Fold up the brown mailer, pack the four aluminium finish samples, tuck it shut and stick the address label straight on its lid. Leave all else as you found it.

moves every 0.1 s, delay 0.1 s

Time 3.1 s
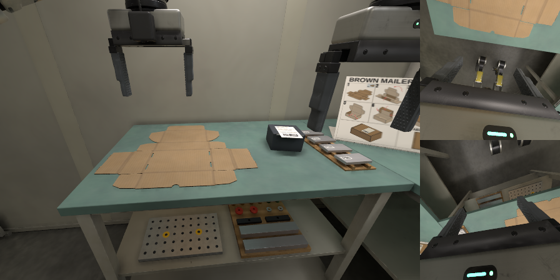C525 R552520299500600500400500499110e606498264 L476514328500600500600500501110e432492281 E500525

hold
R500498500 L500498500
R500493500e500493500 L500494500e500494500
R500487500e500486500 L500487500e499486500
R500481500e501481500 L500481500e499480500
R500477500e500478500 L500476500e501478500
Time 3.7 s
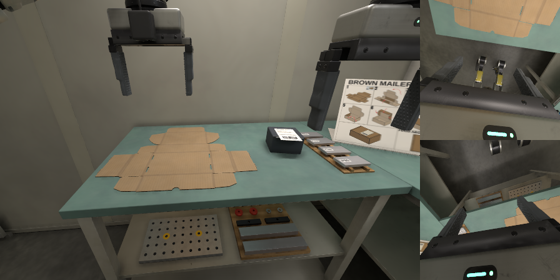C525 R552520299500600500400500499110e606498265 L476514328500600500600500501110e432491281 E500525

R500472500e498476500 L500472500e504476499
R500474500e498477500 L500474500e503477499
R500478500e500479500 L500478500e501479500
R500480500e500479500 L500480500e500480500
R500481500e500480500 L500481500e499480500
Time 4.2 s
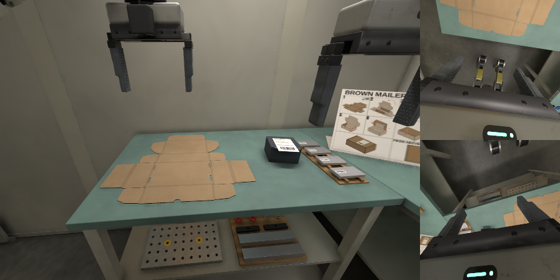C525 R552518299500600500400500499110e606498264 L476512328500600500600500501110e433491281 E500525

R500481500e500480500 L500481500e499480500
R500480500e500480500 L500480500e500480500
R500480500e500480500 L500480500e500480500
R500480500e500480500 L500480500e500480500
R500481500e500480500 L500480500e500480500
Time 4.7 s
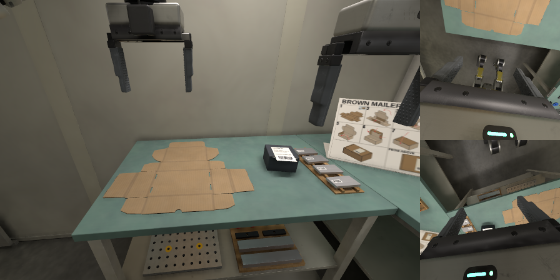C525 R552518299500600500400500499110e606498264 L476512328500600500600500501110e433491281 E500525

R500481500e500481500 L500481500e499480500
R500481500e500481500 L500481500e499480500
R500482500e501481500 L500482500e499481501
R500486500e502482500 L500486500e496482501
R500492500e502489500 L500492500e496488501
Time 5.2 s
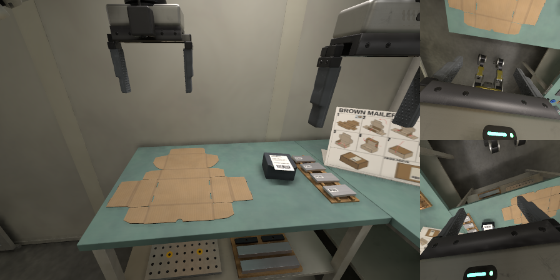C525 R552519299500600500400500499110e606498265 L476513328500600500600500501110e432491281 E500525

L500498500
hold
hold
hold
R496522498500500501491e506502494 L496519490500500499492e478499492
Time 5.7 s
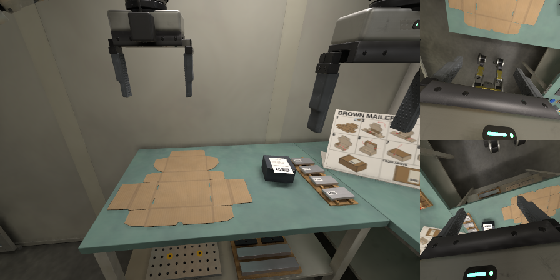C525 R552520299500600500400500499110e606499265 L476514328500600500600500501110e431492281 E500525

R492545497500500502482e512510493 L491540480500500498485e458500485
R489555495500500503500e514518498 L486551474500500497500e452508485
R489557496500500504472e512521502 L487553473500500497492e455515489
R489559496500500504500e510522503 L488554474499500497500e460520491
R489559496500500503472e508521505 L488554473499500497492e464521491
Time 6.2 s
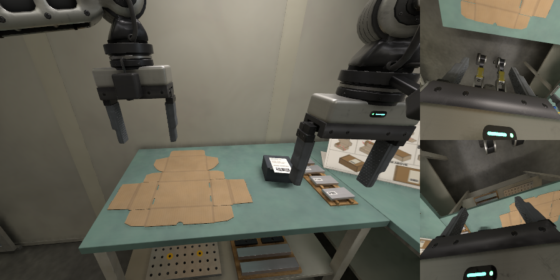C525 R547548297495600500400495499082e613507264 L470540315504600500600496501087e409497275 E500525

R489558495500499503500e506521506 L487553473500500497500e467522490
R489558496500499504491e504521507 L487553473500500497493e470523489
R489558496500500504500e502522508 L488553473499500497500e473524489
R490556496500500503500e500521510 L488553473499500497492e476525489
R493538496500500502500 L487554473500500497500e477525488
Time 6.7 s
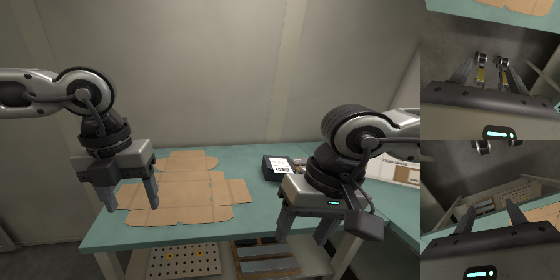C525 R541580294489599500401489499064e614518268 L463568301510600500600490501064e393509269 E500525

R497515498 L488552474500500498500
L492534482500500498500
L497513493
hold
L500500500
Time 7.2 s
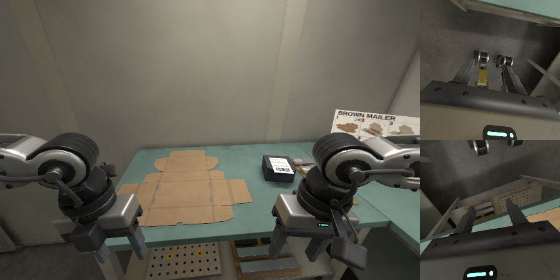C525 R540584294488599500401488499064e614520269 L460583293513599500599487501064e387517266 E500525

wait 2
R499500500e502506501
R498500500500499500500e502513503
R498501499e502520504
R499501500e503522503
Re502525503
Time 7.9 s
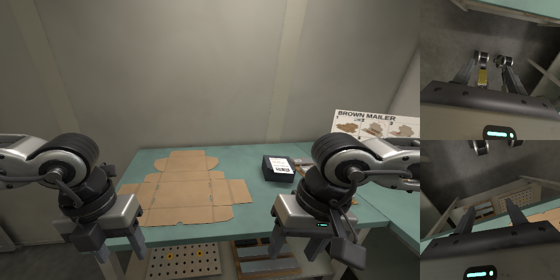C525 R540584294488599500401488498064e614527270 L460584293513599500599487501064e387517266 E500525

R502500501500501500500e501520501
R502500501e503514499
R501500501e501509500
hold
hold
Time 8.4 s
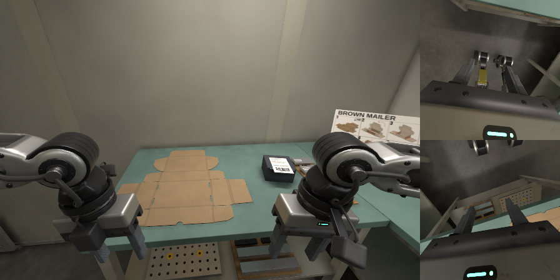C525 R540584294488599500401488499064e615534271 L460583293513599500599487501064e387517266 E500525

hold
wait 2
L501500499
L502500499500501500500e500509503
L503500499e499517505
L502501500499501500500e499522506
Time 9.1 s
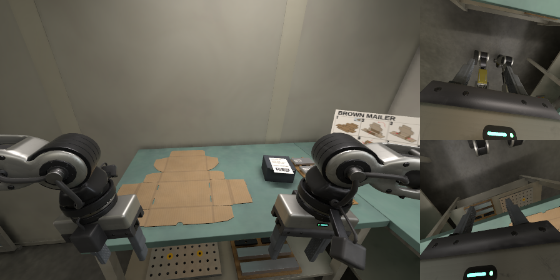C525 R540584294488599500401488499064e615534271 L461583293513599500599487500064e387520267 E500525

Le499523505
Le499526504
L498500500501499500500e498524501
L497500501e499519500
L497500501500499500500e498514499
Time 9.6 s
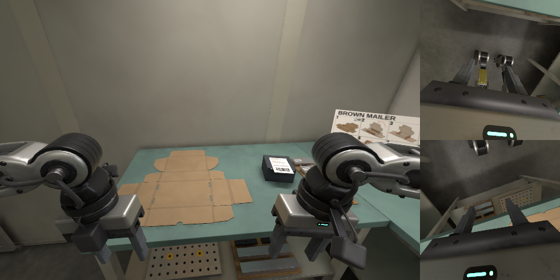C525 R540583294488599500401488499064e615534271 L460583293512599500599488500064e386532268 E500525

L498500501500499500500e500508500
hold
hold
hold
hold
B502500501
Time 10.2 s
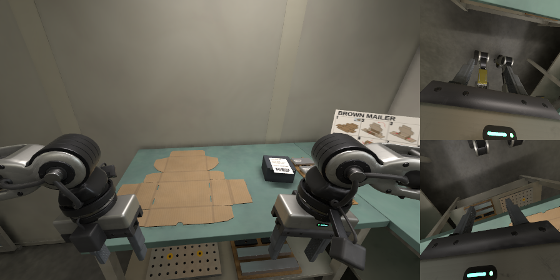C525 R540584294488599500401488499064e615534271 L460584293512599500599488501064e386535268 E500525

B512500503
B527500505
B542500508
B552501511
B557501512
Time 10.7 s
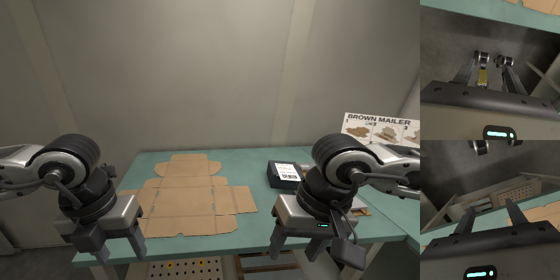C525 R540584294488599500401488499064e615534271 L460584293512599500599488501064e385535268 E500525

B556501512
B550500511
B540500508
B525500505
B509500502
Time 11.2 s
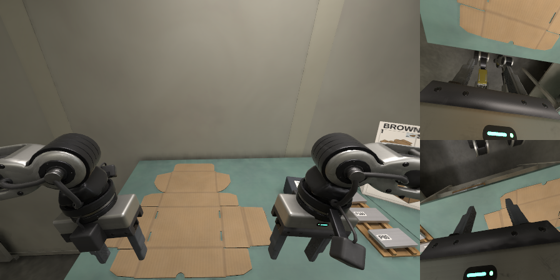C525 R540584294488599499401488499064e615534270 L460584293512599500599488501064e386534267 E500525

hold
hold
hold
hold
hold
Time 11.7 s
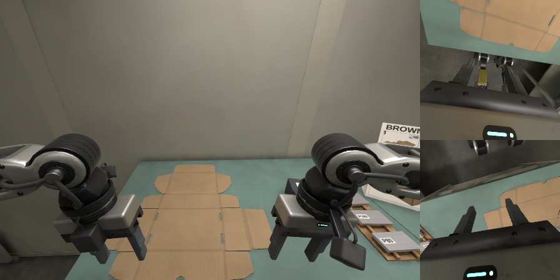C525 R540584294488599500401488499064e615534271 L460584293512599500599488501064e386534268 E500525

hold
E500510
E501531
E502555
E502564
E502552
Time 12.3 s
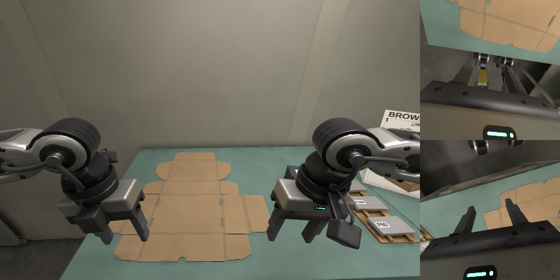C533 R541580295488599500401488499064e615531271 L460580294512599500599488501064e386531269 E500533

hold
hold
hold
hold
hold
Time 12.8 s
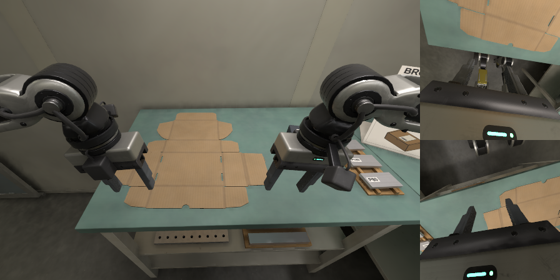C541 R541576296488599500401488500064e615527272 L460576296512599500599488500064e386527272 E500541

hold
R492514507 L492514507
R483528514 L484528514
R479535517 L479535518
R480534517 L480534518
R480533517 L481534517
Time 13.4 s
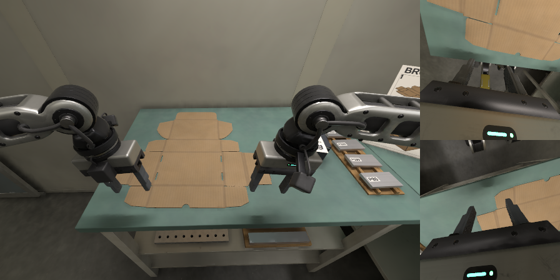C541 R533589303488599500401488499064e608533280 L453589303513599500599487500064e383532268 E500541

R480533517 L480533518
R480533517 L480533518
R481533516 L482533516
R487529510 L490529510
R494524503 L499523503
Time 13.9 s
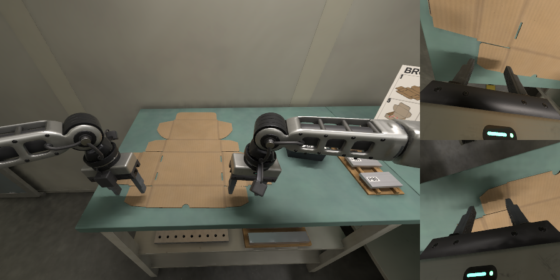C541 R524607311488599499401488500064e597542288 L444607311512599500599488500064e383538266 E500541

R498516500501501501500 L503516500
R498510500 L502510500
L501505500
R497504500 L503504500
R492504500e493499504 L508503500e504499507
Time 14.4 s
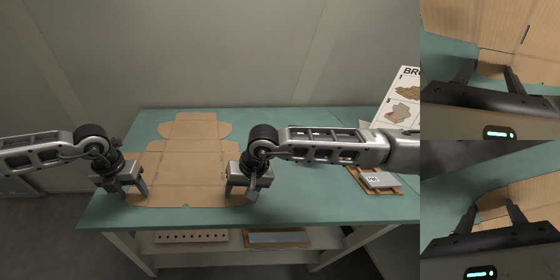C541 R523611311489599501401489500065e596544288 L445611312511599500599489500065e384540267 E500541

R487503500 L513503500
R486503500 L512503500500501498500
L508502499
L508502499
hold
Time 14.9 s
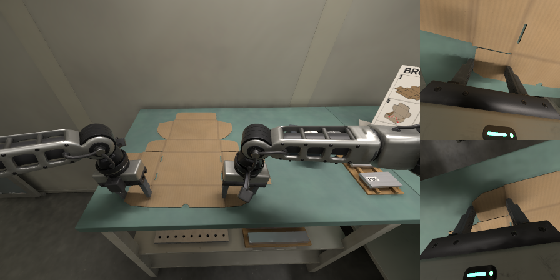C541 R521611311491600500400491501066e593543290 L446611312509600500600491500066e385539270 E500541

R493502500500499503500
R493502500500499501500 L508502500500500499500
R493501500500500499500 L508502500500500502500
R493500500500500498500 L508500500500501503500
R493498500500499496500 L508499500500501504500
R492497500500499494500 L508497499500501506500
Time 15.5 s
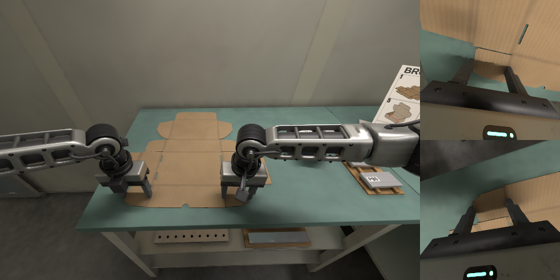C541 R521611311498600500400498501066e589542292 L446612311502600500600498500066e388539273 E500541

R492496499500499494500 L508496499500501506500
R491492499 L509492499
R491487499500499504494 L510487499500501496494
R489482499500499511500 L511482499500500489500
R486479499500500516493 L514479499500501484493
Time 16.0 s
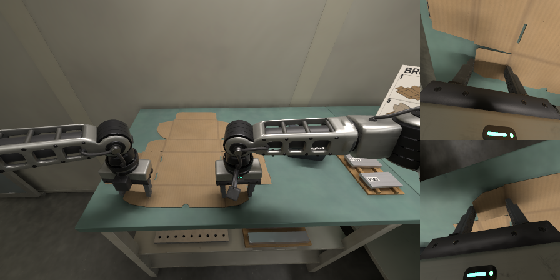C541 R521607311506600500400506500063e587540294 L447607311494600500600506500063e389538274 E500541

R484479499500500517500 L516479499500501483500
R481481499500499516493 L519481499500501484494
R481484499500499515500 L519485499499500485500
R489486500500500514500 L511487500499500487500
R508489499500500513500 L493489500500500487500
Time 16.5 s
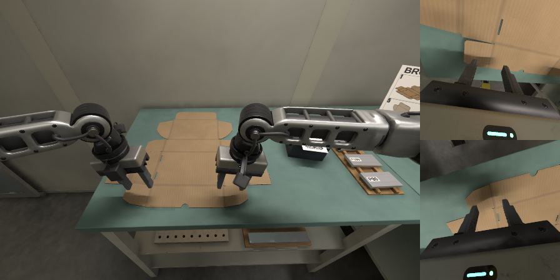C541 R514597311481598500402481500052e594539290 L454597311519598500598481500052e384536269 E500541

R526496500500500513500 L474495500501500487500
R529507500502501513500 L470506500502499487500
R524517500503502513500 L476517500503498486497
R516523500505502513500 L483524501505498487500
R509525500506503512500 L490525500506497488500
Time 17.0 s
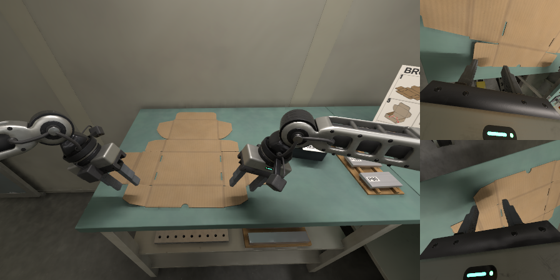C541 R525600311458591504409458501052e612544274 L443600311543590504590457500049e376537252 E500541

R498517499506503512500 L503517500506496489500
R487507500506504512500 L513507500506496489500
R482498499506504512500 L518497498506496488500
R482493497505504511500 L518492497505496489500
R487493497503502507497 L513494497503498493500
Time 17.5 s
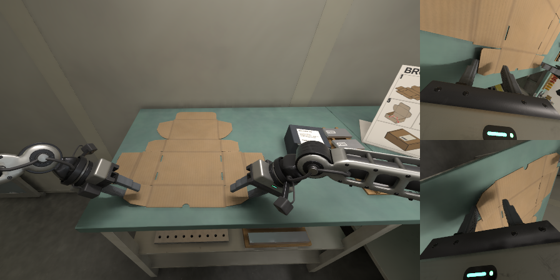C541 R521605311440578517421439500052e616549267 L446605311560578517579439500050e374538246 E500541

R495498499501501503500 L506498499
hold
R500500500500500500460 L501500500500500500460
R500500500500500500460 L500500500500500500460
R499500500500500500481 L500500500500500499460
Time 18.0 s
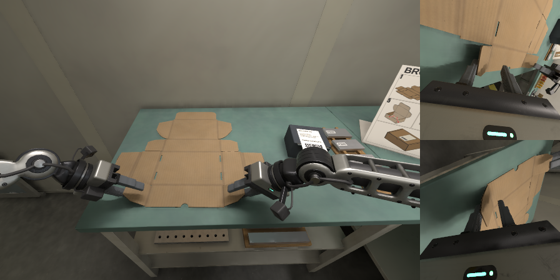C541 R519603310437575519423436500009e616550266 L449603310563576519577436500032e374538245 E500541

L500500500500500500484
L500500500500500500500
R500502500
hold
hold
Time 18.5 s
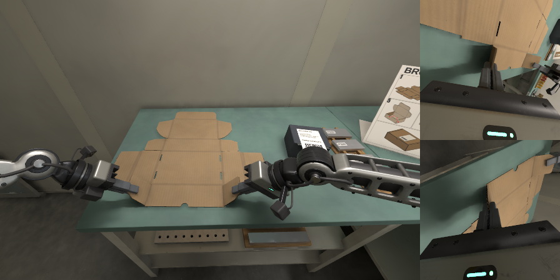C541 R519603310437575520424435500002e616550266 L448604310563576519577436500002e374538245 E500541

R502500500495501503500 L501498500496499496500
R503498500490503507500 L500496500490497491500
R505497500482505512500 L499496500481495487500
R506497499475507515500 L499496500474493485500
R507497498470510515500 L500496499470490485500e505505514
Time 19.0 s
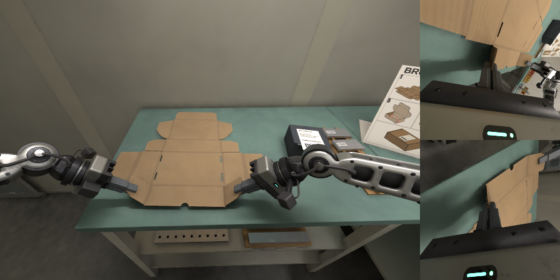C541 R521602310425566505436426520002e617550264 L448602310575566504564426520002e375540248 E500541

R507498497467513513500 L501497497467487487500
R507499496466517509500 L501498496466482491500
R507501494467521505500 L501501495467479495500
R507503492469525500500e510490489 L502502494469474500500
R507505490470528496500 L502504491470471504500
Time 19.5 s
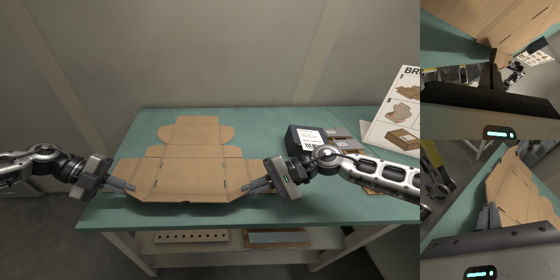C541 R525601308414551496463444574003e619552260 L448601308586551494538444574003e376542250 E500541

R506504489470527493500 L502504490471472507500
R505504489469524492500 L502505490469475509500
R504504491467521490500 L503504492467478510500
R502503492465519490500 L503503493465480511500
R500502494463520491500 L503502496463480510500
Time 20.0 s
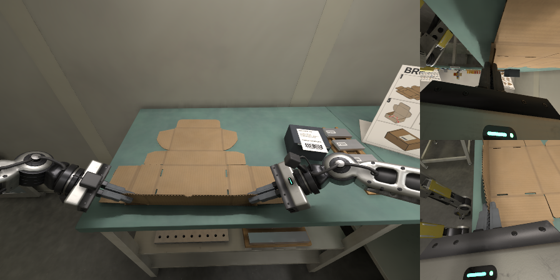C541 R528602303420560499497499600003e622545258 L449602303580560498503499600003e374538247 E500541

R499501496462522492500 L503502497462478509500e504496514
R497500499462522491500 L504501499462478510500
R496500501463520489500e490489522 L504499501464479512500
R496500503466517487500 L504500503466483513500
R495500504468513487500 L504500504468487512500
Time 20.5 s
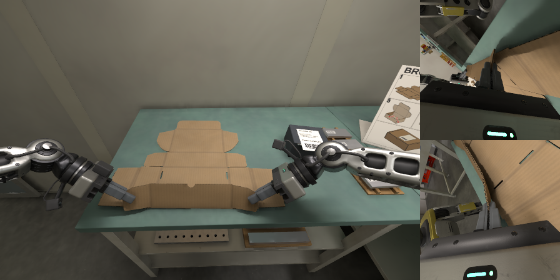C541 R528601304427567486537557574002e619541266 L450601304573567485463556574002e377537254 E500541

R496500504471509489500 L504500505471491511500
R496501504476506491500 L504500505476495509500
R497501502486502494500 L503500502486498505500
R498501500 L502501500494500502500
hold
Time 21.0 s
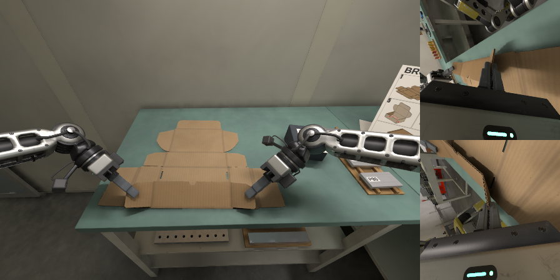C541 R527601306432567470551572547002e613540274 L451601306567568470448572547002e381537264 E500541

R498501498499499499500
hold
hold
R500503496512494505500 L500501496512506494500
R501503494525488511500 L499502494525512488500
R501503493532482515500 L498502493532518485500
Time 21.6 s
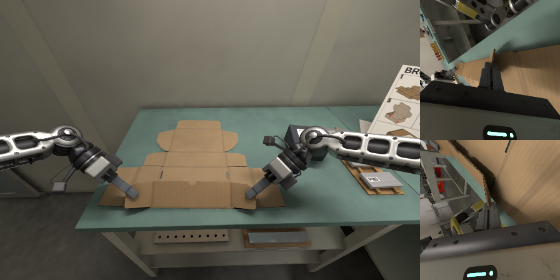C541 R528602305429566477542566562002e616542270 L450602305571566476458566562002e379538259 E500541

R501503495534478515500 L499503496534522484500
R500503497535474514500 L500504498535526486500e498504494
R499502499536471511500 L501502499535529489500
R497501500535468508500 L502501501535532492500
R496500501533466504500e492502512 L504500502533534496500
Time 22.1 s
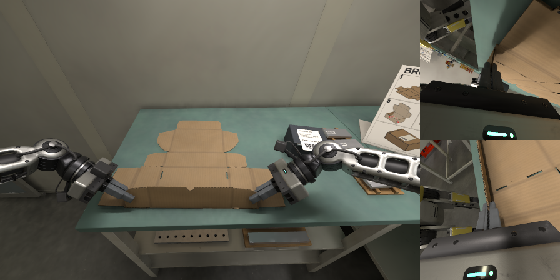C541 R529603304422560482491517598002e618547264 L449602304578560481510517598002e377540255 E500541

R493498502531464500500 L506498503531536500500
R492496504529463496500 L508497504529537504500
R490495504524463493500 L510496505525537507500
R488495504520463490500 L511496505520535510500e515492528
R486496505513462488500 L510497505514530510500
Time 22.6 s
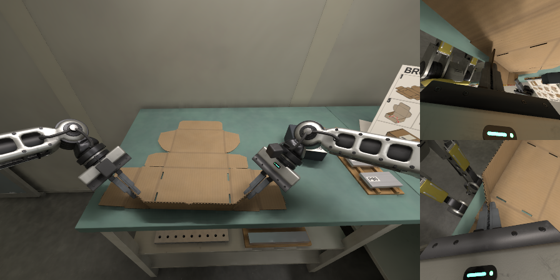C541 R525600306445577467429478567002e609545277 L452600306555576466571479567002e383540267 E500541

R485497506508462486500 L509498504509523509500
R483498506503461485500 L506500504504516506500
R482500504501460484500e433487537 L504500503502510504500
R482501502501459484500 L503500502502507503500
R483502499501459484500 L502500502502505502500
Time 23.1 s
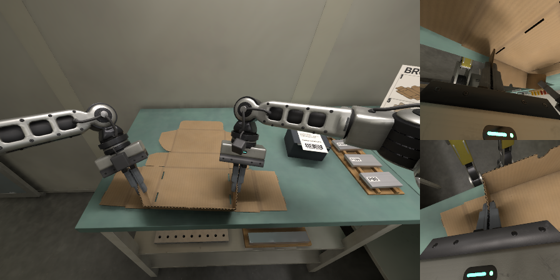C541 R517599308501587451400500499002e577539298 L456600307536584458589483542002e391538276 E500541

R484503497500461484500e431487513 L501501502501504502500
R486504496500464485500e437481506 L502501502501505503500
R492503496501474489500e458484501 L504500502502511505500
R498502499501488495500e480492500 L508499503502519508500
R506501503500509503500 L511499503501527512500
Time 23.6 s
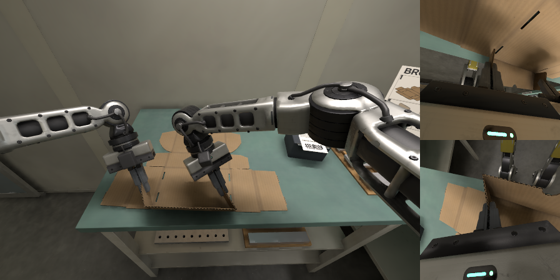C541 R510599307542583463416520449002e551532301 L458599308521586453596490525002e397538283 E500541

R512500505500526510500 L514499502501534514500
R516500505500535514500 L515500500501536515500
R517501503500538515500 L515501498501536514500e549491525
R517502501501539515500 L514502497502533513500e547484520
R516503499501537514500e566510477 L512502496502529511500e542480513
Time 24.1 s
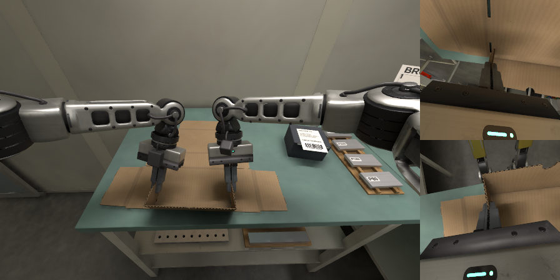C541 R517599308495587452400497506002e579534297 L465600308468584457591515462002e422534297 E500541

R513503498500531512500 L508502497501519507500e527484508
R509503498500523509500 Le510491503
R504503498500514505500 L496500502501487494500
R501502499500508503500 L489499505501470487500
R500502500500505502500 L485498506501461483500
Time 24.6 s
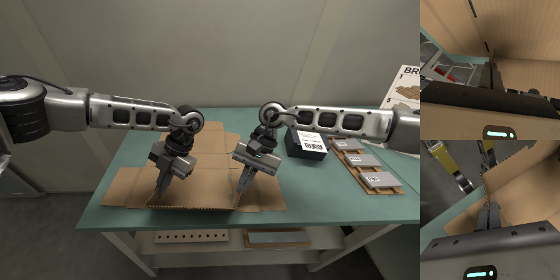C541 R522599307466585459410484541002e597537288 L465600308471585456593514465002e422530297 E500541

L484499504502459483500
L485500501502460484500
R499502500500501500534 L486501499501463486534
R498503500500499500500 L489502499501471489500
R499501501500498499520 L491501498501480492520
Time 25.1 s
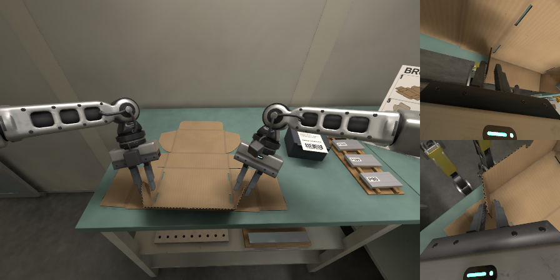C541 R522600307464584460411483543036e598537288 L457600308527586456594487532036e395534281 E500541

R503495503500500500500 L493496500500488495500
R507488505500503501500 L492489504500493498500
R513475509500505499500 L488475510501494501500
R516465513501509496505 L484465513501491504505
R512471508503519490500 L487472508503481510500
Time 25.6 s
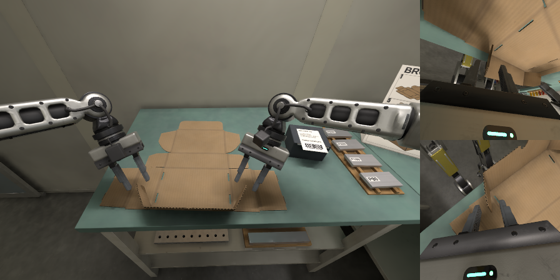C541 R527590311464586463414485549045e601533286 L451590311536585463586485549045e389531275 E500541

R508484501504529485504 L492485501504472515503
R505492497504534482500 L495491497504467517500e489483484
R504494499504535482506e502478497 L495493499504465518507
R505496509505535482500e494477503 L496496508505465518500e500487498
R505499520505535482509e484479510 L496500520505465518509
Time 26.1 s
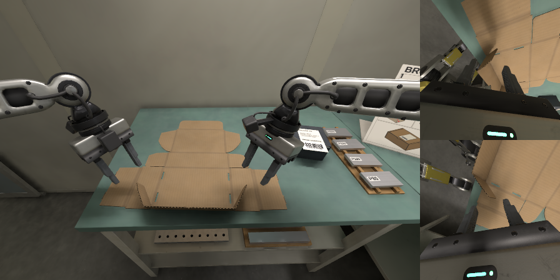C541 R530584313478597489454500589055e604521284 L448584313522597489547500588055e384522269 E500541

R504506532504535482500 L497506533504465518500
R502509541504535483500 L498508541504465517500
R501509537501538489500 L499509537501462511500
R500508529499541496500 L500509529499459504500
R499508524498542500500 L501509523498457500500
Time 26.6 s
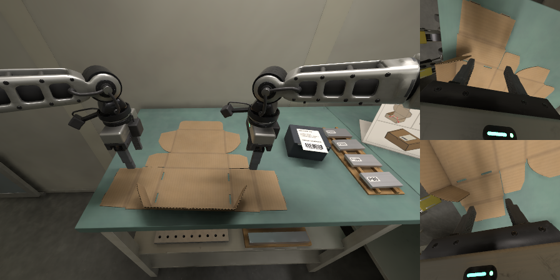C541 R531588330498600498522502598064e591518292 L447588330502600498479502598064e395520281 E500541

R497508522498543502500 L503508522498457498500
R497508521498543503500e491504505 L503508522498457497500
R497509521498543503500e490503505 L503508521498457497500
R498510520498543503500 L502509519498457497500
R498513518498543502500 L502513518497457497500e510505508
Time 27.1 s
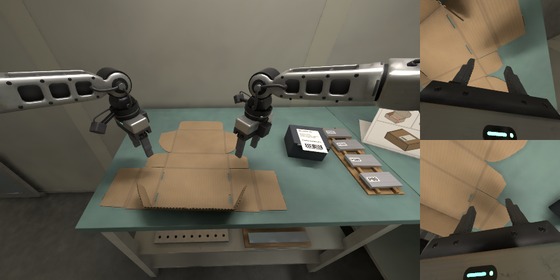C541 R530593341492600498585508552064e585521295 L448593342508600498415508553064e401523286 E500541

R499522517498544502500 L502522517497457497500e510509508
R499529515498541503500 L502530515498460498500e509511506
R499522509499525502500 L500523509499474499500e505511504
R500508503 Le501505501
R500499500500501500500
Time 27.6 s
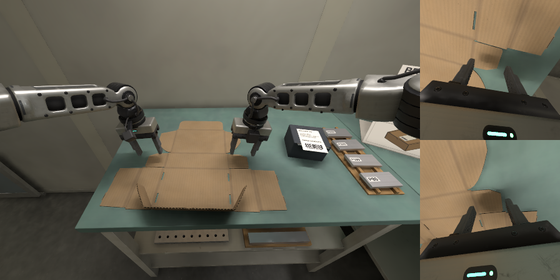C541 R529603347488599500599512500064e582526296 L449603348512599500401512500064e405528289 E500541

hold
hold
R499514497500501500500 L504514500500501500500
R498526495 L506527500500502500500
R498525496500501500500 L506525500
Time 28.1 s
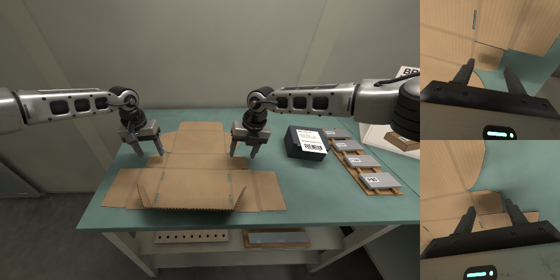C541 R529609346488599500599512498064e581529297 L450609348512599499401512502064e407531290 E500541

R498513499 L503513501
R499505500 L501505500
R498504500 L502504500
R492504500 L507503499
R487503500 L513503499
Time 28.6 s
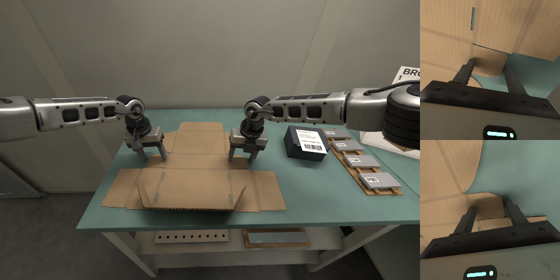C541 R528612347489599500599511497065e580531298 L451612348511599500401511502065e408533292 E500541

R487503500 L512503499
hold
hold
R491502499500499501500 L508502499500501500500
R492502499500499498500 L508502500500501503500
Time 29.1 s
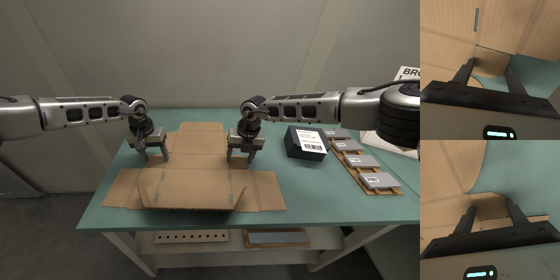C541 R527612346492600500600508497066e578531298 L452612348508600500400508502066e410533292 E500541

R492500500500499497500 L508501500500501504500
R492498500500499496500 L508499500500500504500
R491497500500500494500 L508497499500500506500
R491496499500500493500 L508496499500501507500
R491492499500499498500 L509492499500501502500
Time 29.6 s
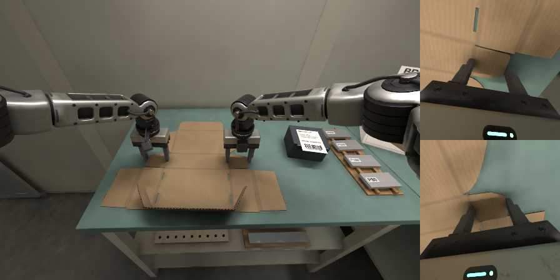C541 R527611346507600500600493497066e571529300 L452612348493600500400493502066e415530295 E500541

R490488499500499504494 L510488499500501496494
R488482499500499511500 L512482499500500489500
R485479499501499515494 L515478499500501485494
R483478499501499516500 L517478499500501484500
R481481499500499516494 L519482499499501485494
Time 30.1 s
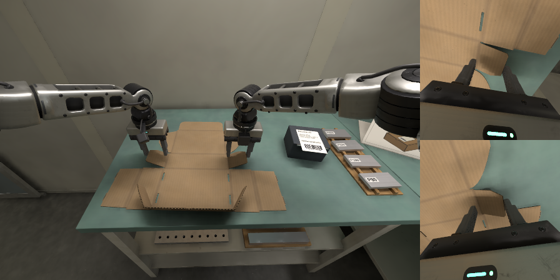C541 R524602347493600501600507497057e577525298 L455602348507600501400507502058e410527292 E500541

R482485500499500515500 L518485499499501485500
R490486501500501513500 L510486500500500487500
R507489499500500513500 L492489500500500487500
R525495499500499513500 L474496501499500487500
R531507500498499513500 L469507501498500487500
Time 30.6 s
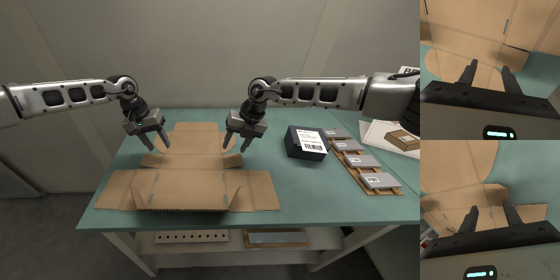C541 R524596346469595500595531498052e588527294 L455596348531595499405531503052e402530287 E500541

R525517500497499513497 L475517500496501487497
R517525500495498513500 L483524501494502487497
R509525500494497513500 L492525501494503488500
R497517500494496512500 L504518500494504488500
R486507500495496512500 L513507499494504488500
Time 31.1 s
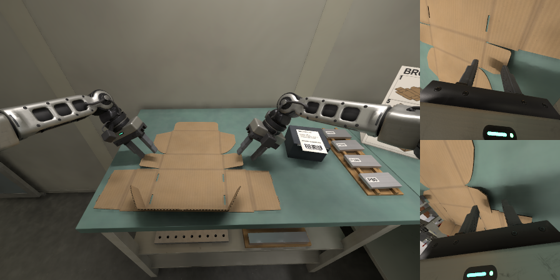C541 R531606346448585491585552498049e593540290 L448606348552585488415552502049e403541286 E500541

R481498502495496512500 L519497501494504489500
R482493503495497511500 L519493502495504490500
R488493502497498507500 L513494502497502493500
hold
hold
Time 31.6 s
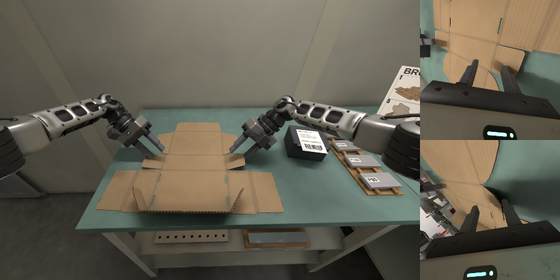C541 R524604347436575482576565498049e588545292 L455604348563575480424565502049e410545290 E500541

R500500501500500500460 L500500500500500500460
R500500501500500500460 L499500500500500500460
R500500500500500500463 L500500500500500500463
hold
L500501500
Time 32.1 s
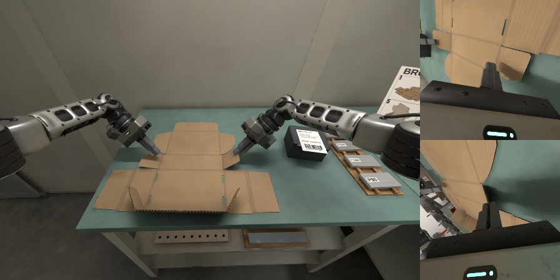C541 R524603347435574483575566499003e588545293 L455604349563575480424565502000e410545291 E500541

hold
hold
hold
L498498501499500501540
L496494502499500501540
L492481503500501500540
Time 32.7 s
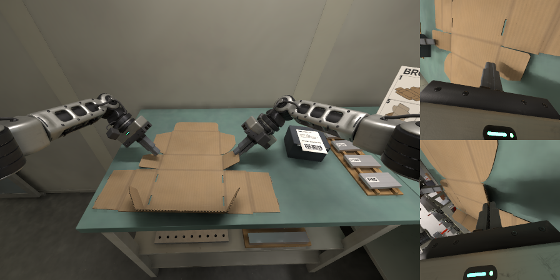C541 R524603347434574483575566499003e588545293 L454604349563575479423564501016e410544291 E500541

L489470504501500501519
L490477502503499509500
L494493499506498517507
L497504498508497523500e487475495
L498509498509496526507e493474498
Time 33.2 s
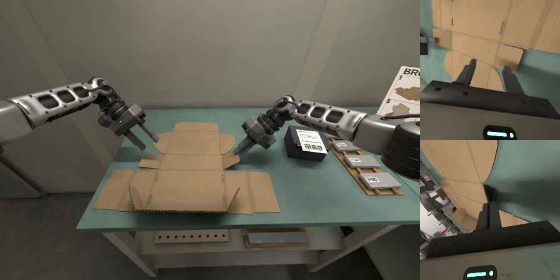C541 R524603347434573483575566499003e588545293 L450595349549586486414550504057e404534289 E500541

L499511497509496527500e500479501
L499510497508496526500
L499506498506498516500
L500502500502499506500
L499501500
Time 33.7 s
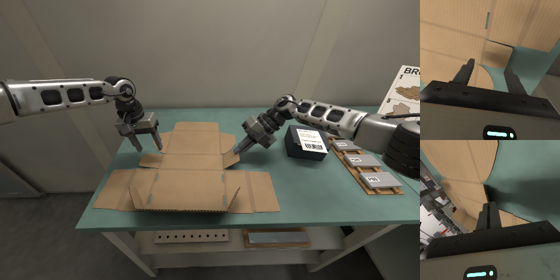C541 R524602347434573483575567499003e588545293 L449599348512599500401512503064e405526289 E500541

hold
hold
hold
L491513498
L484525495
L488528496
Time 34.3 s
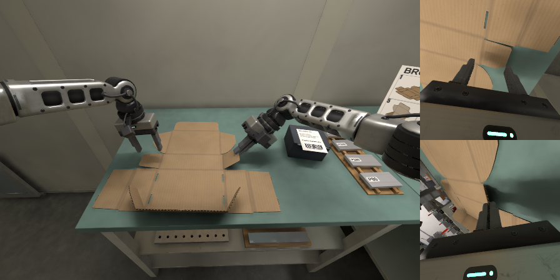C541 R524602347434573483575567499003e588545293 L447602347512599500401512502064e403528288 E500541

L499523499
L503518500
L502512500
L501505501
L503504501
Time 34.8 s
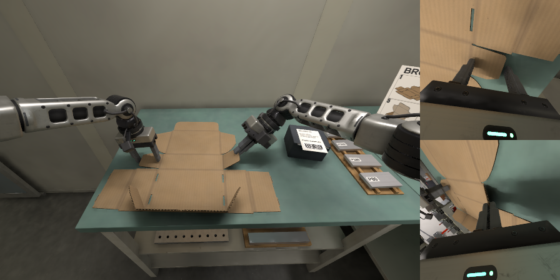C541 R524602347434574483575566499003e588545293 L446611347512599500401512502064e404532289 E500541

L509504501
L516504500
L516503500
hold
hold
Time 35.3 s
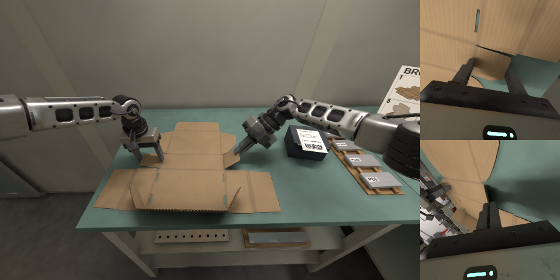C541 R524602347435574483575566499003e588544293 L448611347510600500400510502065e406532290 E500541

L507503500500500500500
L507502500500500503500
L507501500500501504500
L506499500500501505500
L505498500500500507500
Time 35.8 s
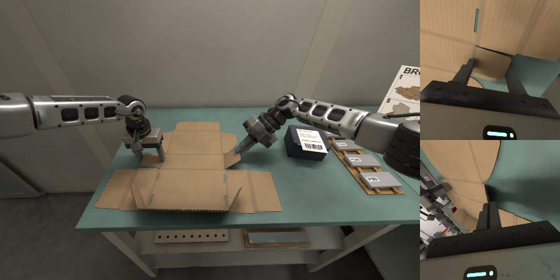C541 R525602347435574483575566499002e588544293 L449612347503600500400503502065e409530292 E500541

L505497500500500508500
L506493500
L507488500500501497495
L508483500500501491500
L508480500500500487491
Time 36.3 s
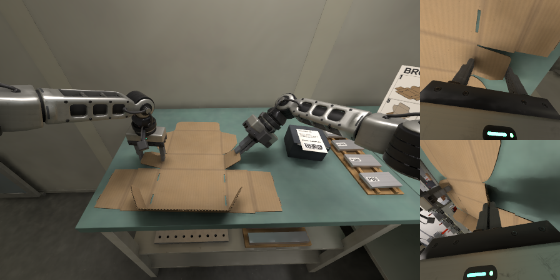C541 R525602347434574483575566499002e588544293 L450608347497600500400497502061e410527292 E500541

L510479500500500486500
L511480500499500487496
L511482500499500488500
L508486500500500488500
L492490501500500488500
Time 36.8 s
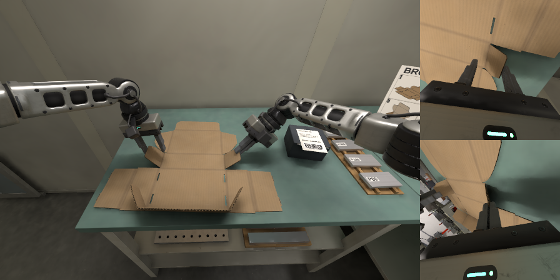C541 R524602347434573483575566499002e588544293 L455597346520598500402520502052e403527288 E500541

L473495501499500488500
L468506501498501487500
L475518501496502486497
L484525501494502487500
L491526501494503488500
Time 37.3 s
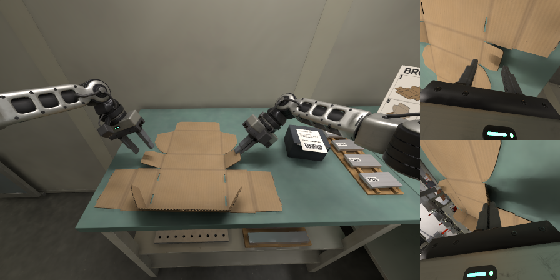C541 R525602347434573483575566499002e588544293 L444600347543590495410543502049e397535283 E500541

L503518501494503489500
L513508501494503489500
L519498502494504489500
L518493502494504489500
L512494502497503493500
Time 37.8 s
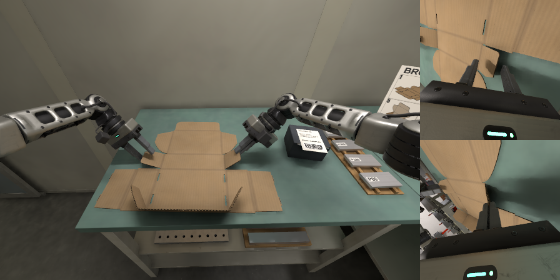C541 R525602347434573483575566499002e588544293 L448605347560578482421561502049e406543289 E500541

hold
hold
L500501501499500500460
L500500501499500500460
L500500500500500500469
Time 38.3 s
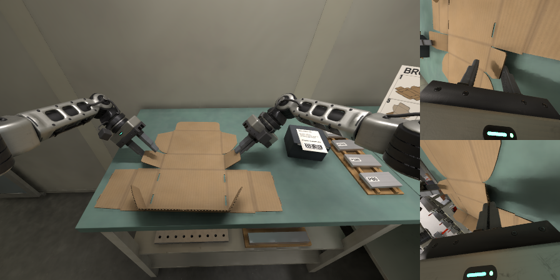C541 R525602347434573483575566499002e588544293 L450604347563575479424564502016e408544290 E500541

L500501500
hold
hold
R499508499500500497540
R499508499500500497540
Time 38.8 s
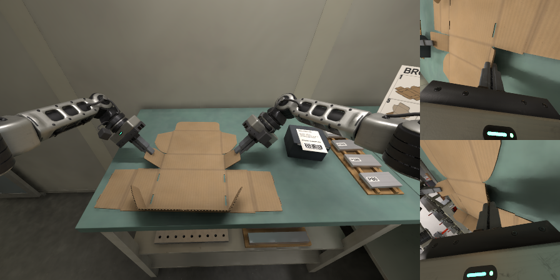C541 R525603347435574482575566499023e588545293 L450603347563575480424565502002e407544289 E500541

R499502500500500498522
hold
R497502499500500506500
R490505497500500517500
R488504497
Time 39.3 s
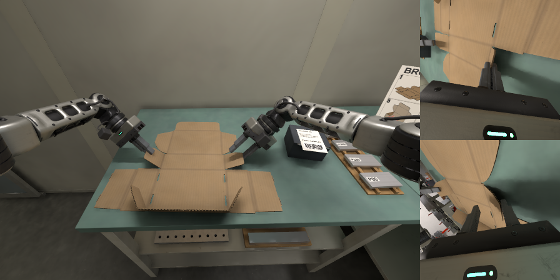C541 R522604346428567482569573499045e588548292 L450603347563575480424565502002e407544289 E500541

R489499498500500493500
R492495500500500484460
R497497501500500489460
R501501500500500497467
R500500500500500500500
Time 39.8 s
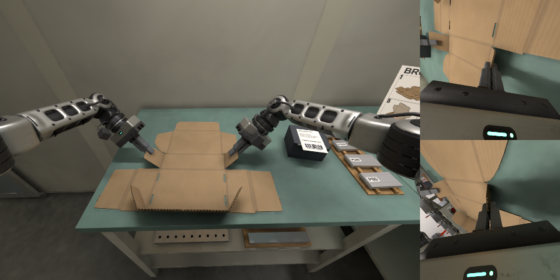C541 R520604346437576482577564499003e586544293 L450603347563575480424565502002e407543289 E500541

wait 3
R498500500
hold
hold
R500497499504498505500 L500500500504501497500
R502495499510496509500 L500498499510503492500
R505496498519495513500 L501497499518505487500
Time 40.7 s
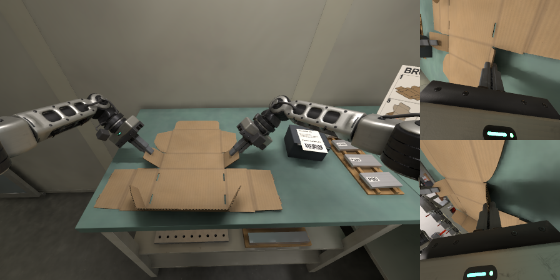C541 R521603346433573487573568504002e590545291 L449603347567573484427568507002e404544287 E500541

R507496498526492515500e532511478 L502496498525507484500e474507477
R509496498530489515500e527514478 L503496498530509484500
R509497499532486513500 L504497499532512487500
R510499500533482509500 L505500499533517491500
R510500501533478505500 L506501500533521495500
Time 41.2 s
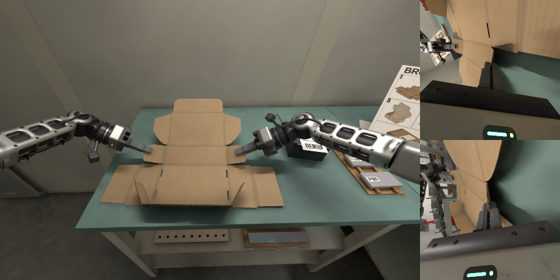C541 R526601346416554508550569552004e603553279 L450600347584554507451569553003e393550275 E500541

R511502503531474500500 L506504501530526500500
R510504505529471496500 L506506503528529505500
R509505506529472492500 L507506505528528508500
R507504506530474490500 L507504505530525509500
R506503504533477489500 L507503504533522510500
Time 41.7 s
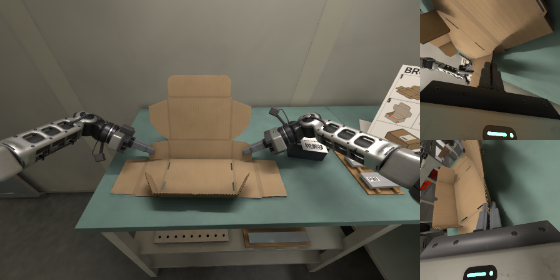C541 R532602349417555500517526595003e599556281 L452602349583556499484526595003e399553280 E500541

R504502503535479489500 L507502503535520510500
R501502502537479491500 L507502501536521508500
R498501501537477492500 L507501500537523507500
R496500500537478490500 L507501499536523509500
R495499498536479488500 L507500498535522511500e490495491
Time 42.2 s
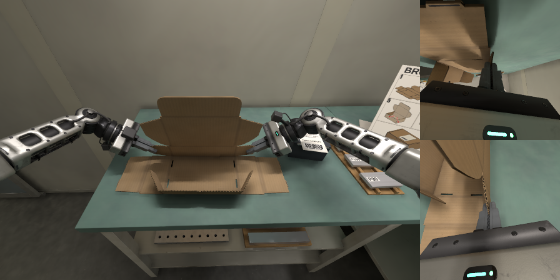C541 R534602349424564509478462590002e603556278 L454602350576564509522461590002e395553276 E500541

R494499497534483488500 L507499496534518512500
R493499496532487488500e514493490 L506499495531513512500
R494500495528491490500 L506500494527509510500
R495500496522495493500 L505501495521506507500
R497501499502502502500 L503502499501498498500
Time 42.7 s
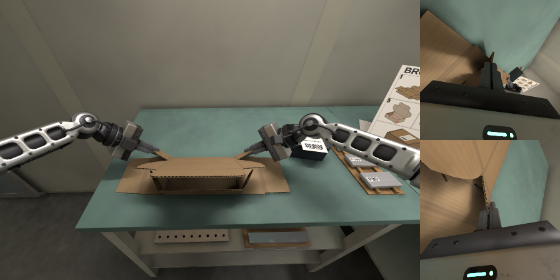C541 R533602347433569528450430551002e610554273 L455601347567568528550430551002e387551268 E500541

R499501504481510510500 L501503503480490490500
R500503506469517515500 L500504505468483485500
R500503504466522516500 L500504504465478484500
R499503501465527514500 L502503501464474486500
R497502500464530511500 L503503500464471488500
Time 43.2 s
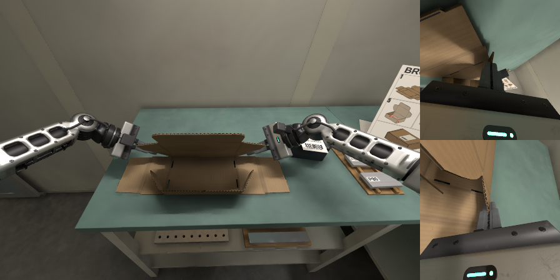C541 R534602348423561517487458590002e607557274 L454602348577561517513458590002e391553271 E500541

R495502499465532508500 L505502499465469492500
R494500497467533504500e507484501 L506500497467468496500e493486498
R492498496470532500500e507475505 L508497496471468499500e491478499
R491497496474531497500e505471508 L509497496474468502500e493474501
R491498496478530495500 L510496496478471504500
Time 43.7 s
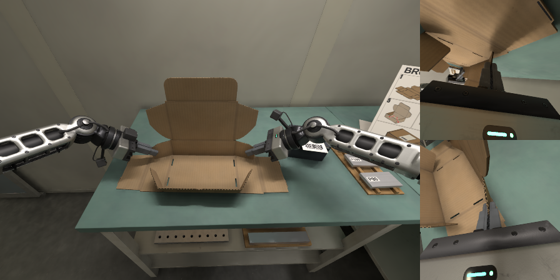C541 R533601347431567527545511588002e611548274 L455602347569567527455511588002e387545270 E500541

R491497496482527493500 L511495497483473506500
R490497496485525493500 L510496497486475507500
R489498496489524492500 L509497498490480506500
R489499495492524491500e487493514 L508498498494484505500
R489499495495524490500e484509513 L507499498496487505500
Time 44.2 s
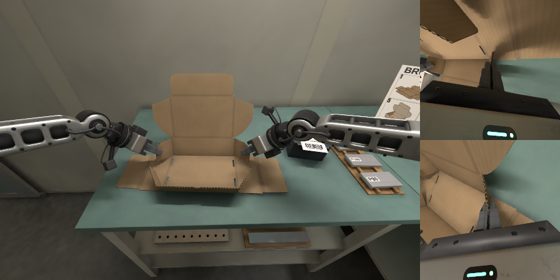C541 R529600345457582538583520552002e607537280 L458600345547581535420521556002e388534274 E500541

R487500496497528488500e475516518 L507498499498489504500
R484500497498535486500 L506499499500491503500
R481500498499539484500 L504499500501493502500
R480500500499541484500e431497536 L503499501501495501500
R481501503499540485500e425497529 L503499502501496501500
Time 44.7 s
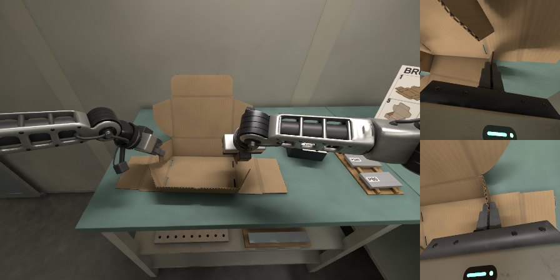C541 R521600344509587548599495489002e584542295 L460600344534585540411516542002e390532277 E500541

R483501505500538485500e424500519 L504500501501496501500
R486500504500529488500 L505500500500492503500
R491499502501517493500 L508500499500485506500
R499499500501499501500 L512501499500477509500e524496523
R506498498501480509500e541501496 L515501500500469512500e539496532
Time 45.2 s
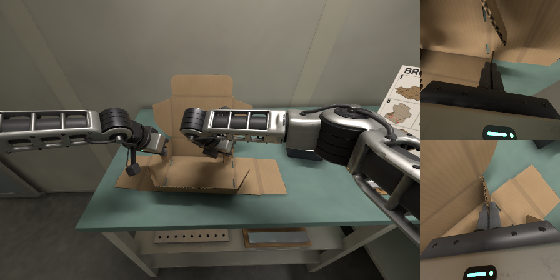C541 R517600345542583537585479451002e560543300 L464599344515587547402507519002e396531282 E500541

R512498497500467514500e567500489 L517501501500465514500e553499538
R515498497500462516500 L517502503500463514500e564502537
R516498499500462516500 L515502505500465513500
R516500500499463515500 L512503506500468512500
R514501502499468513500 L508503505500475509500
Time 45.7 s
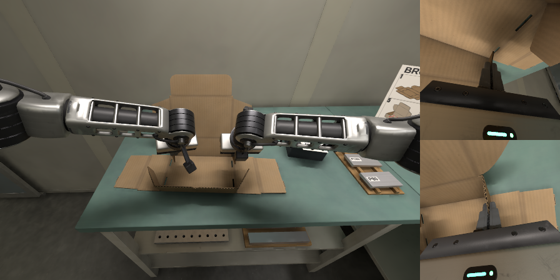C541 R523599344487587548599506515002e596542289 L471599345465584541410482459002e426531299 E500541

R511501503500475510500 L504502504501484506500
R507501503500484506500 L496501502501502499500
R504501502500491503500 L488500498500522490500
R502500501500496501500 L482499497500534485500
R501500501500498500500 L481500498500539483500
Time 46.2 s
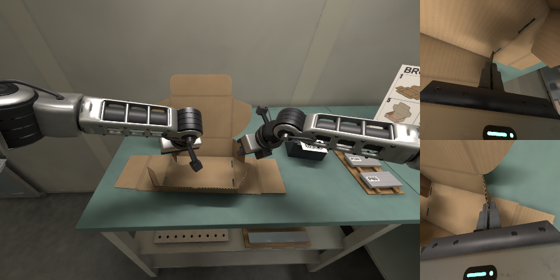C541 R527599345464584541589518542002e605542282 L469599344479586546404490476002e416531295 E500541

R501501501 L482501501500539484500
R500501501500499500534 L483503502499538485534e448498462
R499501500500501499500 L487504503499532487500
R500501500500503498520 L488503505500523490529
R501497498500502499500 L490498503501515494500
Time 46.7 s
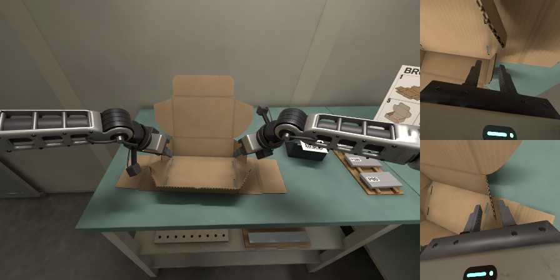C541 R527600344465584541589517542040e605542282 L462600344531586542408515537040e392531278 E500541

R504492496500499500500 L491491499501508497500
R512482491499498501500 L487481493500503499500
R520472486498500500512 L480472486498500500513
R528476485491506497500 L472476485491494503500
R534492488482512494511e505484497 L466491489482487506511
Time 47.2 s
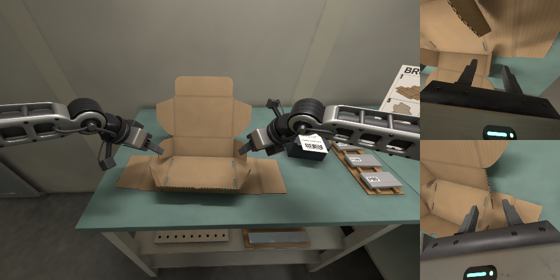C541 R535590339467587537591518539052e611537277 L453590340534587537410518540053e385527270 E500541

R538506492476517492500e498486504 L462506493476483508500
R538511493474518491500e493493508 L462512493474482509500e509492511
R534520490476516492500e493502507 L466520490476484509500
R528533486480513493500e495509504 L472532486480487507500
R519531488487509495500e497508502 L481531488487491505500
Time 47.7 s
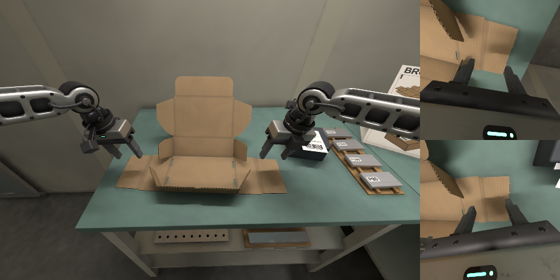C541 R553599334486599504599514504063e609536279 L435599334514599504401514505064e388525274 E500541

R507515494 L491516494
hold
hold
R500503500500500500500 L500502501
R498515498500502500500 L502514506500502500500
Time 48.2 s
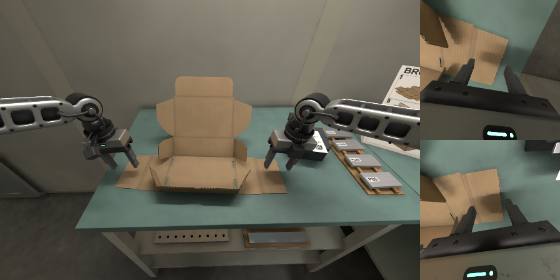C541 R555603332488599500599512500063e609537279 L433603332512599500401512501064e389527275 E500541

R497526496500503500500 L504526510500503500500
R497523497500502500500 L504524508500502500500
R498513499 L502513503
R498505500 L501504500
R497504500 L503503500
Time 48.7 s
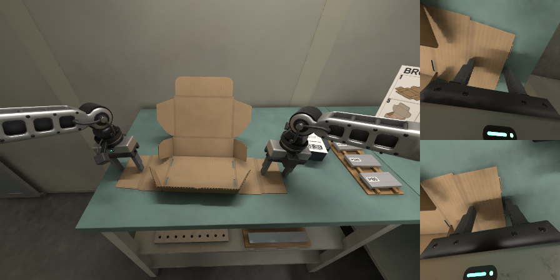C541 R554611331489599501599512497063e608540280 L434611336512599500401512504064e392531279 E500541

R492504500 L508503500
R486503500 L513503499
R486503500 L512503499
L508502499
hold
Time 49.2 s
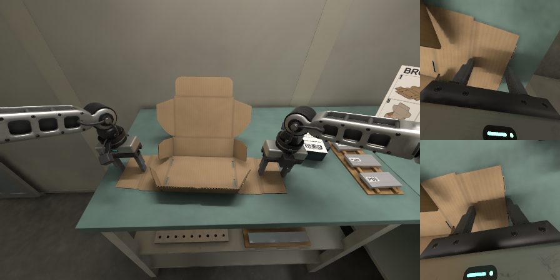C541 R552611331491600501600509496065e606540281 L435611336509600500400509503066e393530280 E500541

L508502499
hold
R491502500500500501500 L508502499500501499500
R491502500500500499500 L508502499500501502500
R492500500500499497500 L508500499500501504500
R492498500500499496500 L508498499500500504500
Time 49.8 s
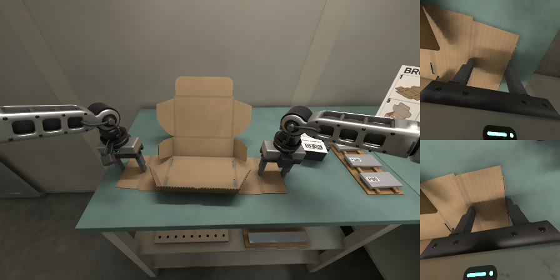C541 R552612331497600500600503495065e604540283 L435612335503600500400503504066e395530281 E500541

R492497500500499495500 L508497500500500506500
R491496500500499494500 L509496500500501507500
R491492500500499498500 L510492499500501502500
R490487500500499504495 L510487499500501496494
R488481500500499511500 L512481499500501489500
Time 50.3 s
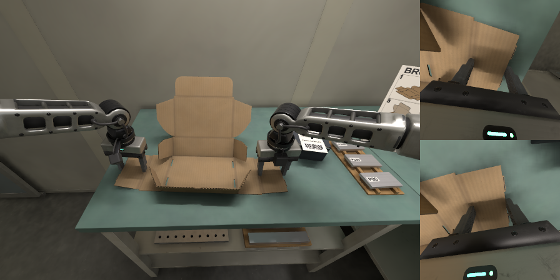C541 R552608331507600500600493496063e602538285 L436608335493600500400493503065e397527283 E500541

R486479500501499515493 L514479499500500485491
R484479500501499516500 L517479499499500484500
R481481500500499516493 L520481499499501484494
R479484500500500515500 L521484499499501484500
R488486501500500512500 L511486500500500487500
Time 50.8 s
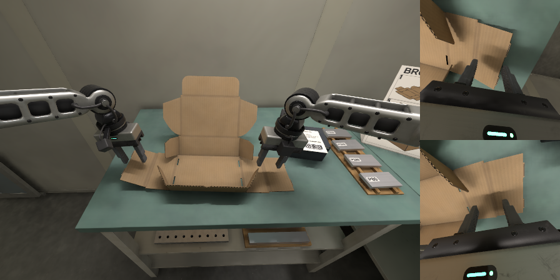C541 R545598331483599501598517496052e607536281 L443598335517598499402517504052e392526279 E500541

R507490499500500507500 L493490500
R526498501500500502500 L475498502500500499500
R530510510500500499500 L471510512500500502500
R525520521500500498500 L477521522500500502497
R516528531500500497500 L486528532500500502500
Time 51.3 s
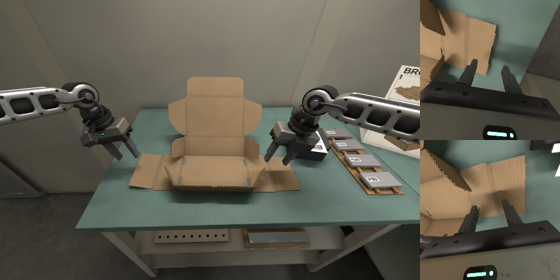C541 R555600336479598501598521496052e610538278 L433600340521598499402521504052e391529278 E500541

R509528534e479508519 L494528535500500502500e529512525
R497519522500500500500 L505519523500500500500
R486507509501500504500 L515507508501500497500
R478493501501500511500 L521493500501500489500
R477483501501500518500 L523482499500500483500
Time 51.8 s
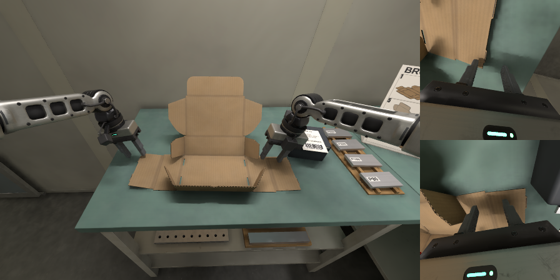C541 R552606345473596501596527497052e603541284 L437606349528596499404528504049e399533285 E500541

R479478501501500521500 L521478499499500480500
R480475501501500522500 L520475499499500478500
R480466501501500526500 L519467499499500473500
R478459501501501528500 L521459499499500471500
R472460501501500519500 L529460499499500481500
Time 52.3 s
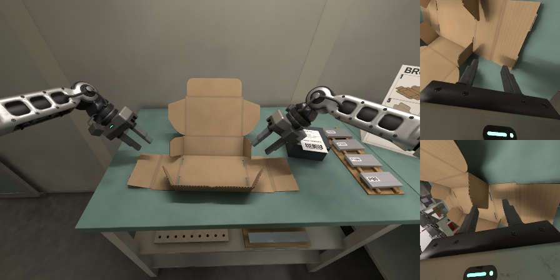C541 R541590345434575503575566497052e607544279 L448590349566575498425566503049e395537281 E500541

R464467501 L536468498
R459477501 L541477499500500499500
R460486501 L540486498
R462494501 L539493499
R467498501 L533498499
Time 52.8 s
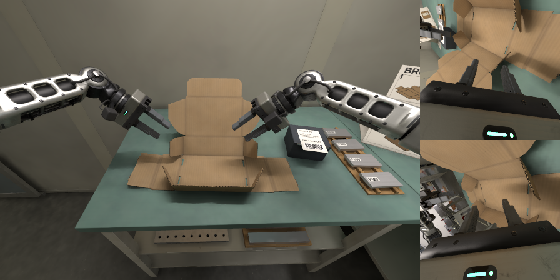C541 R520579346430571502571570498052e600542286 L469579348571571497429571503049e399534285 E500541

R488499501 L512499500
R511498500 L489498500
R533499499 L467499501
R545503498 L455503501e486500488
R551508498 L448508502e487502488
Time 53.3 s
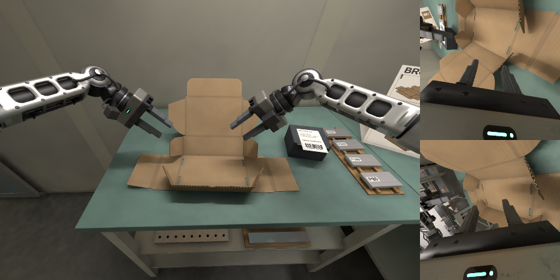C541 R528579346430571503571570498052e604542283 L461579348571571498429571503049e396534283 E500541

R551509498 L449509502e490503490
R543493499 L457494502e492495492
R532476499501498500512 L469476501501502500514e495488496
R515475495509487498500 L485475497509513502500e499489499
R501485493516476496523 L499485492517525503522
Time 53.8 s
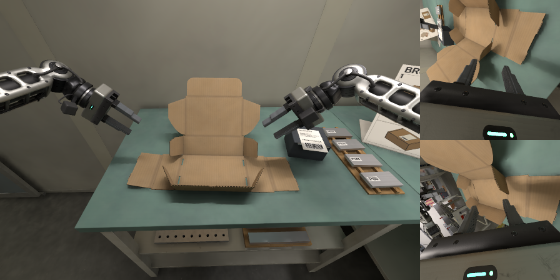C541 R548573345430571501571570507064e611539276 L441573349570571496429570512063e393531280 E500541

R493492492520470495500 L505492491520531504500
R493493492521469495513 L506493492521531504513
R493494492521468495500e494493507 L507494492522531504500
R492497492521468495510 L508496492522531503510
R486502492521469495500 L512502491521531503500
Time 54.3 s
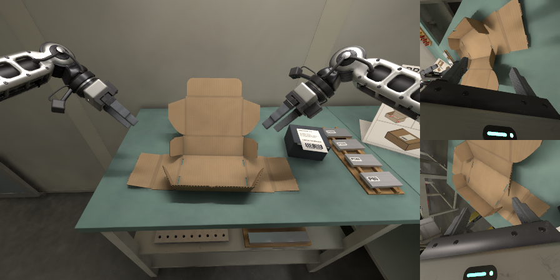C541 R544570340439579492554548569100e608537280 L445570344560579488450548572100e394529280 E500541

R481507492521469495510 L518508490521531504510
R479512493521469495500 L521512491521531504500
R479517494520470495500 L521517493520530503500
R477528495516476496500 L523527494516524502500
R476535497511484497500 L523535495511516502500
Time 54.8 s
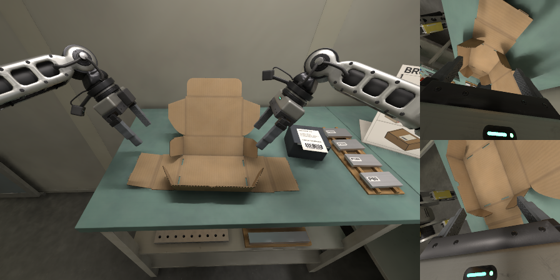C541 R533578337451587493511514598110e603540284 L456578340548587490496514599110e395532282 E500541

R485524498506492499500 L515525497506508501500
R495508499
R500500500 L500500500500500500500
hold
L500500500
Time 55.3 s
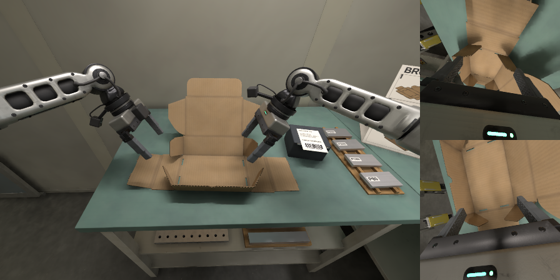C541 R529584336452588494504508600110e601542285 L459585339547588491504509600110e396534282 E500541

R501497500500501500497 L500497499500499500497
R505483499499504499500 L498483499499496501500
R511470499497509498484 L495470499497490502486
R521474499493521496500 L494474498493478504500e493483495
R529487498489532494486e509491495 L493487498489467506486e493484493
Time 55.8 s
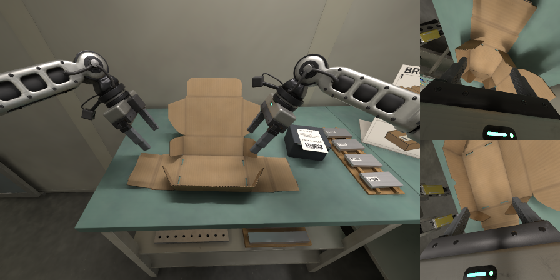C541 R534576336455589497520513597092e605538283 L458576338545589494486514598093e394530281 E500541

R535495498487538493500e518488485 L492495498488462508500
R536498497487539493486 L491498498488461508486
R535499497488539493500 L491499497488461508500
R533506497487538492500 L490503498488461508500
R531518497488537491500 L484515498489462510500
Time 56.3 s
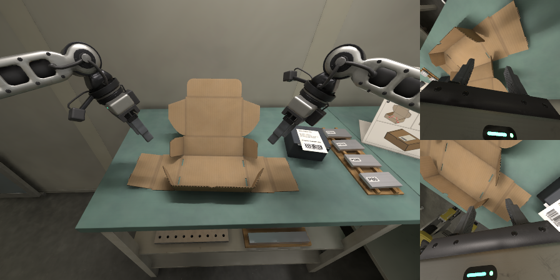C541 R552575334468595504580525555064e613533275 L453575337533594502424525560065e392524278 E500541

R529531497489536489500 L478530497489463512500
R525541497490536488500 L477540497490464512500
R521547497491533488500 L480544498492467512500
R513550498494520492500 L487549499495479509500
R505551499498507497500 L495550500498492505500e508514507
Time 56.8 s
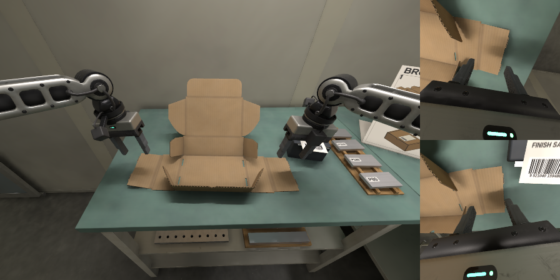C541 R564597333488599500599512498064e613538274 L443596336512599500401512504065e393528280 E500541

R500542500 L501540499
R498529500 L504524500
R497517500e498503501 L504513500
R498511500 L502508500
R498504500 L501504500
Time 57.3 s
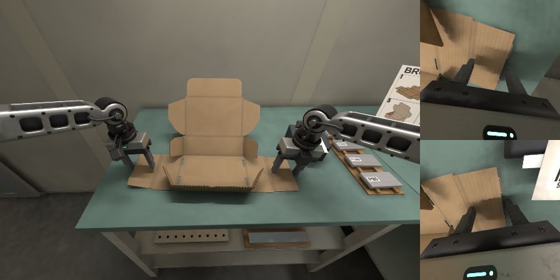C541 R564611333488599500599512498064e611543275 L444609336510599500401510503065e396532282 E500541

R498504500
hold
hold
R492503500 L504501500
R486503500 L506502500
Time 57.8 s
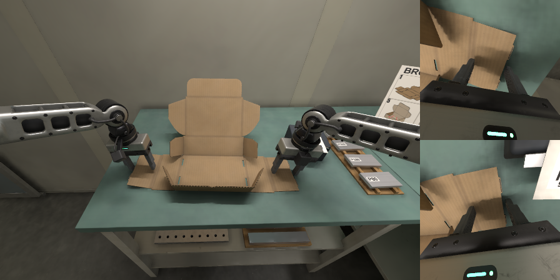C541 R563611333490599501599510497065e611543276 L445609336510599500401510503065e396532283 E500541

R484502498500499500500 L506502497
R487502494500499498500 L503501493
R486501489500499499500 L502500487500499499500
R485501486 L500500483
R484500485500498503500 L499499482
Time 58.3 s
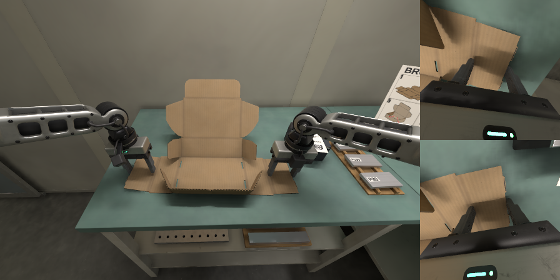C541 R560612330496600501600504498066e610543277 L443610331508600500400508501066e393532280 E500541

R483500485499498503500 L499500482500500497500
R485499487499499500500 L500500485
R487498490499499497500 L502500489
R489497495500499495500 L504500494500500498500
R491495498500499494500
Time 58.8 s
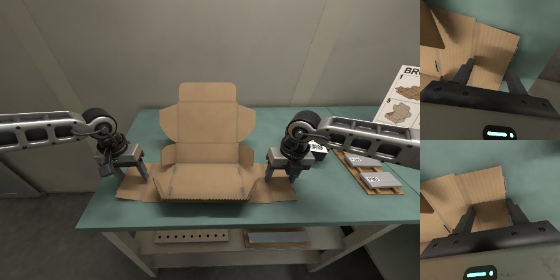C541 R557611325503600500600497499066e609542278 L440610325508600500400508500067e389532275 E500541

R491492499
R490487499500499504494
R489482499500499510500
R486479500500499515493
R485479500500499516500
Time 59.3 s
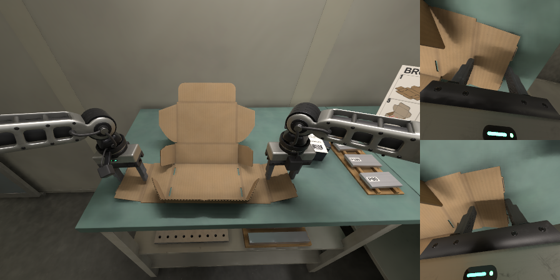C541 R555603325498600500600502499058e610540277 L440610325508600500400508500067e389532275 E500541

R483481499500499515500
R487489499500499510500 L508501500
L506501500
R497500500
hold
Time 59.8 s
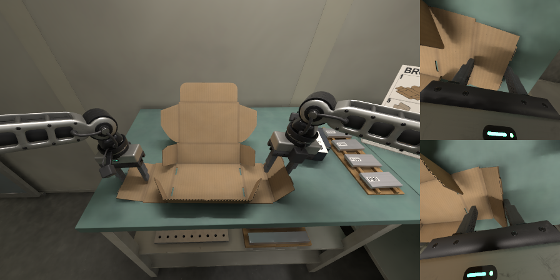C541 R551598324485599501599515500056e612539275 L441610325509600500400509500065e389532275 E500541

hold
R509500500499500502494
R520501500499500503500 L502500501
R525507500500500503500 L501499501
R522513500 L497499500500500499485
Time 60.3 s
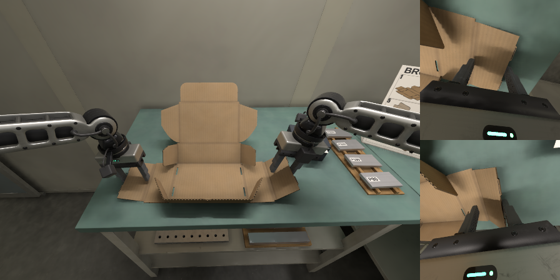C541 R558600324482598500598518499050e615540271 L442610325510599500401510501065e389532275 E500541

R516521500500500501500 L490499500500500495500
R509526500500500501500 L485499500500500491500
R504518499 L488499500500500493500
hold
R501501500
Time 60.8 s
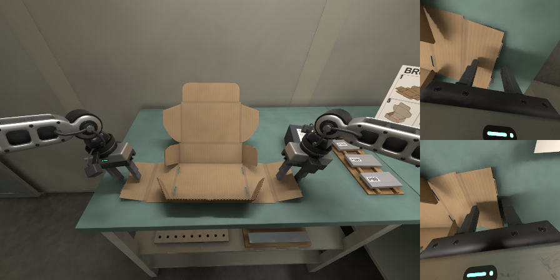C541 R563608324481598500598519499050e617542268 L437609325519598500402519501050e385533270 E500541

hold
hold
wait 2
R504497513500500503500 L502500512500500497500
R507495526500500506500 L503500525500500494500
R504497534500500507500e489500515 L504501533499500493500
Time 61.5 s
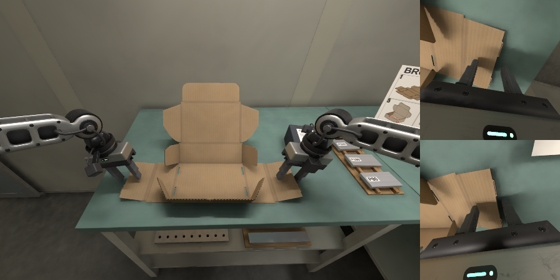C541 R564608328478598500598522499050e616543270 L438609328522598500402522501050e387534273 E500541

R499499532500500507500 L505501533500500493500
R493500521500500506500 L508499521500500494500
R489499507501500505500 L511497507500500495500
R488495501501500504500 L512491500501500495500
R488491500500500504500 L512486499501500495500
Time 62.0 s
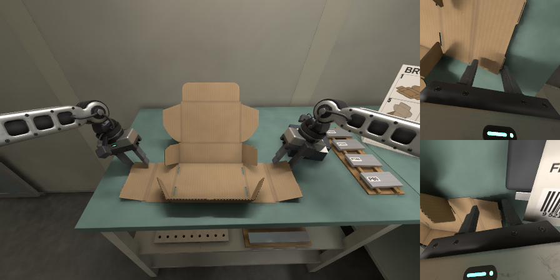C541 R561607339468595500595532500050e611543275 L441608339532595499405532500050e391536278 E500541

R485491500500500504500 L516486500500500496500
R484491500500500505500 L518489500500500496500
R481486500500500511500 L519485500500500490500
R480478500500500518500 L520478500500500482500e495502494
R480468499500500525500 L520467500500500474500e491504489
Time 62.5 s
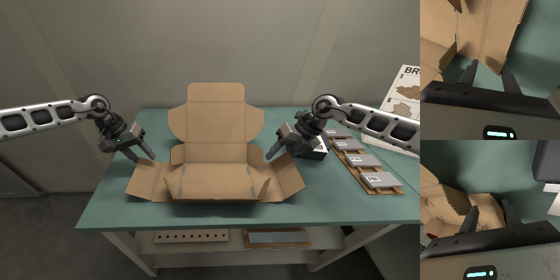C541 R553600339455589500589545500050e611544275 L450600339545589500411545500050e391535277 E500541

R478460499500500529500 L522459499500500471500e492505491
R471460500500500520500 L529461500500500480500
R463467501 L537467500
R459477500 L541476500
R460486500 L541485499
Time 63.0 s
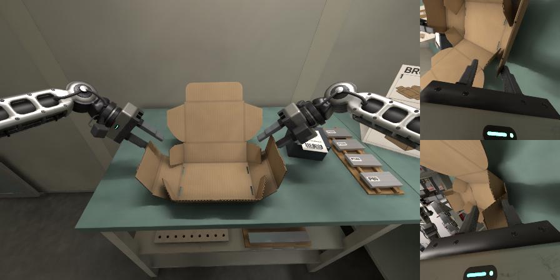C541 R538581339429571500571571500050e610544276 L465581339571571500429571501050e391534278 E500541

R461493500 L539494499
R467498500 L533499500
R487498500 L513500500
R511498500 L489499500
R532500500 L468500500
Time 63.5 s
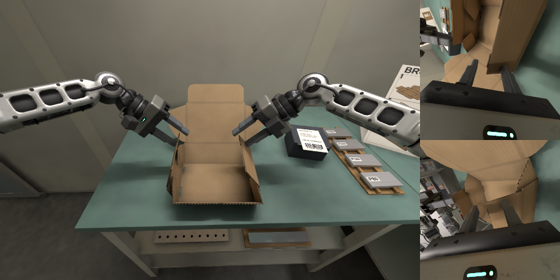C541 R524578339430571500571570500050e606544280 L479578339570571500429570500050e395534281 E500541

R544504500 L455503500
R551509500 L449508501
R552509500 L449508501
R544492500 L457492500
R531475499502498500513 L468475499501502500514
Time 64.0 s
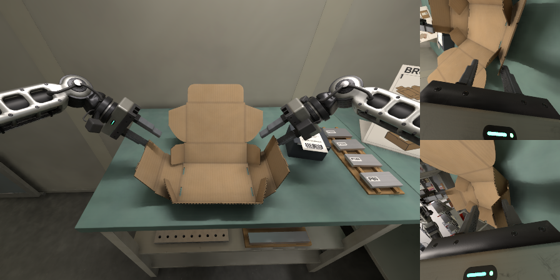C541 R549581339429571500571571500050e615543271 L454581339571571500429571500050e387535272 E500541

R515475496509487498500 L485475497509513502500
R501486493516475496521e498491504 L499486493517525504515
R494492492520469496500 L505492492520530505500
R493492492521469496514 L506493491521531504514e504492506
R494494492522469496500 L507494491521532504500e505494506
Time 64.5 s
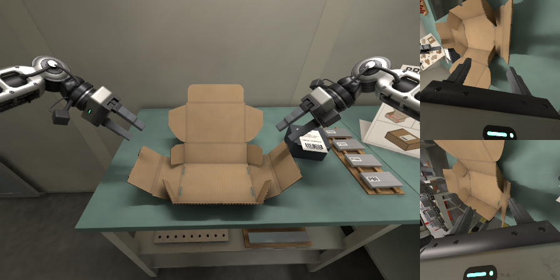C541 R553571336434575493566562541089e614539273 L450571336566575493433562542090e387531273 E500541

R492497492522469495510 L508496492521532504509e505497506
R487502492521469495500 L513502492521531504500
R481507492521469496510 L518507491521531504510
R479512492521469496500 L521512492521531505500
R479517493520470496500 L522517494521530504500
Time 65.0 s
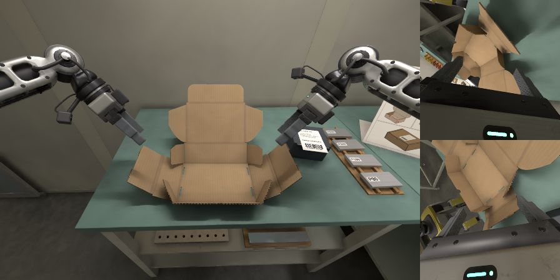C541 R546572331446584490531530590110e611540276 L457572331554584489470531590110e390531276 E500541

R477528494516476496500 L524528495516524503500
R477535496511484498500 L523535495511516502500
R485524498506492499500 L515525497506508501500
R495508499502497500500
hold
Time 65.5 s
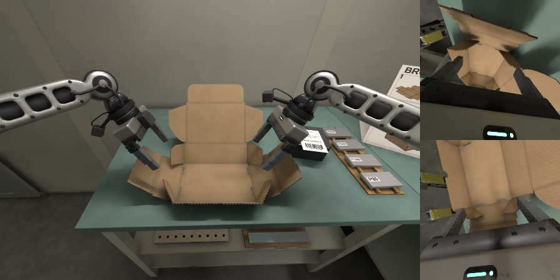C541 R536585329453588493500508600110e608544278 L467585329547588492501508600110e393536279 E500541

hold
R505501502 L504501502
R510502504 L508502503
R513502505500501500500 L510502504
R512503505 L508503504
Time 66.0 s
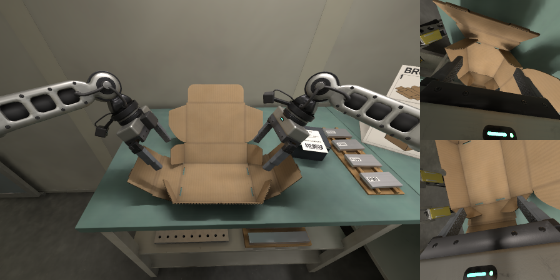C541 R539585330453588493500508600110e609544277 L469585330547588492500508600110e395536281 E500541

R507508503 L505508503
R502514501 L502514501
R500515500 L500514500
R499511499 L500511499500501500500
R499505495499500500500 L500506495
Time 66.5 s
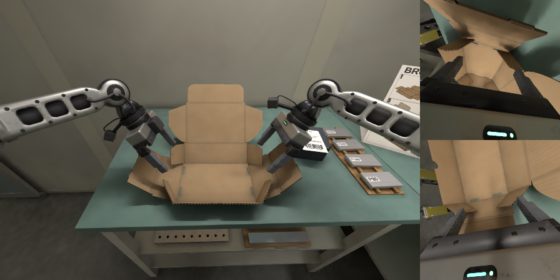C541 R542591331453588493501508600110e609546276 L471590331547588492501508600110e396539282 E500541

R500502489 L500502489
R500502485498500500500 L500502485498500500500e494497495
R500502485497500500500 L500502485496500500500
R499502486495500500500 L500502486495500500500
R500503487 L500503487496500500500
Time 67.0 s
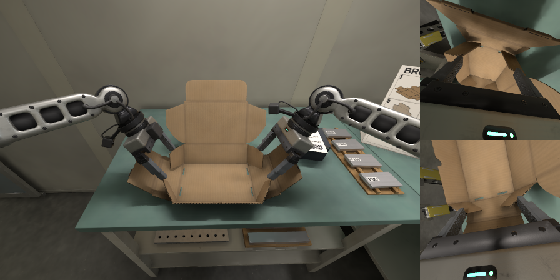C541 R541591326453588491501511599110e612547274 L471591325547588490501511599110e394538280 E500541

R500506491502500500500 L499506492502500500500
R499509496508500499500 L501508496509501501500
R493506498506500499500 L507506499
R487503499501499500489 L513502500501500500489
R482502499 L517502501498499500500
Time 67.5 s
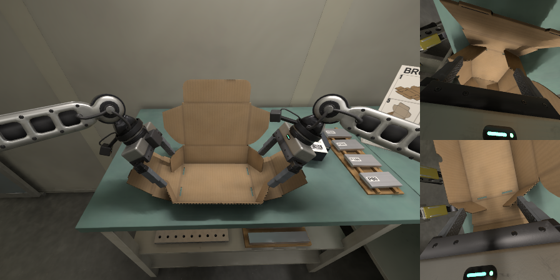C541 R540592323453588497501504600110e614547272 L472593323547588496501504600109e392538279 E500541

R480503499499500500489 L518503500499499500495
R481505500 L518504500
R484506501499499499496 L516505501500500500495
R490507502 L509506502499499501500
R497508502499500500484 L503507503499499501484
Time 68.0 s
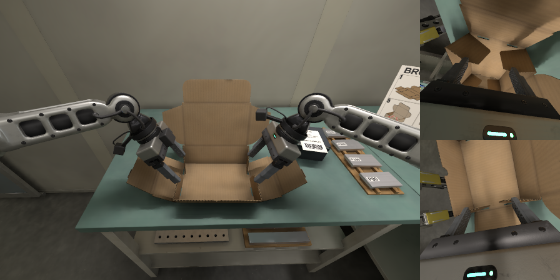C541 R531592323453588496500505600088e609548276 L481592323548588495500505600088e397539283 E500541

R500509502500500500500 L500508503
R501508502501500499486 L499508503501500500486
R501510502501500499500 L499509503
R501509502502500499489 L499508503502500501488
hold
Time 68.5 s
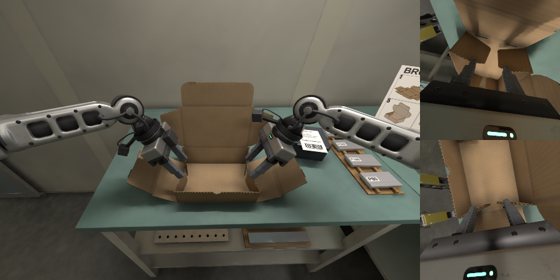C541 R531594324452588497500504600046e609549276 L481594324548588496500504600046e398540283 E500541

L499505501501500501500
hold
hold
R515484500501499499475
R529463501504496498472e517478489
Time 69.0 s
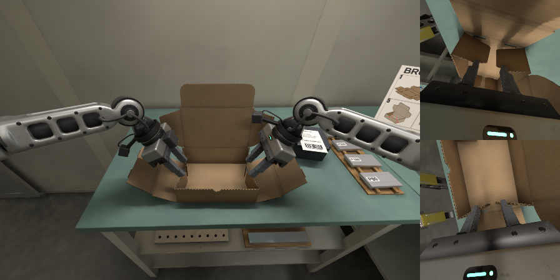C541 R531594324453588498500503600030e610548275 L481595325548588498500502600045e397540283 E500541

R537453503514489498500
R541462503523482497500
R542474504528478496500
R540485505529477496500
R537502506529477496500
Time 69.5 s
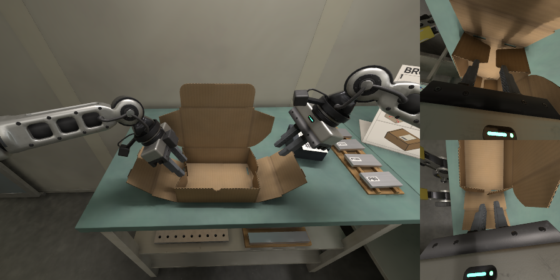C541 R552575326455588517472468591017e623539259 L481595325548588498500502600045e397540283 E500541

R535517506529477496497
R533523507529477496500
R531524507529477496500
R523525506528477496500
R512528505528478496500
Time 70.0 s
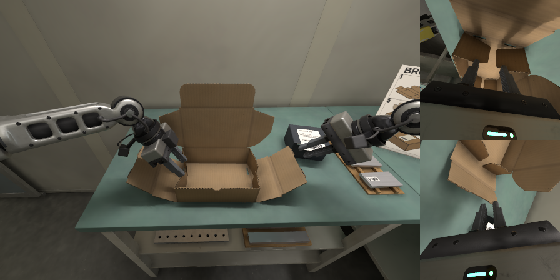C541 R570584329448575541439434544014e629537241 L481595325548588498500502600045e397540283 E500541

R496531505525481496500
R482531504521484497508
R474509502513490498500
R473482500505496499521
R470471500
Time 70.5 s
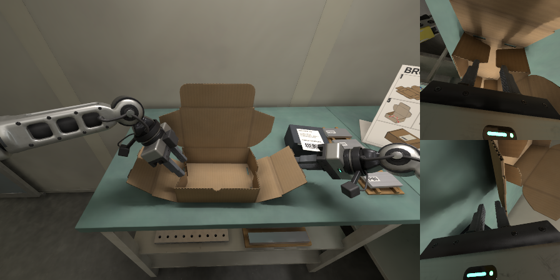C541 R564594331439561550430429500034e629540242 L481595324548588498500502600045e397540283 E500541

R468478501500500500520
R465487501e495504517
R463495500500500500513
R462504500
R463512500
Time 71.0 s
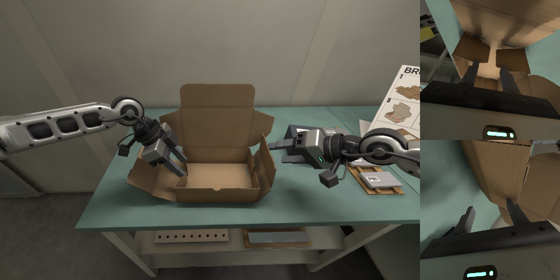C541 R545586331439561550429429500068e626544251 L481595325548588498500502600045e397540283 E500541

R465517500500500498500
R469521500500500496500
R479523500500500493500
R487523500500500489491
R494520500499500484500
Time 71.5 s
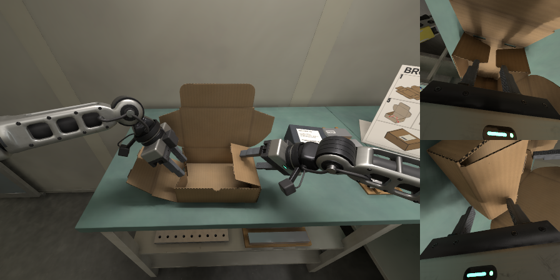C541 R530595331444565551424435500064e618554261 L481595325548588498500502600045e397540283 E500541

R498517500499500481487
R501514501499500479500
R502512500499500479490
R504510500499500479487
R505509500499500480500
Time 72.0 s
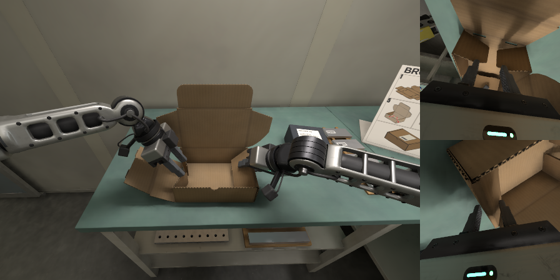C541 R530601331470581551406465501034e610556271 L481595325547588498500502600045e397540283 E500541

R503511501499500481500
R502513501500500481500
R501513500500500484500
R501511500500500489497
R502506501500500494500
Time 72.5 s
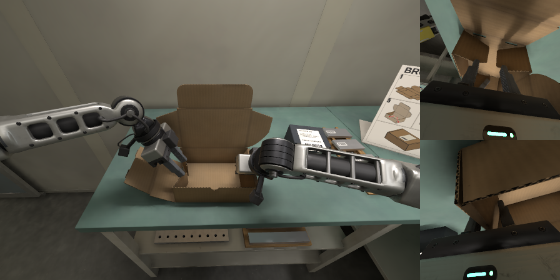C541 R531607331497586551400496501031e600558280 L481595325548588498500502600045e398540283 E500541

R506504501499500497492
R508503500
R509503500499500499490
R507503500499500498490
R506504500499500498490
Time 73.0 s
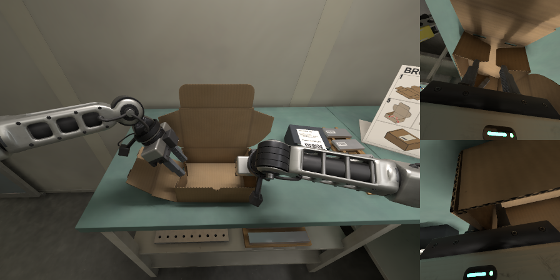C541 R532607331498586551400498500020e601557279 L481594325548588498500502600045e397540283 E500541

R506504500499501498490
R504504500499501498492
R502504500499500498494
R501504500499500499495
R501504500499500500495
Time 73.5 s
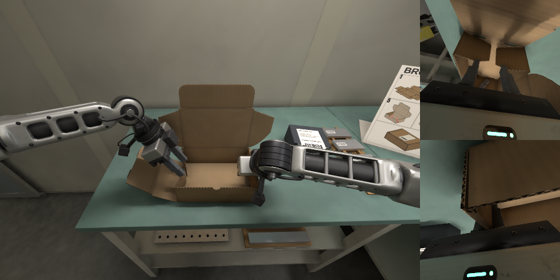C541 R534607331500586551400500500009e602557279 L481594325548588498500502600045e397540283 E500541

hold
hold
R500509500499500500509
R500514500
R500517500
R501519500499500500509
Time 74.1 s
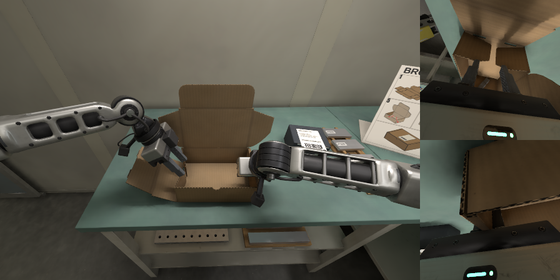C541 R534609331500587550400500500010e601558280 L481594325548588498500502600045e397540283 E500541

R501519500
hold
hold
hold
hold
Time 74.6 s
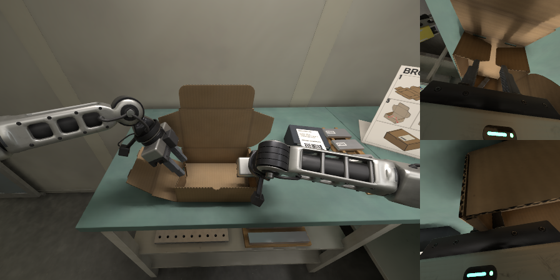C541 R534609331500588548400500500010e601558280 L481594325548588498500502600045e398540283 E500541

R501509501502500500490 L485484501500501501475
R501502501 L471463502504504502472
R501501501 L462454503514511502500
L459461502523519503500e471481469
R500501501 L457473504528522504500
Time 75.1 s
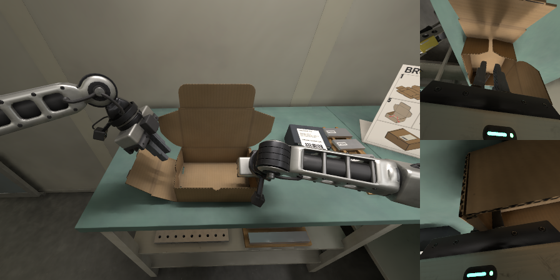C541 R534609330501587549400500501009e601557279 L466579325545589508516483597017e387533273 E500541

L459486506529523504500
L462506506529523504500
L464520507529523504500
L465527507529523504500
L467528507529523504500
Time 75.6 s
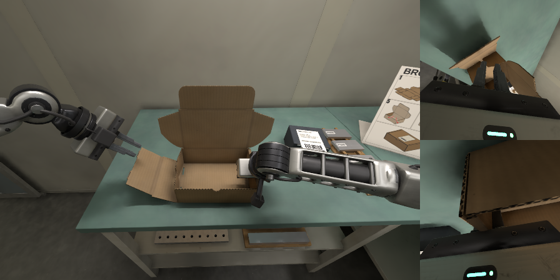C541 R534610330501587549400500501009e601558279 L446582328549580535553441561017e376535252 E500541

L476529506528523504500
L487529505528522504500
L503532505525519503500
L517531503521516503505
L528505501513510502500
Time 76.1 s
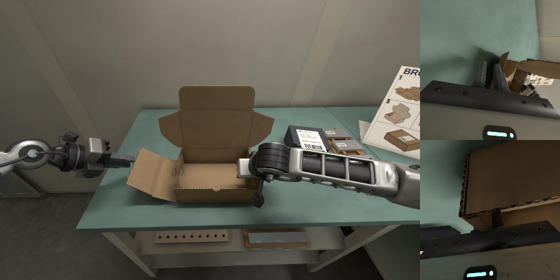C541 R534610330501587549400500500009e601558279 L443599331560563549570429506022e374540246 E500541

L532474500505504501513
L533464500
L533475500500500501520
L534487501500500500500e507500521
L537495500500500500513
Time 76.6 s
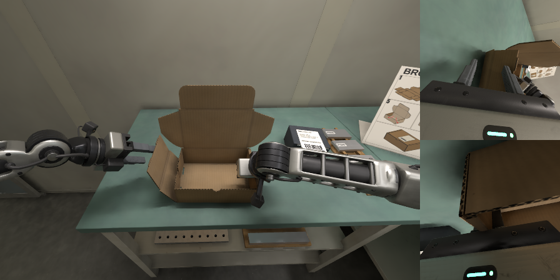C541 R534610331501587549400500501009e601557279 L460586331561561550571430500055e377539254 E500541

L538503500
L538511500
L535518499500500501500
L531521499500500504500
L522522500500500507500
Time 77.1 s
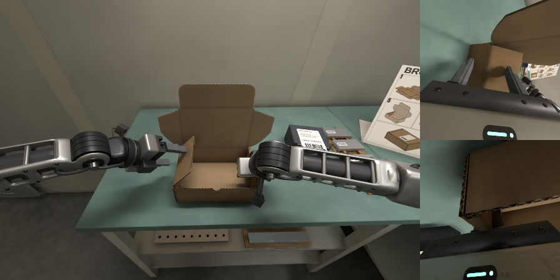C541 R534609330501587549400500500009e601557279 L479592331560563550573431500067e385546267 E500541

L513522500500500510492
L505520500500500515500
L502516499499501519485
R498500501503499501500 L501514499499501521500
R497500501 L501512499499501521490
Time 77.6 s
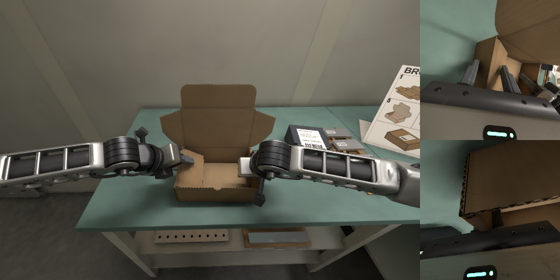C541 R535609330501588548400501501009e601557279 L482600331539577551589455499047e394549277 E500541

L498512499499500520490
L498511499499501519494
L498514499499501519500
L500515499499500518500
R498501501 L501511500499500511500
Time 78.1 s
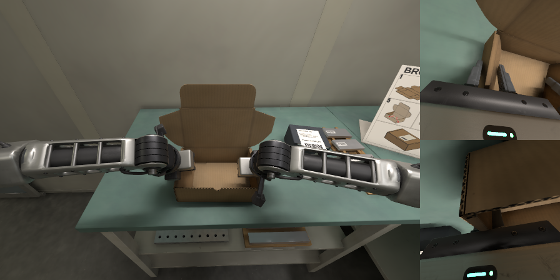C541 R534609330501588548400501501009e601557279 L481605331509586551599489500033e406548287 E500541

hold
hold
R500500500500500500500 L500500500500500500500
hold
R500500500
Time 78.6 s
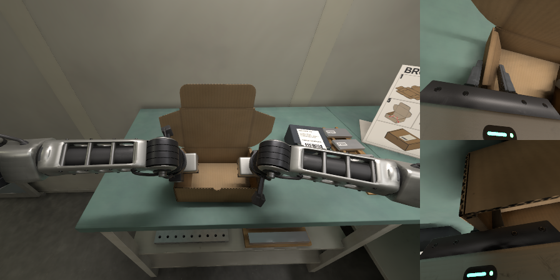C541 R535609330501588548400501501009e601557279 L481605331506586551600493500033e407548288 E500541

hold
hold
R499501501501500500500 L497505500499500504500
R498501502503500501500 L495510500499500507490
L494509500499500506500
L494506500499500503490
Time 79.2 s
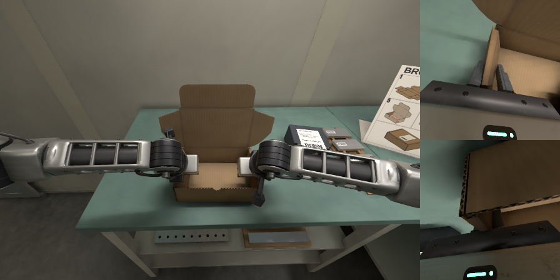C541 R534609331500588548400500501009e601557279 L480607331502586551600498500027e409549289 E500541

L493506500499500502490
L493506500499500502490
L493507500499500503490
L494507500499500504490
L495507500499500504490
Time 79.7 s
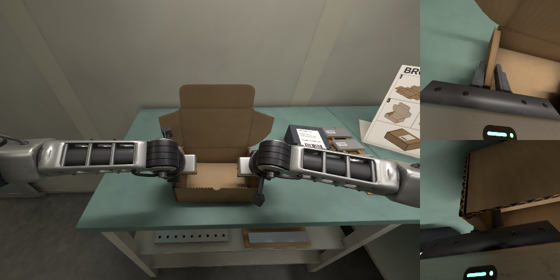C541 R534609331500588548400500501009e601557279 L479606331503586551600497499020e407548288 E500541

L495507500499500504490
L496507500499500503491
L498507500499500502493
L500506500499500501495
L500509500499500501497
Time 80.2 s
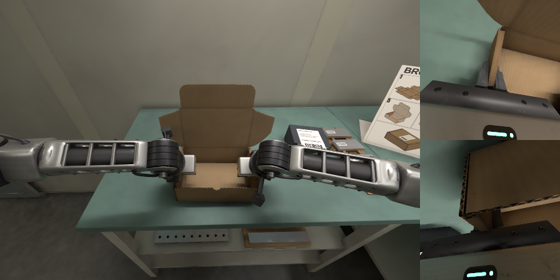C541 R534609331500588548400500501009e601557279 L478607331500586551600500500009e408548288 E500541

L500514500
L500519499
L500524499498500500509
L500525499
L500518501
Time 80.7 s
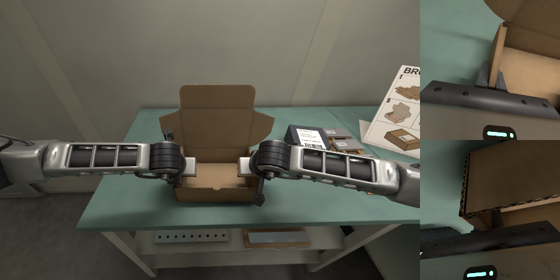C541 R534609331500588548400500501009e601557280 L478609331500587549600500500010e408549289 E500541

R499501502503499500500
hold
hold
R499499502 L500507502502500500490
R499497503 L499499502
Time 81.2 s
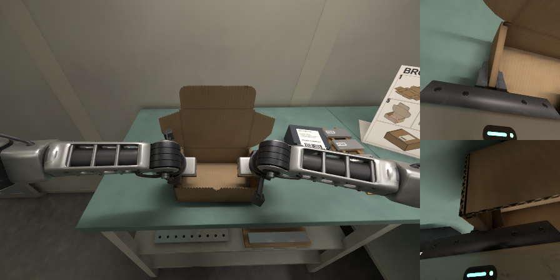C541 R534609331501588548400500501009e601557280 L478609331500588548600500500010e408549289 E500541

R497496506 L498496506
R495497508 L496496509
R492498511 L493498512
R490500514 L491500514
R491501513 L492501513
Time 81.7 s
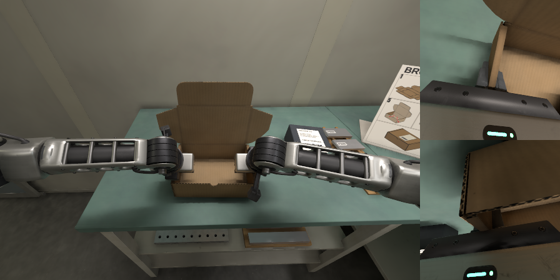C541 R531608335500587550400500501009e598557282 L475608336500586550600500500009e407548288 E500541

R493502510 L494502510
hold
R498501501501499500514 L499501501500500500514
R499500499501500500511 L500500499500500500511
R500500497500500500500 L501499498
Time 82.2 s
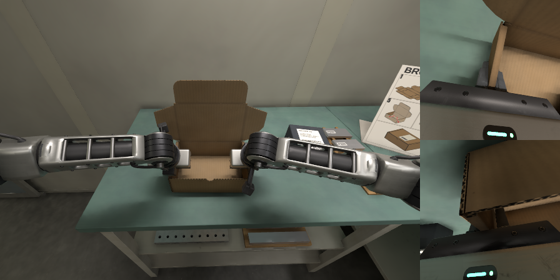C541 R529608338500587550400500501020e596557283 L473609338500586550600500500020e406547287 E500541

R501493494 L500492494
R501482489 L500481488
R500468482 L500468482
R501459477 L499460477
R505457475500501501500 L497458477
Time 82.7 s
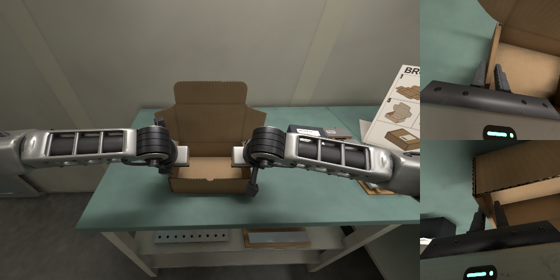C541 R529596330500587550400500500020e599553283 L473596331500586550600500499020e403542287 E500541

R510461477500505503519 L493461480499500500507
R523476485500517509500 L482467488496502500500
R536491493500529516518 L469471496493504500509
R545500497499535520500 L462474501492504501500
R547502498500536521517 L460475503492504501506
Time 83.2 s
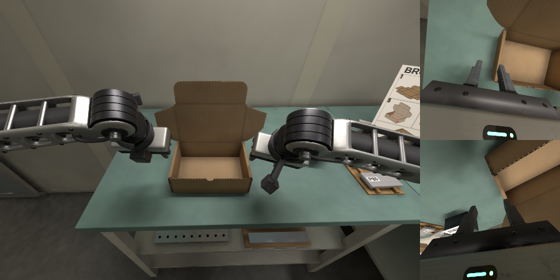C541 R544585323500586550409479536057e611549273 L461578325502590543600500495034e392532278 E500541

R548502498500535520500 L459476503492504500500
R548502499500535520518 L462477503493504500500
R547502499500535520500 L476486502495503501500
R547503499500535520517
R548503499500535521500 L499500500
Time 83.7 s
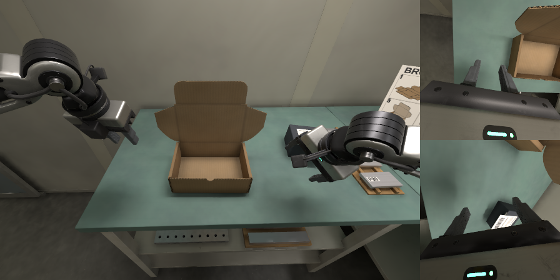C541 R569586322500586551463453580109e626543250 L447569326504594533599500489040e384528269 E500541

R548503498500536521500
R547502498500535520500
R547502499500535520500
R547503499500535520500
R547503498500535521500
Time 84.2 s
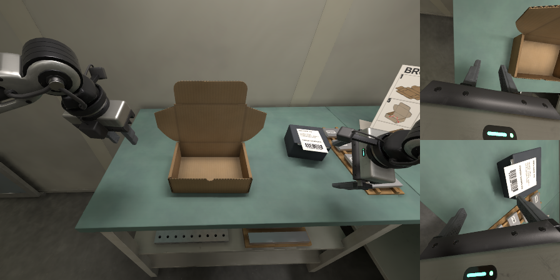C541 R595588322500586551537453580109e631531232 L446569326504594534599500489040e384528269 E500541

R547502498500535521500
R548502499500535520500
R548503499500535520500
R547503498500535520500
R546503498501534520500
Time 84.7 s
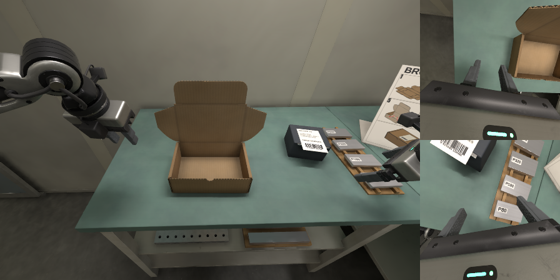C541 R620589321500586551591479535109e631523224 L447569326504594534599500489040e384528269 E500541

R544506499501533519500
R532520503500524514500
R518532506500513507500
R507525505
R502510501500501500500
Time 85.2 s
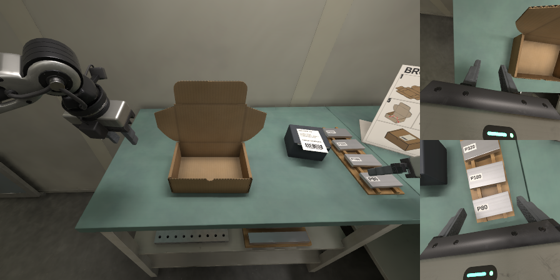C541 R635599322500586552600500499109e631526226 L446569326504594533599500489040e384528269 E500541

hold
R499500500
R499501500500499500500
R499509499500497500500
R500518497500495500500
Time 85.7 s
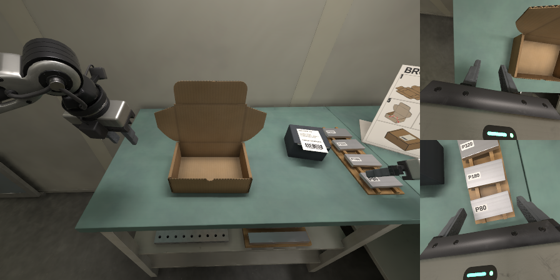C541 R635600322500586552600500501109e631526227 L447569326504594534599500489040e384528269 E500541

R500518498500496500500
R500513499
R499507500
R500503500500500500475
hold
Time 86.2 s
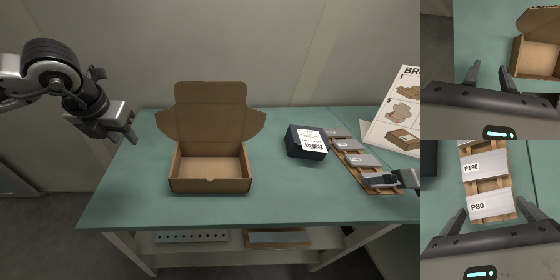C541 R635607321498586552600500505103e631528228 L447569326504594534599500489040e384528269 E500541

hold
hold
R500498500
R500490500
R498479501
R489469502
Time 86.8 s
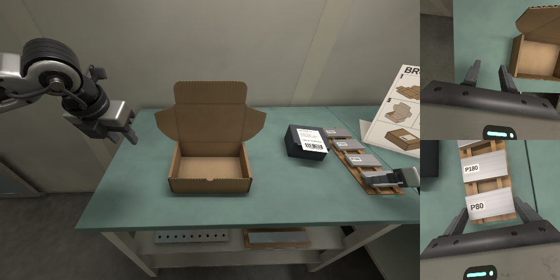C541 R634602321498586551600500505095e631526227 L446569326503594534599500489040e384528269 E500541

R478466503
R461474505
R448486507500501500500
R441492509
R440492509
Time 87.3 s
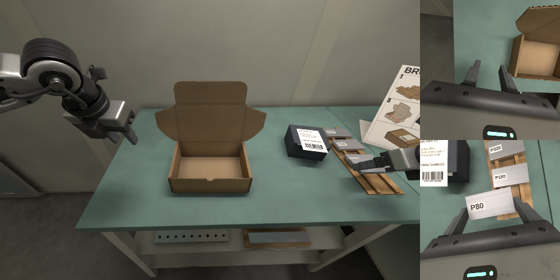C541 R613591324499586551600500504095e631527228 L447569326503594534599500489040e384528269 E500541

R440492508
R440492508
R441492509500501501500e493526535
R441492509e488527541
R440492509e482527546
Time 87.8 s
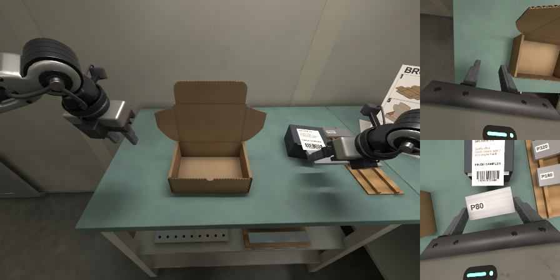C541 R581587329499586552600500502095e628541245 L447569326503594534599500489040e384528269 E500541

R440493508500500500500e476526549
R441493508
R441494508
R440497509500501500500
R440498510
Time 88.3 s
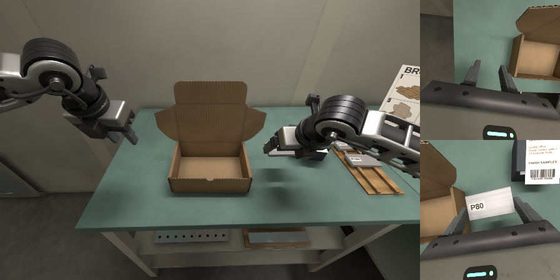C541 R549584334499586551600500501095e611553272 L447569326503594534599500489040e384528269 E500541

R440500509
R440502509
R440502510
R440502510501501501500
R441502509e448489525
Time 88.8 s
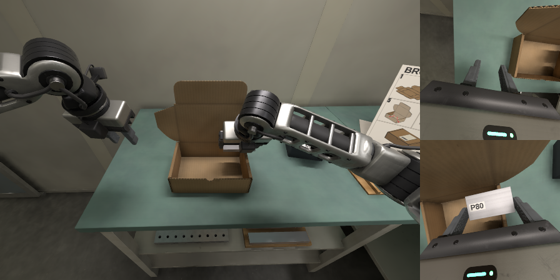C541 R517585339500586551600500500095e583558290 L447569326503594534599500489040e384528269 E500541

R445502509e453484521
R466500506
R488500501500500500500
hold
R501500500
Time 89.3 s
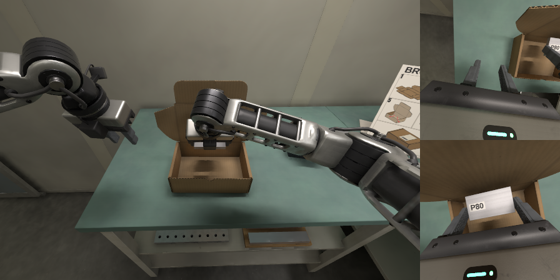C541 R501585341500586552600500500095e569553296 L446569326503594534599500489040e384528269 E500541

hold
hold
R500514499
R500528498500501500500
R500534499
R500533500
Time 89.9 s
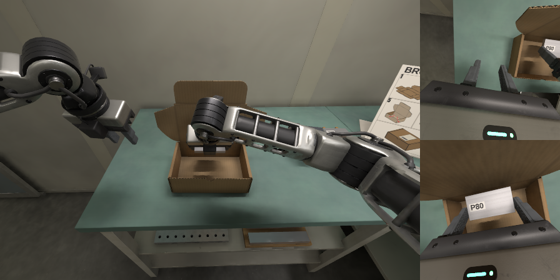C541 R501593341501586552600500499095e570558294 L447569326504594534599500489040e384528269 E500541

R500533499
R500531499
R500523500
R500513500
R500505499
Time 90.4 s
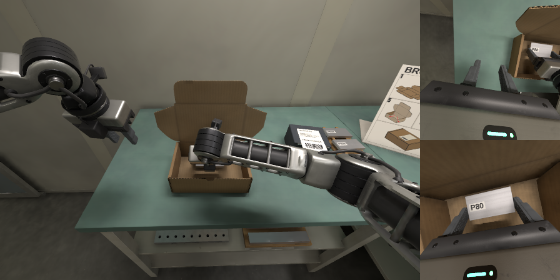C541 R501608341501586552600500499095e570564291 L447569326504594534599500489040e384528269 E500541

R500502499500500500514
R500500500500500500513
hold
hold
R500496500
R500478500
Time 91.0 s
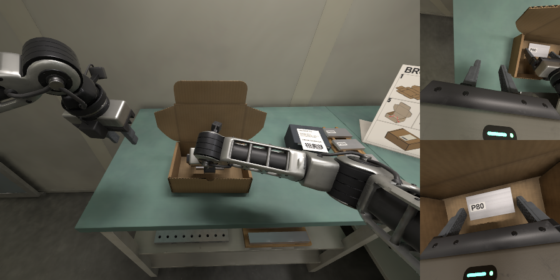C541 R501609341501586552600500499108e570564291 L447569326504594534599500489040e384528269 E500541

R500458500
R503448500
R508449499
R525464496
R543482493
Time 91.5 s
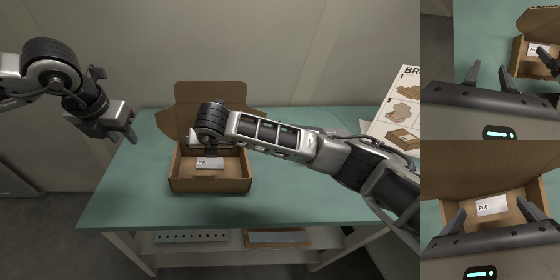C541 R504586340500585552600500499108e574554295 L447569326504594534599500489040e384528269 E500541

R555494492
R558498491
R560500491
R561500491
R561500491
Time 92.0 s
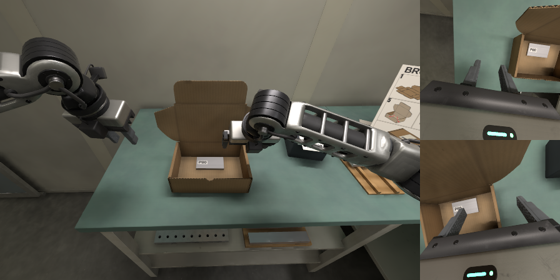C541 R534583336501586552600500499108e602552281 L447569326504594534599500489040e384528269 E500541

R560500492
R560501495
R560502498
R560503501
R560504504
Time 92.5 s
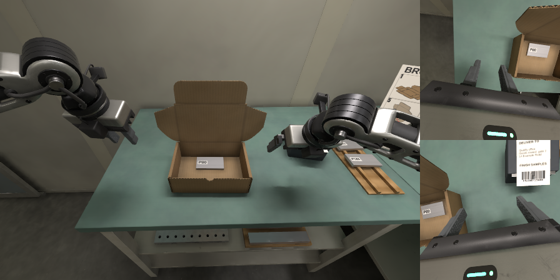C541 R566584333501586552600500499108e623545257 L447569326504594534599500489040e384528269 E500541

R560505505
R560506506
R560505506500500500500
R561505506
R561505506
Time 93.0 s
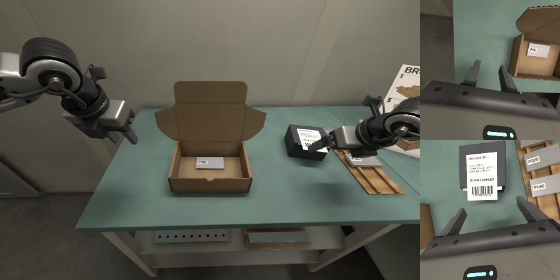C541 R598586336500586552600500499108e629537241 L447569326504594534599500489040e384528269 E500541

R560505506
R560505506
R557508506500499500500
R542522508e498505507
R524534509e497508513
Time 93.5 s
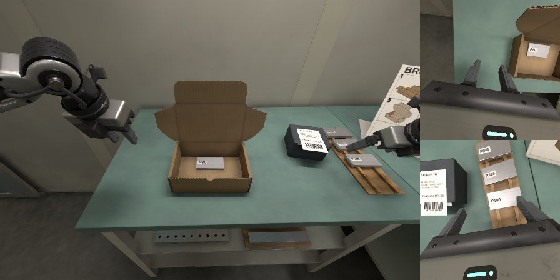C541 R630590339500586552600501500108e630536240 L447569326504594534599500489040e384528269 E500541

R509526506e497508508
R502509502e499504503
hold
hold
R501510500500502500500
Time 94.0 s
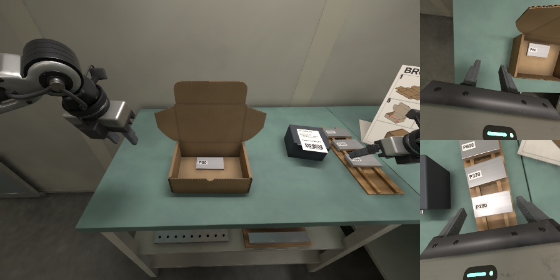C541 R634599341500586552600500500108e629538242 L447570326504594534599500489040e384528269 E500541

R502519500500503500500
R501520500
R500513500
R500506500
R500502500500500500476
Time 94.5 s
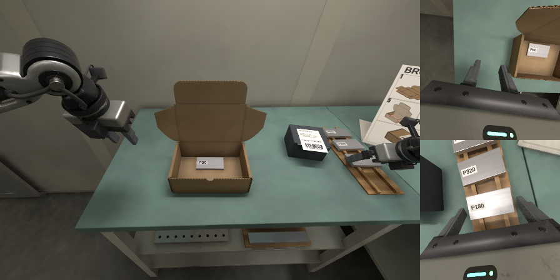C541 R634606341501586551600500497108e628541243 L447569326504594534599500489040e384528269 E500541

hold
hold
hold
R500498500
R500490500
R498479500
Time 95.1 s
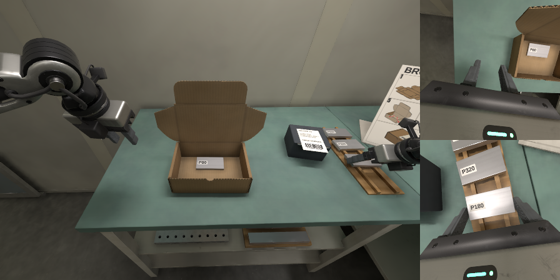C541 R634606341501586551600500497095e628540243 L447569326504594534599500489040e384528269 E500541

R490468497
R479462493
R464466488
R451475485
R445482484
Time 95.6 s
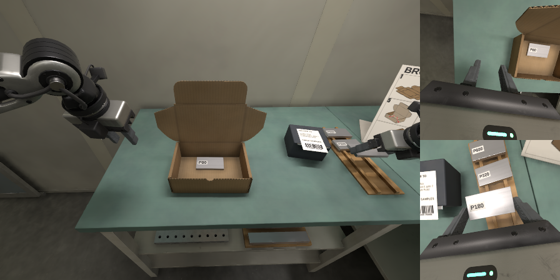C541 R623590337501586552600500497095e630534237 L447569326503594534599500489040e384528269 E500541

R444484486
R442489491500499500500
R440493497
R440497502
R440500504
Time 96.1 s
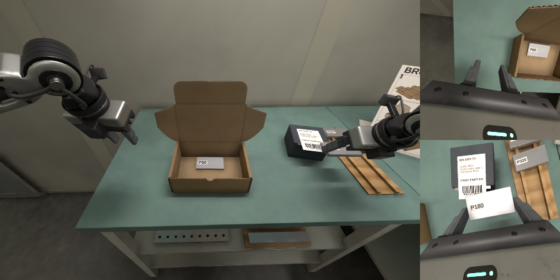C541 R592583333501586552600500498095e628538245 L447569326503594534599500489040e384528269 E500541

R439501505e482521542
R438501506e478518545
R439501506
R439501505
R439501505
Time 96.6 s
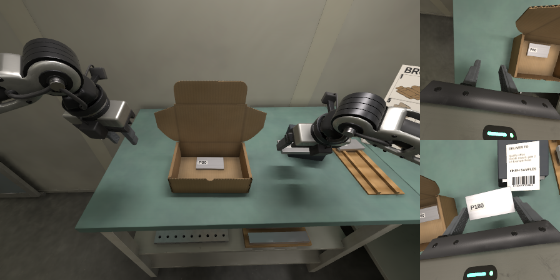C541 R559584336501586552600500498095e615549268 L447569326503594534599500489040e384528269 E500541

R439501506500499500500
R440501506
R440501505
R439501505
R439501505
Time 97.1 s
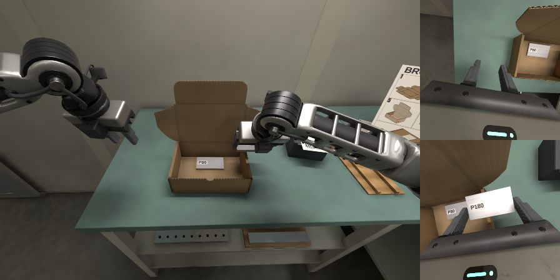C541 R527585339501586551600500498095e589555288 L447569326503594534599500489040e384528269 E500541

R439500505
R444500505
R465500503
R488499501
R500500500
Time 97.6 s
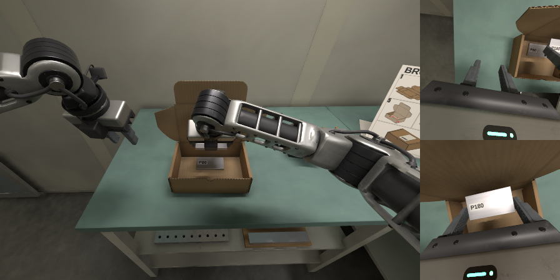C541 R501585341501586551600499498095e569555295 L447569326504594534599500489040e385528269 E500541

hold
R500500500
hold
R500506500
R500518500
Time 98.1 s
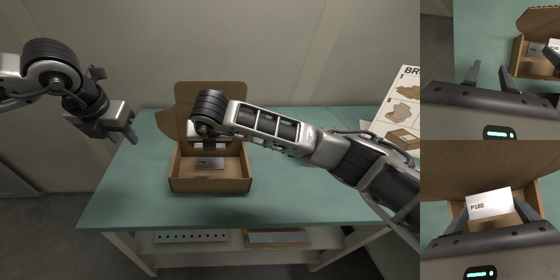C541 R501586341501586551600500499095e569555295 L447569326504594534599500489040e384528269 E500541

R501528500
R501529500
R500529500
R500529500
R500525500
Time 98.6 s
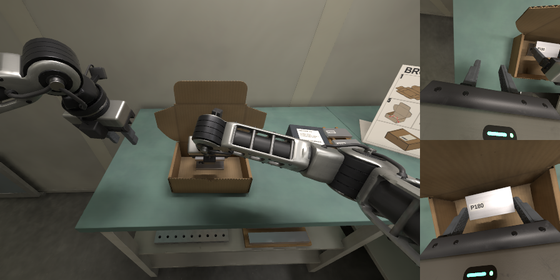C541 R501602341501586551600500499095e569562292 L447569326504594534599500489040e384528269 E500541

R500517499
R500508500
hold
R500500500500500500514
R500500499500500500513
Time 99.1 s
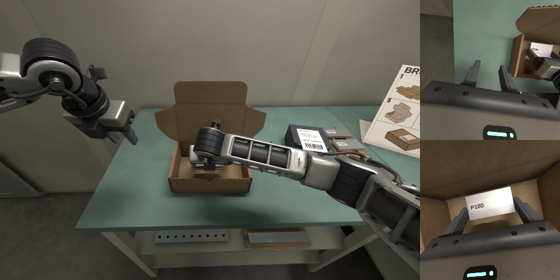C541 R501607341501586551600500499104e569564291 L447569326504594534599500489040e384528269 E500541

hold
R500500500
R500491500
R500474500
R501459500
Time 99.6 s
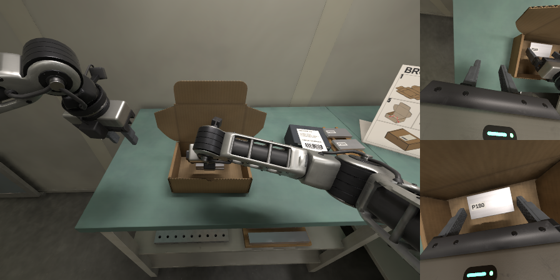C541 R501602341501586551600500499108e570562292 L447569326504594534599500489040e384528269 E500541

R503451500
R514454497
R530465493500499500500
R544476489
R551482488500499500500
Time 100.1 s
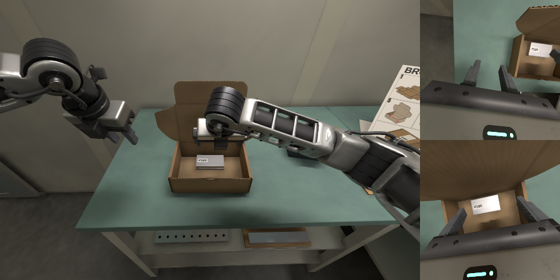C541 R513581338500586552600500500108e580554293 L447569326504594534599500489040e384528269 E500541

R554487488500499500500e550489480
R555490490499498500500e550488475
R556493496e548491470
R556498502
R556503508500499499500
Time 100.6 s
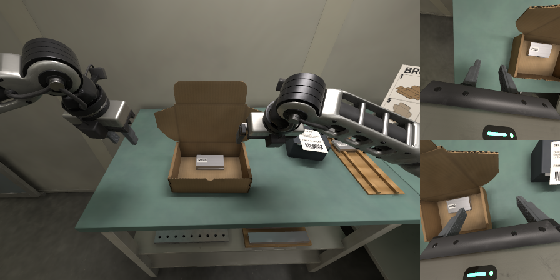C541 R542576335499586551600501502108e606549278 L447569326504594533599500489040e384528269 E500541

R555507512500498499500
R555509515
R556509516500499500500
R556508516
R556508516500499500500
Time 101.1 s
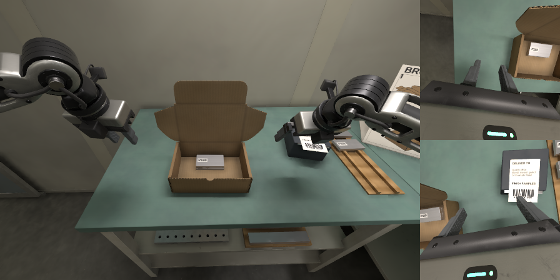C541 R572580342498586551600500505108e621545261 L447569326504594534599500489040e384528269 E500541

R555509515500499500500
R556508515500499500500
R556508515500498500500
R556509516
R555509516501499500500
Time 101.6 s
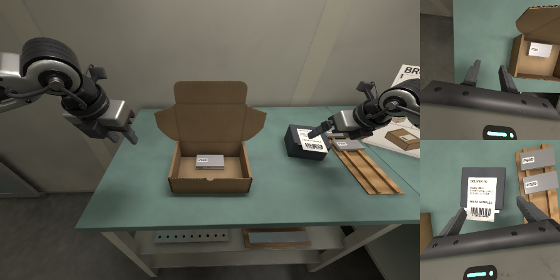C541 R602584351496586551600500508108e625543254 L447569326504594534599500489040e384528269 E500541

R555508515501499500500
R556508515500499499500
R555509516500499499500
R545517515
R528531514500499500500
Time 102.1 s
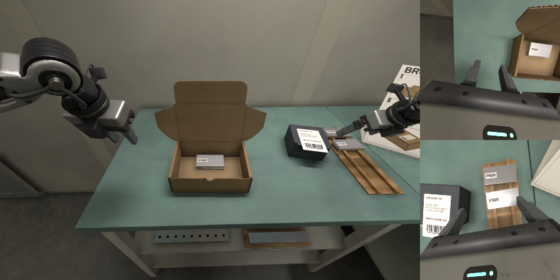C541 R631590359495586551600501509108e622545259 L447569326504594534599500489040e384528269 E500541

R513532510
R504518505
R500504501
hold
hold
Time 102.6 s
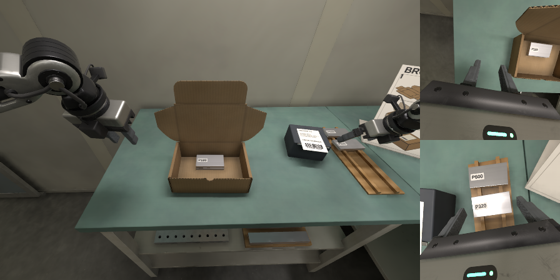C541 R634599361494586551599501510108e618548264 L447569326504594534599500489040e384528269 E500541

hold
R499510500500503500500
R499519500500506500500
R499519500
R500513500
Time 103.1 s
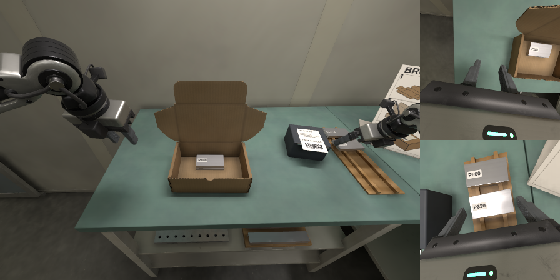C541 R634605361497586551600500505108e618550263 L447569326504594534599500489040e384528269 E500541

R500507500
R499503500500500500476
hold
R500499500
hold
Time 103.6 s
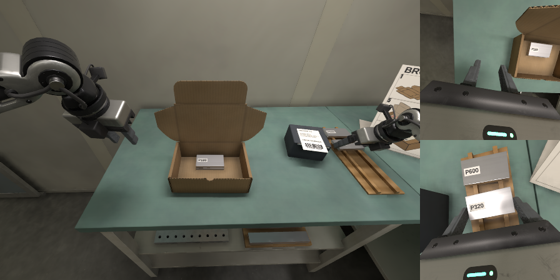C541 R634606361497586551600500505095e617551264 L447569326504594534599500489040e384528269 E500541

R500498500
R500490500
R499479499
R493467495
R483461489
R469466480
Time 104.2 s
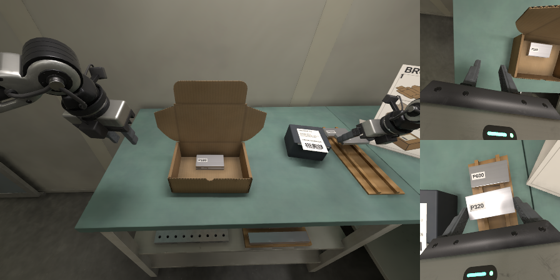C541 R630594359498586551600500505095e621546259 L446569326503594534599500489040e384528269 E500541

R459475472500501500500e517482470
R454480469
R452480469
R452481469
R452481469500501501500
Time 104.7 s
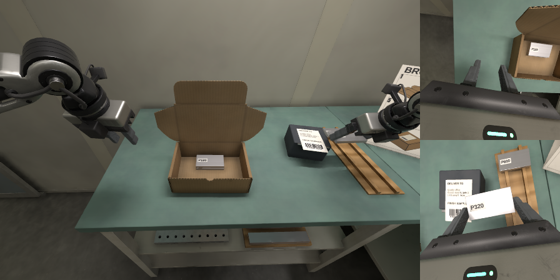C541 R607582343499586552600499503095e628538246 L447569326504594533599500489040e384528269 E500541

R452483472
R450486477
R448491485499500500500
R445497493
R442502500500501500500
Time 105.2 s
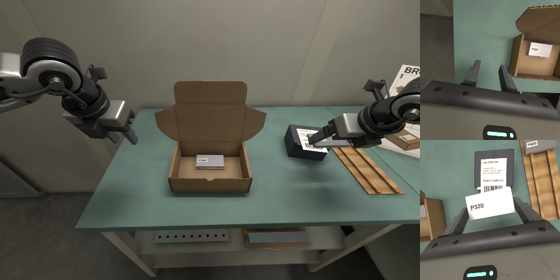C541 R579576333499586551600500502095e626540251 L447569326503594534599500489040e384528269 E500541

R441506504
R441507506e470518546
R441507507500500501500e465516545
R441507506e461513543
R441507506
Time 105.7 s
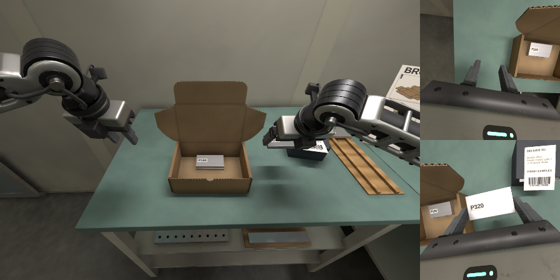C541 R548580336499586551600500501095e610550275 L447569326503594534599500489040e384528269 E500541

R441507506501501500500
R441507506
R442507506
R442506506500500500500
R442506506
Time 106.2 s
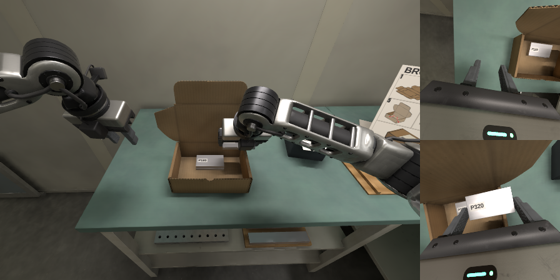C541 R516584339501586551600500499095e583555291 L447569326503594534599500489040e384528269 E500541

R445506505e451497516
R465504503e469493510
hold
R501500500500500501500
hold
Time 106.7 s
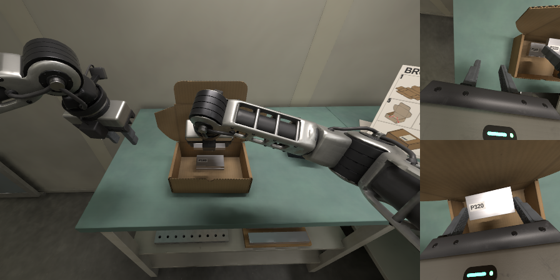C541 R501585341500586552600500499095e569553296 L447569326503594534599500489040e384528269 E500541

hold
R500499500
R500505500
R500515500
R500524500
R501526500
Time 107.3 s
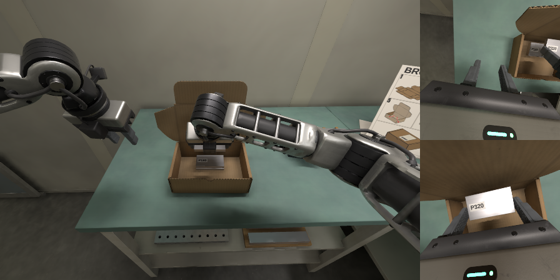C541 R501590341500586551600500499095e570556295 L447570326504594534599500489040e384528269 E500541

R500526500
R500526500
R500521500
R500515499
R500507500
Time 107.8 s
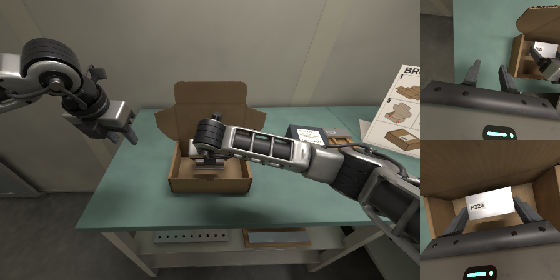C541 R501603341500586551600500499095e570561292 L447570326504594534599500489040e384528269 E500541

R500503499
R500501500500501500514
R500500500500501500513
R499500500500500500500
hold
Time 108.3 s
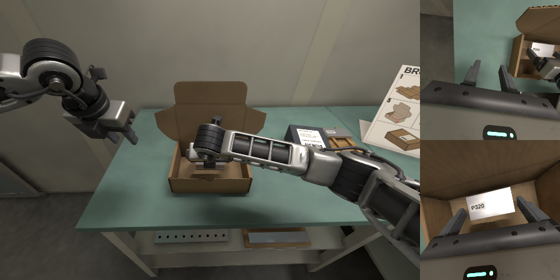C541 R501604341501586551600500498108e570562292 L447569326504594534599500489040e384528269 E500541

R500494500
R501482500
R502467500
R504454500
R515456499
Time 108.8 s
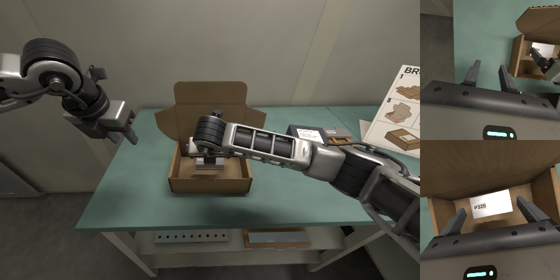C541 R502594341501586552600500499108e570556295 L447570326504594534599500489040e384528269 E500541

R533469499501500500500
R549483500502500500500
R557489500503500500500
R559492499503500500500
R559493498502500500500
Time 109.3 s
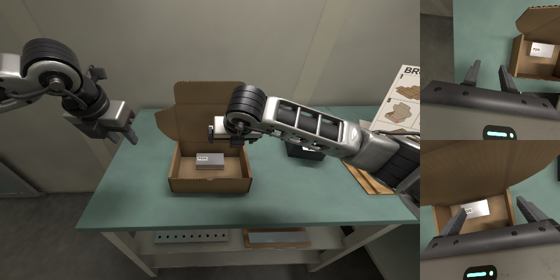C541 R524581341500584555600501499108e593552287 L447570326504594534599500489040e384528269 E500541

R560493499502500499500
R560492499503500499500
R559492499503500500500
R559493499502500500500
R559495502502500500500
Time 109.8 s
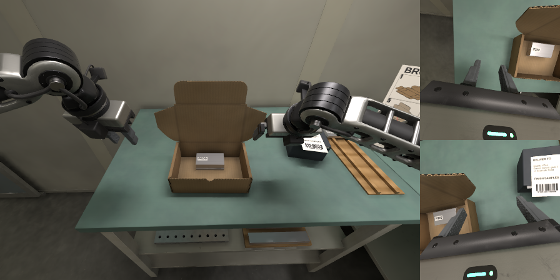C541 R556577340500581559600500499108e617546267 L447569326504594534599500489040e384528269 E500541

R557497507503500500500
R555502514503500500500
R553506522503500500500
R551510527503500500500e506493488
R550512529503501500500
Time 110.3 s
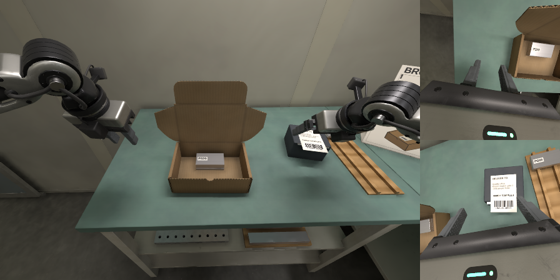C541 R585577347500578563600500500108e626541252 L447569326504594534599500489040e384528269 E500541

R550512531503501500500
R550513531503500500500
R550513531
R550513531503500499500
R549512532503500499500
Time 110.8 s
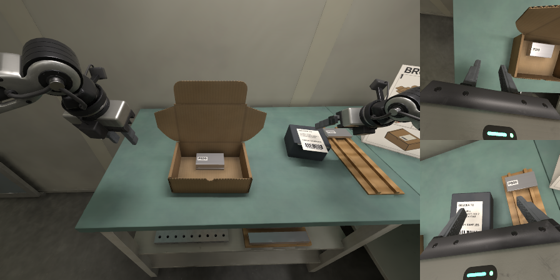C541 R613584363500575566600501500108e623543256 L447569326504594534599500489040e384528269 E500541

R548512531503500500500
R540518529503500500500
R527532525
R513534519
R503520510
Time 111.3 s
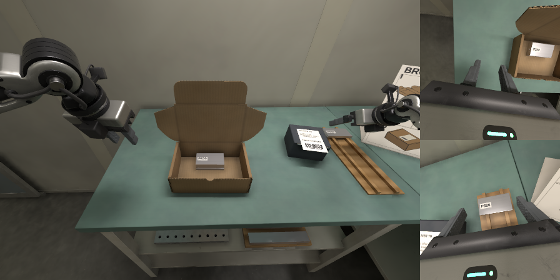C541 R634596377500572569600500500108e612550272 L447569326503594534599500489040e384528269 E500541

hold
hold
hold
hold
hold
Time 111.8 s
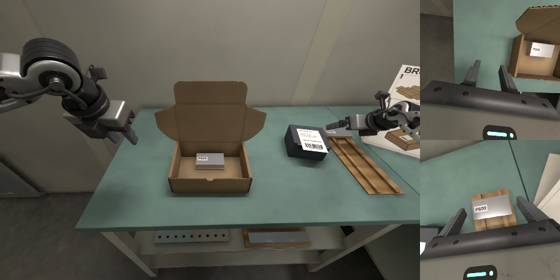C541 R634598379500572569600500500108e611550273 L447569326504594534599500489040e384528269 E500541

hold
R498500501
hold
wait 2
R500510499500502500500
R499519499500503500500
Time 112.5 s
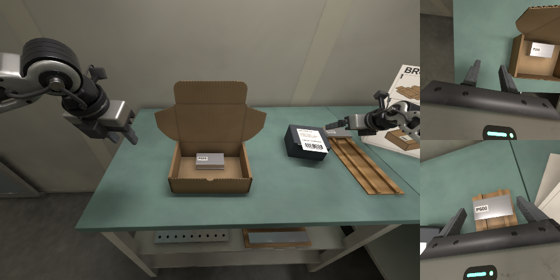C541 R634599379500572569600500499108e611551273 L447569326504594534599500489040e384528269 E500541

R499520500
R500514500
hold
R500502500500500500476
hold
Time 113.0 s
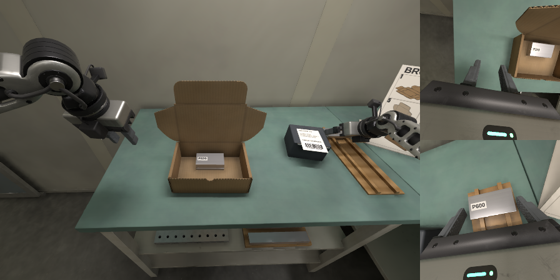C541 R633606379502572569600500497107e609553274 L447569326504594534599500489040e384528269 E500541

hold
hold
R500499500
R500490500
R499479499
R495467492
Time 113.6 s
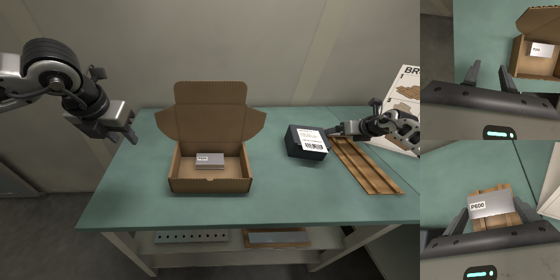C541 R633602379502572569600500497095e611551273 L446569326504594533599500489040e384528269 E500541

R488462484
R479469472
R470478463
R466483457
R464483455
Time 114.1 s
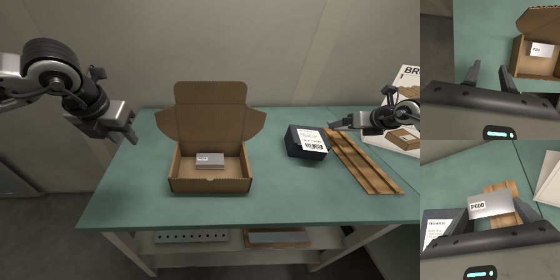C541 R621587363503572570600499497095e625543253 L446569326504594533599500489040e384528269 E500541

R464483455
R464482455
R463483456
R463483458
R460487465
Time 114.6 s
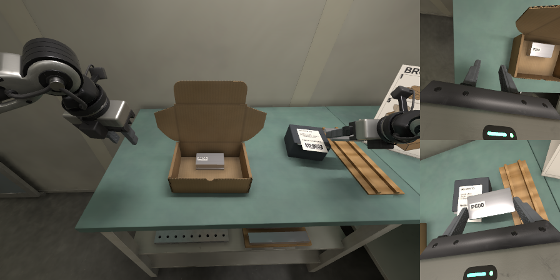C541 R602578340502572570600500497095e630533236 L447569326504594533599500489040e384528269 E500541

R455491474
R449497487500499500500
R444502498
R441505504e487526545
R440506505e480528550
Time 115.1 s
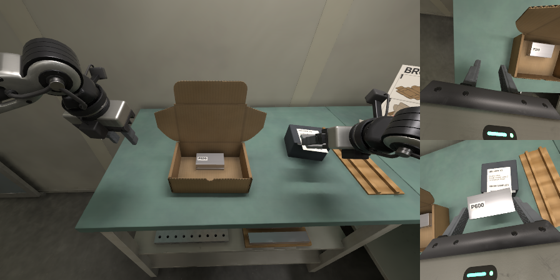C541 R575577334502572569600500497095e627540247 L447569326503594534599500489040e384528269 E500541

R441505505
R441506505500499501500
R441506506
R441507506
R441506506e452517542
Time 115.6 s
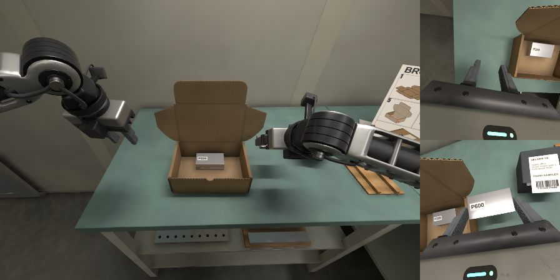C541 R543580337501572569600500498095e608555273 L447569326503594534599500489040e384528269 E500541

R441506505e449513537
R440506505e448508533
R440506505500499500500e449492533
R441506505e451477532
R443506505e451474527
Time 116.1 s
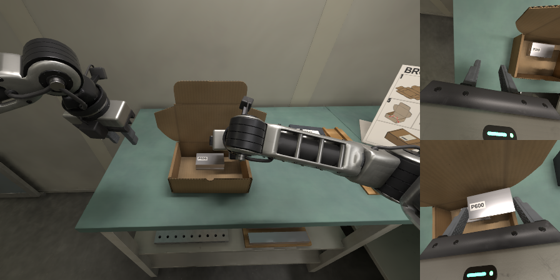C541 R511584340501572569600500498095e581554292 L447570326503594534599500489040e384528269 E500541

R461504503e466483516
hold
R499500500
R501499500
hold
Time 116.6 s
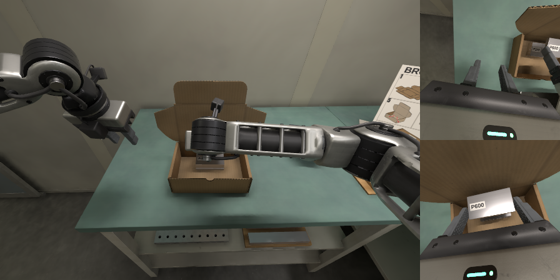C541 R501585341501572569600500499095e572550296 L447569326503594534599500489040e384528269 E500541

hold
hold
R502500500
hold
hold
hold
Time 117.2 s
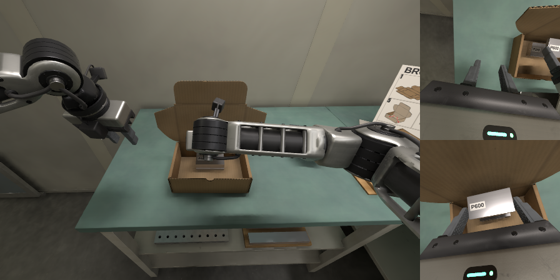C541 R501585341501572569600500499095e573550296 L447569326504594534599500489040e384528269 E500541

R500513499 L502498503494486493500
R500527499 L505495506488471487497
R500534500 L507494507486465485500
R500531500 L506494507486466485500
R500522499 L506494507486466485500
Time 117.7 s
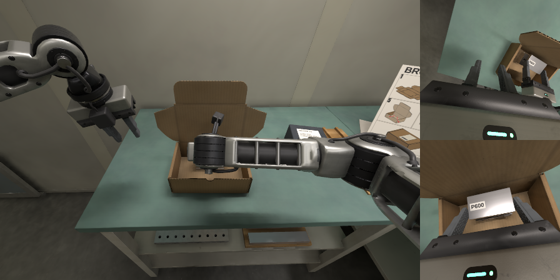C541 R501598341501572569600500499095e572556294 L449567329511598518591482536037e388528274 E500541

R500513500 L506494507485465485500
R500505500e501502499 L506494507485465485500e503499503
R500502500500500500514e499499501 L506494507486466484497e500499500
R500500500500500500513 L506493507486466485500
R500498500 L506493507486466485500
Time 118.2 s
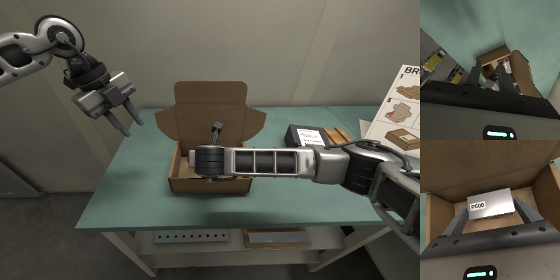C541 R501601341501572569600500499108e572557294 L452564333532595505544480588034e389528276 E500541

R500490500 L506494507486466485500
R500479500 L505495507486465484500
R503463499 L505494507486465484500
R509453498500497499481 L506494507485465485497
R522456495498485498500 L506494507485466485500
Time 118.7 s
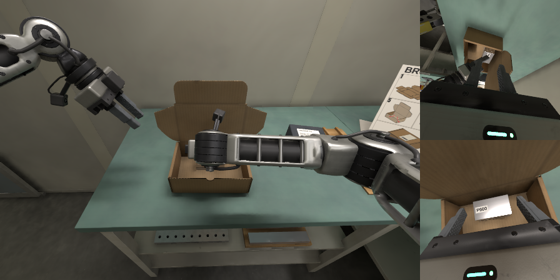C541 R503587340499572569600500501089e575550296 L455560336554584509478503598033e387531273 E500541

R535466492495472498481 L506494507485466485500
R543472489494466498500 L507493506482468487500
R546473488495465498482 L506494506477471489500e501495502
R545474488495465498500 L505494507472476491500
R545475489495466498482 L506494507469479493500
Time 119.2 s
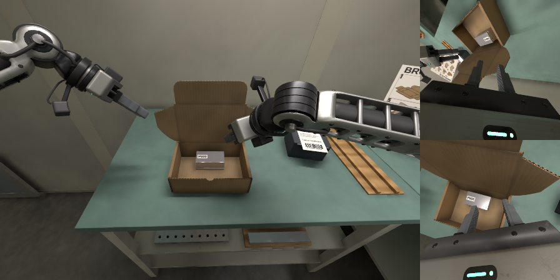C541 R524571335467578553583498556052e609538279 L458557340565575512436545563031e387531273 E500541

R543477492495466498500 L506495507468481493500
R540478497495466498496 L506495507468481493500
R533483509497466501500 L505494507467481493500
R525490524500466505500 L506494507467480492500
R516497533502469507500 L506495506470482493500
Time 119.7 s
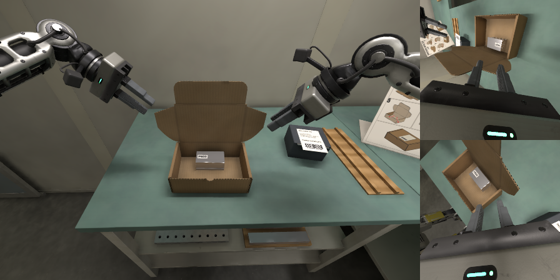C541 R544561337443580520535502594030e617534270 L461554344574567493433574500031e395530282 E500541

R509501536503473506500 L504496505474485494500
R505503535503476505500 L504496505476486495500
R503503523502485504500 L504496505473485494500
R501502509501494501500 L505495506469482493500
L506494506467480493500
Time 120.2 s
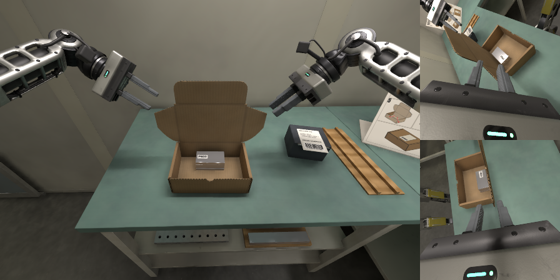C541 R547561350433574500501501600030e605536283 L464552347584552486450566444031e399531285 E500541

L506493507466480492500
L506494508466480492500
L506494507466480492500
L506494507466480492500
L505494507467480492500e490500492
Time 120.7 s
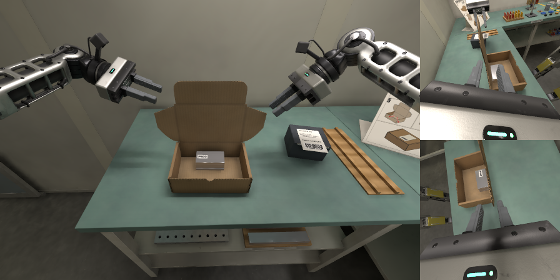C541 R547561350433575501501500600030e605536283 L467548351595531493486520403031e398535284 E500541

L503496504477487495500
L501498501491495498500
hold
L500501500500500500500
L501500501500500500493
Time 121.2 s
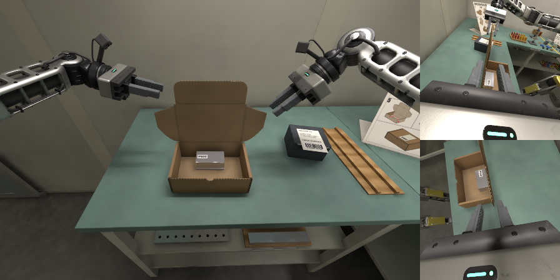C541 R547561350433575501501500600030e605536283 L468547352597526499499500400031e396534283 E500541

L511500502501500500500
L524500504502500500496
L532500503
L531500501501499500496
L520500500
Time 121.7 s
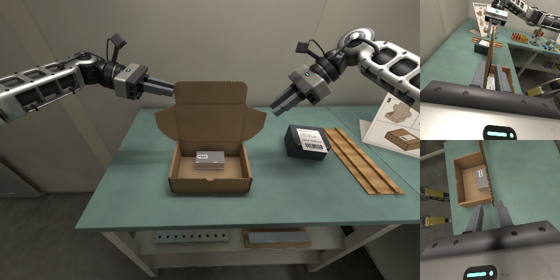C541 R547561350433575501501500600030e605536283 L480547353597526500499501400016e400534286 E500541

L508500500500500500484
L501500499502500500500
L500500498506500500500
L500501495515500500500
L500502492524500500500
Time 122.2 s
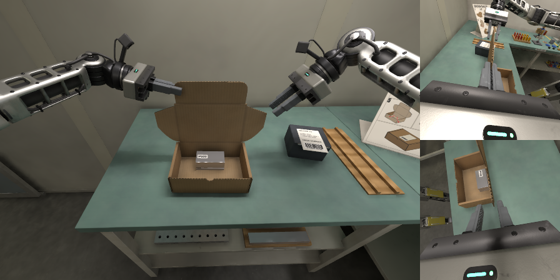C541 R547561350433575501501500600030e605536283 L482547352597525502499512401002e399535285 E500541

L500504489532500500500
L500505488538500500500
L500508489541500500500
L500509490541500500500
L500511491541499500500
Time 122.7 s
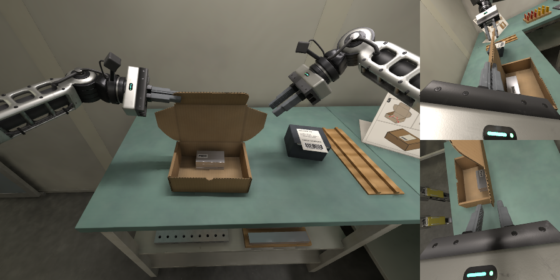C541 R547561350433575501501500600030e605536283 L482550345597518517499571429002e390543275 E500541

L500512492541499500500
L500513495540499500500
L500514497540500500500
L500514499539500500500
L500513500538500500500
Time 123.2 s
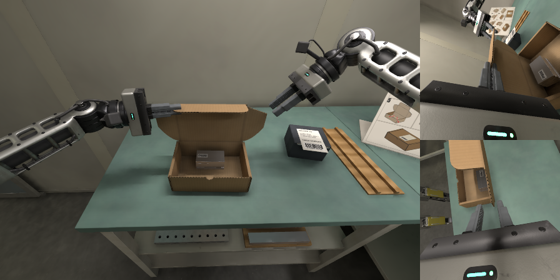C541 R547561350433575501501500600030e605536283 L482557342597501525500600495002e391559267 E500541

L500512502536499500500
L500511503533499499500
L500507503522499500500
L500503501508499500515
L498496499489499500512
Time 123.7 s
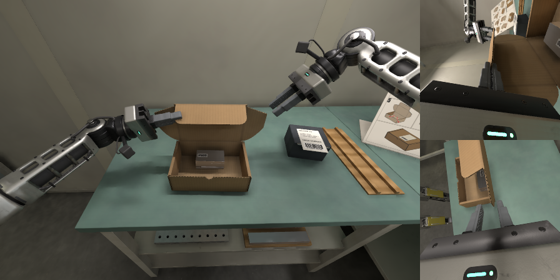C541 R547561350433575501501500600030e605536283 L482561343597490522501592540007e397570266 E500541

L493491498473499500523
L482488499463500501500
L472487500459500501505
L467487502459500500500
L467488504461500500500
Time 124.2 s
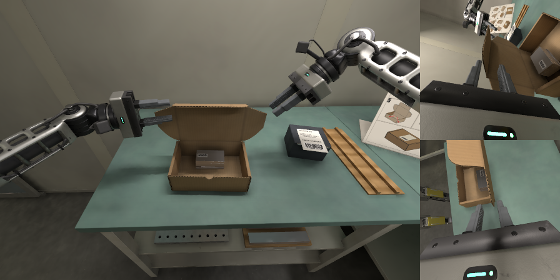C541 R547561350433575501501500600030e605536283 L471555343597506524500597477035e386554264 E500541

L475492506482505505500
L484497505508513509500
R500500501 L491501504524518511500
L492501505530518511497
L493501505532519511500
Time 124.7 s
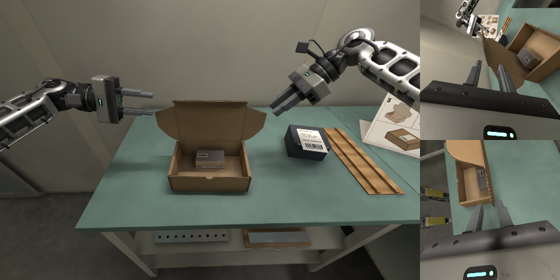C541 R547561351433575501501500600030e605536283 L462553345598520506480598491032e390549272 E500541

L493501505531519511500
L493501505531519511500
L492502505531518511500
L493502505531518511500
L494503505531518512497
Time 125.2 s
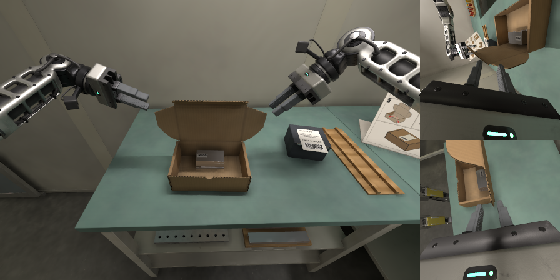C541 R547561351433575501501500600030e605536283 L458554348590542490469579553032e399544283 E500541

L495504505531519512500e508485509
L495505505531519511500e505487506
L497508505531519511500
L499511504531519512500
L500512504531519511500
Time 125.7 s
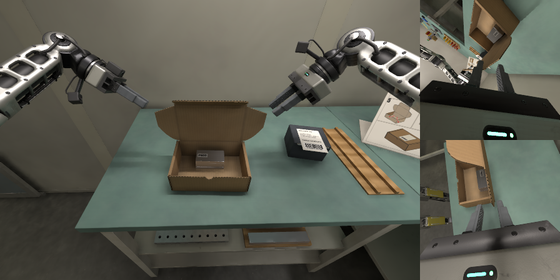C541 R547561351433575501501500600030e605536283 L456558350575566492485529594029e401538286 E500541

L500512504530518511500
L500509503521512507500
hold
hold
L500500500500500500500
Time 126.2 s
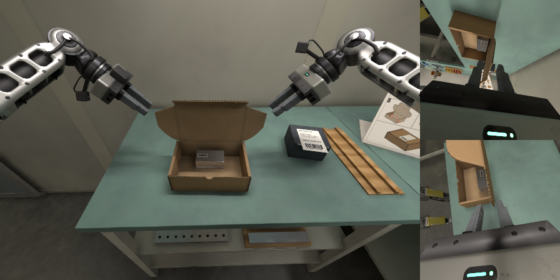C541 R547561351433575501501500600030e605536283 L456561352567574501501498600029e399539284 E500541

hold
R499501500500500500494 L501501500500500500495
R490511501502500500500 L510511502500501500500
R478525503503500500492 L522525505501503500491
R474529503 L526529505
R478524502501500500496 L521524502501501500496
R487514500 L513514500
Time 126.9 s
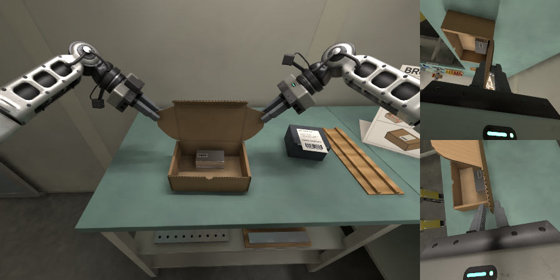C541 R538571351433575503501497600016e602541284 L464571353567574500504497600016e404544286 E500541

R494506500501500500484 L506506500500500500484
R499502500500503501500 L502502500500497500500
R499501498500506501500 L501501498500494500500
R498501496500514501500 L501501496500486500500
R498501494499523501500 L501501494499476500500
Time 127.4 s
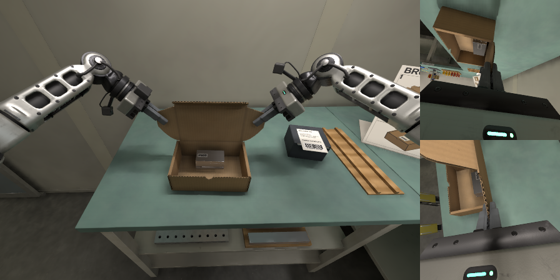C541 R536573351434574508508497600002e605542282 L467573353567574504497497600002e401545284 E500541

R496502492499531501500 L503501492499469500500
R495502491499534501500e522490479 L504501491499465500500
R494502491499534501500e515490485 L505501492499465500500
R493502492499533501500e506495494 L506501493498466500500
R492502493498533500500e497502503 L507502494498467500500e501504500
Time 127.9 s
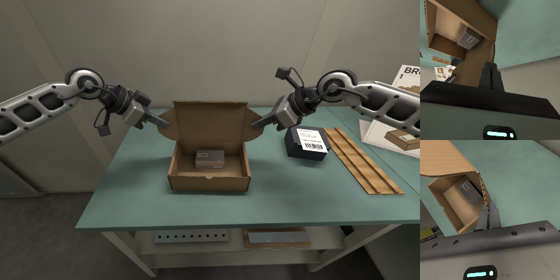C541 R534573347448573543562498579002e614539273 L468573348555573541442498581002e389544274 E500541

R491503494498534500500 L508502494498465500500e510510508
R490502495498536500500 L509502495498463500500
R489502497498537500500 L510502497498462500500e527503526
R488502498498538500500 L510502499497462500500e536501532
R488502500498538500500 L511502500497462500500
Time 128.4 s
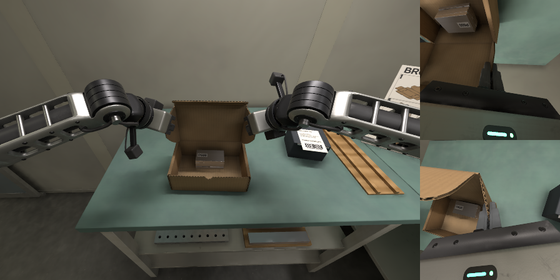C541 R530573344485573566597500523002e602542284 L473573345518573566404500527002e400548283 E500541

R489502501499533500500 L509502501498466500500
R493502501499519500500 L505502501498480500500
R498502501499503500514 L501502501498497500515
R503502500499484500510 L495502501498515500510
R509501500499470500504 L491501501499529500504
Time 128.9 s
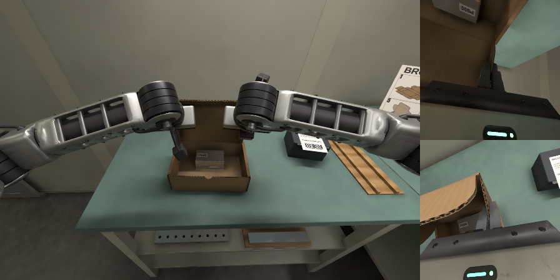C541 R526573344508574567599500488016e593543290 L476573345495574567400500493017e409548289 E500541

R512498499500463500500 L488497500500536500500
R514494498501461501508 L487494498500539500508
R517488495503461502500 L482488495503540498500
R522484492506462504504e540484456 L478483493506538495504e461483459
R525482493507467506500e532485458 L474482494507533493500e469484463
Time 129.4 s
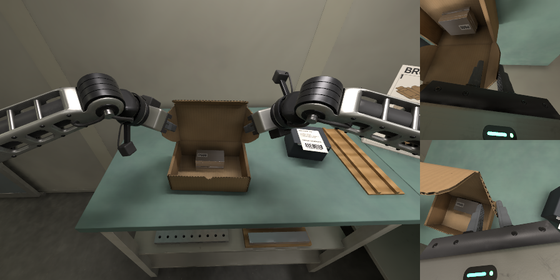C541 R534570342463572558585500553032e617538270 L468570344540572556418500557032e386543270 E500541

R527483496507472507500 L473484497507528493500
R525487499506474507510 L475487499506525493510
R518493504504475508500 L483493504504525492500
R509500508502475509500 L491500509502526491500
R504504511501474509500 L496504511501526491500
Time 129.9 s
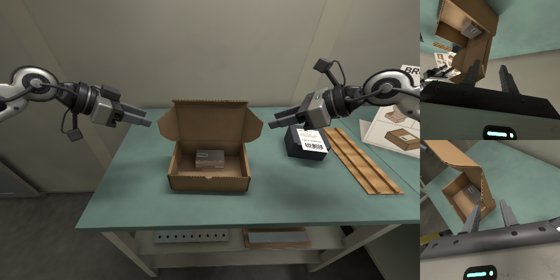C541 R546563342429560538548502588042e622539261 L456564344572560535455502589042e382543264 E500541

R503504511501474509508 L498504511501526491508
R499503511502476508500 L502504511501523492500
R494505512502480507500 L506505512501520493500
R492506512501481507500 L507506512500519494500
R493506512501481506500 L507506512500519494500
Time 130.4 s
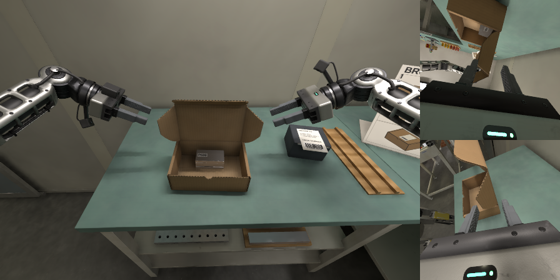C541 R545566348412547504507504600050e608546278 L457566350588547500497504600050e398548281 E500541

R495504509500486504500 L506505508500514495500
R498502504500494502500 L503503503
hold
hold
hold
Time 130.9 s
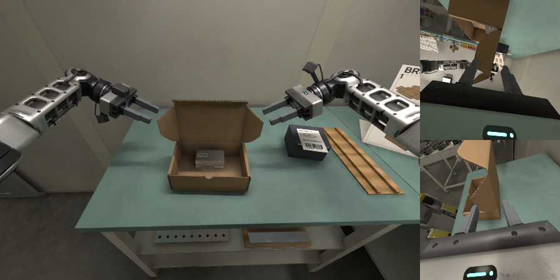C541 R544567351410542489490503599050e600546285 L459567352590542486514504599050e407547288 E500541

hold
R491500500500501500500 L509500502501501500500
R483500500501502500503 L518500503502502500500
R479501499 L522500501
R479501497501500500505 L522500498500501500506
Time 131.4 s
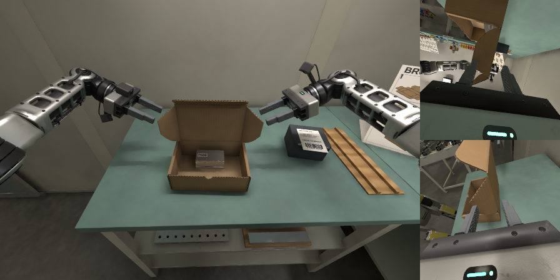C541 R539567351410542491492503600053e600547284 L464567353589542485515503599050e410547290 E500541

R478500496 L520500496
R480500497500500500500 L519500495
R482500497 L518501495
R483501498 L517501497
R485500499 L515501498
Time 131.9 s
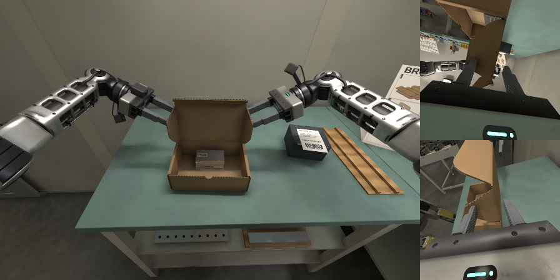C541 R529567349410542491491502600056e598548285 L474567351589542484516503599057e411550289 E500541

R487501497501499500495 L512501496502500500495
R491504486510496500500 L508503486510504500500
R495507476518492499491e518504484 L503507476518508499493
R498510475520491499500e518504484 L501510475521509499500
R498512479519491500497 L500512480519509499500
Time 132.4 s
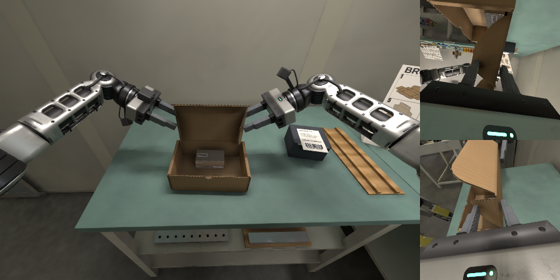C541 R524570342411545492484485598046e603550281 L478570344588544485524485596045e404554284 E500541

R497515482519491500500 L501515483519509499497
R497517484519491499500 L501516485519509499500
R497518486520491499500 L501517486520509499500
R498518488520491499500 L501518488520509499500
R498516491516492499497 L501515492516507500500
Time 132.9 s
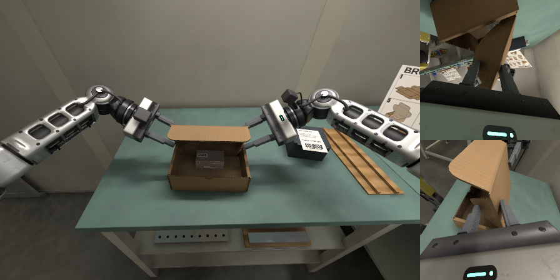C541 R523577334412548494469452582043e608555274 L478577335587548488538452579042e399559277 E500541

R499512495511493498500 L500511495511505500500
R502508498502491494500 L496505499
R506505500497491491509 L488500502500500501508
R505505498504502504500 L480492504497496505500
R503505495515514520518 L475485502496493510507
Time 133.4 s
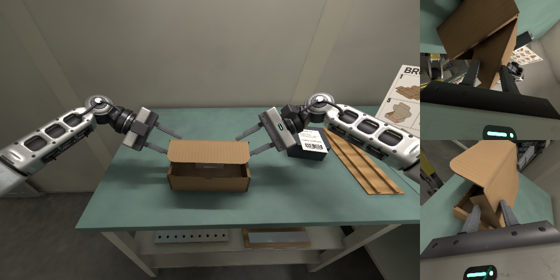C541 R524581332417554488455445570050e608556274 L475580334586550489542443570050e397559274 E500541

R504507494520513521500 L481476497494489518500
R502507498519505513509 L489470495492485524508
R501506501512501506500 L496470494491482526500
L502474494490482527510
L515482495490482527500e520466528
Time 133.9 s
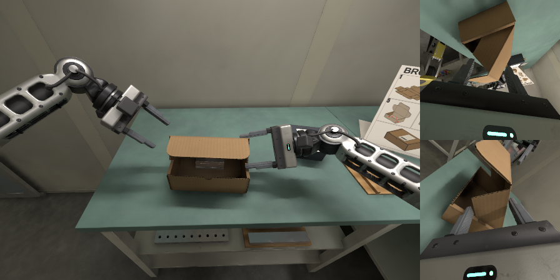C541 R525583330405530511481419556077e613564261 L468567332562578500539469587075e393543278 E500541

L529490495490483527510
L537495494490483527500
L540499495490482527505
L539508496491483526500
L536516497492484524500
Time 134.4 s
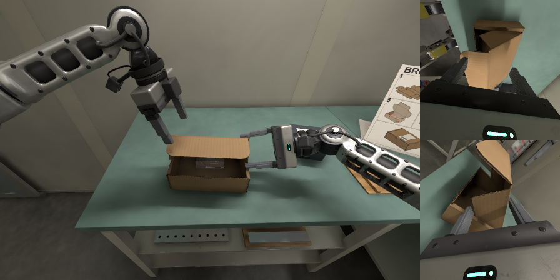C541 R525582330405530511481419556076e613564261 L485562328517598496516501599090e419527297 E500541

L523513498495490515500e542488512
L509505500
L500501501
R500507503 L499501501500500499500
hold
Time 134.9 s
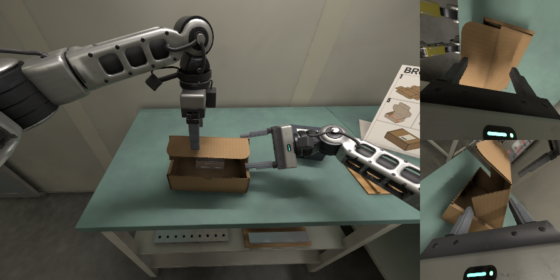C541 R525582330405530511481419556076e613564261 L493567327500600491504509600090e430525300 E500541

L501502501500500500504
L509509500500501500500
L518516500499502500515
L515518500
L506517500500500500495
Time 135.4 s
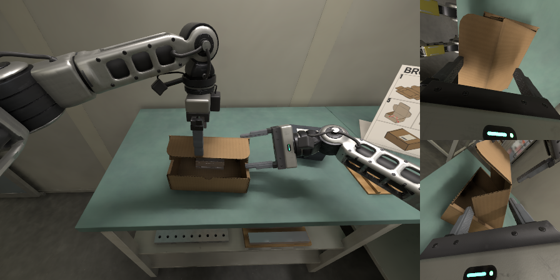C541 R525582330405530511481419556076e613564261 L497571327499600491505509599109e434527301 E500541

L501515502
L500515504501500500491
L500512505505500499500
L500508506511500499490
L500507506515500499500
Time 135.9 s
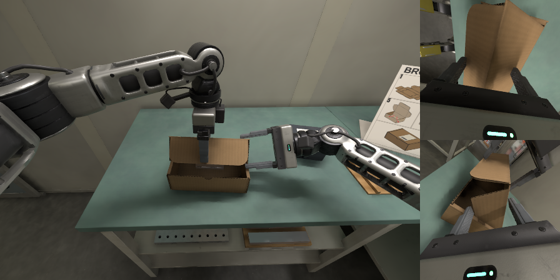C541 R525582330405530511481419556076e613564261 L498578328500600496505504600086e432530300 E500541

L500507505516500499487
L500507504516500499500
L500507502515500500500
L500506502510500500500
hold
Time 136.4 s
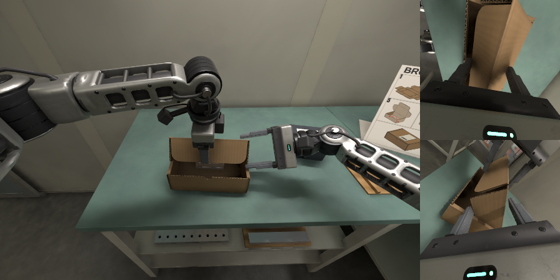C541 R525583330405530511481419556076e613564261 L498581329501597524505476597073e427530299 E500541

hold
L500502502500500500490
hold
L500502499
hold
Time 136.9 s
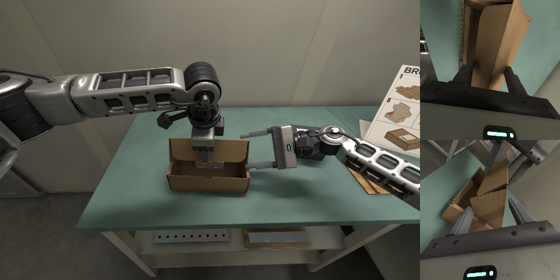C541 R525583330405530511481419556076e613564261 L498581330502597526505474597064e427530299 E500541

hold
L499507498506500500497
L499512496513500500490
L499515494513500499500
L499513494511500499503
L499512495508500500500
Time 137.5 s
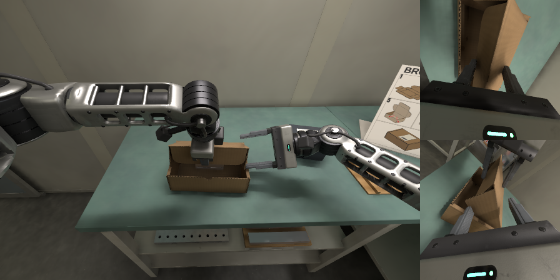C541 R525583330405530511481419556076e613564261 L498584329503591542504458591056e425532299 E500541

L499511495504500500505
L499509494491500501500
R500505502499501498487 L499506491478500502508
R500498500492502495500 L499507488472500502500
R503486499486503493500 L499507487473501501510
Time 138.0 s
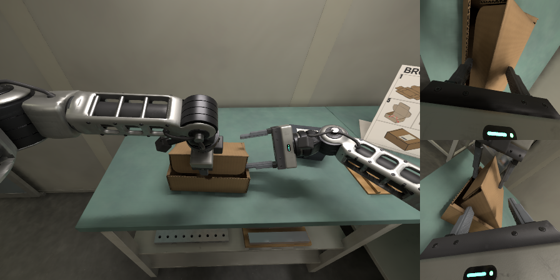C541 R525583329406532511480421558063e613562262 L498587325501595531504469595072e426533299 E500541

R517479496489502495500e512477499 L499510488477501501500
R533479496e517478488 L500512492482500501500
R543482496 L500512496489500501500
R542483497497502501492 L500511497494500500500
R536490499486510506500 L500510498
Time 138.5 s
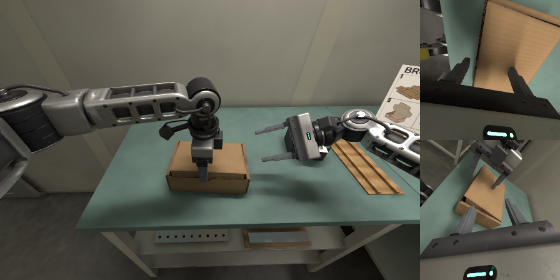C541 R539573327408538509478430568063e621552256 L497592322500600502505498600083e428536299 E500541

R530496501475518512483 L500507499
R527500501469522515500
R527500501468523515492 L500501499
R527500502468523514500 L500494499
R527499502468523514492 L499486500499500500490
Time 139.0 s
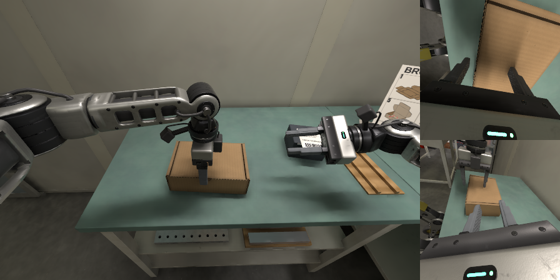C541 R555571327407526527519471594038e627546243 L497593321500600500505500600083e428536299 E500541

R527500501468522515500 L490477507
R527500501469522515496 L480472513500500500489
R527500502469521517500 L475470516
R527499501471519520500 L474471516500500500489
R527500501473518525500 L475471517
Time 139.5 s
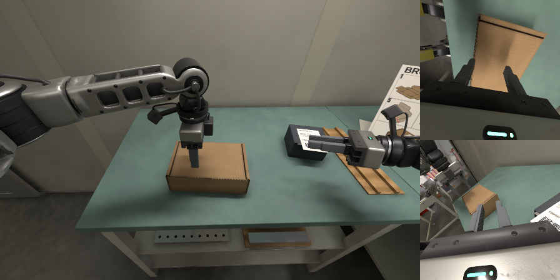C541 R570571328416522549554535577026e631535234 L489580327501600500505500600051e422529297 E500541

R527500502474517528500 L475471517500500501489
R527500502475516529500 L475471517
R527499502476516529500 L476472516
R528500502475516529500 L485483509
R527499502475516529500 L495494503
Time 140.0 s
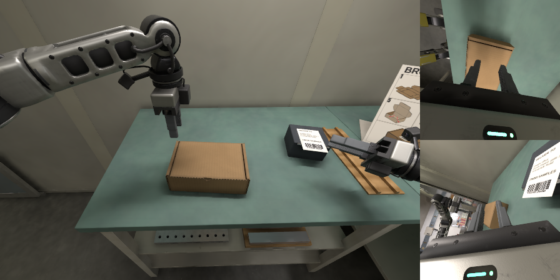C541 R584571329426508567537588531026e631530230 L476565335500600500505500600040e417523295 E500541

R527500501475517529500
R525499501477516527500 L500500500500500500500
R516500501486510517500
R506500501495503506500
hold
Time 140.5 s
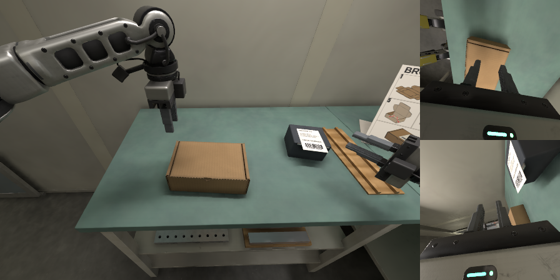C541 R596571330442506581499600491026e631524227 L476564335500600500505500600040e417523295 E500541

L500501500
hold
hold
B500500497
B500500489
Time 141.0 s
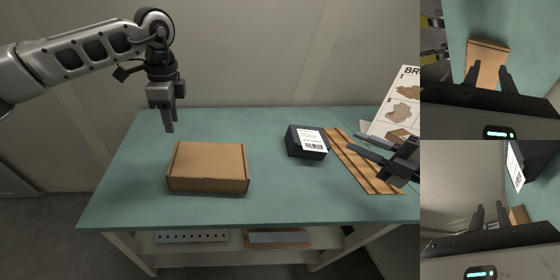C541 R596571330441506581499600491026e631524227 L476564335500600500505500600040e417523295 E500541

B500500484
B500500489
hold
hold
hold
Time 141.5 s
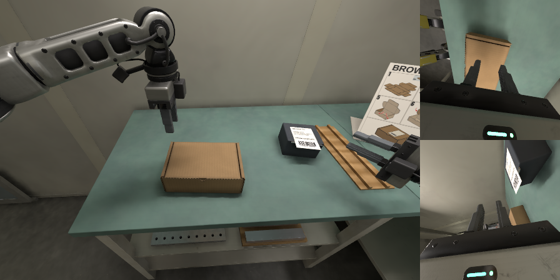C541 R596571330441506581499600491026e631524227 L476564335500600500505500600040e417523295 E500541

hold
R500519500
R500539501
R499547502
R496541505
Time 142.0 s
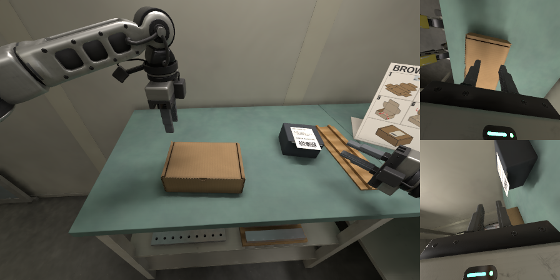C541 R596583330441506581499600491026e631533230 L476564335500600500505500600040e417523295 E500541

R488529516
R482518525
R486508519
R495502507
hold
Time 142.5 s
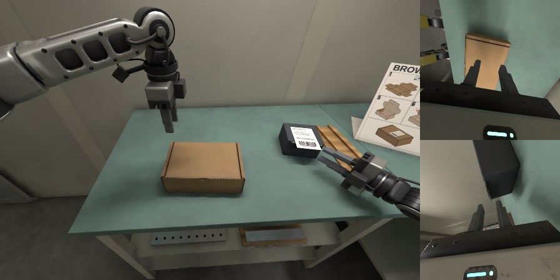C541 R590592338441506581499600491026e629546236 L476564335500600500505500600040e417523295 E500541

hold
R493501509
R487502518
R485502519
R488501515
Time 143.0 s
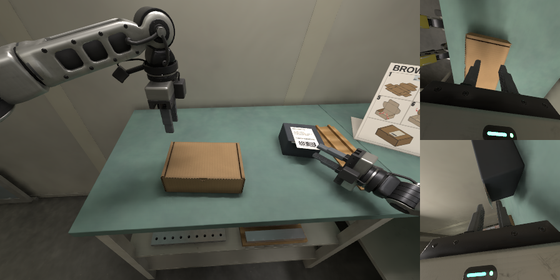C541 R586593343441506581499600491026e627550239 L476564335500600500505500600040e417523295 E500541

R494500509
hold
R500500500
R500500499500500500474
R500500500
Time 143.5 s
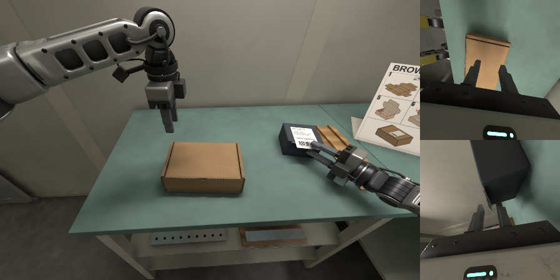C541 R584593346441507581499600491008e626552241 L476564335500600500505500600040e417523295 E500541

hold
hold
R500502500
R501497498
R503490496
R507480491
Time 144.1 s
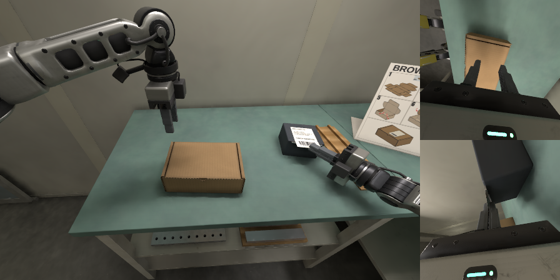C541 R585591345441506581499600491000e627550239 L476564335500600500505500600040e417523295 E500541

R507474487
R499470486500499500500
R486469487500498500500
R467476489500497500500
R452485490500496500500
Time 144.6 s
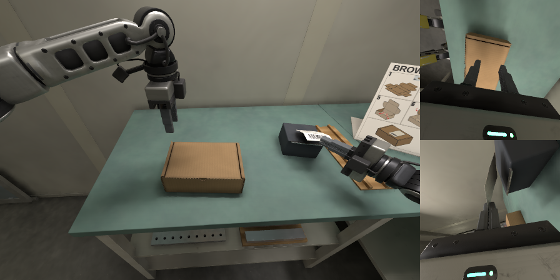C541 R582577339440507580499600491000e630538234 L476564335500600500505500600040e417523295 E500541

R445490490500496500500
R444490491500496501500 L503500501500500500487
R444490491500495500500 L516502506
R446493491500495500500e492529509 L529505512501499500482
R450497491501497500500e486545503 L534506513
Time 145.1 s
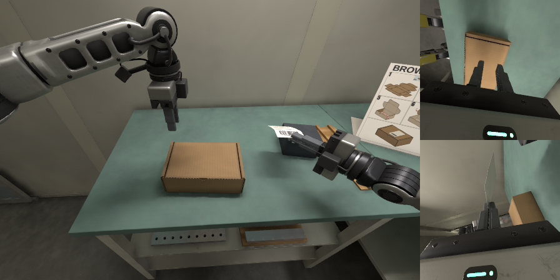C541 R553571334434507575500600491000e628548237 L480565337500600500505500600014e424523298 E500541

R453500490501497500500e474567493 L532505512502499500500
R455504489e460579487 L531504512502499500487
R454508489 L533505513502498500500
R452510490 L530504512
R448511489500500500500 L516502506
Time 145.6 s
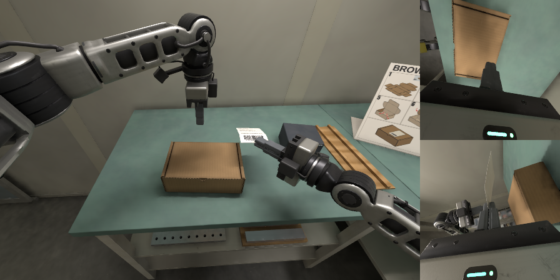C541 R528573329432506573500600492000e606585232 L498568344500600503502497600000e441523301 E500541

R445512488500499500500 L504500502
R445512488e441532493
R454510490e450523493 L500500500
R475505494e473511496
Re493502499
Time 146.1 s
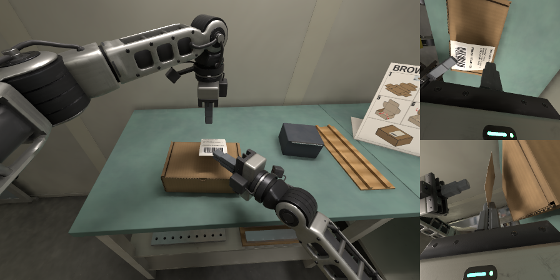C541 R501579323431506572500600492000e580600229 L500568345500600503502497600000e443523301 E500541

R500500500
hold
R500502500500499500500 L500504500
R501507500 L500513499
R502511500 L500521498
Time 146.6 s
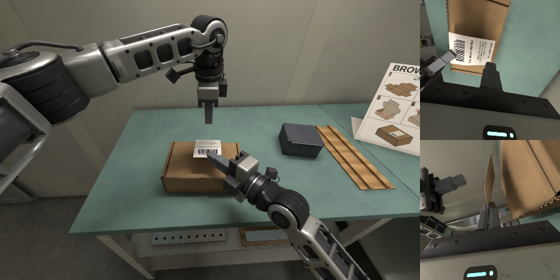C541 R501580323431506572500600492000e581599229 L500569345500600503502497600000e442524301 E500541

R502514499 L500523498
R501514499 L500523498
R500513498 L500523498
R500510498 L500523498
R500508498 L500523498
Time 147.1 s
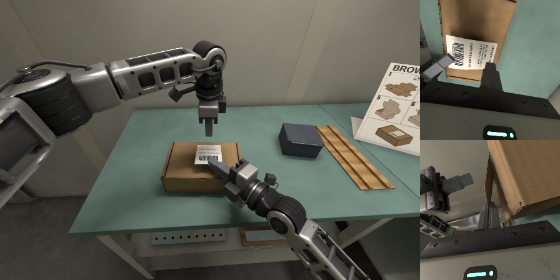C541 R501587322430506572500600491000e584598228 L500581344500600503502497600000e441530301 E500541

R500506499 L500523498
R500503499 L500521499
L500517499
L500513499
L500508500
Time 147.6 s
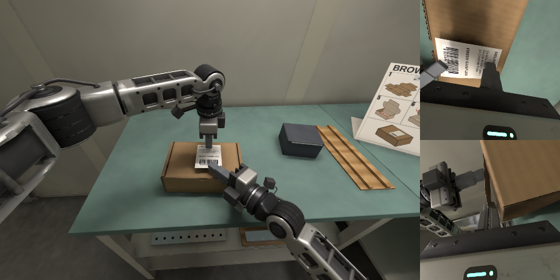C541 R501589322431506572500600492000e584598227 L500592343500600503502497600000e441535301 E500541

L500504500
R500500500500499500514
R500500500500499500512
hold
R500500500
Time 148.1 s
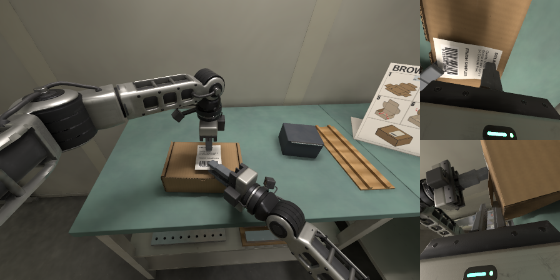C541 R501589322430506571500600492012e585598228 L500593343500600503502497600000e441536301 E500541

R500499497
R500500490500501500500
R498500481
R495502472e490502468
R494506473e491500469
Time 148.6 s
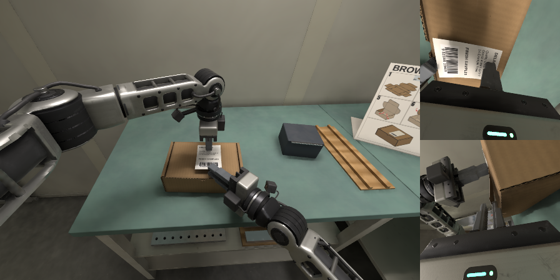C541 R501589316431506572501600492012e583599219 L500593343500600503502497600000e441536301 E500541

R496513486e498498484
R499516499e504498499 L500503498
R500512505e504500505 L500503491
R500504505e502500506 L500503484
R500501502e501500503 L499503478
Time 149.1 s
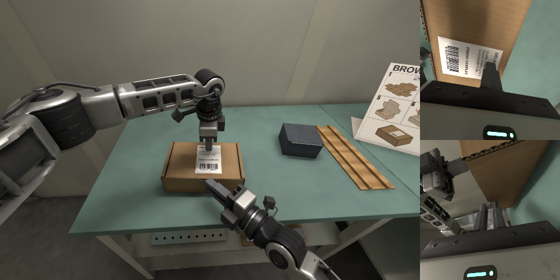C541 R499594311431506572500600492012e583598216 L500593341500600504502496600000e438536301 E500541

Re500500501 L499504476
L499504474
L500504473
L500504473
L500503473
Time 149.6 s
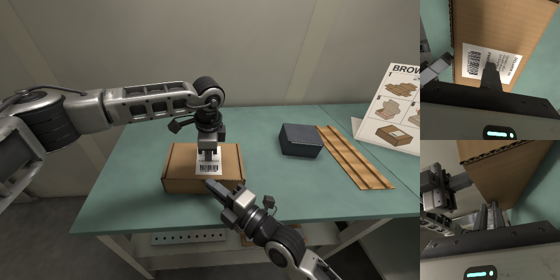C541 R500594311430506572500600492012e583598216 L500594329500600504502496600000e433536300 E500541

L499503475
L499503479
L499503486
L500500492
L500493498
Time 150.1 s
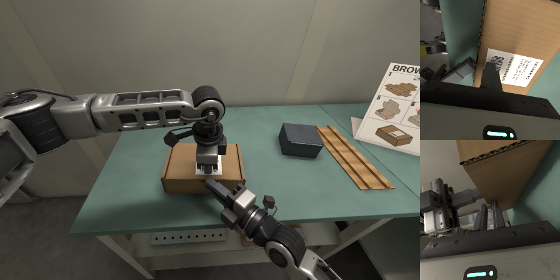C541 R500594311430506572500600492012e583598216 L500594320500600504502496600000e430537299 E500541

R500499499 L498481504500500500534
R499496492 L494466504
R504493485500498501512 L486459500500500500540
R516492482500493501500 L476461496500500500515
R526491481500489501512 L467469495499500500516
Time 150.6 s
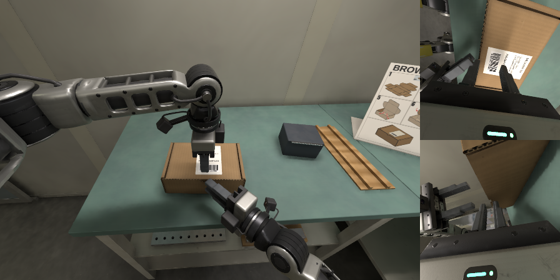C541 R501592307429506570500600492024e591594215 L495579320500600504502496600048e424529298 E500541

R530490481500487501500 L461474494
R530490481500486501512 L457476492500500500510
R531491482500486501500 L456477492
R532491482500487502512 L456478492500500500511
R533491482500487502500 L456478492
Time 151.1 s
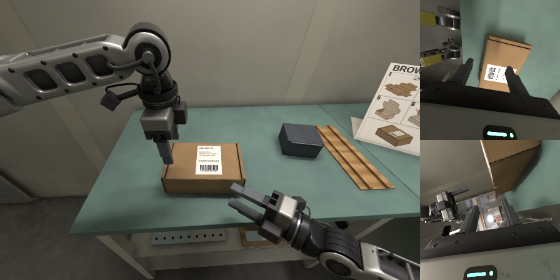C541 R517587297414504551500600492060e624559234 L474566316501600504502496600080e404524289 E500541

R527492484500488501500 L464481493499500501500
R514496490 L480489496
hold
R500501500500499500500
hold
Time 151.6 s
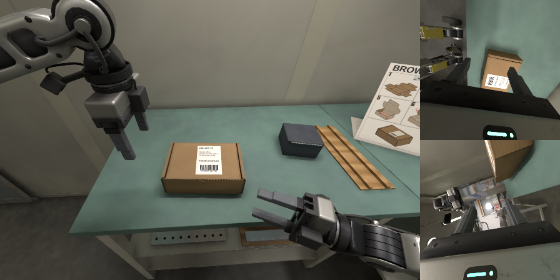C541 R526584292408503540500600491060e628547235 L461559313500600503502497600080e398522283 E500541

hold
hold
hold
hold
hold
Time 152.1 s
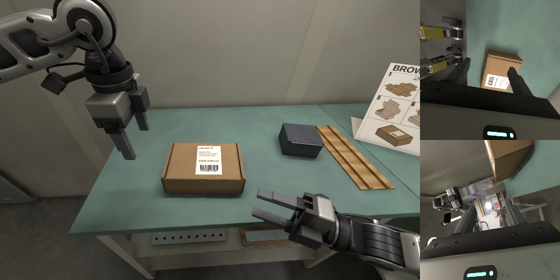C541 R526585292408503539500600492060e628547235 L461559313500600503502497600080e398522283 E500541

hold
hold
hold
hold
hold
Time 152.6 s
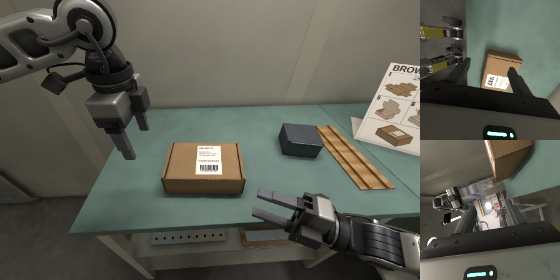C541 R526585292408503539500600492060e628547235 L461559313500600503502497600080e398522284 E500541

done
